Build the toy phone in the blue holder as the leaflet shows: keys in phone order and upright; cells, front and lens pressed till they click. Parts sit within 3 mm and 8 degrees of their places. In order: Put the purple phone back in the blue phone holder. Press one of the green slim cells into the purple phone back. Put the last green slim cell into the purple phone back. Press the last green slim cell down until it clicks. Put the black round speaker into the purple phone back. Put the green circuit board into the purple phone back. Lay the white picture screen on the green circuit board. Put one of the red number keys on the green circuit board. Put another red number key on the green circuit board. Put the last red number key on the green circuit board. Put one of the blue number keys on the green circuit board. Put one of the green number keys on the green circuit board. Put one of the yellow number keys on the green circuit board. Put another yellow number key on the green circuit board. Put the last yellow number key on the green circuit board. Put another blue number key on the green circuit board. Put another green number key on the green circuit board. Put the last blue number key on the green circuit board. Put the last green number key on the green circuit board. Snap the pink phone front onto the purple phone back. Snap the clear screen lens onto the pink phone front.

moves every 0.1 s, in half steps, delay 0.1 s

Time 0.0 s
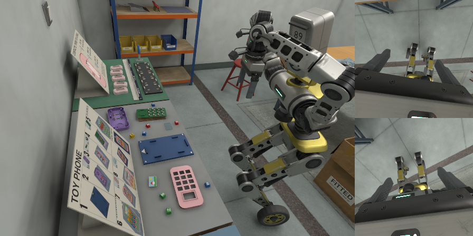C538 R597606496500600500499500600110e620569562 L573603430500600500499500600110e624569384

hold
B504500494
B514500480
B526499462
L495502503 B536498448
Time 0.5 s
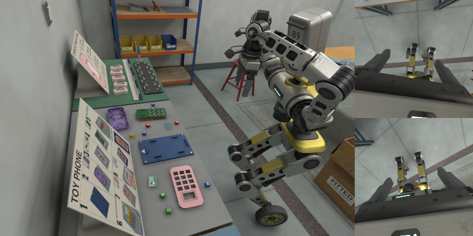C538 R594605500500600500505500600110e619569565 L565603435500600500505500600110e614569386

B540498442
R499500503 B539498444
B532499454
B520499469
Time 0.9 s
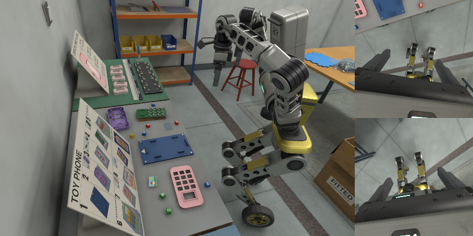C538 R582606513500600500522500598110e619569572 L543603454500600500521500598110e583568397

B508500488
R502498496 L505498497 B503500505
B507500517
R499502498 B514500526
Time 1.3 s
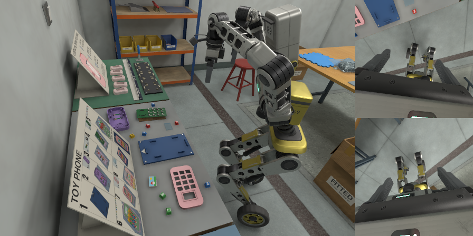C538 R579605513500600500522500598110e615569573 L541603454500600500522500598110e580569398

L497502499 B521501535
B526501545
B530501553
R497500499 B534502560
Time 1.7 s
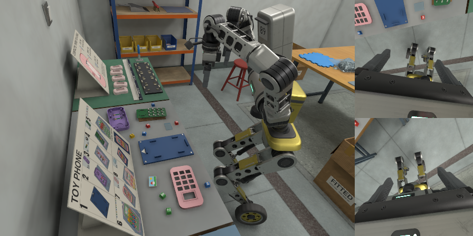C538 R562606506500600500506500600110e592569571 L533603441500600500506500600110e580569392

L499500498 B538502566
B541503572
B543503576
B545503578
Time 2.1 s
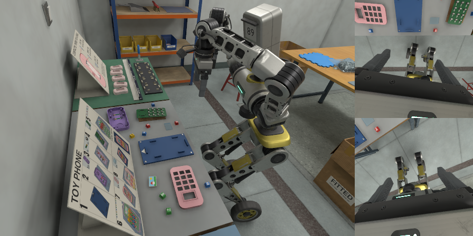C538 R539606490500600500484500599110e556569561 L525603420500600500484500599110e583569384

B545503579
B545503579
B544503578
B543503575
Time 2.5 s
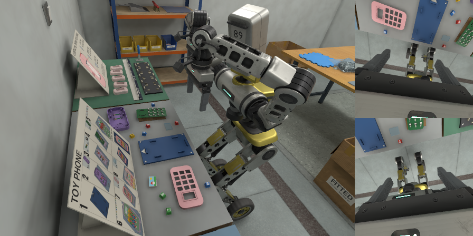C538 R521606471500600500464500593110e519569540 L522603400500600500464500593110e587569375

B540503571
B537503566
B533502559
B529501552
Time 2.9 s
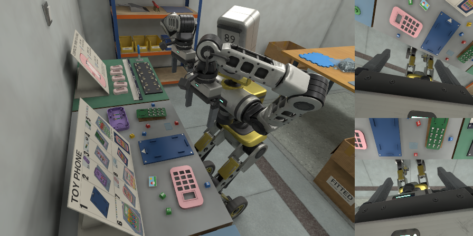C538 R509606449500600500446500584110e492569517 L524603380500600500446500584110e592569369

B525501543
B520501534
B514500525
L499500503 B508500515
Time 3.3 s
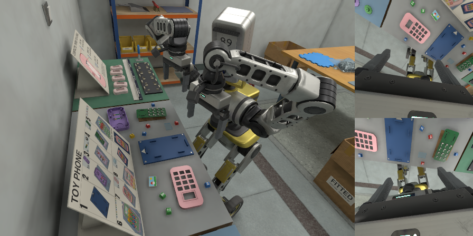C538 R503606436500600500436500577110e480569502 L526603369500600500436500577110e595569366

R501500504
hold
R501498502
hold
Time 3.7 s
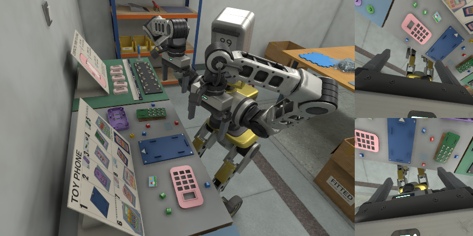C538 R503606436500600500436500577110e479569501 L527603369500600500436500577110e596569365

hold
hold
R484512508500512500500 L513524491500504500500e513522472
R463530517497528499500 L532552479502508499500e527548443
R435554529497552499500 L558574457503518498500e553570431
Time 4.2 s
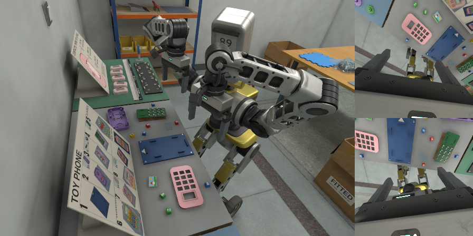C538 R500609438500600499444501583110e477571504 L530608367500600500439500579110e599574360

R407576540499572498500 L582584439504524495500e574580439
R390588547499584498500 L596588427506520494500e587586450
R384592546500590500500e460568563 L598588423506510494500e588592463
R382592542500592500500e461574550 L594588425502494496500e587602471
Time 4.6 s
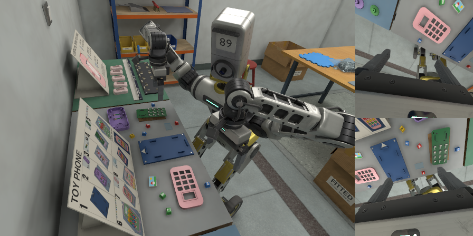C538 R480624446501600498493502600110e470583519 L546625354503600503449499586110e616592348

R380592539502592499500e463578542 L586584431498480501500e580610483
R380592536502592499500 L565566450493476504500e563594494
R382592532503590501500e477564523 L542542470492480506500e542566501
R391592531503588501500e476564514 L519518485494488502500
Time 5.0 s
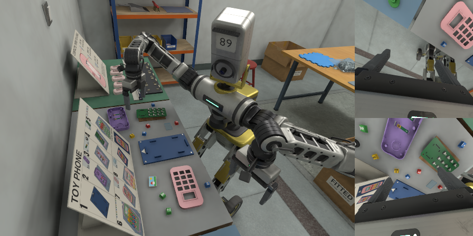C538 R455645454501600498558500581110e463598526 L563641341501600502439499579110e631613346

R405586527501582502500e479558509
R430566520502560503500e488536503 L500500500
R458542513502538503500 L500500500500500500500
R482520505501518502500
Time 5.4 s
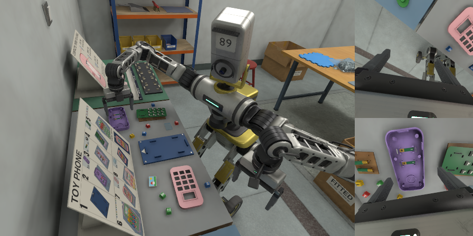C538 R437661459501600500591499541110e460607527 L564642340500600500436500577110e631613347

R493506500
hold
hold
R500498500
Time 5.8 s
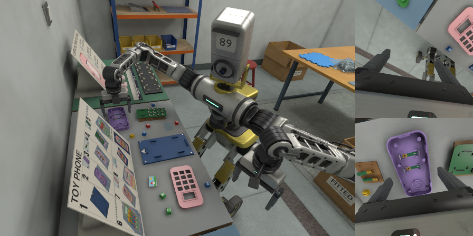C538 R435663459500600500593500537110e460607527 L564642340500600500436500577110e631613347

hold
hold
R500498500
hold
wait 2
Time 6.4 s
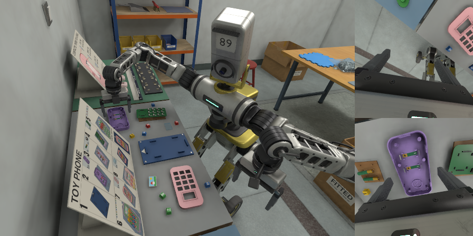C538 R436662459500600500593500537110e460607527 L564642340500600500436500577110e631613347

R500524500
R500544500e493528504
R500542500500502500500
R498526501
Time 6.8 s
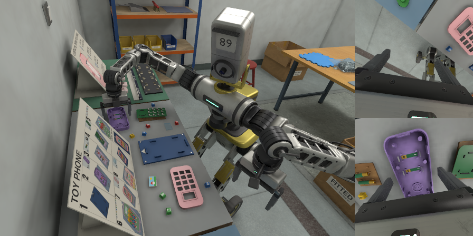C538 R435670459500600500593500536110e459611528 L564642340500600500436500577110e631613347

R500512500
hold
hold
R500500500500500500469
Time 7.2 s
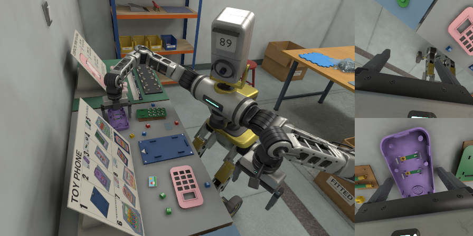C538 R435671459500600500593500536109e459612528 L564642340500600500436500577110e631613347

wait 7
R500502500
hold
hold
R500484500
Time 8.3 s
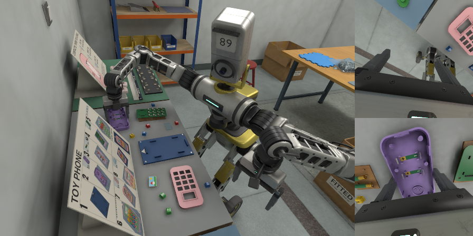C538 R435671459500600500593500536087e459612528 L564642340500600500436500577110e631613347

R503466498500502500500
R518452488500514500500
R538450475501530502500
R567466453500552500500
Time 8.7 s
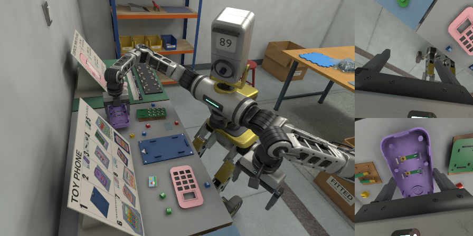C538 R441661455499600500598501520087e459608526 L564642340500600500436500577110e631613347

R589486436500568500500e495460456
R599498429500576500500e495452441
R603500427500580500500e497450430
R606500425497580499500e501450418
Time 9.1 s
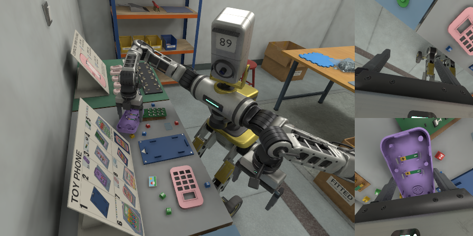C538 R460660442499600501596501471087e458599513 L564642340500600500436500577110e631613347

R605500423497578499500e509448408
R604500421499578498500e518446397
R603502420499576498500e530448389
R597506421497572499500
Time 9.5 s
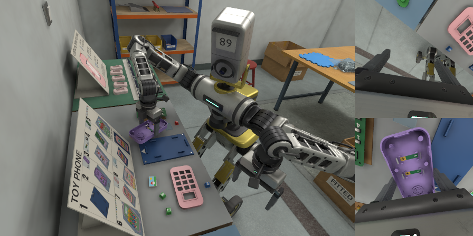C538 R483660426499600501564501423087e462587491 L564642340500600500436500577110e631613347

R588510427497566499500
R566514444499548498500
R541514463499530498500
R518508483
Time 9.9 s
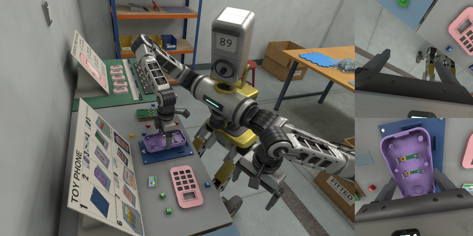C538 R498663414500600501531501405087e469582474 L564642340500600500436500577110e631613346

R506502494
R502500499500502500500
hold
hold
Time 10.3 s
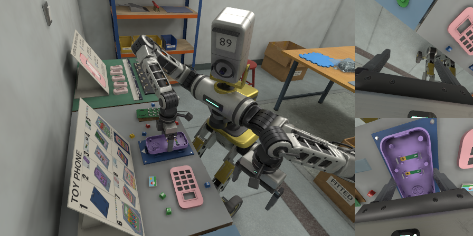C538 R499664413500600500529500404087e470582473 L564642340500600500436500577110e631613347

R500512500
R500522500
R500522500
R500516500497500499500
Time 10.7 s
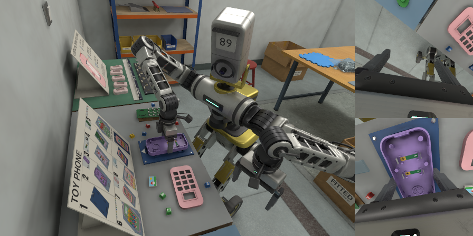C538 R499667413500600500529501404087e469583472 L564642340500600500436500577110e631613347

R500510500
R500506500
hold
hold
R500502500500500500510
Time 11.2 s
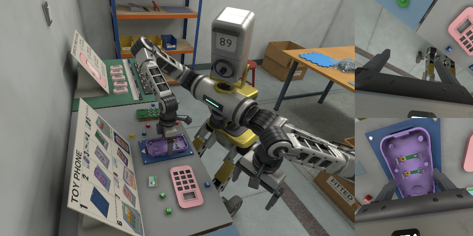C538 R499669413500600500529500404087e469584472 L564642340500600500436500577110e631613347

R500502500500500500506
hold
hold
R498490501
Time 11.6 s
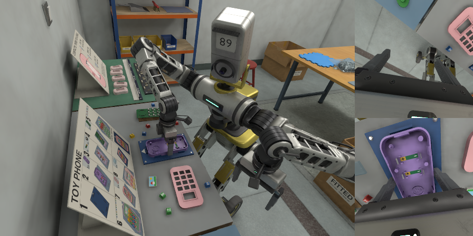C538 R499669413500600500529500404093e469584472 L564642340500600500436500577110e631613347

R498474501
R488466503500488500500
R467468512500470500500
R442478521500448500500 L500500500
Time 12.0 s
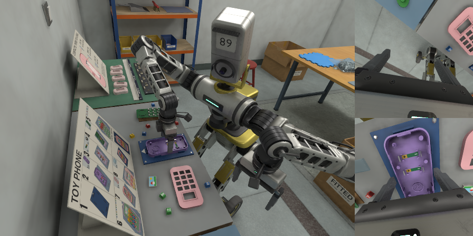C538 R495663414500600500539500408093e467584477 L564642340500600500436500577110e631613347

R422490530500426500500e464530558
R408498535501414502460
R403500538501408502460
R403500538500406500460
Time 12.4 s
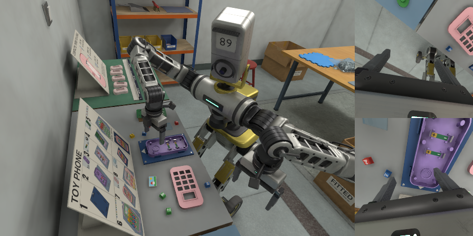C538 R476661421500600500585500447060e459592490 L564642340500600500436500577110e631613347

R403502538500406500460
R402500536501406502462e485536550
R402500536501406502500e491530544
R403500538501406502500e492530539
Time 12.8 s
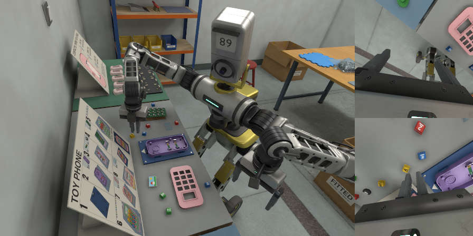C538 R457661429500600500600500506013e455601502 L564642340500600500436500577110e631614347

R403500538500406500500e492528532
R402500536500406500500e495524525
R402500536499404503500e496520515
R402500536499404503500
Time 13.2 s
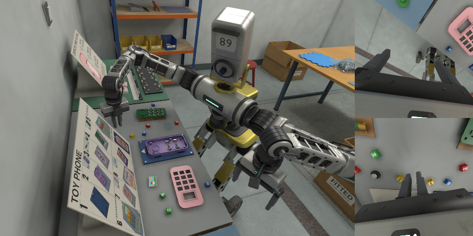C538 R436661437500600500573500569013e454606507 L564642340500600500436500577110e631613347

R403500538501406502500
R405502537501408502500
R410506534500412500500
R425508528501426502500
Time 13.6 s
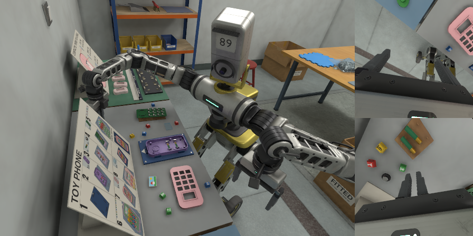C538 R415662445500600499512501599013e452611506 L564642340500600500436500577110e631613347

R447512518501448502500
R472508509499470503500
R489504502
R497500499500498500500
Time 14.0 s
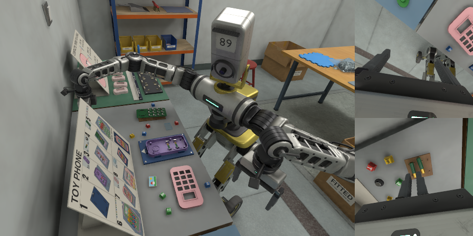C538 R405664449500600499479500598013e451612504 L564642340500600500436500577110e631613347

hold
hold
hold
R502520499501498502500
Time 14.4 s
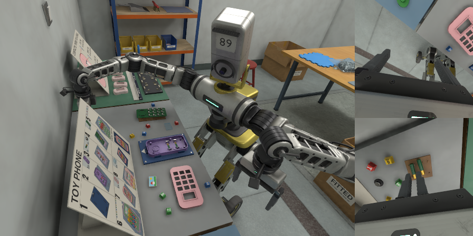C538 R405664449500600500479500598013e451612504 L564642340500600500436500577110e631613347

R503538498
R503536498
R502522499
R500510500
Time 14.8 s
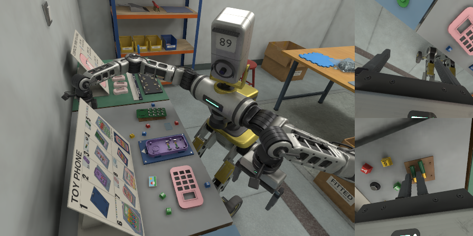C538 R405670448499600500478500597013e451615504 L564642340500600500436500577110e631613347

R500504500
hold
R500500500500498500487
hold
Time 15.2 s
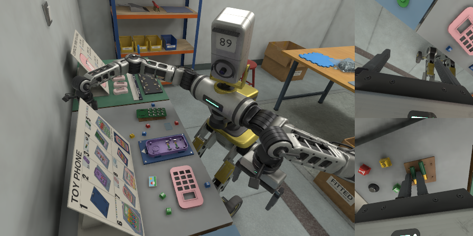C538 R405671448499600500477500597009e451615504 L564642340500600500436500577110e631613347

R500500500500500500500
hold
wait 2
R503482501e502486499
R508462497500496500500
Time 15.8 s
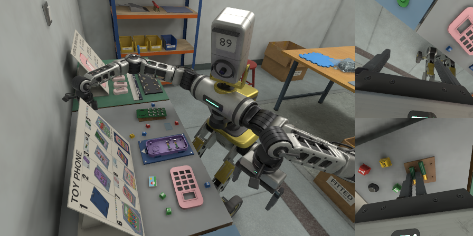C538 R406668448499600500477500597009e451614504 L564642340500600500436500577110e631613347

R531452489500484500500
R558458479500470500500
R589476467500456500500
R615492460502444499500
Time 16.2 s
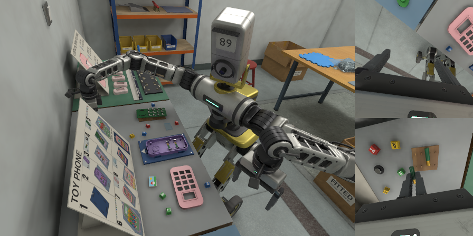C538 R421661443499600500452499588009e452610507 L564642340500600500436500577110e631613347

R626500455502438499500e504488502
R629500453501436497500e502486489
R629502453501436497500e499490477
R629500453501436497500e498488465
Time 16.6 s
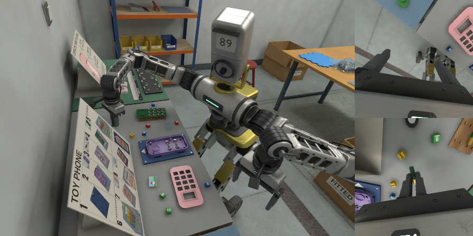C538 R449661433499600501417499556009e453608506 L564642340500600500436500577110e631613347

R629502453501436497500e500484452
R629502453499436498500e501486440
R629500453499436498500e505484427
R629502453501436497500e510482417
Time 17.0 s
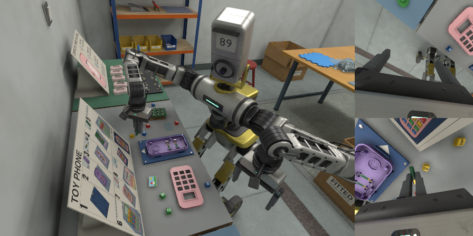C538 R473661424499600500401499517009e453604493 L564642340500600500436500577110e631613347

R625504453502438499500
R615506457500444500500
R587508469499458498500
R554508481499472498500
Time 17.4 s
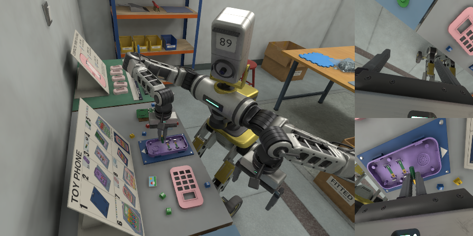C538 R499663415499600500404499474009e457602474 L564642340500600500436500577110e631613347

R525506491499486498500
hold
R500500500
hold
R499502498
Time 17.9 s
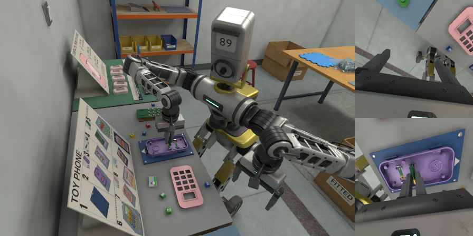C538 R501663414499600500405499470009e458603472 L564642340500600500436500577110e631613347

R497514499500502500500
R497526499501502497500
R498524501
R500518500e501502497
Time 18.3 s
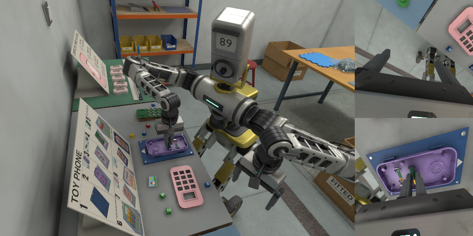C538 R500667414501600500404501471009e457605472 L564642340500600500436500577110e631613347

R500518500
R500520500
R500520500
hold
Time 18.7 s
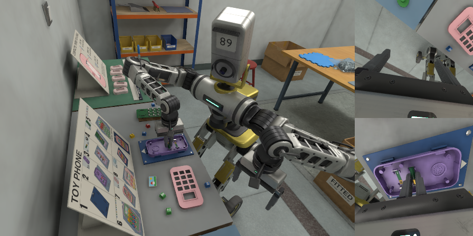C538 R500669414500600500404500471009e457605471 L564642340500600500436500577110e631613347

hold
R500506500
R500502500500500500510
R500500500500500500507
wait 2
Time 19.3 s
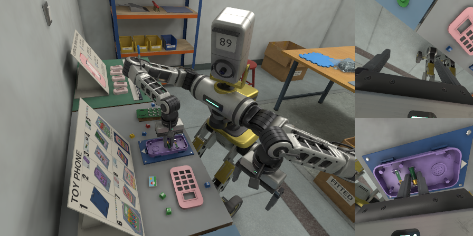C538 R500669414500600500404500471016e457605471 L564642340500600500436500577110e631613347

R499496498
R499484498
R496468501500502500500
R479464509501510502500
R457466519501520502500
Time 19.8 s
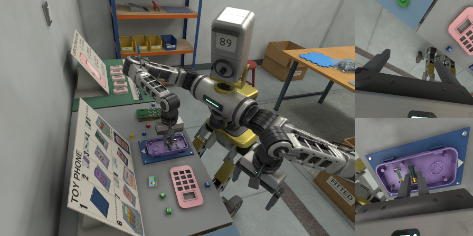C538 R499665414500600500404500472016e457603474 L564642340500600500436500577110e631613347

R426480530500534500500
R400494540500544500500e481506587
R387500546500550500500e486510591
R383500549500552500500e490516586
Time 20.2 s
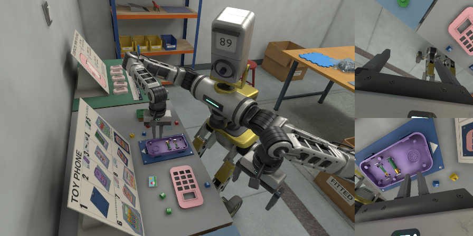C538 R482661422500600500400500499016e453604491 L564642340500600500436500577110e631614347

R382500550500554500500e494518578
R382500550501554502500e498516566
R381500548501554502500e501516552
R381502548501552502500e503514544
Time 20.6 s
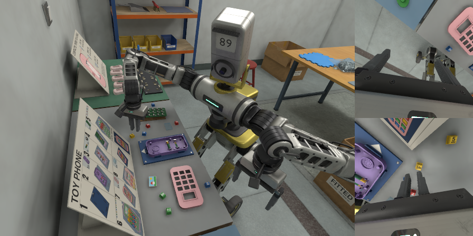C538 R453661433501600500410500544016e453608506 L564642340500600500436500577110e631613347

R381500548501552502500e503512534
R382498547501554502500e502510521
R382500547501554502500e499510510
R382502547500552500500e498508501
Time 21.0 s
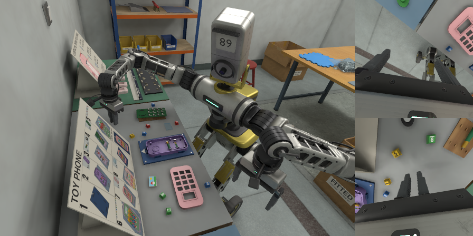C538 R430661443501600500431500572016e453611511 L564642340500600500436500577110e631613347

R387504546500550500500e497504488
R398508541501546502500
R423510529501534504500
R452510518499520503500
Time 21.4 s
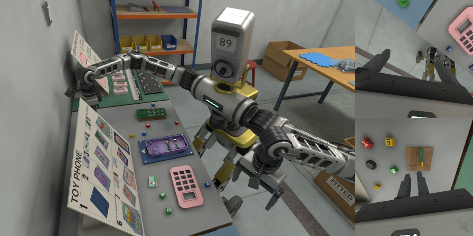C538 R407662453501600500461500592016e452612508 L564642340500600500436500577110e631613347

R477508505501510502500
hold
R499500498
hold
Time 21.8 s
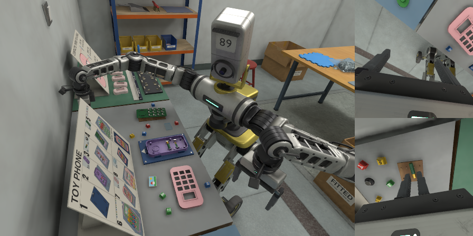C538 R402664454500600501468500595016e452613506 L564642340500600500436500577110e631613347

R502502499
R502518496498496501500
R502534496498494501500
R503534498
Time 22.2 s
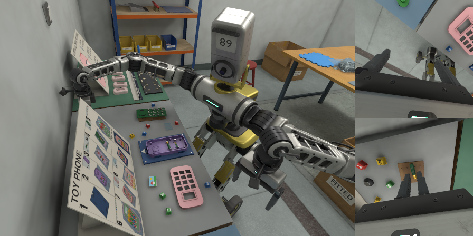C538 R402667454500600500465500594016e451614507 L564642340500600500436500577110e631613347

R502524499
R500512500
hold
R500500500
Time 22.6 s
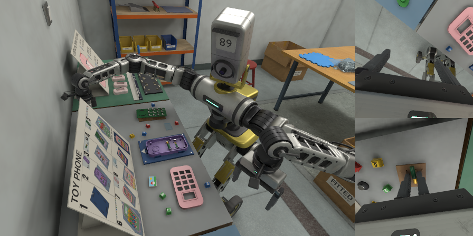C538 R403671453500600500465500594016e451615507 L564642340500600500436500577110e631613347

R500500500500500500484
R500500500
hold
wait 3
R502482499500498500500
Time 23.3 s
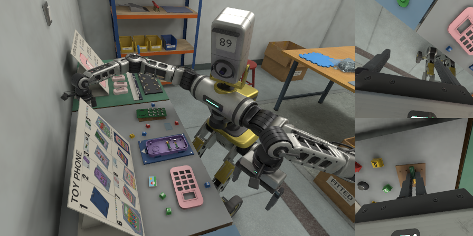C538 R403671453500600500465500594009e451615507 L564642340500600500436500577110e631613347

R506464498500496500500
R528454491500488500500
R556456482500478500500
R588472470500466500500
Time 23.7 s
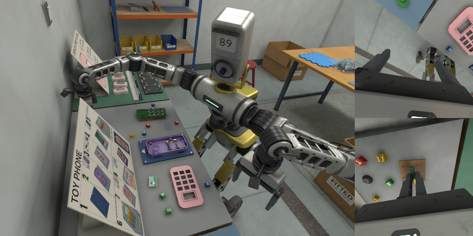C538 R409662451499600500456500590009e452612509 L564642340500600500436500577110e631613347

R612490462502454499500e507490522
R623500457501450497500e506488513
R627502456501448497500
R627502456499448498500
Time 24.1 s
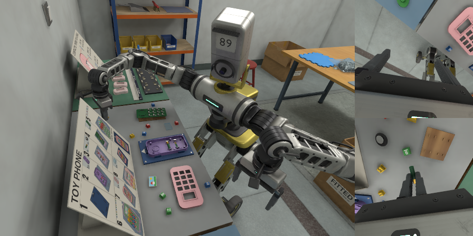C538 R434661443499600500427499569009e454610512 L564642340500600500436500577110e631613347

R627500456499448498500
R627500456501448497500
R627502456502448499500e497478449
R629502455502448499500e500474438
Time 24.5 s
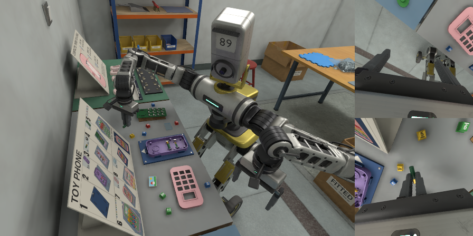C538 R458661435499600500408499540009e453607505 L564642340500600500436500577110e631613347

R628500454499448498500e502476427
R626500455499448498500e507478416
R627502456501448497500e512480406
R623504457501450497500e520482400
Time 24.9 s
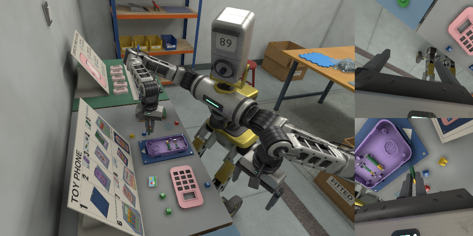C538 R489661424499600500400499497009e455602487 L564642340500600500436500577110e631613347

R612506459499454498500
R585508470499466498500
R554508481499478498500
R525504491499490498500
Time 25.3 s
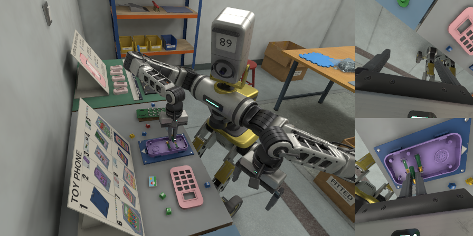C538 R507662418499600500404499473009e459600471 L564642340500600500436500577110e631613347

R508502497
hold
hold
R501516497502500499500
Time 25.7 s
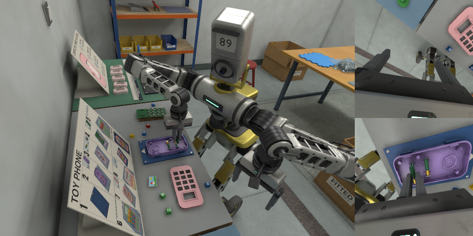C538 R509663418500600499405500470009e460600470 L564642340500600500436500577110e631613347

R501532494
R499530496
R500520500
R500520500
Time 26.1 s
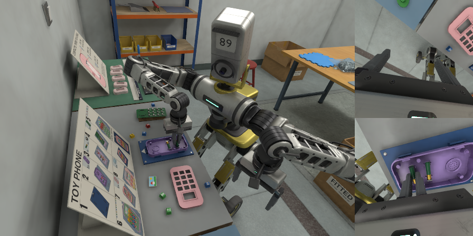C538 R509668417500600500405500470009e459603468 L564642340500600500436500577110e631613347

R500524500
R500518500
R500518500
hold
hold
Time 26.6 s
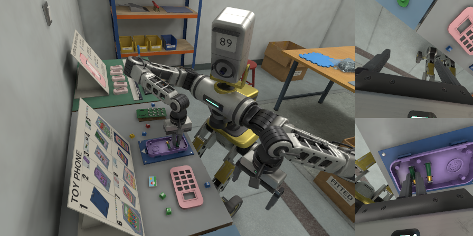C538 R509669417500600500404500470009e459604468 L564642340500600500436500577110e631613347

R500522500
R500524500
R500522500
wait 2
R500522500
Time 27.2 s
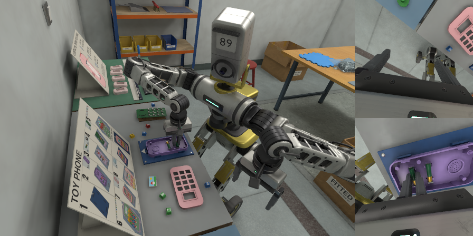C538 R509670417500600500404500470009e459604468 L564642340500600500436500577110e631613347

R500526500
hold
hold
R500530500e501506494
R500532500
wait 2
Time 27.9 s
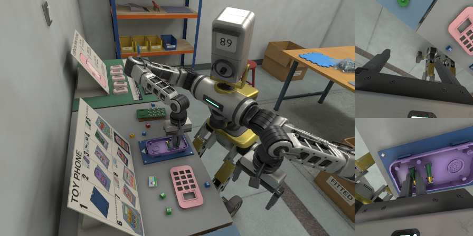C538 R509670417500600500404500470009e459603468 L564642340500600500436500577110e631613347

R500536500
R500538500
R500540500
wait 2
R500520500
R500504500502498499510
R500500500500498500506
R501500502500500500500
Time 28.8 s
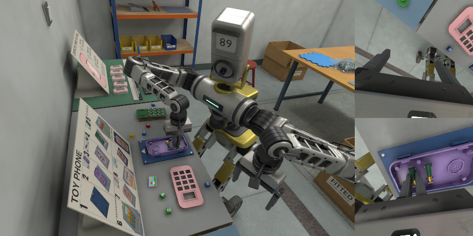C538 R509670417500600501405500470019e459603468 L564642340500600500436500577110e631614347

hold
R500500500
R501490497
R501478494
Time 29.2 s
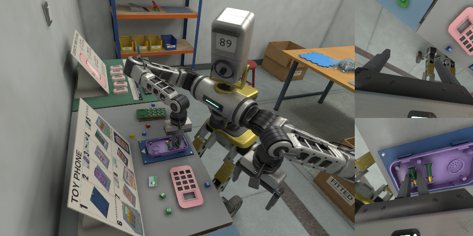C538 R509669417500600500405500470015e459603468 L564642340500600500436500577110e631613347

R503476491
R504482485
R504492488
hold
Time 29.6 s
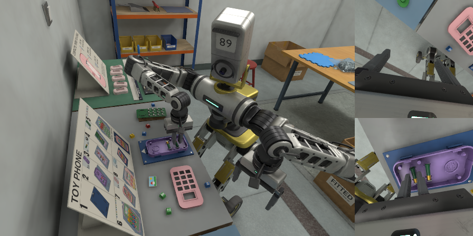C538 R510665415500600500405500470015e461601466 L564642340500600500436500577110e631613347

hold
R500500500500500500485
hold
hold
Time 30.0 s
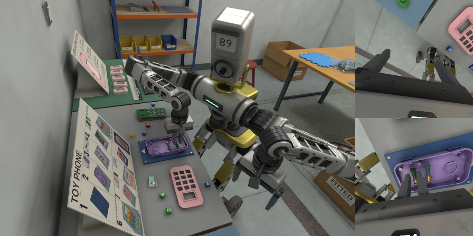C538 R510665414500600501405500470000e461601466 L564642340500600500436500577110e631613347

hold
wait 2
R498506501
R498512504
R498514504
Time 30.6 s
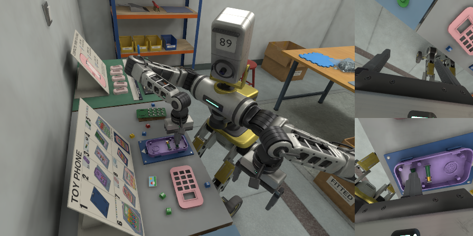C538 R510666415500600500405500470000e460602466 L564642340500600500436500577110e631613347

R499514503
R499518503500500500500
R499518503
R498514501
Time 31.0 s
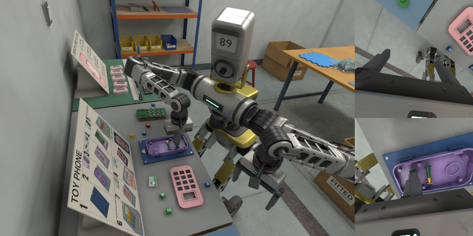C538 R510667415500600499405500470000e460603467 L564642340500600500436500577110e631613347

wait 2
R499508503
R498500501
R495486503500502500500
R487472502500506500500e501480516
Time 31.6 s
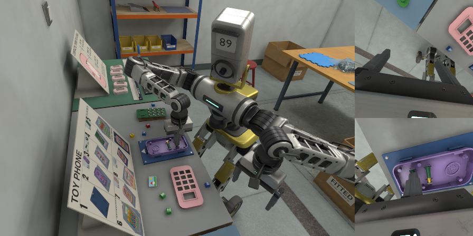C538 R509666415500600500404500470000e460602467 L564642340500600500436500577110e631614347

R462472504502518499500
R433482508502532499529
R409492515502542499500
R396498516499548498500
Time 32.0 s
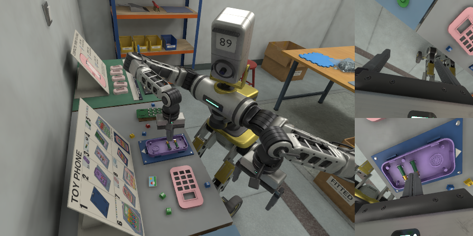C538 R493661417501600500400501496029e457601477 L564642340500600500436500577110e631613347

R391500520499550498500
R391500524497550499500e485512572
R393500527496548498500e490512569
R392500529494548499500e494514567
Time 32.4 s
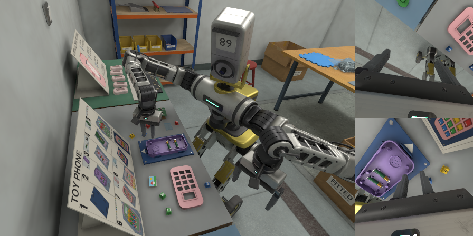C538 R469662423503600497406504533029e453605493 L564642340500600500436500577110e631613347

R391500531494548499500
R393500530497548499500
R392500526497550499500
R389500521497552499500
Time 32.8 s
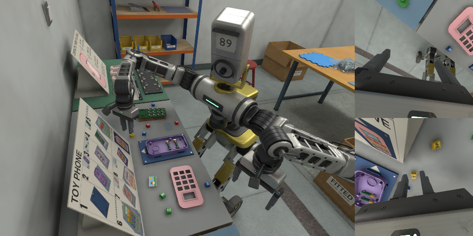C538 R448661428502600494421506562029e452608503 L564642340500600500436500577110e631613347

R388500509501554502500
R389502495504556502500e497496463
R399504474506554501500e497492430
R412508458507548500500
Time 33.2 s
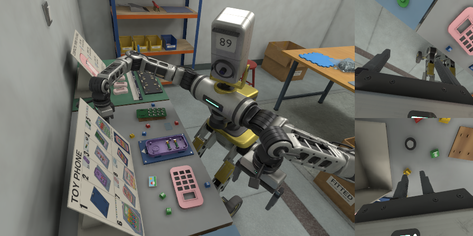C538 R425662427500600495453504588029e452609497 L564642340500600500436500577110e631613347

R440514456508536502500
R466518467506522501500
R485510481503508501500
R497504492
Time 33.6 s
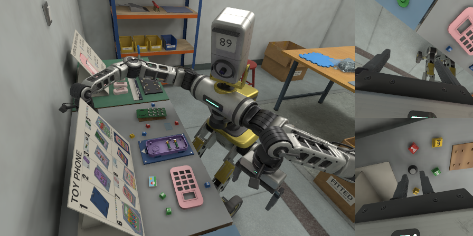C538 R415665421500600500470500596029e452611483 L564642340500600500436500577110e631613347

hold
hold
R499516498
R499532498
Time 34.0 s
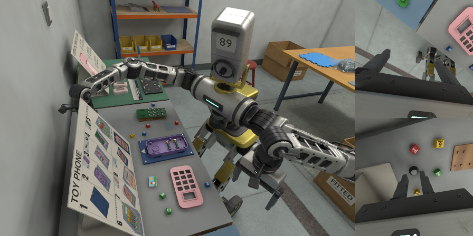C538 R415666420500600500470500595029e452611482 L564642340500600500436500577110e631613347

R500532500501500502500
R500520500
hold
hold
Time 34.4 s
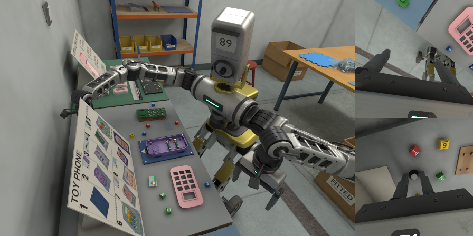C538 R415671420499600500470499595029e452613483 L564642340500600500436500577110e631613347

R502500499500500500479
hold
hold
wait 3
R500482500
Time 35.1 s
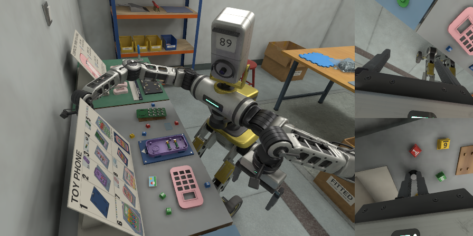C538 R415671420499600500470499595014e452613483 L564642340500600500436500577110e631613347

R502464503497500499500
R515448512487496499500
R532448522479492497500
R559462528476486497500
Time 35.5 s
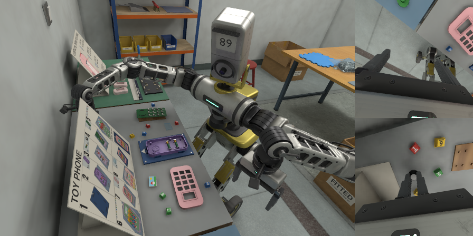C538 R418662422500600494468506595014e452610491 L564642340500600500436500577110e631613347

R585482527479482497500
R601492519488484496500e508496574
R607494506496486498500
R606496490503490501500
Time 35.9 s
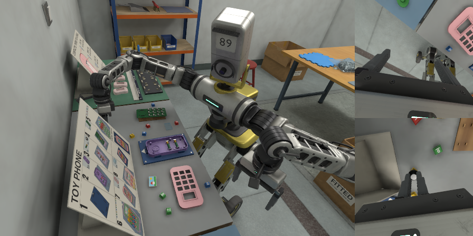C538 R439658427503598482456518588014e453609507 L564642340500600500436500577110e631613347

R604500479508496502500
R603502470513504501500
R598504464516510502500e506466433
R597506458516512502500e511464418
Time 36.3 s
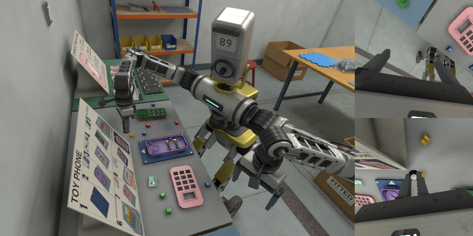C538 R459658422501599488457511590014e454603498 L564642340500600500436500577110e631613347

R594508454513516501500e515470411
R590510455512516499500e519476413
R583512459509514499500
R563512472504510499500
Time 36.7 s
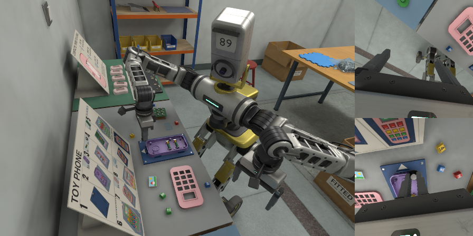C538 R481660411499600499468500595014e458598479 L564642340500600500436500577110e631613347

R541510485502504499500
R520506494
hold
hold
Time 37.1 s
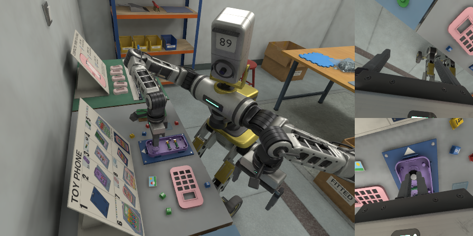C538 R487662409500600500470500595014e459598475 L564642340500600500436500577110e631613347

hold
R500516500
R500530500
R498528501
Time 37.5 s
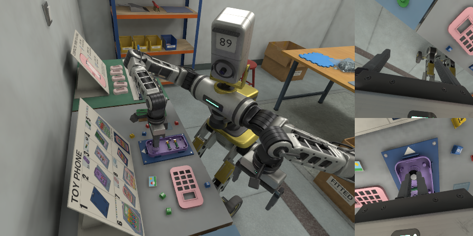C538 R487666409500600500470500595014e458599475 L564642340500600500436500577110e631613347

R500518500
R500510500
R500506500
R500504500
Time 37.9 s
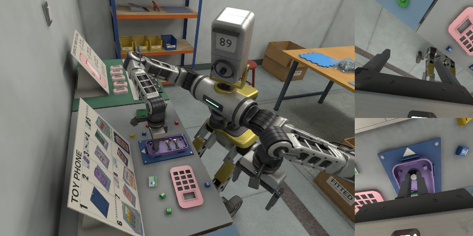C538 R487668409500600500470500595014e458600474 L564642340500600500436500577110e631613347

hold
hold
R500500500500500500510
R500500500500500500506
hold
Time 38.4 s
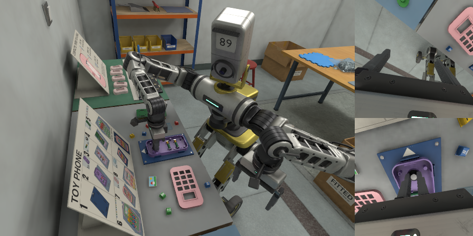C538 R487668409500600500470500595024e458600474 L564642340500600500436500577110e631613347

hold
R500498500
R499486503
R498472508
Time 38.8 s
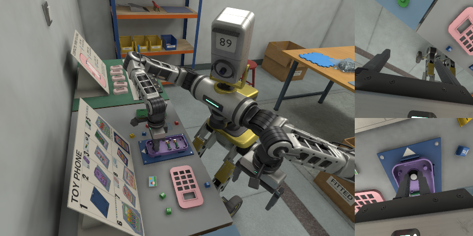C538 R487667410500600500470500595020e458600475 L564642340500600500436500577110e631613347

R495468529500502500500
R492472556500504500500e494482559
R485484586502506499500
R482494610501506497540
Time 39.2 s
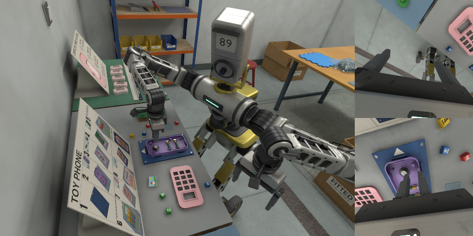C538 R484661424500600500473500596026e457597487 L564642340500600500436500577110e631613347

R480498621501506497540
R479500624502506496540e503526635
R479500624503506498532
R479500624503506498500
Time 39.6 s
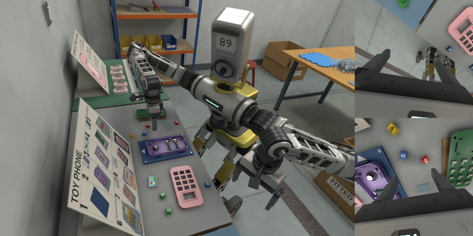C538 R480661448502600500477500597092e457603516 L564642340500600500436500577110e631613347

R480500619502506499500
R485502608501506502500
R489500582501504504500
R493500550501502504500
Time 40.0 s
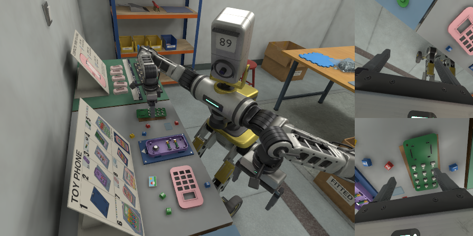C538 R477661471501600499481501598092e466618541 L564642340500600500436500577110e631613347

R496500522
hold
hold
R499522503503502501500
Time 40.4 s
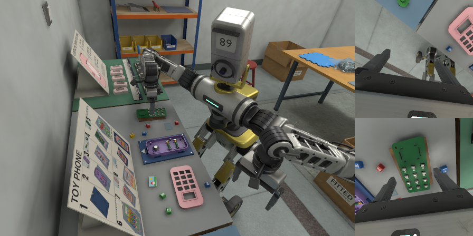C538 R477661473500600500481500598092e467620543 L564642340500600500436500577110e631613347

R498542504
R497538502
R496524498
R499512498
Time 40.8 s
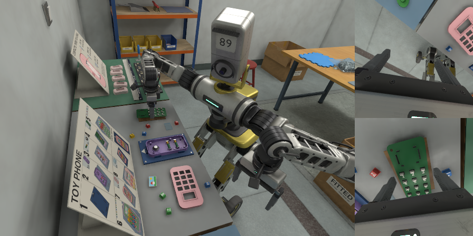C538 R476668473500600501482499598092e468622544 L564642340500600500436500577110e631613347

hold
hold
R500500500501500497475
hold
R500500500500500500500
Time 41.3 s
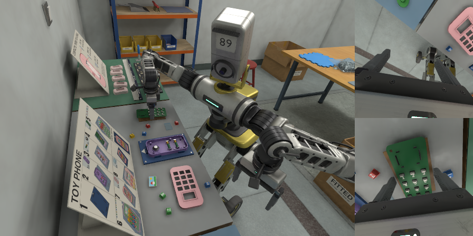C538 R476669473501600501482499598075e467622544 L564642340500600500436500577110e631613347

hold
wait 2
R500500500500500500490
R500496500
R506482494
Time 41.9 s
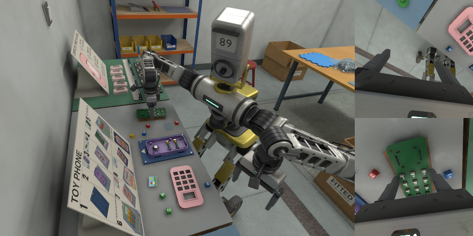C538 R476669473501600501482499598075e467622544 L564642340500600500436500577110e631613347

R509468482
R521466448500496500500e467440443
R531472412500494500500e454414401
R539486388501494502500e454410365
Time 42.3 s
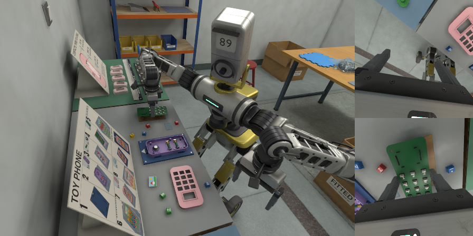C538 R479663465500600501480499598075e461610531 L564642340500600500436500577110e631613347

R546498374500492500500e463422347
R549502367497492499500e479442339
R549502364497492499500e496460342
R547502368497492499500e511474351
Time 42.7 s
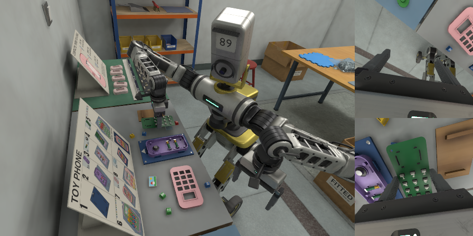C538 R490662435499600502474498597075e456596496 L564642340500600500436500577110e631613347

R544502378497494499500e521486369
R535504407499496498500e520496403
R523504441499496498500e515502440
R510502472e508500476
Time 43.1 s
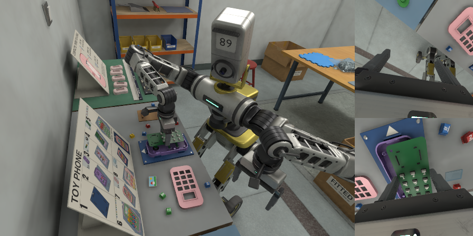C538 R498662414500600502471498596075e461595474 L564642340500600500436500577110e631613347

Re502500496
hold
hold
R502502499497500499500
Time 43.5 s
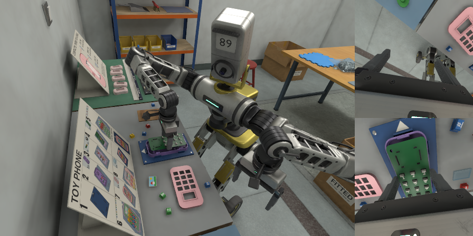C538 R498663413500600501470499596075e461595473 L564642340500600500436500577110e631614347

R501506497
R501510497
R502514499
R501512502
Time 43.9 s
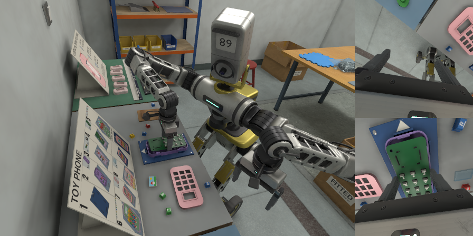C538 R499665413500600500470500596075e461596473 L564642340500600500436500577110e631613347

R500508500
hold
R500500500
hold
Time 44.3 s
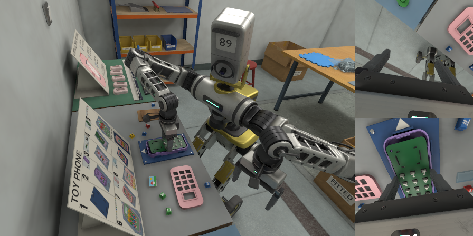C538 R499666413500600500470500595075e461596473 L564642340500600500436500577110e631613347

hold
R500500500500500500510
R500500500500500500506
hold
hold
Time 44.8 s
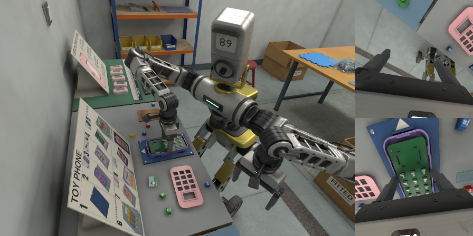C538 R499666413500600500470500595081e461596473 L564642340500600500436500577110e631613347

R500498500
R499482498
R498466494500506500500
R494466480500524500500
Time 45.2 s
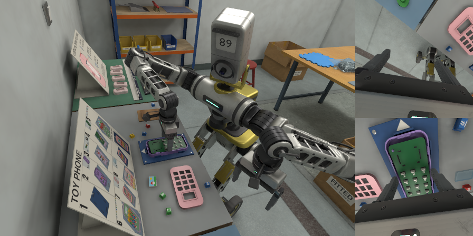C538 R498661412500600500474500597081e461595473 L564642340500600500436500577110e631613347

R491474461500544500500
R484486439500568500500
R480496422500588500461e532486447
R477500415500596500500e538488441
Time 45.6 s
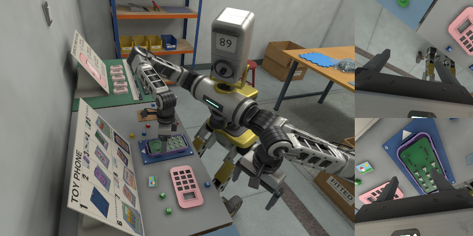C538 R495658398500600500529500596063e466592465 L564642340500600500436500577110e631613347

R477500415498596501500
R477500415498596501500
R477502415498596501500
R478514416498594501500
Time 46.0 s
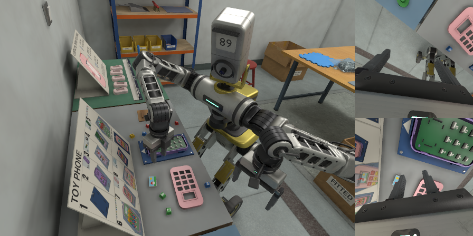C538 R490658379500600500585500552042e475593451 L564642340500600500436500577110e631613347

R480524422498586501500
R486528442500564500500
R490528463500542500500
R493518483498520501500
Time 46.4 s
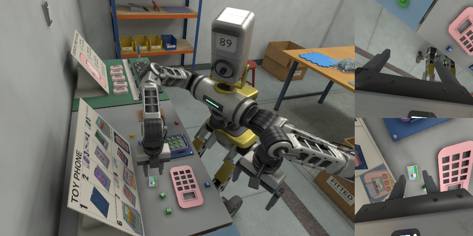C538 R487664368500600501599500512042e483600440 L564642340500600500436500577110e631613347

hold
R500500500
hold
R500504500
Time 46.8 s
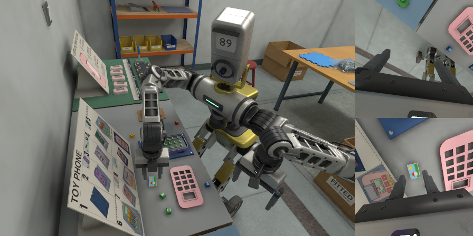C538 R487664368500600500599500511042e483601440 L564642340500600500436500577110e631613347

R500520500
R501536502
R500536500
R500524500
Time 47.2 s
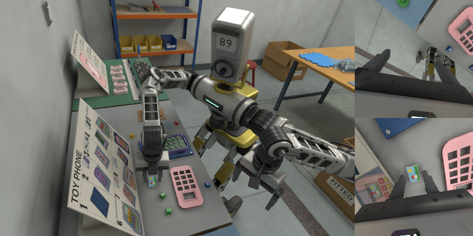C538 R487671368500600500599500511042e482603439 L564642340500600500436500577110e631613347

R500512500
hold
hold
R500498500500502500477
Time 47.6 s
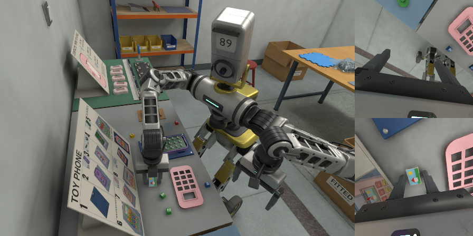C538 R487672368500600500599500511036e482604439 L564642340500600500436500577110e631613347

Re504494499
R500500500
hold
R500500500
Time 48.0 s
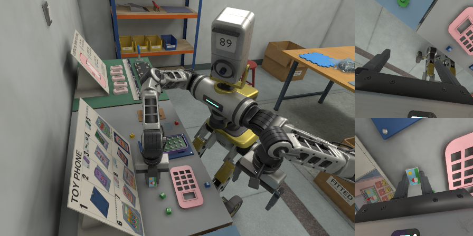C538 R487672368500600500599500511027e482603439 L564642340500600500436500577110e631613347

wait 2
R500480500
R500458507500498500500
R501440531500496500500
R503436558500492500500
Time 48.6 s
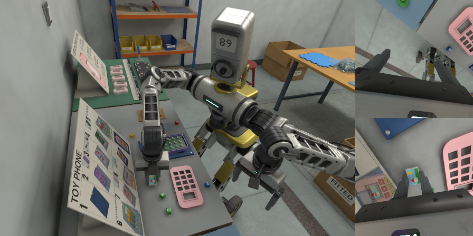C538 R487664371499600500599501512027e481598442 L564642340500600500436500577110e631613347

R501456593502488499500
R502484619502484499500
R502502630502482499500e453456610
R505508626502482499500e463468606
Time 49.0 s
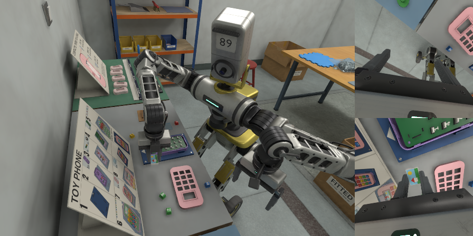C538 R487658394499600499597501523027e471587463 L564642340500600500436500577110e631613347

R503512599502486499500e472484581
R502516564502492499500
R502512532502496499500
R501506512
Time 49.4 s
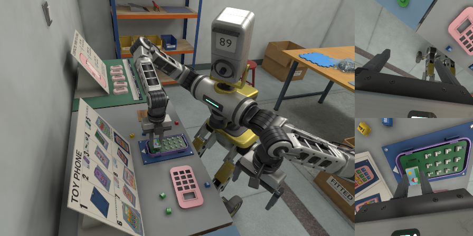C538 R488661409500600499595500530027e467585476 L564642340500600500436500577110e631613347

hold
hold
R502512499
R502520499
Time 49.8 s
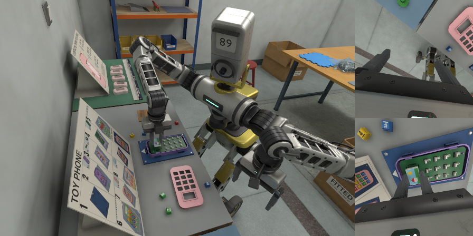C538 R488661410500600500595500530027e467585475 L564642340500600500436500577110e631613347

R499520498
R499514498
R500510500
R500506500
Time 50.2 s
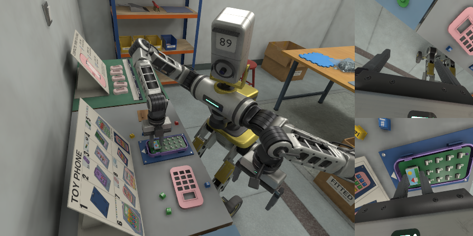C538 R488665409500600500595500530027e466586474 L564642340500600500436500577110e631613347

hold
R500502500
hold
hold
R500502500502500499510
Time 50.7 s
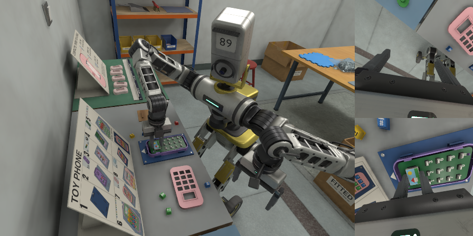C538 R488666410500600500595500530032e466586474 L564642340500600500436500577110e631613347

R500502500502500499506
R500500500500500500500
hold
R501488502
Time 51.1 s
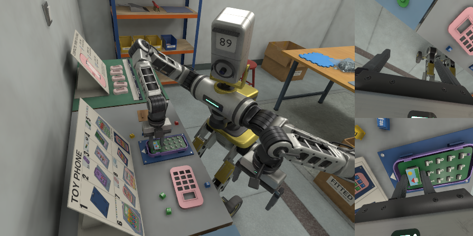C538 R488666410500600500595500530033e466587474 L564642340500600500436500577110e631613347

R499470503
R505456518
R512456547
R516468561500500500496
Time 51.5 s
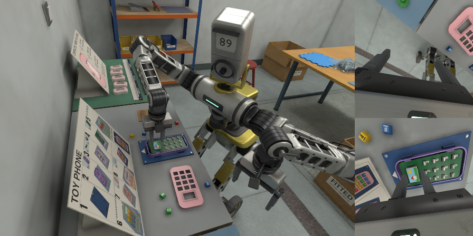C538 R489658414500600500595500530033e466583480 L564642340500600500436500577110e631613347

R515486555e503484548
R510498534
R506500516
R501500504
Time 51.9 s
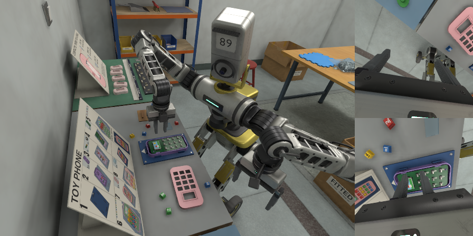C538 R491656423500600500595500530029e467581488 L564642340500600500436500577110e631613347

hold
hold
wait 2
B495500498
B483500494
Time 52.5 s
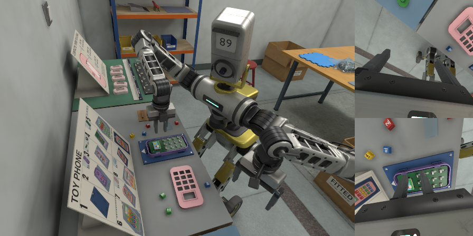C538 R491656423500600500595500530029e467581488 L564642340500600500436500577110e631613347

B468500490
B460500487
B461501487
B472501491
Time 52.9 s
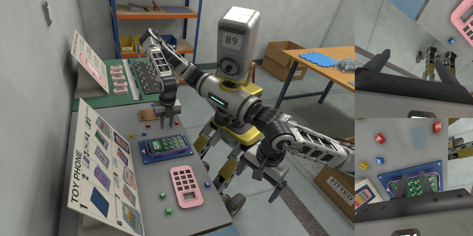C538 R501656434500600500596500527029e480581501 L571642349500600500439500579110e639613354

hold
hold
hold
hold
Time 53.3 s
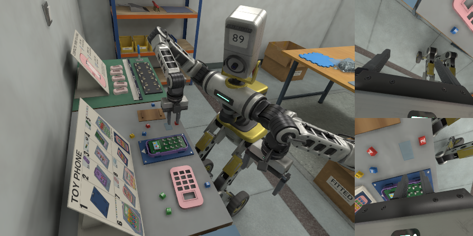C538 R504656437500600500597500526029e483581503 L574642352500600500440500580110e641613355

hold
hold
R506502516500498500500
R513506537
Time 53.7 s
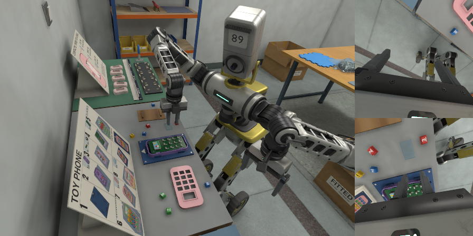C538 R504656438500600500596500526029e482581504 L574642352500600500440500580110e641613355

R519520564500496500500
R524536583500494500500
R521538572500494500500
R517530547500496500500
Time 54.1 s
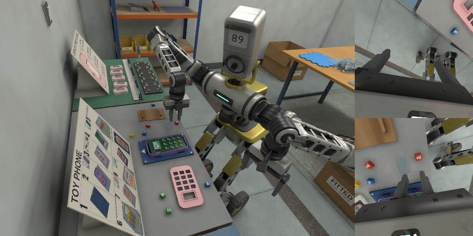C538 R509662452500600500595500530029e481583516 L574642352500600500440500580110e641613355

R507518522
hold
hold
hold
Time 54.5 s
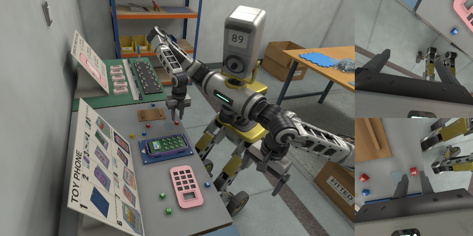C538 R510665456500600500595500531029e480584517 L574642352500600500440500580110e641613355

hold
hold
hold
R499500498
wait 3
R501516502500498500500e500498493
R499530503
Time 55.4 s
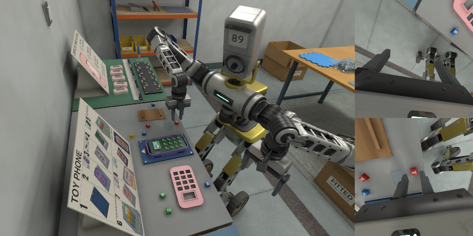C538 R510666456500600500595500531029e480584517 L574642352500600500440500580110e641613355

R499530503
R500518500
R500508500
hold
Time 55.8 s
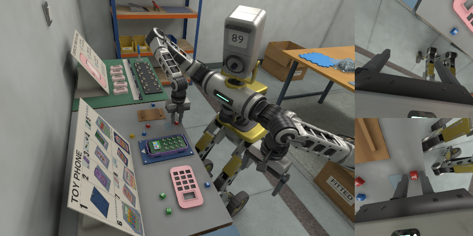C538 R510670457500600500595500532029e479585515 L574642352500600500440500580110e641613355

hold
R500500500500500500479
hold
hold
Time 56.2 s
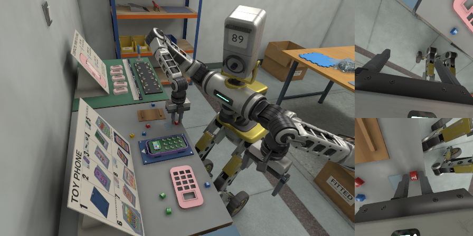C538 R510670457500600500595500532014e479585515 L574642352500600500440500580110e641613355

hold
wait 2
R499480498
R498458494
R490442473
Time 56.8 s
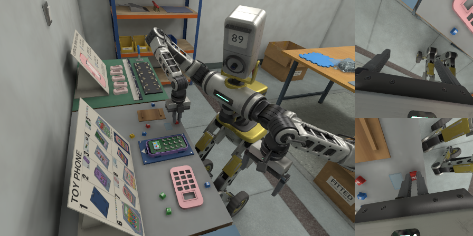C538 R510666456500600500595500531014e480584516 L574642352500600500440500580110e641613355

R476436446
R463456412e508486440
R454484387e504496408
R449500380500502500500e499510397
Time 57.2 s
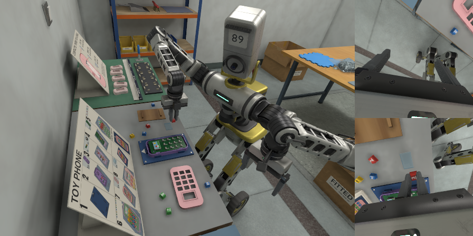C538 R501657435500600501595499531014e482582505 L574642352500600500440500580110e641613355

R453504385e501518403
R463508412
R475510444
R487508473
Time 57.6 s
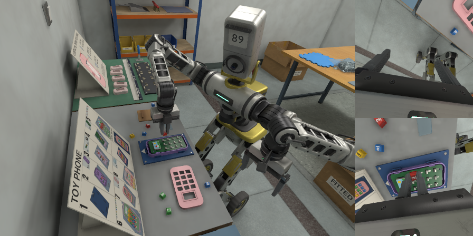C538 R494658419501600501595499531014e482586488 L574642352500600500440500580110e641613355

hold
hold
hold
R500512500500502500500
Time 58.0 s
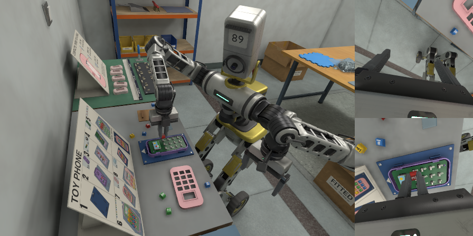C538 R494658418500600500595500531014e482587487 L574642352500600500440500580110e641613355

R500522500
R500522500
R500516500
R500510500
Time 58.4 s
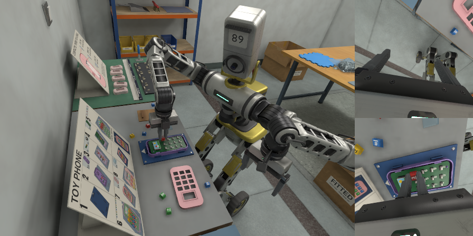C538 R494662418500600500595500530014e481588486 L574642352500600500440500580110e641613355

R500506500
hold
R500502500
hold
hold
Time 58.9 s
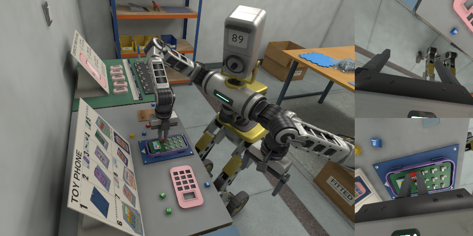C538 R494663418500600500595500530014e481588486 L574642352500600500440500580110e641613355

R500500500498500501517
hold
hold
hold
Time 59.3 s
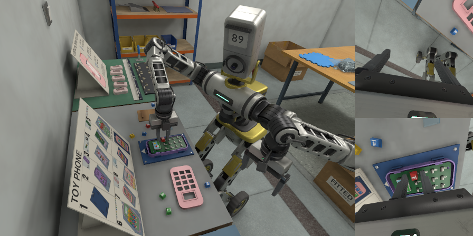C538 R494663418500600499595501530031e481588487 L574642352500600500440500580110e641613355

R498496501
R494486502500502500500
R484476501499506498500
R457476504493514497500
R428484507486522497500
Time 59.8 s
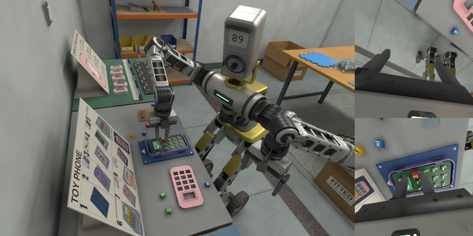C538 R489659419501600497597500525031e480588490 L574642352500600500440500580110e641613355

R399492514482532498500
R381496516479538497500e478518560
R372498517474540498500
R371496516474542500500
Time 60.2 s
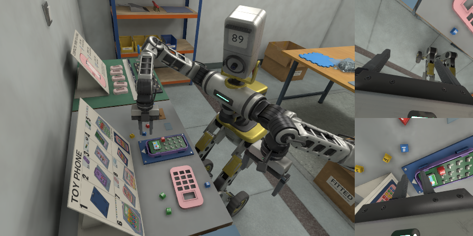C538 R468658421501599484600500502031e475592503 L574642352500600500440500580110e641613355

R371498511475542502500
R370498507474540505500
R367498502477540508500
R366498497479540509500
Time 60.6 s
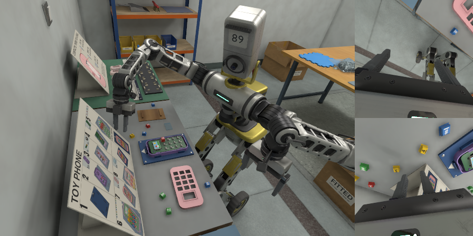C538 R440657424491594466596499471031e471599509 L574642352500600500440500580110e641613355

R366498490482538509500e492522467
R369500484485538510500
R387512479489534509500
R410528480493528507500
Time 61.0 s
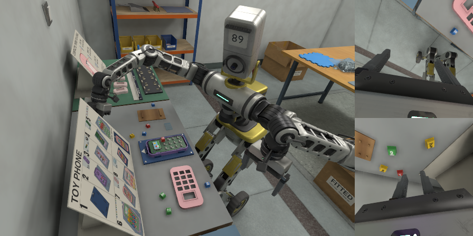C538 R411658422475588460584499445031e470606498 L574642352500600500440500580110e641613355

R445532486496518505500
R475526491499508503500
R493514493
hold
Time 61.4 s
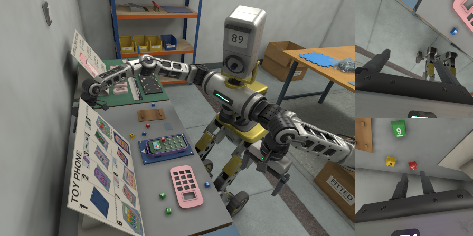C538 R401664419468587462577500436031e469611491 L574642352500600500440500580110e641613355

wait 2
R500500500
hold
R500508500
R499524498
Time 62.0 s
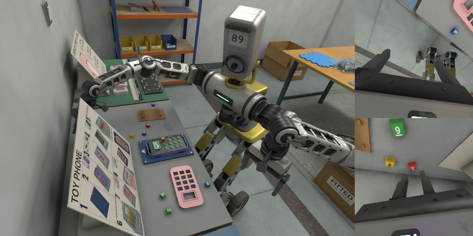C538 R401664419468586461577500436031e469612491 L574642352500600500440500580110e641613355

R499530498
R501524497
R502512499
R500506500
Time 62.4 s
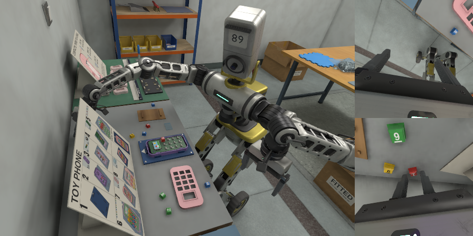C538 R401669419468587461577500436031e469614491 L574642352500600500440500580110e641613355

hold
hold
R500500500500500500478
hold
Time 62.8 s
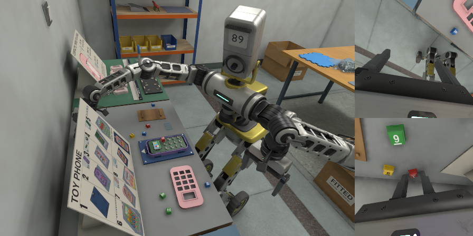C538 R401670419468587461577500436019e469614491 L574642352500600500440500580110e641613355

hold
hold
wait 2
R500480500
R506458501498496501500
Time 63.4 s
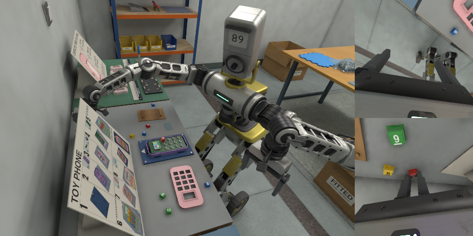C538 R401669419468587462577500436016e469614491 L574642352500600500440500580110e641613355

R529438505496484505500
R554434510495470511500
R575454512490464514500
R590482512487462513500e506472599
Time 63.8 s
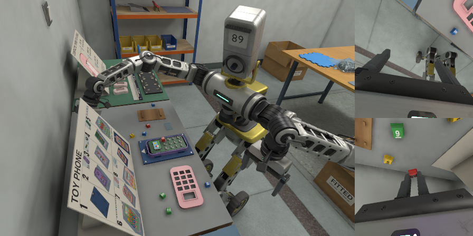C538 R409657420469583454586503449016e469605506 L574642352500600500440500580110e641613355

R601496512486464514500e509488597
R614496509481474515500e511504596
R623496505480488513500e510516584
R618498496484504508500e505518552
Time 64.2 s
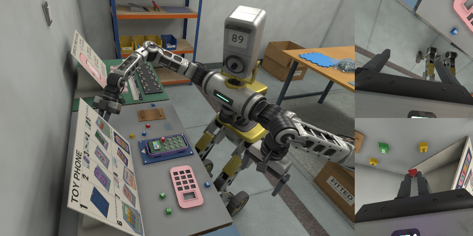C538 R432655423472573438594509467016e471604526 L574642352500600500440500580110e641613355

R606500490489518505500e498522518
R600502484494530502500e491514482
R599500475499542498500
R602500469503552493500
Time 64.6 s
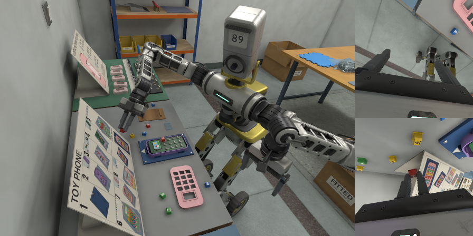C538 R455655420459568439587509452016e470606522 L574642352500600500440500580110e641613355

R609502461507564486500
R615504457510572479500e532450320
R619508455510570472500e551464327
R614510458508562468500e556486357
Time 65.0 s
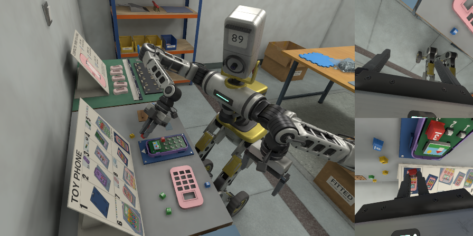C538 R479655412445576467556505417016e476596487 L574642352500600500440500580110e641613355

R589512467506544472500
R559510480502526482500
R526506492501512490500
R508502497
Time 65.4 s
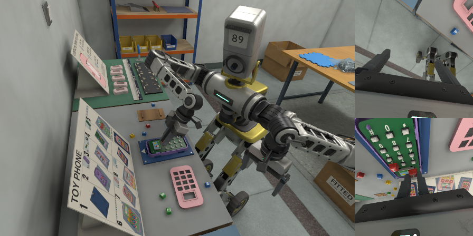C538 R496657406451586485530501405016e483597472 L574642352500600500440500580110e641613355

hold
hold
R498512501
R498522501
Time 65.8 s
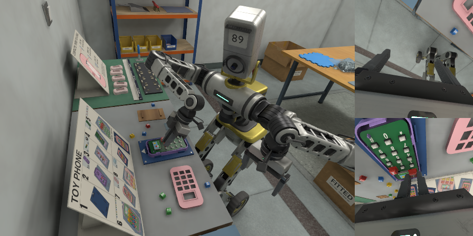C538 R496658406452587485530500405016e483597472 L574642352500600500440500580110e641613355

R498522501497502499500
R500516500
R500510500500500500500
R500506500
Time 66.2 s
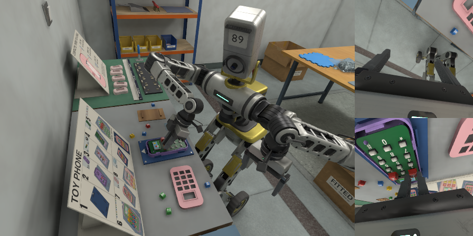C538 R496662406452586485529499404016e482599472 L574642352500600500440500580110e641613355

hold
hold
hold
R500500500500500500510
R500500500500500500506
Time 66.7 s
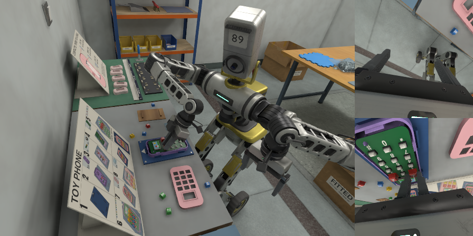C538 R496663406452586485529500404016e482599472 L574642352500600500440500580110e641613355

hold
hold
R500494500500498500500
R498480501500496500500
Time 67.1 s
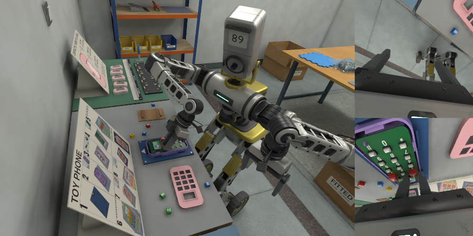C538 R496662406452586485530500405022e482599472 L574642352500600500440500580110e641613355

R495474511502484496500
R488478525503464491500
R479490538507442486500
R474498551512424482500
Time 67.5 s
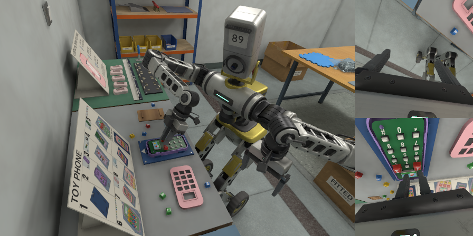C538 R494658411463590476553500415022e476599484 L574642352500600500440500580110e641613355

R470502560516416485507
R471502565519412485500
R471502565521410488500e483530586
R468504567523410492500
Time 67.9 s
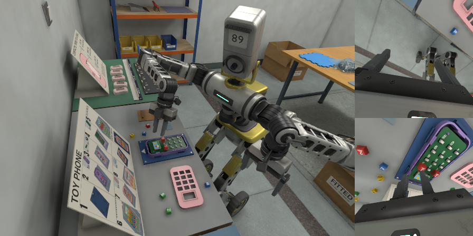C538 R486658426493597475596500473029e468607507 L574642352500600500440500580110e641613355

R466502568525410498500
R464502569524410501500
R464508569522412504500
R463520568522416507500
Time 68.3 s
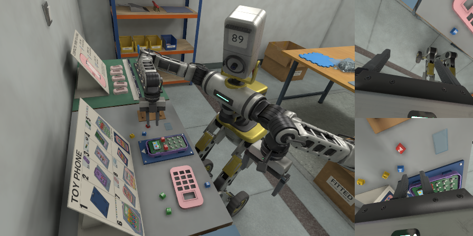C538 R478660441503600491593500538029e468612516 L574642352500600500440500580110e641613355

R469528554518432509500
R478528536512452507500
R487522520507472503500
hold
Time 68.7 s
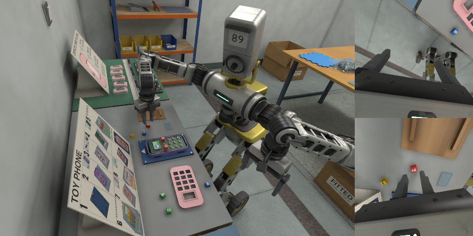C538 R474665448501600500576500565029e467615520 L574642352500600500440500580110e641613355

hold
hold
R501516502499500503500e501498502
R501530502
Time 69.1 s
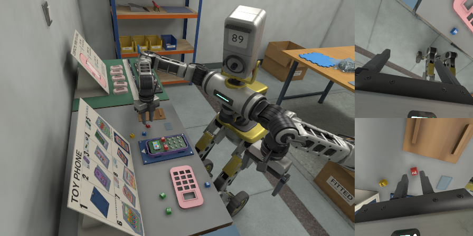C538 R474667449499600500576501565029e467615520 L574642352500600500440500580110e641613355

R500528500
R500520500
hold
hold
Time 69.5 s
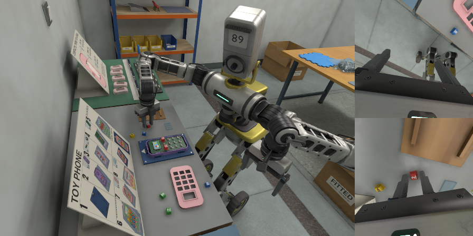C538 R474671449499600500576501565029e467617521 L574642352500600500440500580110e641613355

hold
R500500500501502502479
hold
R500500500500500500500
hold
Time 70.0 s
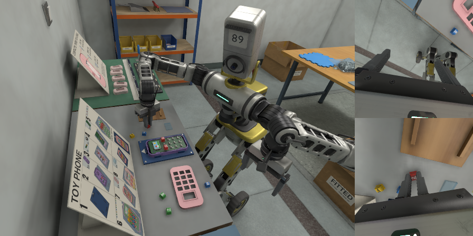C538 R474671449499600500577501564014e467617520 L574642352500600500440500580110e641613355

hold
hold
R502480499
R504458495
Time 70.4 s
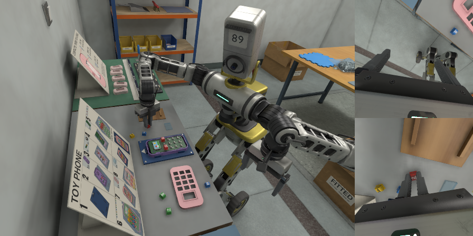C538 R474669449499600500577501564014e467616520 L574642352500600500440500580110e641613355

R516440473500508500500
R531436448500516500500
R550456416500526500500
R563484393500534500500e512466384
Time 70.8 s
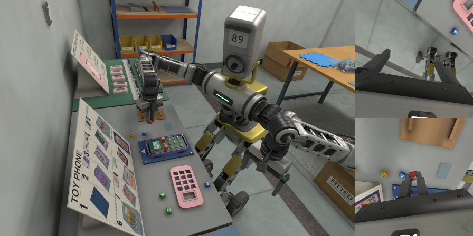C538 R481657438499600500584501555014e468610508 L574642352500600500440500580110e641613355

R567502384500536500500
R564504390498534501500
R548508417497526499500
R530508447497516499500
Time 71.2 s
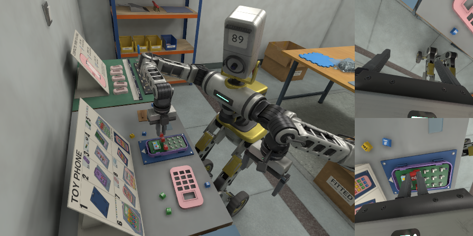C538 R494658415499600501594501533014e473606484 L574642352500600500440500580110e641613355

R512506475499508498500
hold
hold
hold
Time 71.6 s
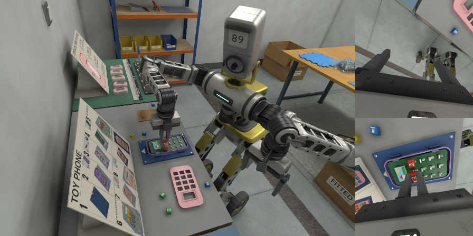C538 R496658412500600500595500530014e474606481 L574642352500600500440500580110e641613355

hold
R500512500
R498524501
R497524499
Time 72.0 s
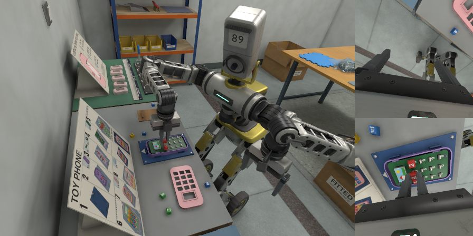C538 R496662412500600500595500530014e474607481 L574642352500600500440500580110e641613355

R499514498
R502508499
R500506500
R500504500
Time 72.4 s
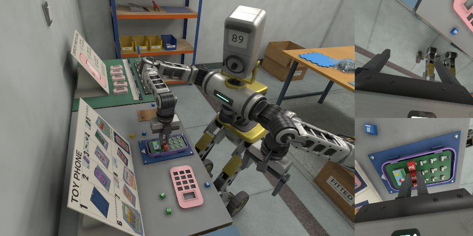C538 R496663412500600500595500530014e474608481 L574642352500600500440500580110e641613355

hold
hold
R500500500500500500517
hold
hold
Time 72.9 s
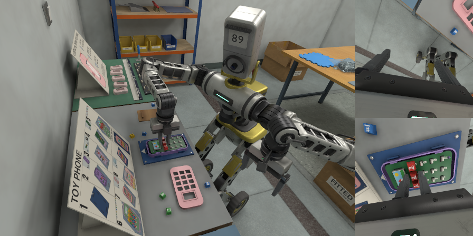C538 R496664412500600500595500530031e474609481 L574642352500600500440500580110e641613355

hold
R498498501
R494486506500502500500
R486472514500508500500
R461474535500520500500
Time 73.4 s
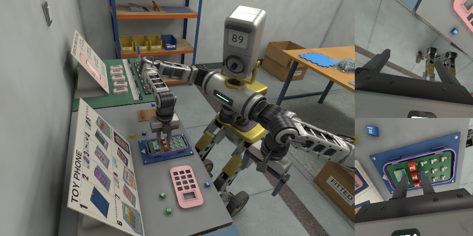C538 R494661414500600500596500528031e473607483 L574642352500600500440500580110e641613355

R433486559500530500500
R415506578500538500500e478502589
R412520580500540500500
R431526563500532500500
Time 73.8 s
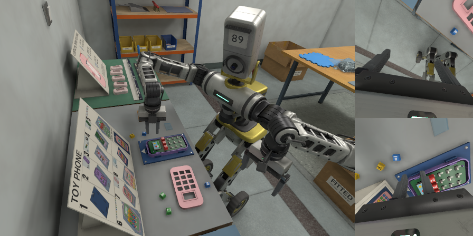C538 R477661429500600500600500501031e469608500 L574642352500600500440500580110e641614355

R456528541500520500500
R479518519501510502500
hold
R500500500
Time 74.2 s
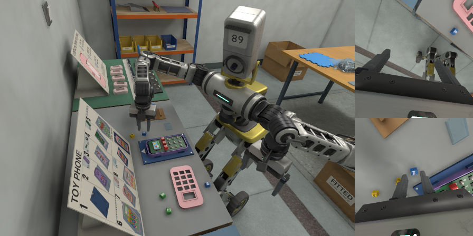C538 R471665434499600500600501492031e468610506 L574642352500600500440500580110e641613355

R500500500
R500502500
R500516500
R500530500501500497500
R500528500
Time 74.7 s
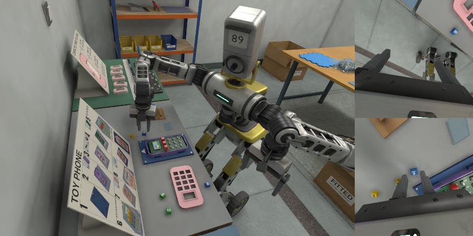C538 R471668434500600500600500492031e467612506 L574642352500600500440500580110e641613355

R500518500
hold
R500502500
R500500500498500501478
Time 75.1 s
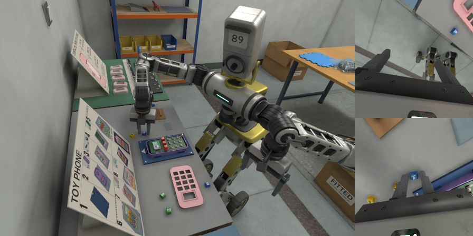C538 R471670434500600500600500492031e467613506 L574642352500600500440500580110e641613355

hold
R500500500500500500500
hold
hold
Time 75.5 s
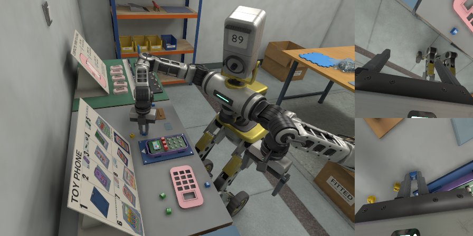C538 R471670434500600500600500492016e467613506 L574642352500600500440500580110e641613355

hold
R500484500
R503464498500502500500
R517444493500514500500
R537436490500532500500
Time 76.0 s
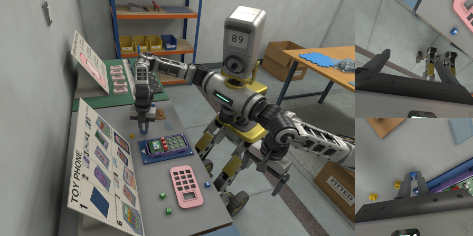C538 R472665434500600500599500490016e468610506 L574642352500600500440500580110e641613355

R564452484500554500500e513458477
R584476478502572499500
R595494473502584499500
R599500473500588500500
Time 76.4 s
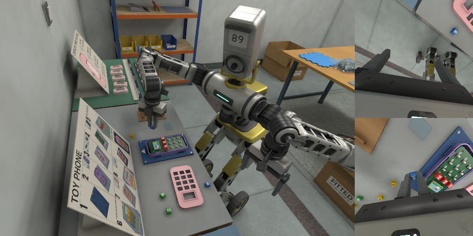C538 R490657429500600500581500441016e471602499 L574642352500600500440500580110e641613355

R598502474500586500500
R589504475500578500500
R564506481500558500500
R538506489499538498500e516482477
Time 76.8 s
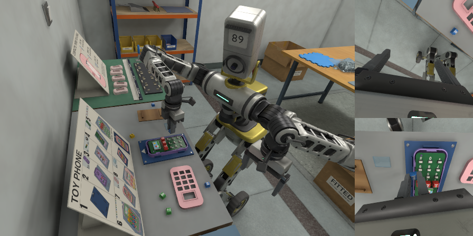C538 R508658424499600501538501407016e476596488 L574642352500600500440500580110e641613355

R518504495499518498500
hold
hold
hold
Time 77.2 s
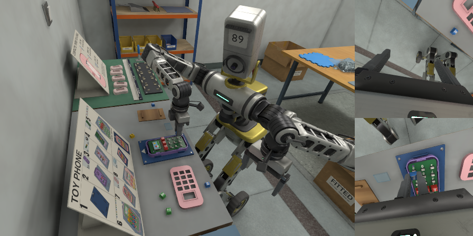C538 R510658423500600500530500405016e477594487 L574642352500600500440500580110e641613355

R500514500
R500526500500502500500
R500524500
R500516500
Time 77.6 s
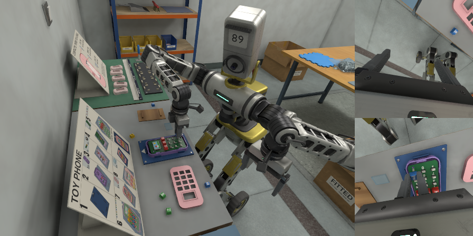C538 R510662423500600500529500404016e477596486 L574642352500600500440500580110e641613355

R500510500
R500506500
hold
hold
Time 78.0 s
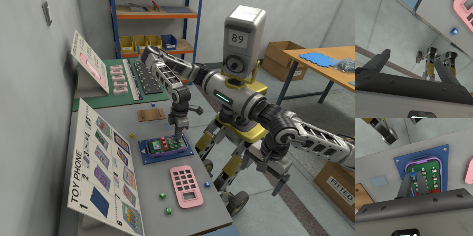C538 R510663423500600500529500404016e476597486 L574642352500600500440500580110e641613355

hold
R500500500500500500515
hold
hold
hold
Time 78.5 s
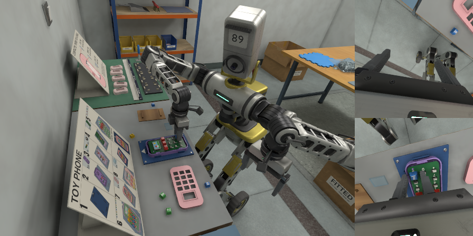C538 R510663423500600500529500404031e476597486 L574642352500600500440500580110e641613355

R497492499
R493480500500498500500
R472474504498496501500
R441480508498492504500
R408488513497488507500
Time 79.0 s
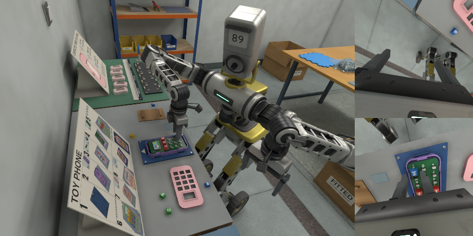C538 R506659424499600499531500405031e475596490 L574642352500600500440500580110e641613355

R383496515497486509500
R368498518497484509500
R365500520497482509500
R365500520495482511500
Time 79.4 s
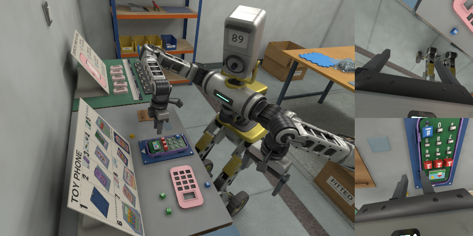C538 R476658428493600496544500410031e471601502 L574642352500600500440500580110e641613355

R365500517495484511500
R365500517495484511500e495512525
R365500517493482512500e495514518
R367498516493482512500
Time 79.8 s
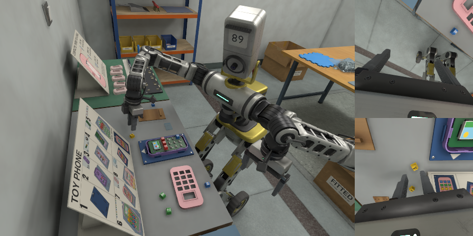C538 R451658431487599492553500415031e469605508 L574642352500600500440500580110e641613355

R366500515492482510500
R375506514494484509500
R389520514494486509500
R419530508496490508500
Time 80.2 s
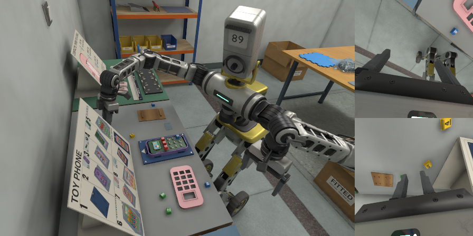C538 R423660435483597485563500423031e467611506 L574642352500600500440500580110e641613355

R455530501496494505500
R483522497
hold
R499502498
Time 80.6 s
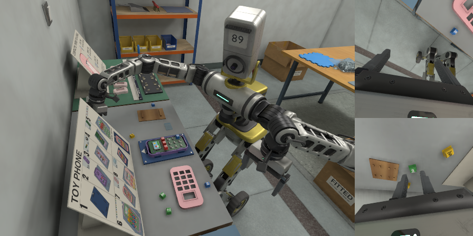C538 R414665436481597483567500425031e467614504 L574642352500600500440500580110e641613355

hold
hold
R501514502
R501524502501500502500
R501526502
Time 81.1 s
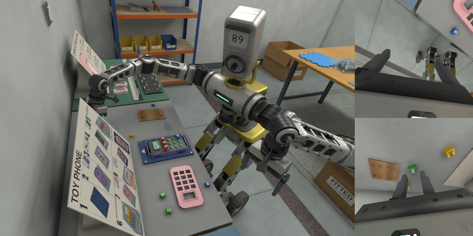C538 R414667436481597483567500425031e467615504 L574642352500600500440500580110e641613355

R500518500
hold
R500502500
R502500499500500500478
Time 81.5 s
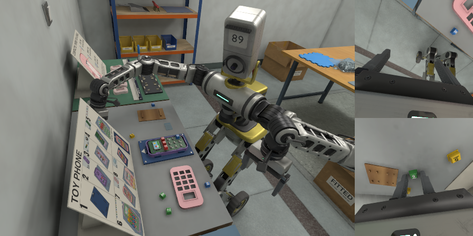C538 R414670436480597483566501425031e466616505 L574642352500600500440500580110e641613355

hold
R500500500
hold
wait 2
R500482500
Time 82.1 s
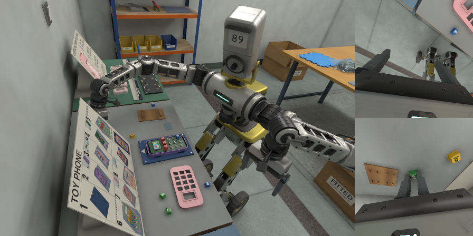C538 R414670436480597483566501425016e466616505 L574642352500600500440500580110e641613355

R504462499500496500500
R521440496500482500500
R542434491500464500500
R571454484502440499500
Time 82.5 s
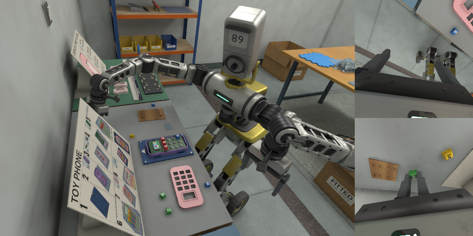C538 R419659435482596480576501435016e467612507 L574642352500600500440500580110e641613355

R597482479502420499500e503490529
R608496479499410498500
R611500479501406497500
R613502478501406497500
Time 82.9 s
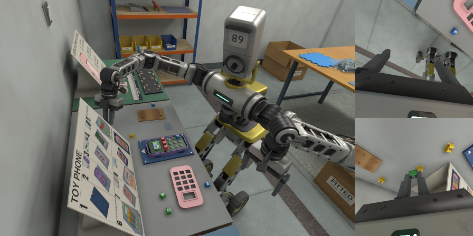C538 R441656431498597474600501494016e467611512 L574642352500600500440500580110e641613355

R614502480501406497500
R613502483500406500500
R612502484500406500500e500498474
R612502484501406497500
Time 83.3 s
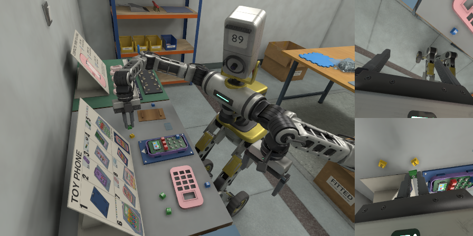C538 R466657427515597479579501561016e467612509 L574642352500600500440500580110e641613355

R610500485501406497500
R608500486502406499500
R605500485500406500500
R603504485502410499500
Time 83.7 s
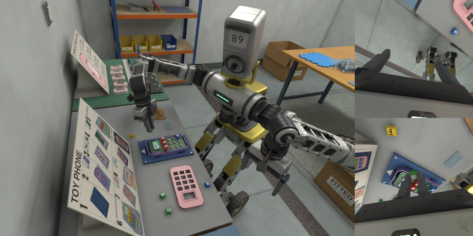C538 R489657424525597495520500598016e468613498 L574642352500600500440500580110e641613355

R593506489502418499500e513500433
R568506491499438498500e513496451
R543506496499462498500
R521504498500482500500
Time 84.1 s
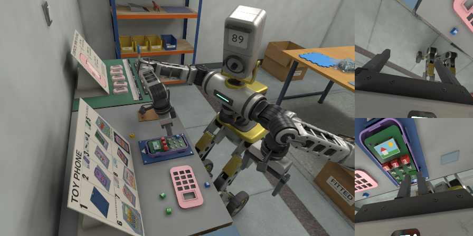C538 R505658422525597507473500596016e470613487 L574642352500600500440500580110e641613355

R506502498
hold
hold
R500512500
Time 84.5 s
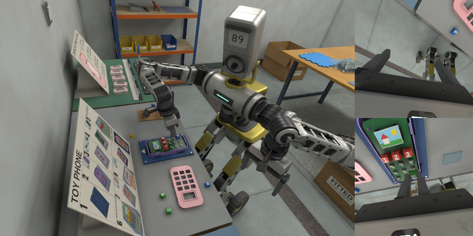C538 R505658422524597508470500596016e471613486 L574642352500600500440500580110e641613355

R500522500499500498500
R500522500
R499516498
R500510500
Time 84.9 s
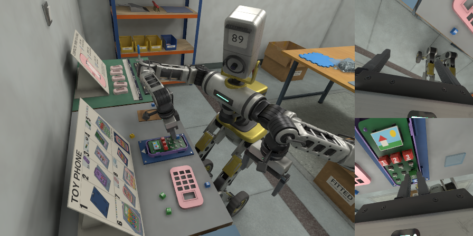C538 R505662422525597507470500596016e470615486 L574642352500600500440500580110e641613355

R500506500
hold
hold
hold
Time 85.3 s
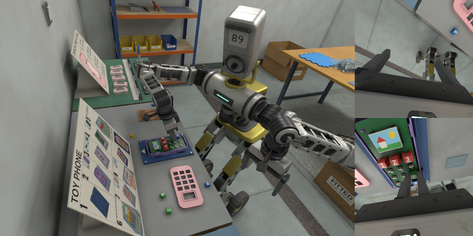C538 R505663422525597507470500596016e470616486 L574642352500600500440500580110e641613355

R500500500500500500510
R500500500500500500506
hold
hold
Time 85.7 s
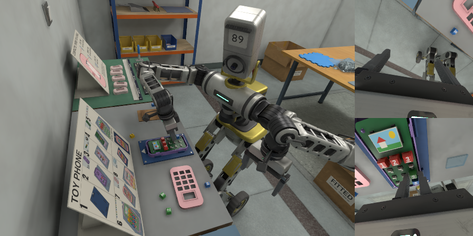C538 R505663422525597507470500596022e470616486 L574642352500600500440500580110e641613355

R497492499500502500500
R496480501500504500500
R482474502502516499500
R459480503501538497500
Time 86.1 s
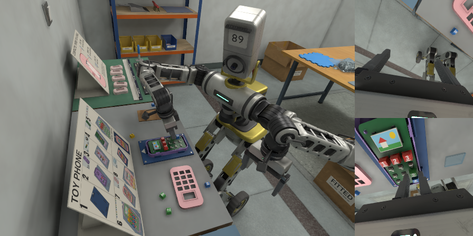C538 R503659422526596506480500598022e470614487 L574642352500600500440500580110e641613355

R436488504501560494500
R415494506500578493500
R404498504498588494509
R400500504498590494500e493500562
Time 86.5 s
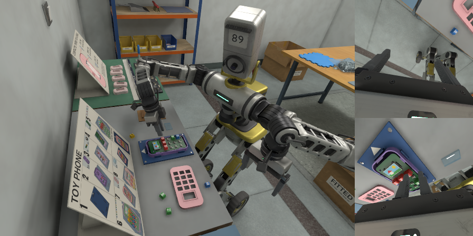C538 R487658423529595491530500595031e467615499 L574642352500600500440500580110e641613355

R398500505497590495500e496498555
R395500505495590496500e498500552
R393500506495590496500e500500548
R393500506493590497500e501498538
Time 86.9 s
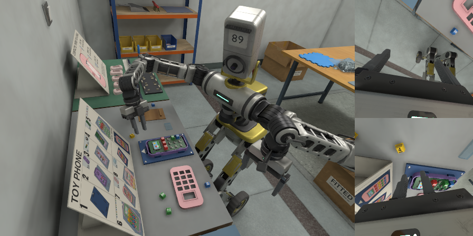C538 R464658424520593470584500555031e467615510 L574642352500600500440500580110e641613355

R392498507493592497500
R391500510492592498500
R390500511493590500500
R391500512494590502500
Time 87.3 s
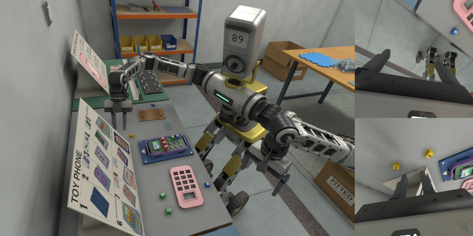C538 R437658426493591459598499481031e467614515 L574642352500600500440500580110e641613355

R391500512493592504500
R392498514494592506500
R393498516494590506500e501482458
R391500517494590506500
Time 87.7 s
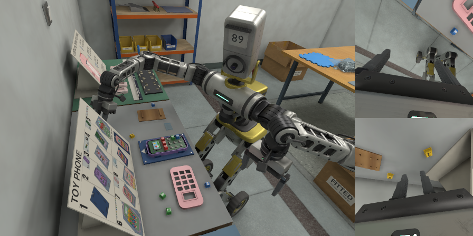C538 R416658429468589468570499428031e467612510 L574642352500600500440500580110e641613355

R400506519497586507500
R417522516500574507500
R440530511499552506500
R467532505499528503500
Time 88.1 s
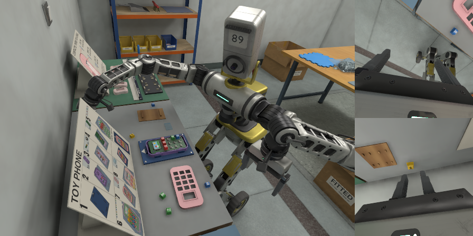C538 R397662433452587489521499402031e468614496 L574642352500600500440500580110e641613355

R488524501501512502500
hold
hold
hold
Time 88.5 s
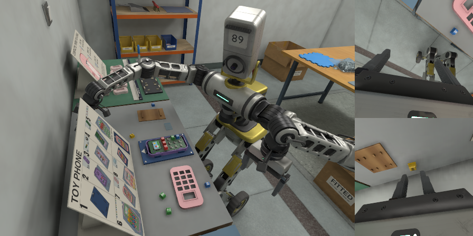C538 R396665433451587491518500402031e468615494 L574642352500600500440500580110e641613355

hold
R500514500
R500524500
R500526500501500502500
R500518500
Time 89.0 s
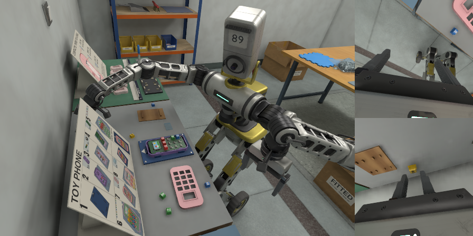C538 R396668433451587491518500402031e468617494 L574642352500600500440500580110e641613355

R500510500
hold
hold
R500500500500500500478
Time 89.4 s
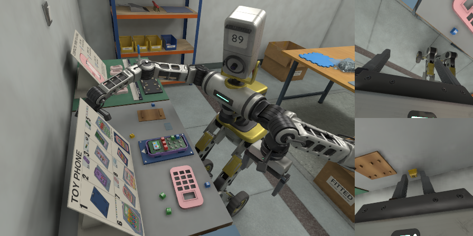C538 R396670433450586491518500402031e468617494 L574642352500600500440500580110e641613355

hold
hold
hold
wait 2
R502480499500498500500
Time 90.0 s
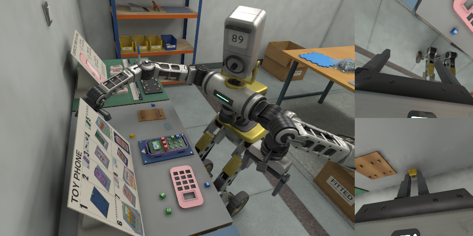C538 R396670433450586492518501402016e468617494 L574642352500600500440500580110e641613355

R506458498500494500500
R523438495500480500500
R546436489499460498500
R572456481499432498500
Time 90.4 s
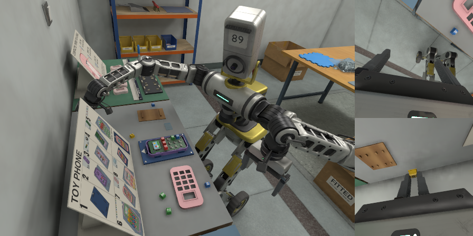C538 R401658431452586483533500406016e468612500 L574642352500600500440500580110e641613355

R595484477502412499500
R609498476502404499500e500506572
R613500475499402498500e499512553
R614502477499400498500e499518539
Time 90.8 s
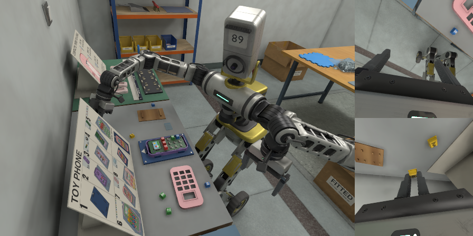C538 R423656426473587458586501448016e467613515 L574642352500600500440500580110e641613355

R614504480501400497500
R615502481501400497500
R617502485501400497500
R617502488500398500500
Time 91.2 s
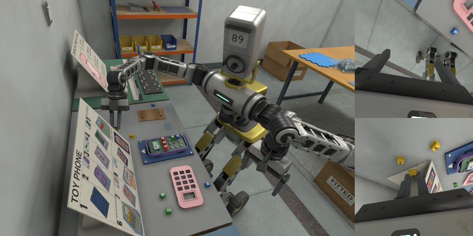C538 R451656423514587452596501529016e467617517 L574642352500600500440500580110e641613355

R615502489500398500500
R616502490501400497500
R613502493502400496500e499502433
R609502495502400499500
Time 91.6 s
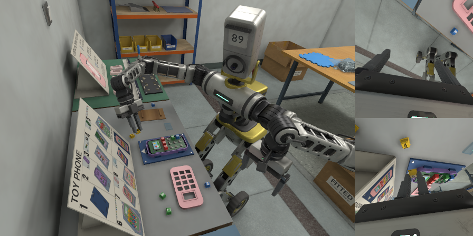C538 R476656421543587475550500587016e466619506 L574642352500600500440500580110e641613355

R608502496500402500500
R602504497502406499500
R592504497502412499500
R568506498500432500500
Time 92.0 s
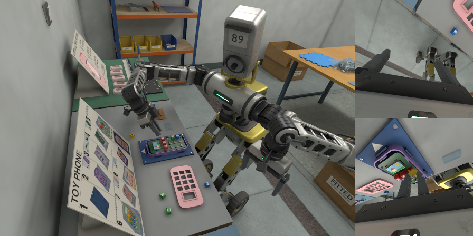C538 R497657420549587509484499599016e468620489 L574642352500600500440500580110e641613355

R542506498499458498500
R519504499499480498500
hold
hold
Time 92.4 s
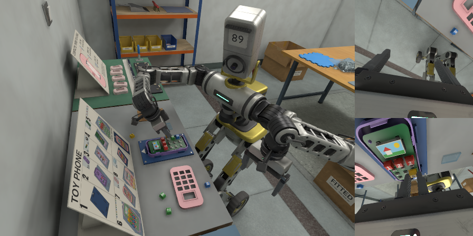C538 R501658420548587515470500595016e470620483 L574642352500600500440500580110e641613355

hold
R500514500
R500524500e499506498
R500522500e499502503
R500514500
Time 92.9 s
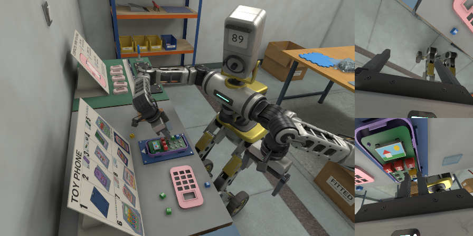C538 R501661420548587515470500596016e470621484 L574642352500600500440500580110e641614355

R500510500
R500506500
R500504500
hold
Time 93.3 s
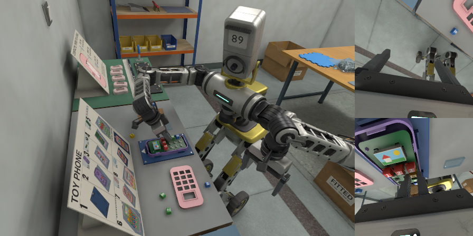C538 R501663420548587515470500596016e470622484 L574642352500600500440500580110e641614355

hold
R500502500503500501510
R500502500503500501506
R500500500500500500500
hold
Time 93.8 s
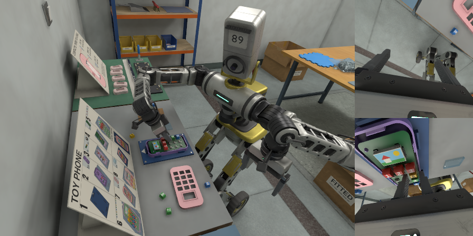C538 R501663420548587515470499596022e470622483 L574642352500600500440500580110e641614355

R498492501498502501500
R494478502499506503500
R472472504498522511500
R438480508497546521500
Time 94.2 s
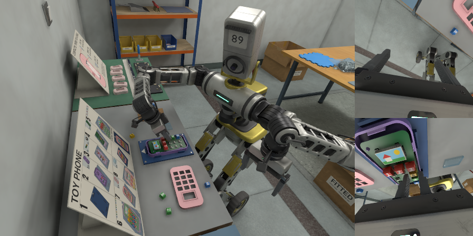C538 R499660420547588513474499597022e469619486 L574642352500600500440500580110e641614355

R409492515499566532509
R386500520503580541500
R378506526510588544500
R377516529515588541500
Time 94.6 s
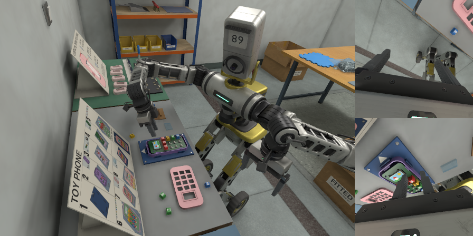C538 R475659425520598494535498594031e467613499 L574642352500600500440500580110e641614355

R398526527517574532500e502480511
R430530520514552522500
R460524512509530513500
R483514504504512507500
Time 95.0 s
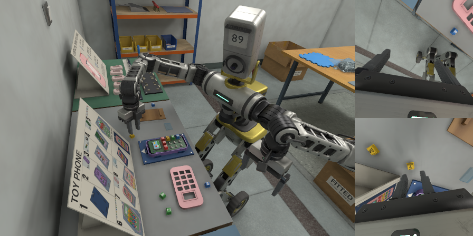C538 R458664429501600500570500571031e468611501 L574642352500600500440500580110e641613355

hold
hold
hold
R500514500
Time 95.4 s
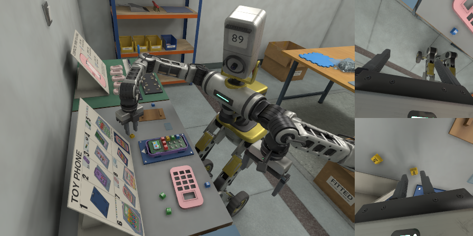C538 R458665429500600501571500570031e468611500 L574642352500600500440500580110e641613355

R500528500499498498500
R501530502499498498500
R501520502
hold
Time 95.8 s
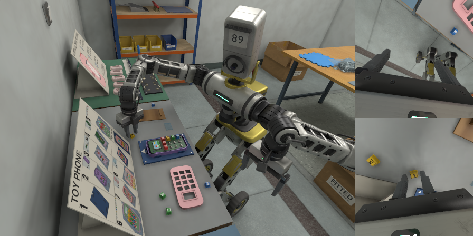C538 R458670429500600500570500571031e467614501 L574642352500600500440500580110e641613355

hold
R500500500500500500478
hold
hold
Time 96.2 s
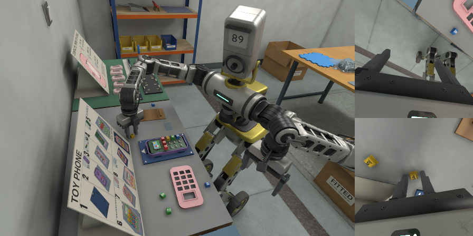C538 R458670429500600500570500571016e467614501 L574642352500600500440500580110e641613355

hold
hold
hold
R502484499
R503464498500498500500
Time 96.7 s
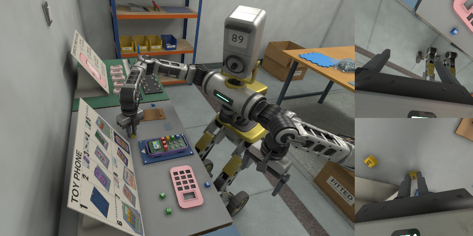C538 R458669429500600500570500571016e467614501 L574642352500600500440500580110e641613355

R519442490500486500500
R542434480500470500500
R573452466500450500500
R599478454500432500500
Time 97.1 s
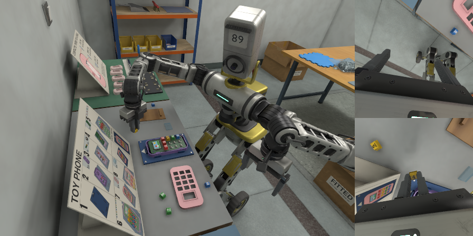C538 R470657424500600500547500588016e469608497 L574642352500600500440500580110e641613355

R611494446500424500500e516488441
R615500445500422500500e521490433
R612502448500424500500e524496431
R601506453499430498500e525502433
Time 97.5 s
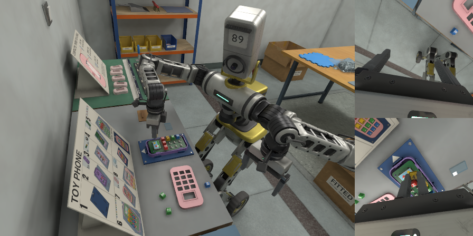C538 R494657412499600500491500600016e473606483 L574642352500600500440500580110e641613355

R575506465499448498500
R545506477500468500500
R519504490500486500500
R505502497
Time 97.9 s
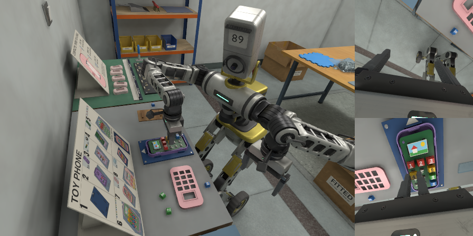C538 R503658408500600500470500595016e477607475 L574642352500600500440500580110e641613355

R500500500499500498500
R500500500
R500502500
R501512502
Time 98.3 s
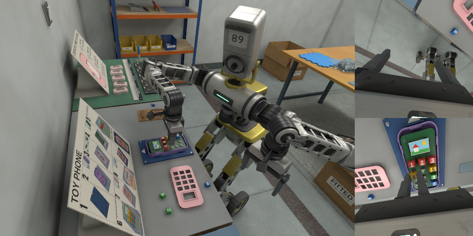C538 R503658408500600500470500595016e477607475 L574642352500600500440500580110e641613355

R501524502
R500524500
R500518500
R500510500
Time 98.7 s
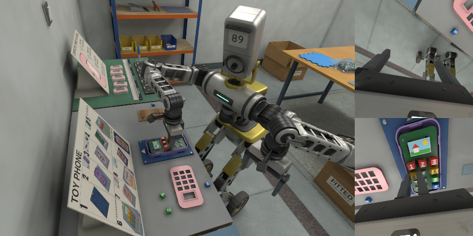C538 R503662408500600500470500595016e476610475 L574642352500600500440500580110e641613355

R498506501
hold
R500502500
hold
hold
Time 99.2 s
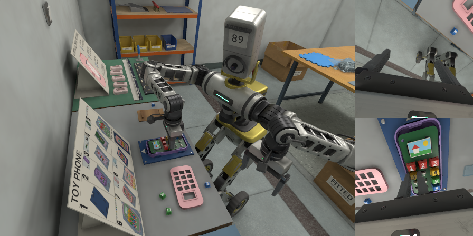C538 R503663408500600500470500595016e476610475 L574642352500600500440500580110e641613355

R500500500502500499513
hold
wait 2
R500498500
R496486501500502500500
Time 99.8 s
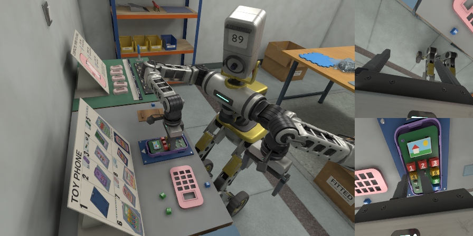C538 R503663408501600500470500595029e476610475 L574642352500600500440500580110e641613355

R489472505500504500500
R467474512501512497500
R443484523502522496500
R421494533503532493500
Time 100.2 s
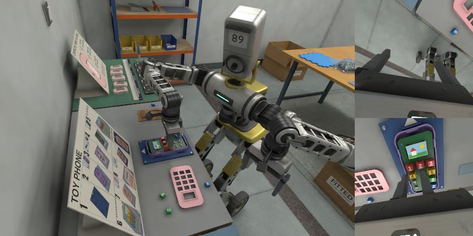C538 R496659411502600501479500598029e474609479 L574642352500600500440500580110e641613355

R408498539503538491500
R402500544504540488500
R403500542501542487500
R403500542501542487500
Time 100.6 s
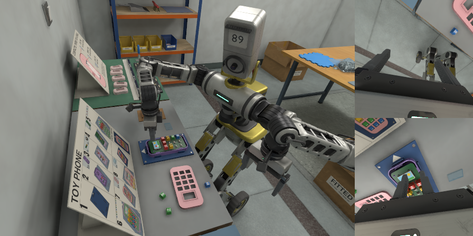C538 R478658419510599501505498600029e469612491 L574642352500600500440500580110e641613355

R403500538498540487500e489508538
R402498534496538486500
R400496530494538487500
R397500525492536488500
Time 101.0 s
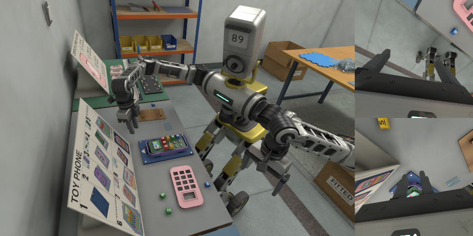C538 R454658427521597493538498592029e467614498 L574642352500600500440500580110e641613355

R399504514493528493500
R420516491499512506500
R444528470504498514500
R472534468507492514500
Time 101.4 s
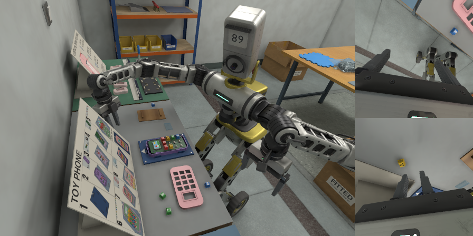C538 R436661427520597489548500588029e469617489 L574642352500600500440500580110e641613355

R492530481507492510500
R502518492502494506500
hold
hold
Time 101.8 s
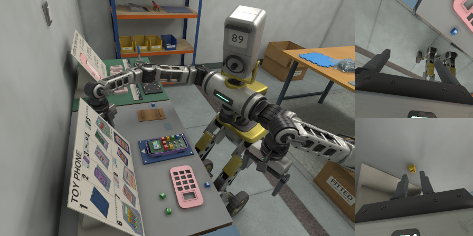C538 R435665424516598492545500589029e469618486 L574642352500600500440500580110e641613355

R501500497
hold
hold
R499508498
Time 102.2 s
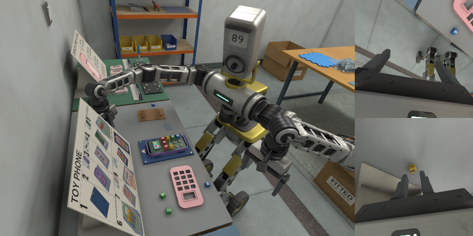C538 R435665424516598492545500589029e470618486 L574642352500600500440500580110e641613355

R498516497
R498520497
R499518498
hold
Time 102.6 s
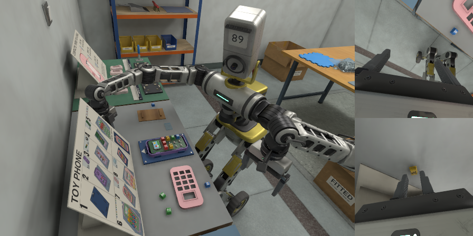C538 R435669423516598492545500589029e469620485 L574642352500600500440500580110e641613355

hold
hold
R500500500500502500479
hold
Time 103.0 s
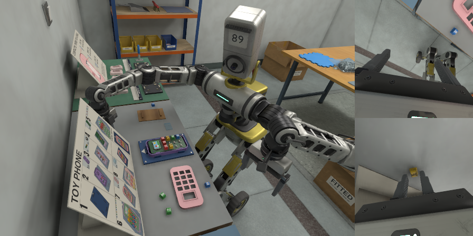C538 R435669423515598492546500589014e469620486 L574642352500600500440500580110e641613355

hold
hold
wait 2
R500484500
R499464503
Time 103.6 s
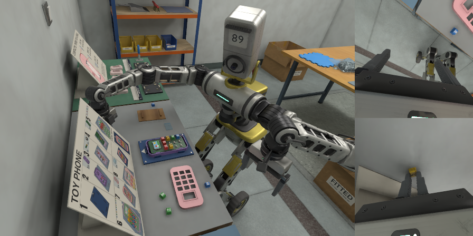C538 R435668423516598492546500589014e470619485 L574642352500600500440500580110e641613355

R502442511497508492500
R509434518494516487500
R533452517493522490500
R557478510498524497500
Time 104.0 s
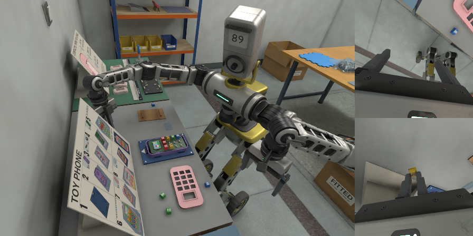C538 R438656426520597487555500584014e469615491 L574642352500600500440500580110e641613355

R573492505500528500500e490488569
R587496497499532503500e496484563
R598500492501534504500
R601502486503536505500
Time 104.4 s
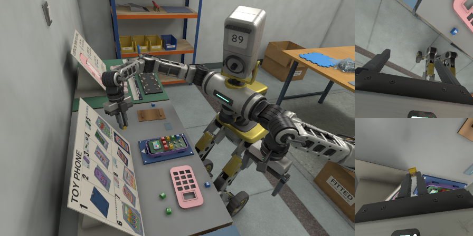C538 R459655426513598482575502567014e467612505 L574642352500600500440500580110e641613355

R599502480503538505500
R598500474502538503500
R597500469503538501500
R596502468503536501500
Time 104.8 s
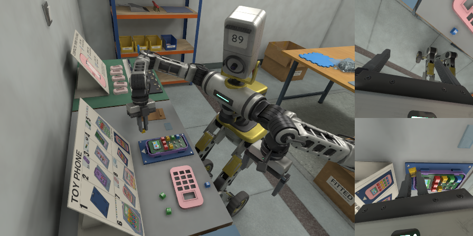C538 R478655421506598482589503546014e469608502 L574642352500600500440500580110e641613355

R595502466503532501500
R590504466503524498500e518474447
R578506470502514496500
R556508480501506494500
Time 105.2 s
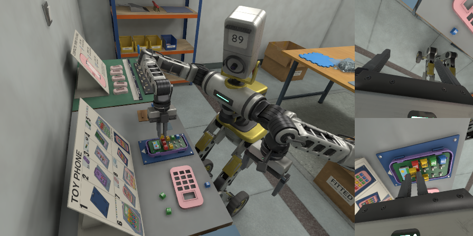C538 R499657413504599484596501529014e472602491 L574642352500600500440500580110e641613355

R533506488499500496500
R513502494
R503500498
hold
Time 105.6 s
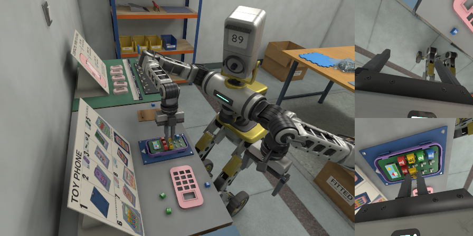C538 R501657412505598483596500529014e473603489 L574642352500600500440500580110e641613355

hold
R499508503
R501514504
R501516502
R500514500
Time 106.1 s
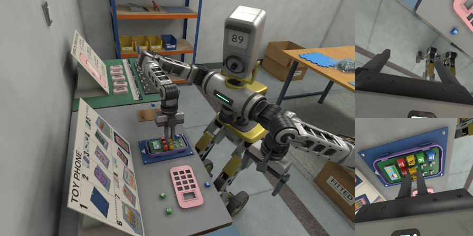C538 R502660413505598483596500529014e472604489 L574642352500600500440500580110e641613355

R500510500
R500506500
hold
R500502500
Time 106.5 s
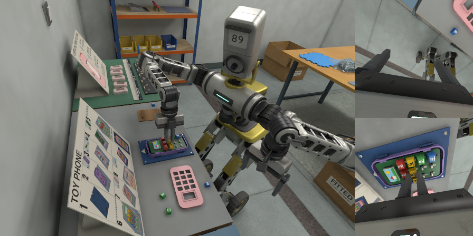C538 R502661413505598483596500529014e472604489 L574642352500600500440500580110e641613355

hold
hold
R500500500501500502510
R500500500501500502506
R500500500500500500500
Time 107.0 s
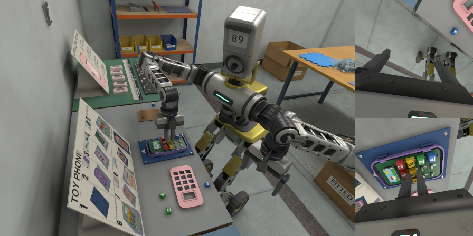C538 R502661413505599484596500529022e472604488 L574642352500600500440500580110e641613355

hold
R498498504500502500511
R493490519500510500500
R487484542503522501500
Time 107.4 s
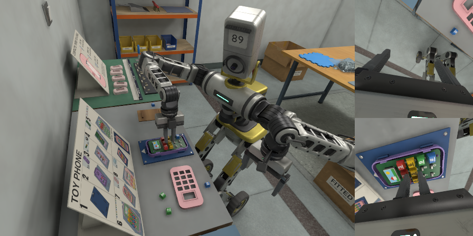C538 R501660414504599484596500526020e472604490 L574642352500600500440500580110e641613355

R475486579506540501500
R464492613507556500500
R459496630507566500500e497490622
R458498636509568499500e507498630
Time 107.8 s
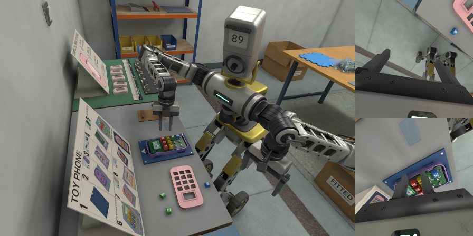C538 R494658436498599487599500488031e470601511 L574642352500600500440500580110e641613355

R459500637509570496500e515514632
R459500637509570496500
R460500639509570496500
R460502639508570494500
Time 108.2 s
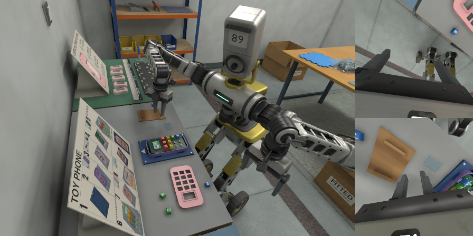C538 R485658466496600495580500440031e475608540 L574642352500600500440500580110e641613355

R461512634508568494500
R465522624507564496500
R474528594504548495500
R483528562505530497500
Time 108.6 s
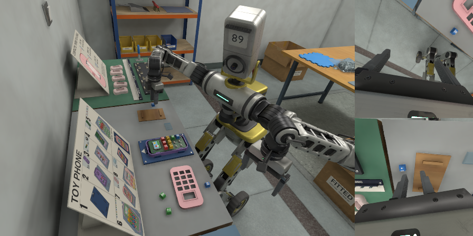C538 R477663493499600499544499410031e488623562 L574642352500600500440500580110e641613355

R491518530504516499500
hold
hold
hold
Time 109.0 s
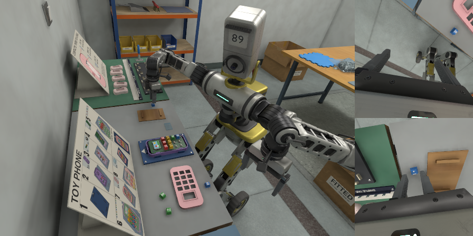C538 R477664495499600500539501408031e490626564 L574642352500600500440500580110e641613355

R500518500
R500532500499500498500
R500530500
R500520500
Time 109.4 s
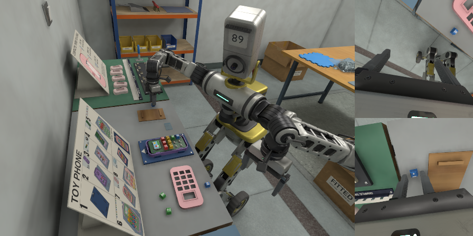C538 R477670495500600500539500408031e491627565 L574642352500600500440500580110e641613355

hold
R500502500
hold
R500500500500500500478
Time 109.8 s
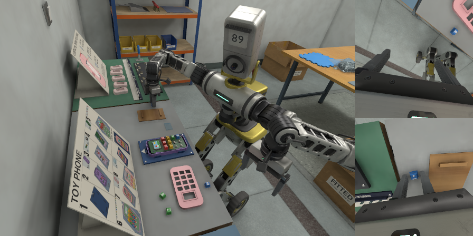C538 R477670495500600500539500408028e491627565 L574642352500600500440500580110e641613355

hold
hold
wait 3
R500482500
R502462496500496500500
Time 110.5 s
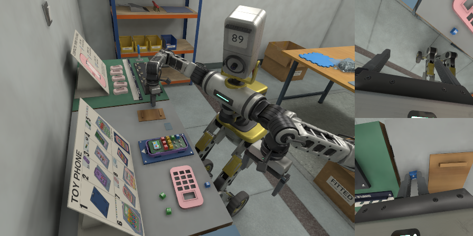C538 R477670495500600500539500408016e491627565 L574642352500600500440500580110e641613355

R508442483500482500500
R514436467500466500500
R525454443502442499500e461442452
R533480423500420500500
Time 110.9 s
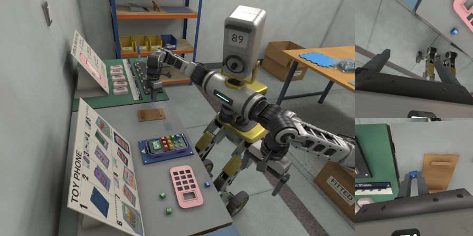C538 R479658490500600500556500417016e484619558 L574642352500600500440500580110e641613355

R539494414500410500500
R541500413499408498500
R540502411499406498500
R540502409499406498500e468458401
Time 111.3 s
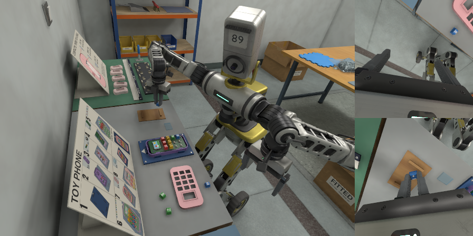C538 R487656471500600501596500470016e475607539 L574642352500600500440500580110e641613355

R540502409499406498500e474464400
R540502411497406499500e482476397
R540502411497406499500e486486399
R538502410499406498500e492492395
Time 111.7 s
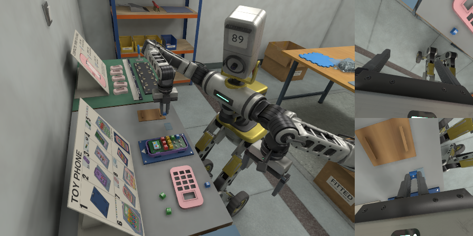C538 R496657452500600501592500540016e471601516 L574642352500600500440500580110e641613355

R540502409499406498500
R540500411499408498500
R540500411499408498500
R540502411499408498500
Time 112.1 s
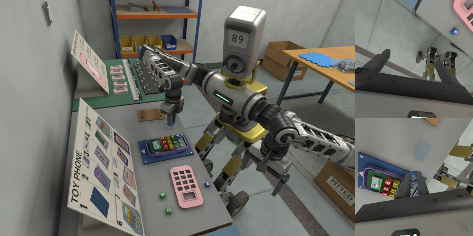C538 R505657433500600501544499590016e472602493 L574642352500600500440500580110e641613355

R537504415497410499500e522514411
R535506422497416499500e527510422
R526508442498438501500
R517508465500462500500
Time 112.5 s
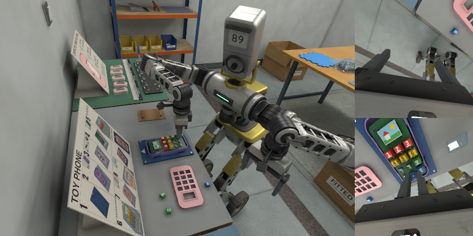C538 R514658414500600501477499597016e477604476 L574642352500600500440500580110e641613355

R506504484499482498500
hold
hold
R500500500
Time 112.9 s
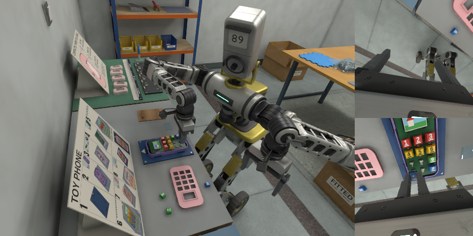C538 R514658412501600500470500595016e478605474 L574642352500600500440500580110e641613355

R500502500
R497512499499500503500
R497522499
R500522500
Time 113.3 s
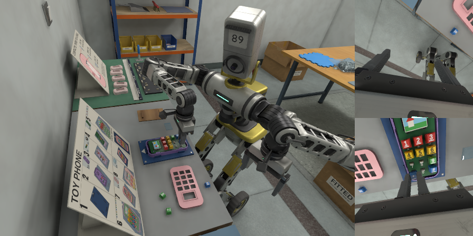C538 R514661412499600500470500595016e478606474 L574642352500600500440500580110e641613355

R500516500
R500510500
R500506500
R500504500
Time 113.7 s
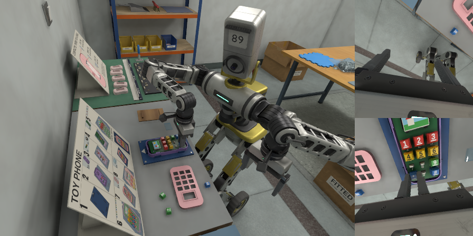C538 R514663412499600500470500595016e478607474 L574642352500600500440500580110e641613355

hold
hold
R500500500500500500510 L484500498500504500460
R498498501500500500506 L464500493500508500460
R494482506 L433500489500514500460
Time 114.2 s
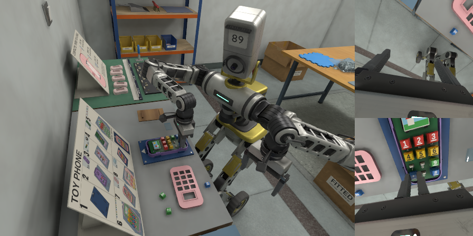C538 R514663412499600500470500595022e478608474 L570642351500600500442500581077e638611355

R489458517 L406500485500518500460
R473428547 L387500481500522500462e404436492
R454410579 L379500480500524500500e392444497
R439420603 L377506481498526501500e385462500
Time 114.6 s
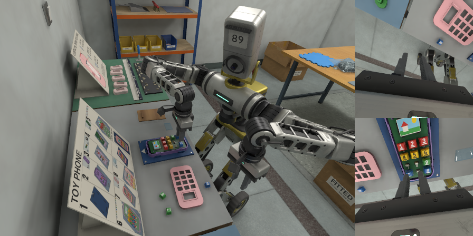C538 R510652419499600500470500595022e474602485 L551642348501600501453500588031e618598353

R432444615 L377520481499526503500e382480504
R428472620 L376544479499526503500
R428492622 L376564479499526503500
R428500622e499534635 L381576480498524501500
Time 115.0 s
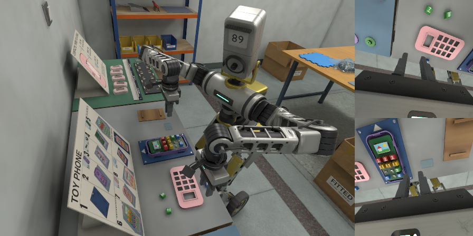C538 R495642443499600499470501595022e469604513 L524649344501600501471500596031e591598354

R428500622e514534633 L394576481498522501500
R428500622 L422560487499516503500
R428500622 L451540492499510503500
R428500622 L478518496
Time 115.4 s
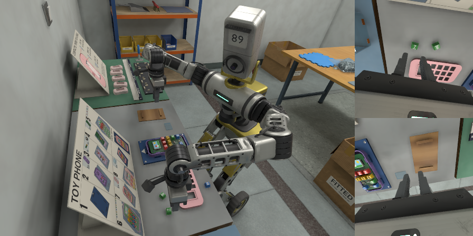C538 R477642473500600499470501595022e474613540 L503664340500600501486499599031e573606358

R430502619
R443502598e541526566 L499500498
R457500572e534506544
R463500560e532500537
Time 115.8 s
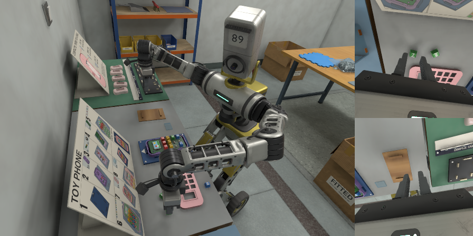C538 R465642494500600499470500595022e483619556 L502665340500600500486500599031e572607358

R465500556e531496532
R469500552e527496526
R476500540e517498515
R487500520
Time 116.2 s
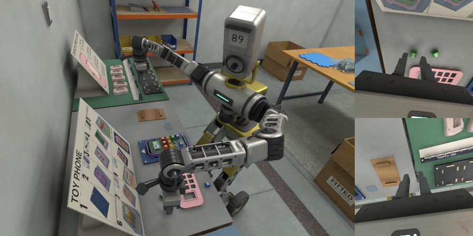C538 R459642504500600499470500595022e489619562 L502665340500600500486500599031e572607358

hold
hold
R500500500 L502516499
L503530498
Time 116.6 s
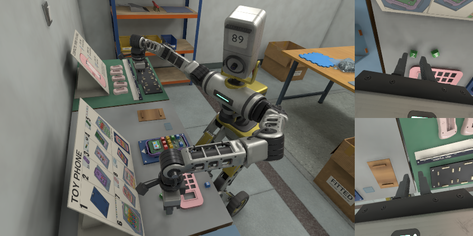C538 R458642505499600500470500595022e489619562 L502665340500600500486500599031e572607358

L503530498
L500518500
hold
hold
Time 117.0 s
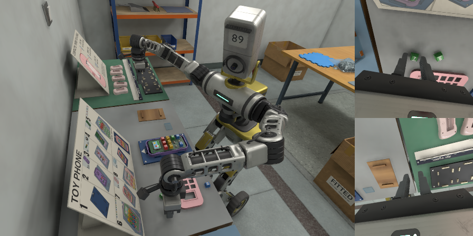C538 R458642505499600500470500595022e489619562 L503670340500600500486500599031e573609357

L500500500499500498478
hold
L500502500500500500500
hold
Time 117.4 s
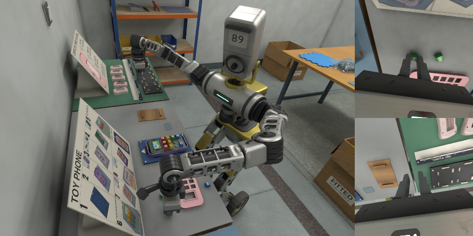C538 R458642505499600500470500595022e489619562 L502670340500600500486500599016e572609357

hold
hold
L501482502e501486504
L502460506e504476507
L502438528500498500500e508466509
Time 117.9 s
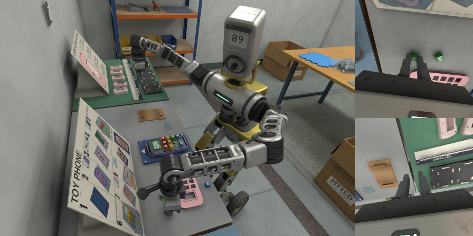C538 R458642505499600500470500595022e489619562 L503666340500600500486500599016e573607358

L503434555500496500500e514458510
L508454591500494500500e519458507
L512480619500492500500e519464507
L512496634502492499500e508468512
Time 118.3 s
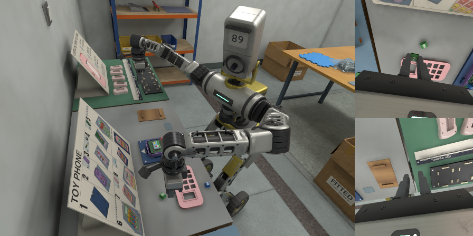C538 R458641505499600500470500595022e489619562 L504657355500600499483501598016e576598359

L512500638502492499500e497472517
L512500638502490499500e487472523
L511502636502490499500e479472530
L511504632503492501500e471472536
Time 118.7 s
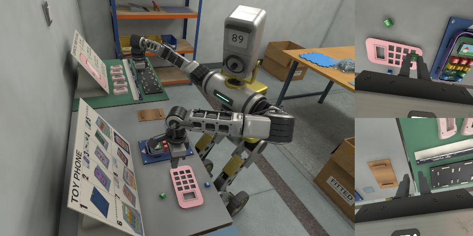C538 R458642505499600500470500595022e489619562 L507656384500600499476501597016e574591364

L510506623501492502500
L509506593500494500500
L505508559502496499500
L502506528
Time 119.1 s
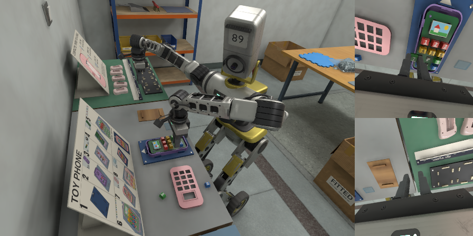C538 R458642505499600500470500595022e489619562 L509658408500600499470501596016e568588371

hold
hold
hold
hold
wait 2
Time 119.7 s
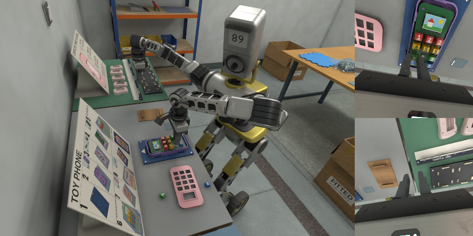C538 R458642505499600500470500595022e489619562 L508658409500600500470500595016e568588371

L499500498
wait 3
L499510503
L501520504
L501522502498500501500
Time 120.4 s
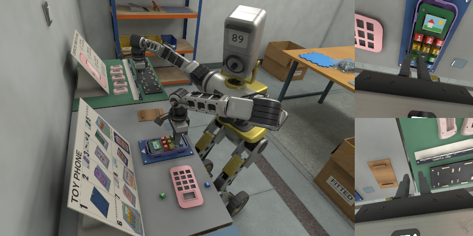C538 R458642505499600500470500595022e489619562 L508660410500600500470500595016e567589371

L500516500
L498510501
L500506500
L500504500
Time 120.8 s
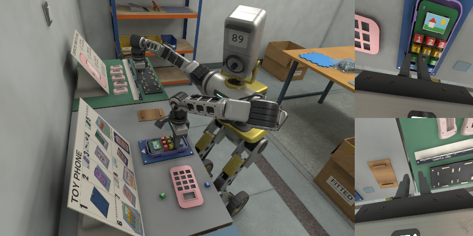C538 R458642505499600500470500595022e489619562 L508663410500600499470501595016e566589371

hold
hold
hold
L500500500500500500513
hold
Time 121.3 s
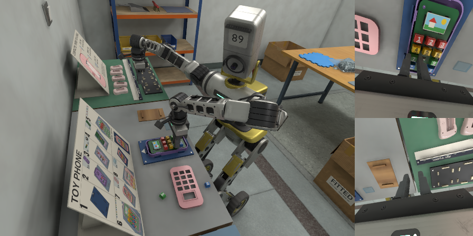C538 R458642505499600500470500595022e489619562 L508663410500600499470500595016e566590371

hold
hold
L502492499
L506480494
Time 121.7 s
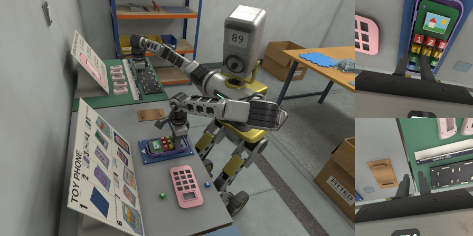C538 R458642505499600500470500595022e489619562 L509663410500600499470501595029e566589371

L514476478
L531480456e547492473
L547486430e569496459
L560494410500502500500e587506450
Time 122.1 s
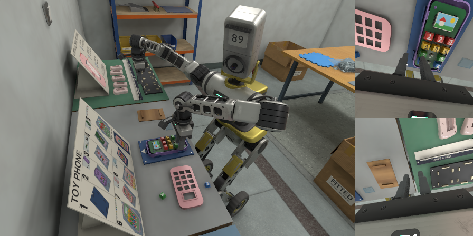C538 R458642505499600500470500595022e489619562 L517658398499600500471500596029e576588365

L568500400e594518447
L570500399e599524454
L567508403e594528461
L564522405499502498500e586536467
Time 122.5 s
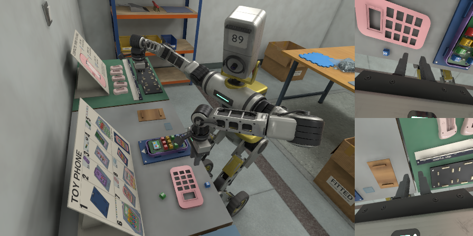C538 R458642505499600500470500595022e489619562 L530659379499600500471500596029e597593355

L552528422e568534476
L535528448e543526486
L519518471e523516492
L508510487e508506497
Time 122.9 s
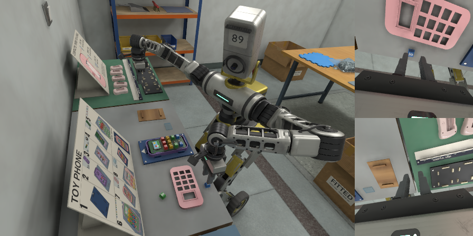C538 R458642505499600500470500595022e489619562 L538664367500600500472500596029e608599351

L502502499500500500500
hold
hold
hold
L499516498
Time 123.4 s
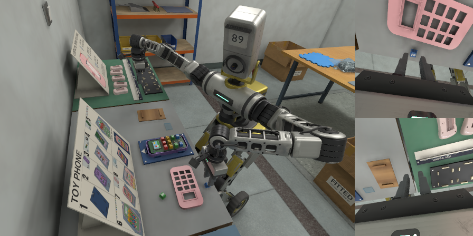C538 R458642505499600500470500595022e489619562 L538664367500600500472500596029e608599351

L501530497
L501530497
L500520500
hold
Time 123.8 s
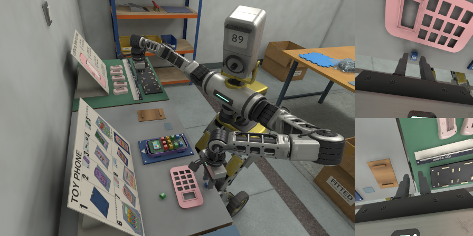C538 R458642505499600500470500595022e489619562 L538670366500600500472500596029e608601351

hold
hold
L500500500502500499479
hold
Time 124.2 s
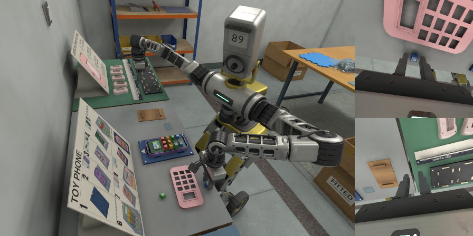C538 R458642505499600500470500595022e489619562 L538670366500600500472500596026e608602351

hold
hold
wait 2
L500484500
L498464504500496500500
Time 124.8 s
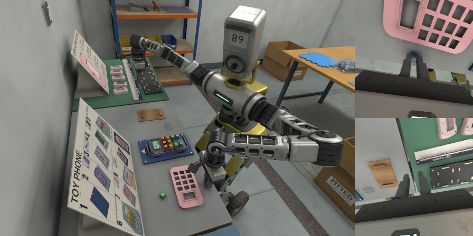C538 R458642505499600500470500595022e489619562 L538669366500600501472499596014e608601351

L491442518498482501500
L479434538500466500500e478454522
L467452565499444498500
L455478588500424500500
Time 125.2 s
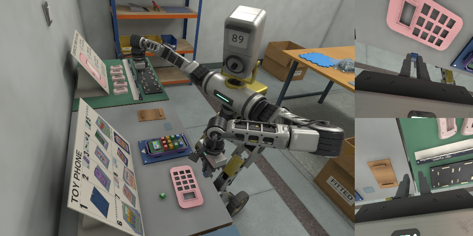C538 R458642505499600500470500595022e489619562 L533657377500600499442501582014e603593355

L450494598500412500500
L449500601501408502500e420450553
L449500604501408502500e421448565
L448500602501408502500e423454572
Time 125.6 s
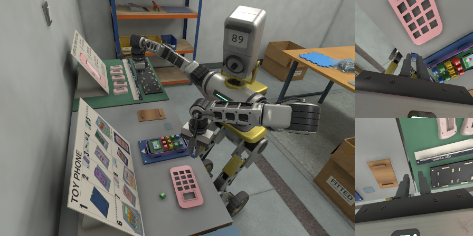C538 R458642505499600500470500595022e489619562 L523656396500600499406501535014e585582366

L450502598501412502500e427464577
L454506590501418502500e435472576
L465508566501438502500e452482558
L477508542501462502500e471492536
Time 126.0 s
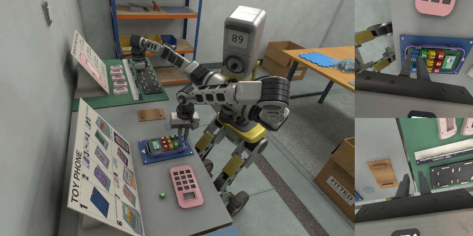C538 R458642505499600500470500595022e489619562 L513657415501600499403500478014e571575382

L489504519501482502500e488498518
Le498500504
hold
hold
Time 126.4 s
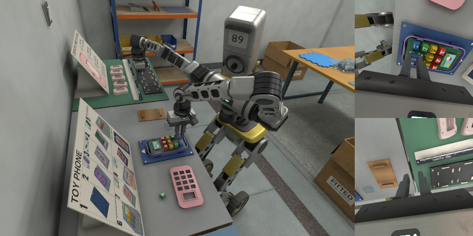C538 R458642505499600500470500595022e489619562 L512658417500600500405500470014e570575384

L499514498
L499524498502500499500
L500524500
L500516500
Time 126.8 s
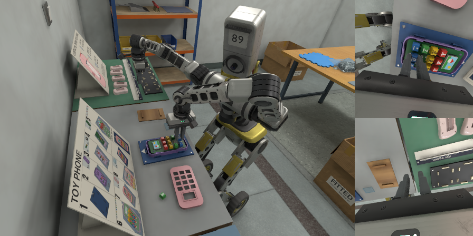C538 R458642505499600500470500595022e489619562 L512662417500600501405501470014e568577383

L500510500
L502508499
hold
L500500500
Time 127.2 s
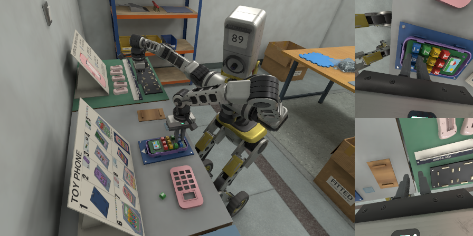C538 R458642505499600500470500595022e489619562 L512663417500600500405500470014e568577383

hold
hold
L500500500500500500515
hold
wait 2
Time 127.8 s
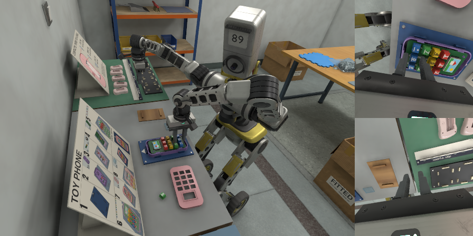C538 R458642505499600500470500595022e489619562 L512663417500600500405500470029e567577383

L499492496
L497478488500498500500
L490472463500492500500
L480480427500482500500
L474492392500474500500e517528453
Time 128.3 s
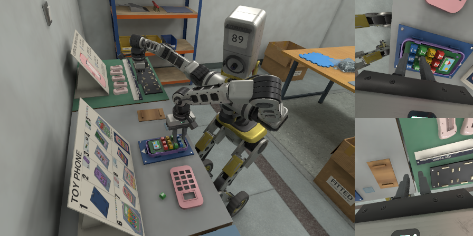C538 R458642505499600500470500595022e489619562 L510659409500600501407500463029e571578379

L468498372500470500500e513542443
L467500363500466500500e507550445
L466500362498466501500e501554451
L466508362498466501500e492556462
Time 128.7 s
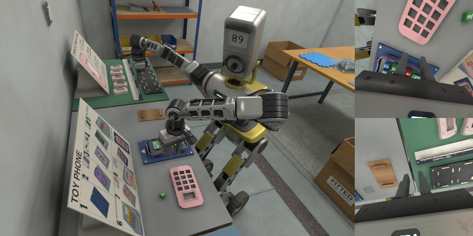C538 R458642505499600500470500595022e489619562 L504658384500600501417501445029e572588368

L466518366500468500500e482554476
L471526387497474499500e476556482
L480530422497482499500e478550486
L488524457498488501500e486530493
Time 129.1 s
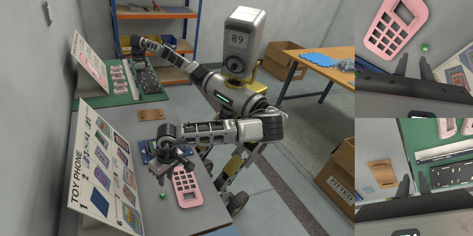C538 R458642505499600500470500595022e489619562 L498662357501600501431501428029e568600363

L494512484e494508499
hold
L498498501
hold
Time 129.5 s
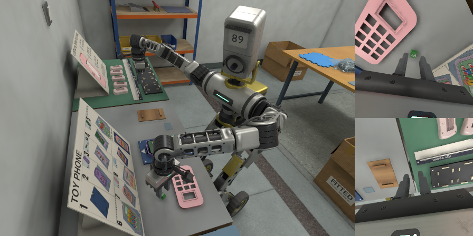C538 R458642505499600500470500595022e489619562 L497665354500600500433500425029e568601363

hold
L498500501
hold
L498500501
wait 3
L501512502
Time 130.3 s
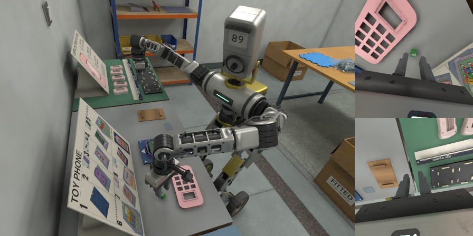C538 R458642505499600500470500595022e489619562 L496665354500600500433500426029e568601363

L503524501
L503526501
L502518499
L500510500
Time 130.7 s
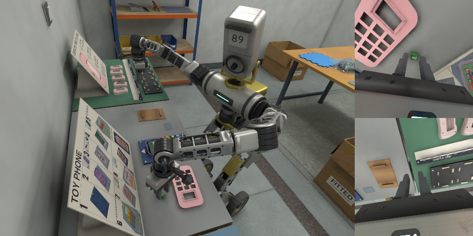C538 R458642505499600500470500595022e489619562 L497670354500600500433500426029e568603362

hold
hold
L500498500500500500479
hold
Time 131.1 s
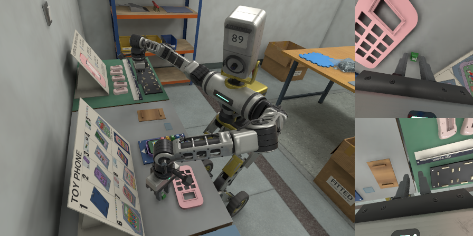C538 R458642505499600500470500595022e489619562 L497670354500600500433500426014e568603362

hold
hold
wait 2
L500484500
L501464502500502500500
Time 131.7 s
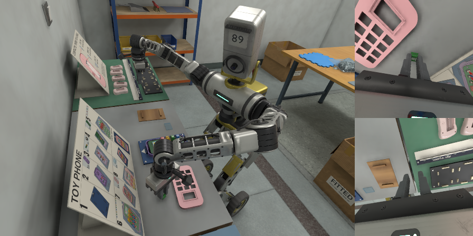C538 R458642505499600500470500595022e489619562 L497667354500600500433500426014e568603362

L501442509500516500500
L503434519500534500500
L506452534500558500500e509476506
L508480545500578500500e508484502
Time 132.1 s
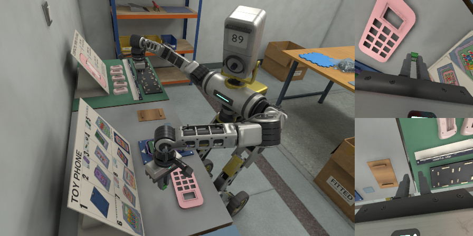C538 R458642505499600500470500595022e489619562 L497656358500600500417500445014e570598363

L508494552502588499500e508496497
L508498552500590500500e507498496
L509500554500590500500e505500497
L509500554500592500500e502500499
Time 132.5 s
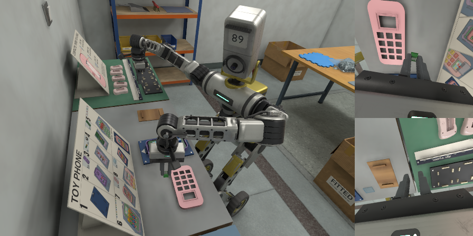C538 R458642505499600500470500595022e489619562 L500656371500600500402500518014e571597363

L509500554500592500500e499504498
L508500552500592500500e497504499
L509500554502592499500e496504501
L509500554502592499500e494506502
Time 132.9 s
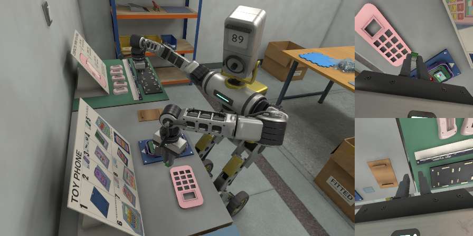C538 R458642505499600500470500595022e489619562 L501656383500600500436500577014e571597363

L509500554500592500500e491508501
L509502554500590500500e489506502
L508500552500590500500e489504505
L508500552500592500500e487508506
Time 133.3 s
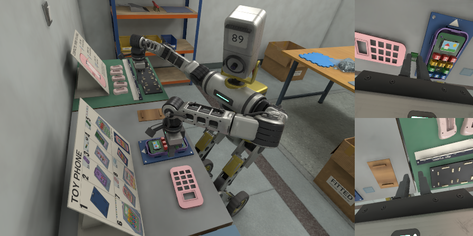C538 R458642505499600500470500595022e489619562 L503656393500600500491500600014e569599363

L509500554500592500500e486506507
L509500554500592500500
L509500554500592500500
L508502552502590499500
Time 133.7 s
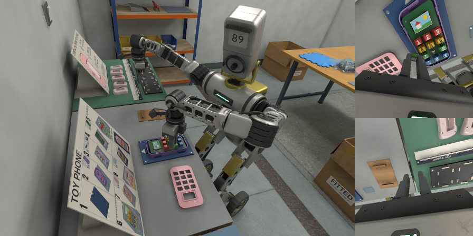C538 R458642505499600500470500595022e489619562 L505656406500600500564500577014e565601365

L509502549502588499500e480506513
L509504547500580500500
L507506536500560500500
L503508522500538500500
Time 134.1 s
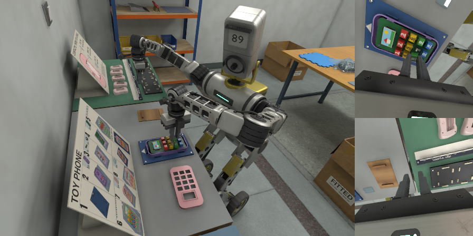C538 R458642505499600500470500595022e489619562 L507656415500600500593500537014e561603367

L501504509500518500500
hold
L500500500
hold
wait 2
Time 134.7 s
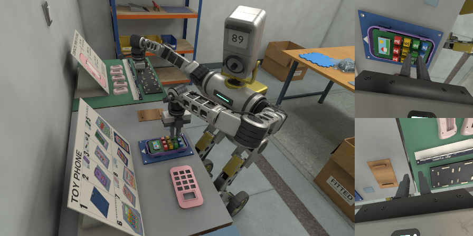C538 R458642505499600500470500595022e489619562 L507657416500600500595500530014e560603367

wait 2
L502502499
hold
L500500500
hold
L498504501
L497512499499502503500
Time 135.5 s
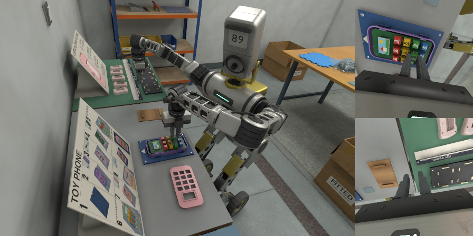C538 R458642505499600500470500595022e489619562 L507657416500600500595500530014e560604367

L497518499
L499516498
L500512500
L500508500
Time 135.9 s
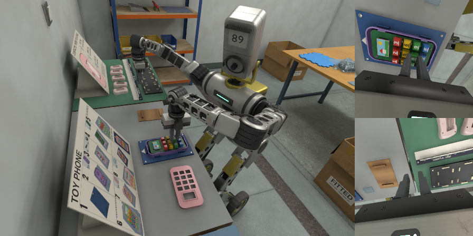C538 R458642505499600500470500595022e489619562 L507661415499600500596501529014e560605367

L500504500
L500502500
hold
hold
L500500500500500500510
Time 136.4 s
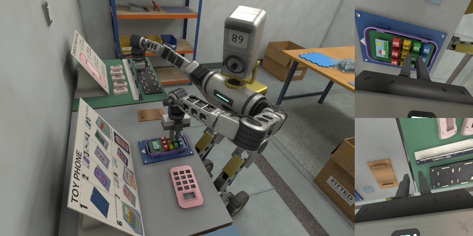C538 R458642505499600500470500595022e489619562 L507661416499600500596501529014e560605367

L500500500500500500506
hold
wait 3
L501498497
L505490482
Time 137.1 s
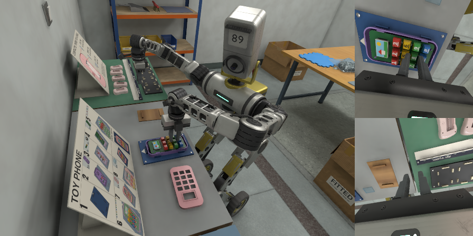C538 R458642505499600500470500595022e489619562 L507661415499600500596501529020e560605367

L508484458500502500500
L516486422e548498464
L523490394500504500540e566502454
L528496376500506500540e575514450
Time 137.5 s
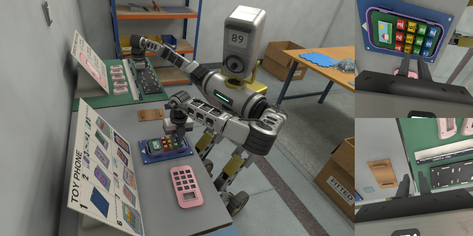C538 R458642505499600500470500595022e489619562 L511658396499600500596501527044e570605359

L526502370500504500540e574520456
L527512371499504498540e565524464
L525522382499504498540e558524471
L518530411500504500520
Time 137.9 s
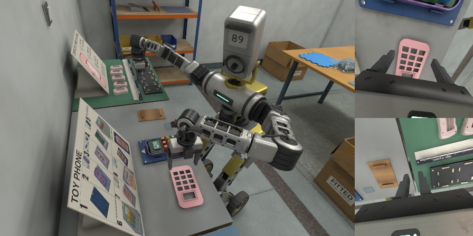C538 R458641505499600500470500595022e489619562 L516662370500600501597500524110e585611351

L513528443
L507516474
L500504493
hold
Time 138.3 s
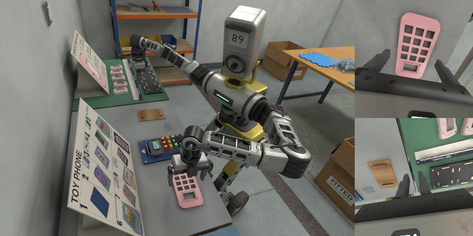C538 R458642505499600500470500595022e489619562 L518665365499600501597500523110e588613349

hold
L500500500
hold
L500510500
L503530501499498498500
L503538501
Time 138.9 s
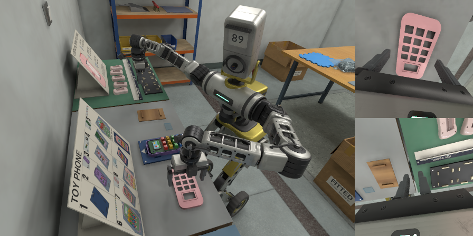C538 R458642505499600500470500595022e489619562 L518668365500600500597500524110e588614349

L501528502
L500514500
L500506500
L500502500
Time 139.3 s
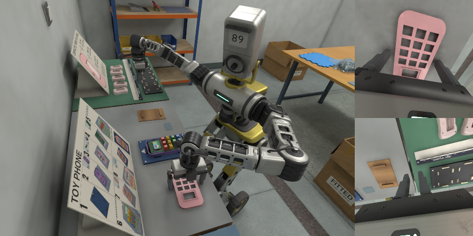C538 R458642505499600500470500595022e489619562 L518672365500600500597500524110e588616349

L500500500500500500469
hold
hold
hold
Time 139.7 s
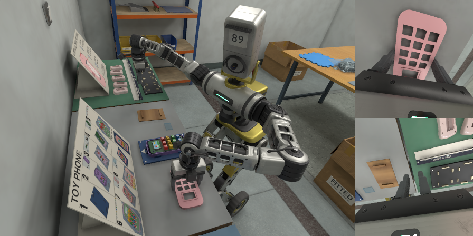C538 R458642505499600500470500595022e489619562 L518672365500600500597500524087e588616349

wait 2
L500484500
L498464504500504500500
L492444517500516500500e489470509
L487436535500530500500
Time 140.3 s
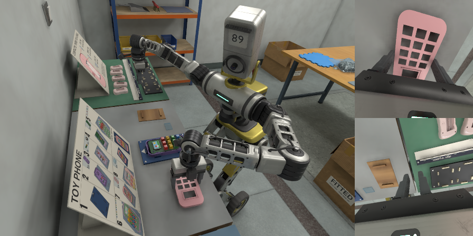C538 R458642505499600500470500595022e489619562 L517665367500600500598500519087e587613350

L477452559500552500500
L467478580500572500500
L463494592500582500500
L461498598500586500500e436492533
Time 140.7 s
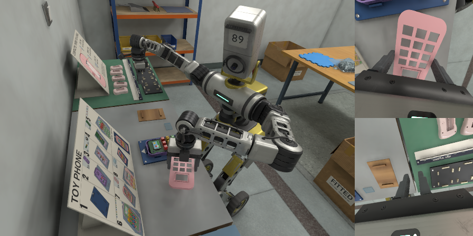C538 R458642505499600500470500595022e489619562 L512658380500600500597500478087e577610354

L461500600500588500500e434492539
L461502598500588500500e432500543
L463504592500584500500e436506545
L466506583500576500500e442506546
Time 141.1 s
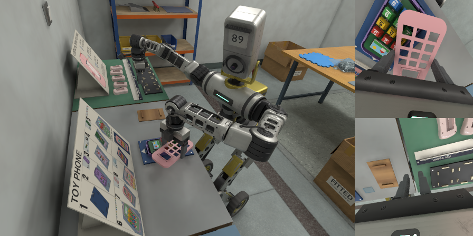C538 R458642505499600500470500595022e489619562 L502658403500600499557499418087e562610364

L474508563500556500500e458508535
L485508539503534501500e476506521
L493506519503516501500
hold
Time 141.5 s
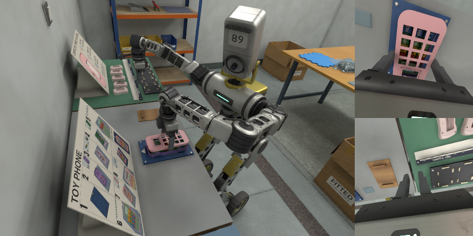C538 R458642505499600500470500595022e489619562 L498660413500600500531500405087e555611369

hold
hold
L501512497498500501500
L501522497
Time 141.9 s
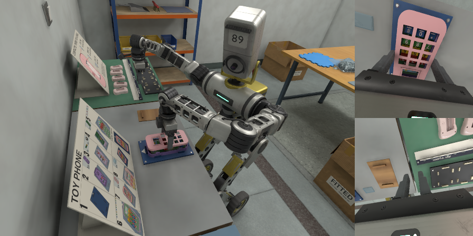C538 R458642505499600500470500595022e489619562 L498661413500600499530500405087e555611369

L499522498
L500516500
L500516500
L500518500
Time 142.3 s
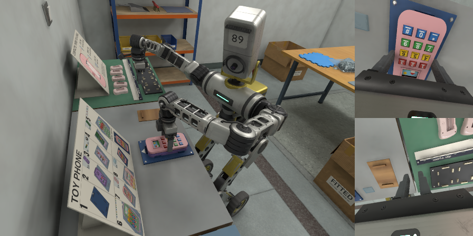C538 R458642505499600500470500595022e489619562 L498665413500600500530500405087e555613369

L499520498
L499524498500500500500
hold
hold
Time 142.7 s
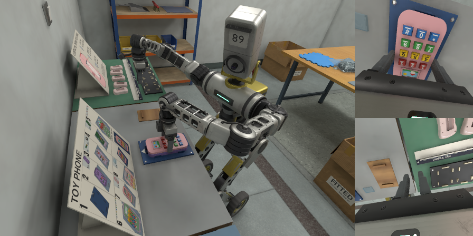C538 R458642505499600500470500595022e489619562 L498665413499600500530500405087e555614369

L499510498
L499500498500500500510
L499498498500500500506
hold
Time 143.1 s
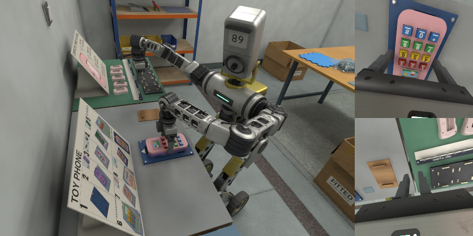C538 R458642505499600500470500595022e489619562 L498665413499600500530500405093e555614368

hold
L501496502
L501484502
L500472507
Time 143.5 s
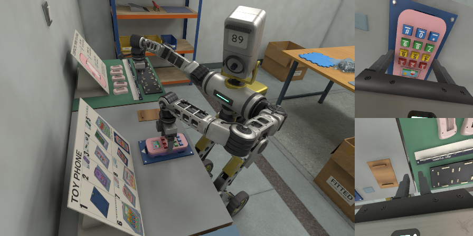C538 R458642505499600500470500595022e489619562 L498664413499600500530500405093e555613369

L500470529500502500500
L502474557
L504486589e466482547
L504498610500502500469e457484562
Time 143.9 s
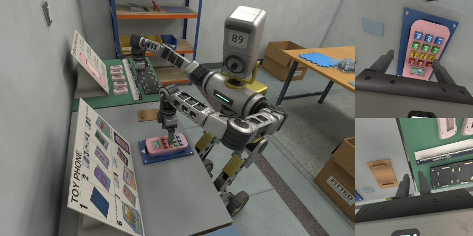C538 R458641505499600500470500595022e489619562 L499658428499600500529500404093e551610375

L504514615e454494569
L503526606e459504565
L504528579
L502524549500502500500
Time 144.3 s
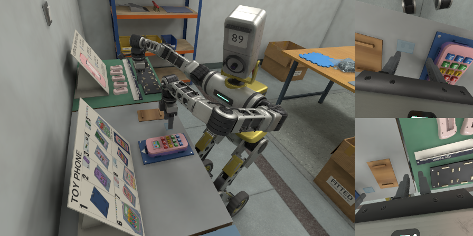C538 R458642505499600500470500595022e489619562 L499663447500600499528499404062e542609389

L500516522
hold
L500500500
hold
L500502500
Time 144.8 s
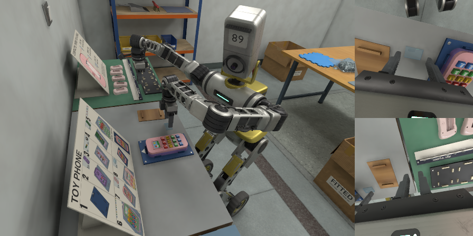C538 R458642505499600500470500595022e489619562 L499665450500600499527499404062e541610391

L500518500503500501500
L500534500
L500532500
L500522500
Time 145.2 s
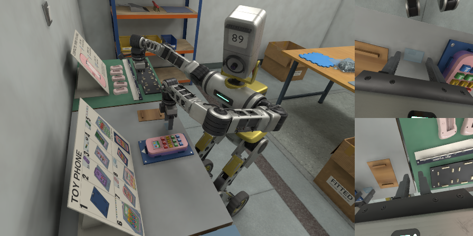C538 R458642505499600500470500595022e489619562 L499670450499600501528501404062e540614390

L500510500
hold
hold
L500500500500500500477
hold
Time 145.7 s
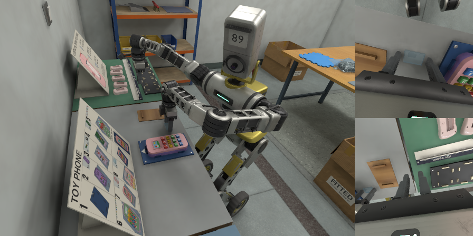C538 R458642505499600500470500595022e489619562 L499671450499600501528501404062e540614390

hold
hold
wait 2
L500480500500500500490
L498458494
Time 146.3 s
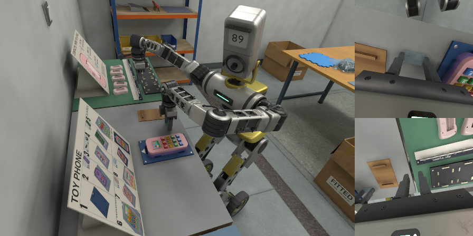C538 R458642505499600500470500595022e489619562 L499670450499600501527501404047e540614390

L490440471e514468488
L481436443500498500500e521468477
L472456408e527484458
L465482382e530502447
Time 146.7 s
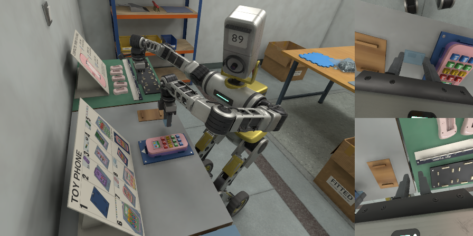C538 R458642505499600500470500595022e489619562 L496658438499600501528501404047e545608384

L461498372499498498500e529512450
L464504380e524512460
L474506410500498500500
L483504442
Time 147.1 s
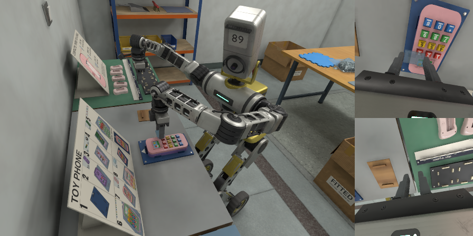C538 R458642505499600500470500595022e489619562 L489658415500600501529501404047e550611375

L491502472
L497502492
hold
hold
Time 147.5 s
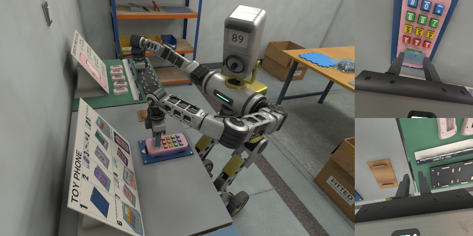C538 R458642505499600500470500595022e489619562 L487658410500600501530501404047e550611374

hold
hold
hold
L499498503
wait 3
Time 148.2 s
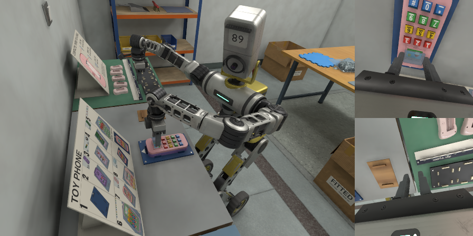C538 R458642505499600500470500595022e489619562 L487658410500600501530501404047e550611375

L500510500
L502518499497500499500
L502518499
L500514500
L500518500
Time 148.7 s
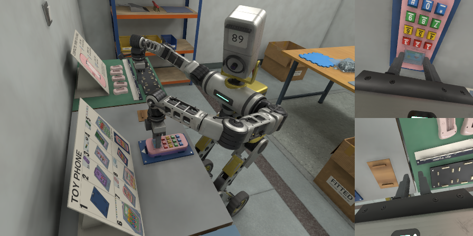C538 R458642505499600500470500595022e489619562 L488662410500600500530500405047e550613374

L500520500
L500524500
L500530500
hold
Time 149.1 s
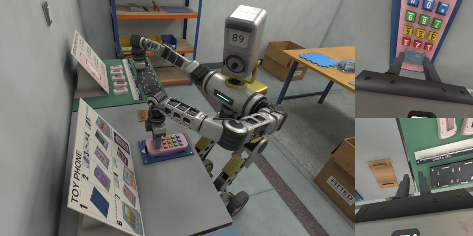C538 R458641505499600500470500595022e489619562 L487662410499600500530500405047e550614374

L500528500
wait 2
L500514500
L500504500501502497510
L500502500502502499506
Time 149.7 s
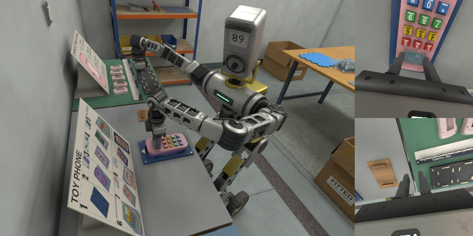C538 R458642505499600500470500595022e489619562 L487663410500600499529500404057e550614374

hold
L500498500500500500500
L500496500
L500482500
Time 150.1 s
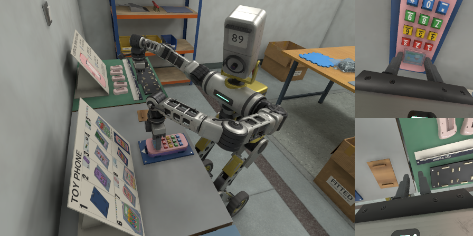C538 R458642505499600500470500595022e489619562 L487662410500600500529500404053e550614374

L502464496e505474504
L514436481
L531412460500500500540
L551408432500500500540
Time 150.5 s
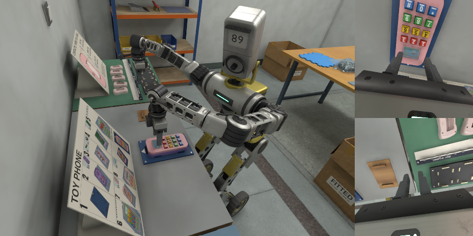C538 R458642505499600500470500595022e489619562 L492647404500600500529500404077e554607372

L566422411500500500540e570468446
L572452402500500500518e581478441
L569478409e581482449
L551494432e563490465
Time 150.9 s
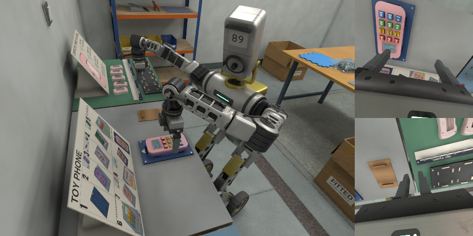C538 R458641505499600500470500595022e489619562 L507637384499600500529500404110e571602361

L532498457e537498480
L516500480e516500492
hold
hold
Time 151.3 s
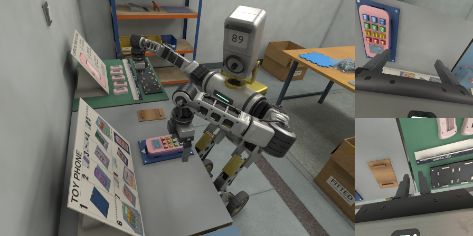C538 R458642505499600500470500595022e489619562 L510637380499600500529500404110e576601358

hold
hold
hold
hold
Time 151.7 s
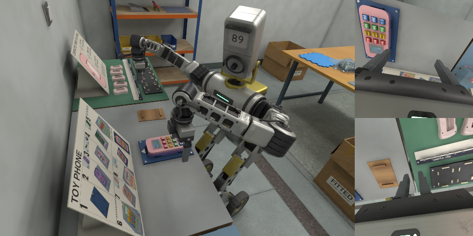C538 R458642505499600500470500595022e489619562 L510637380500600500529500404110e576601358

hold
hold
hold
hold
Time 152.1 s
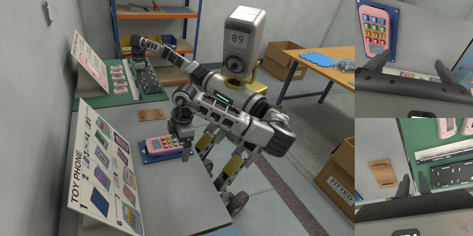C538 R458642505499600500470500595022e489619562 L510637380500600500529500404110e576601358

done
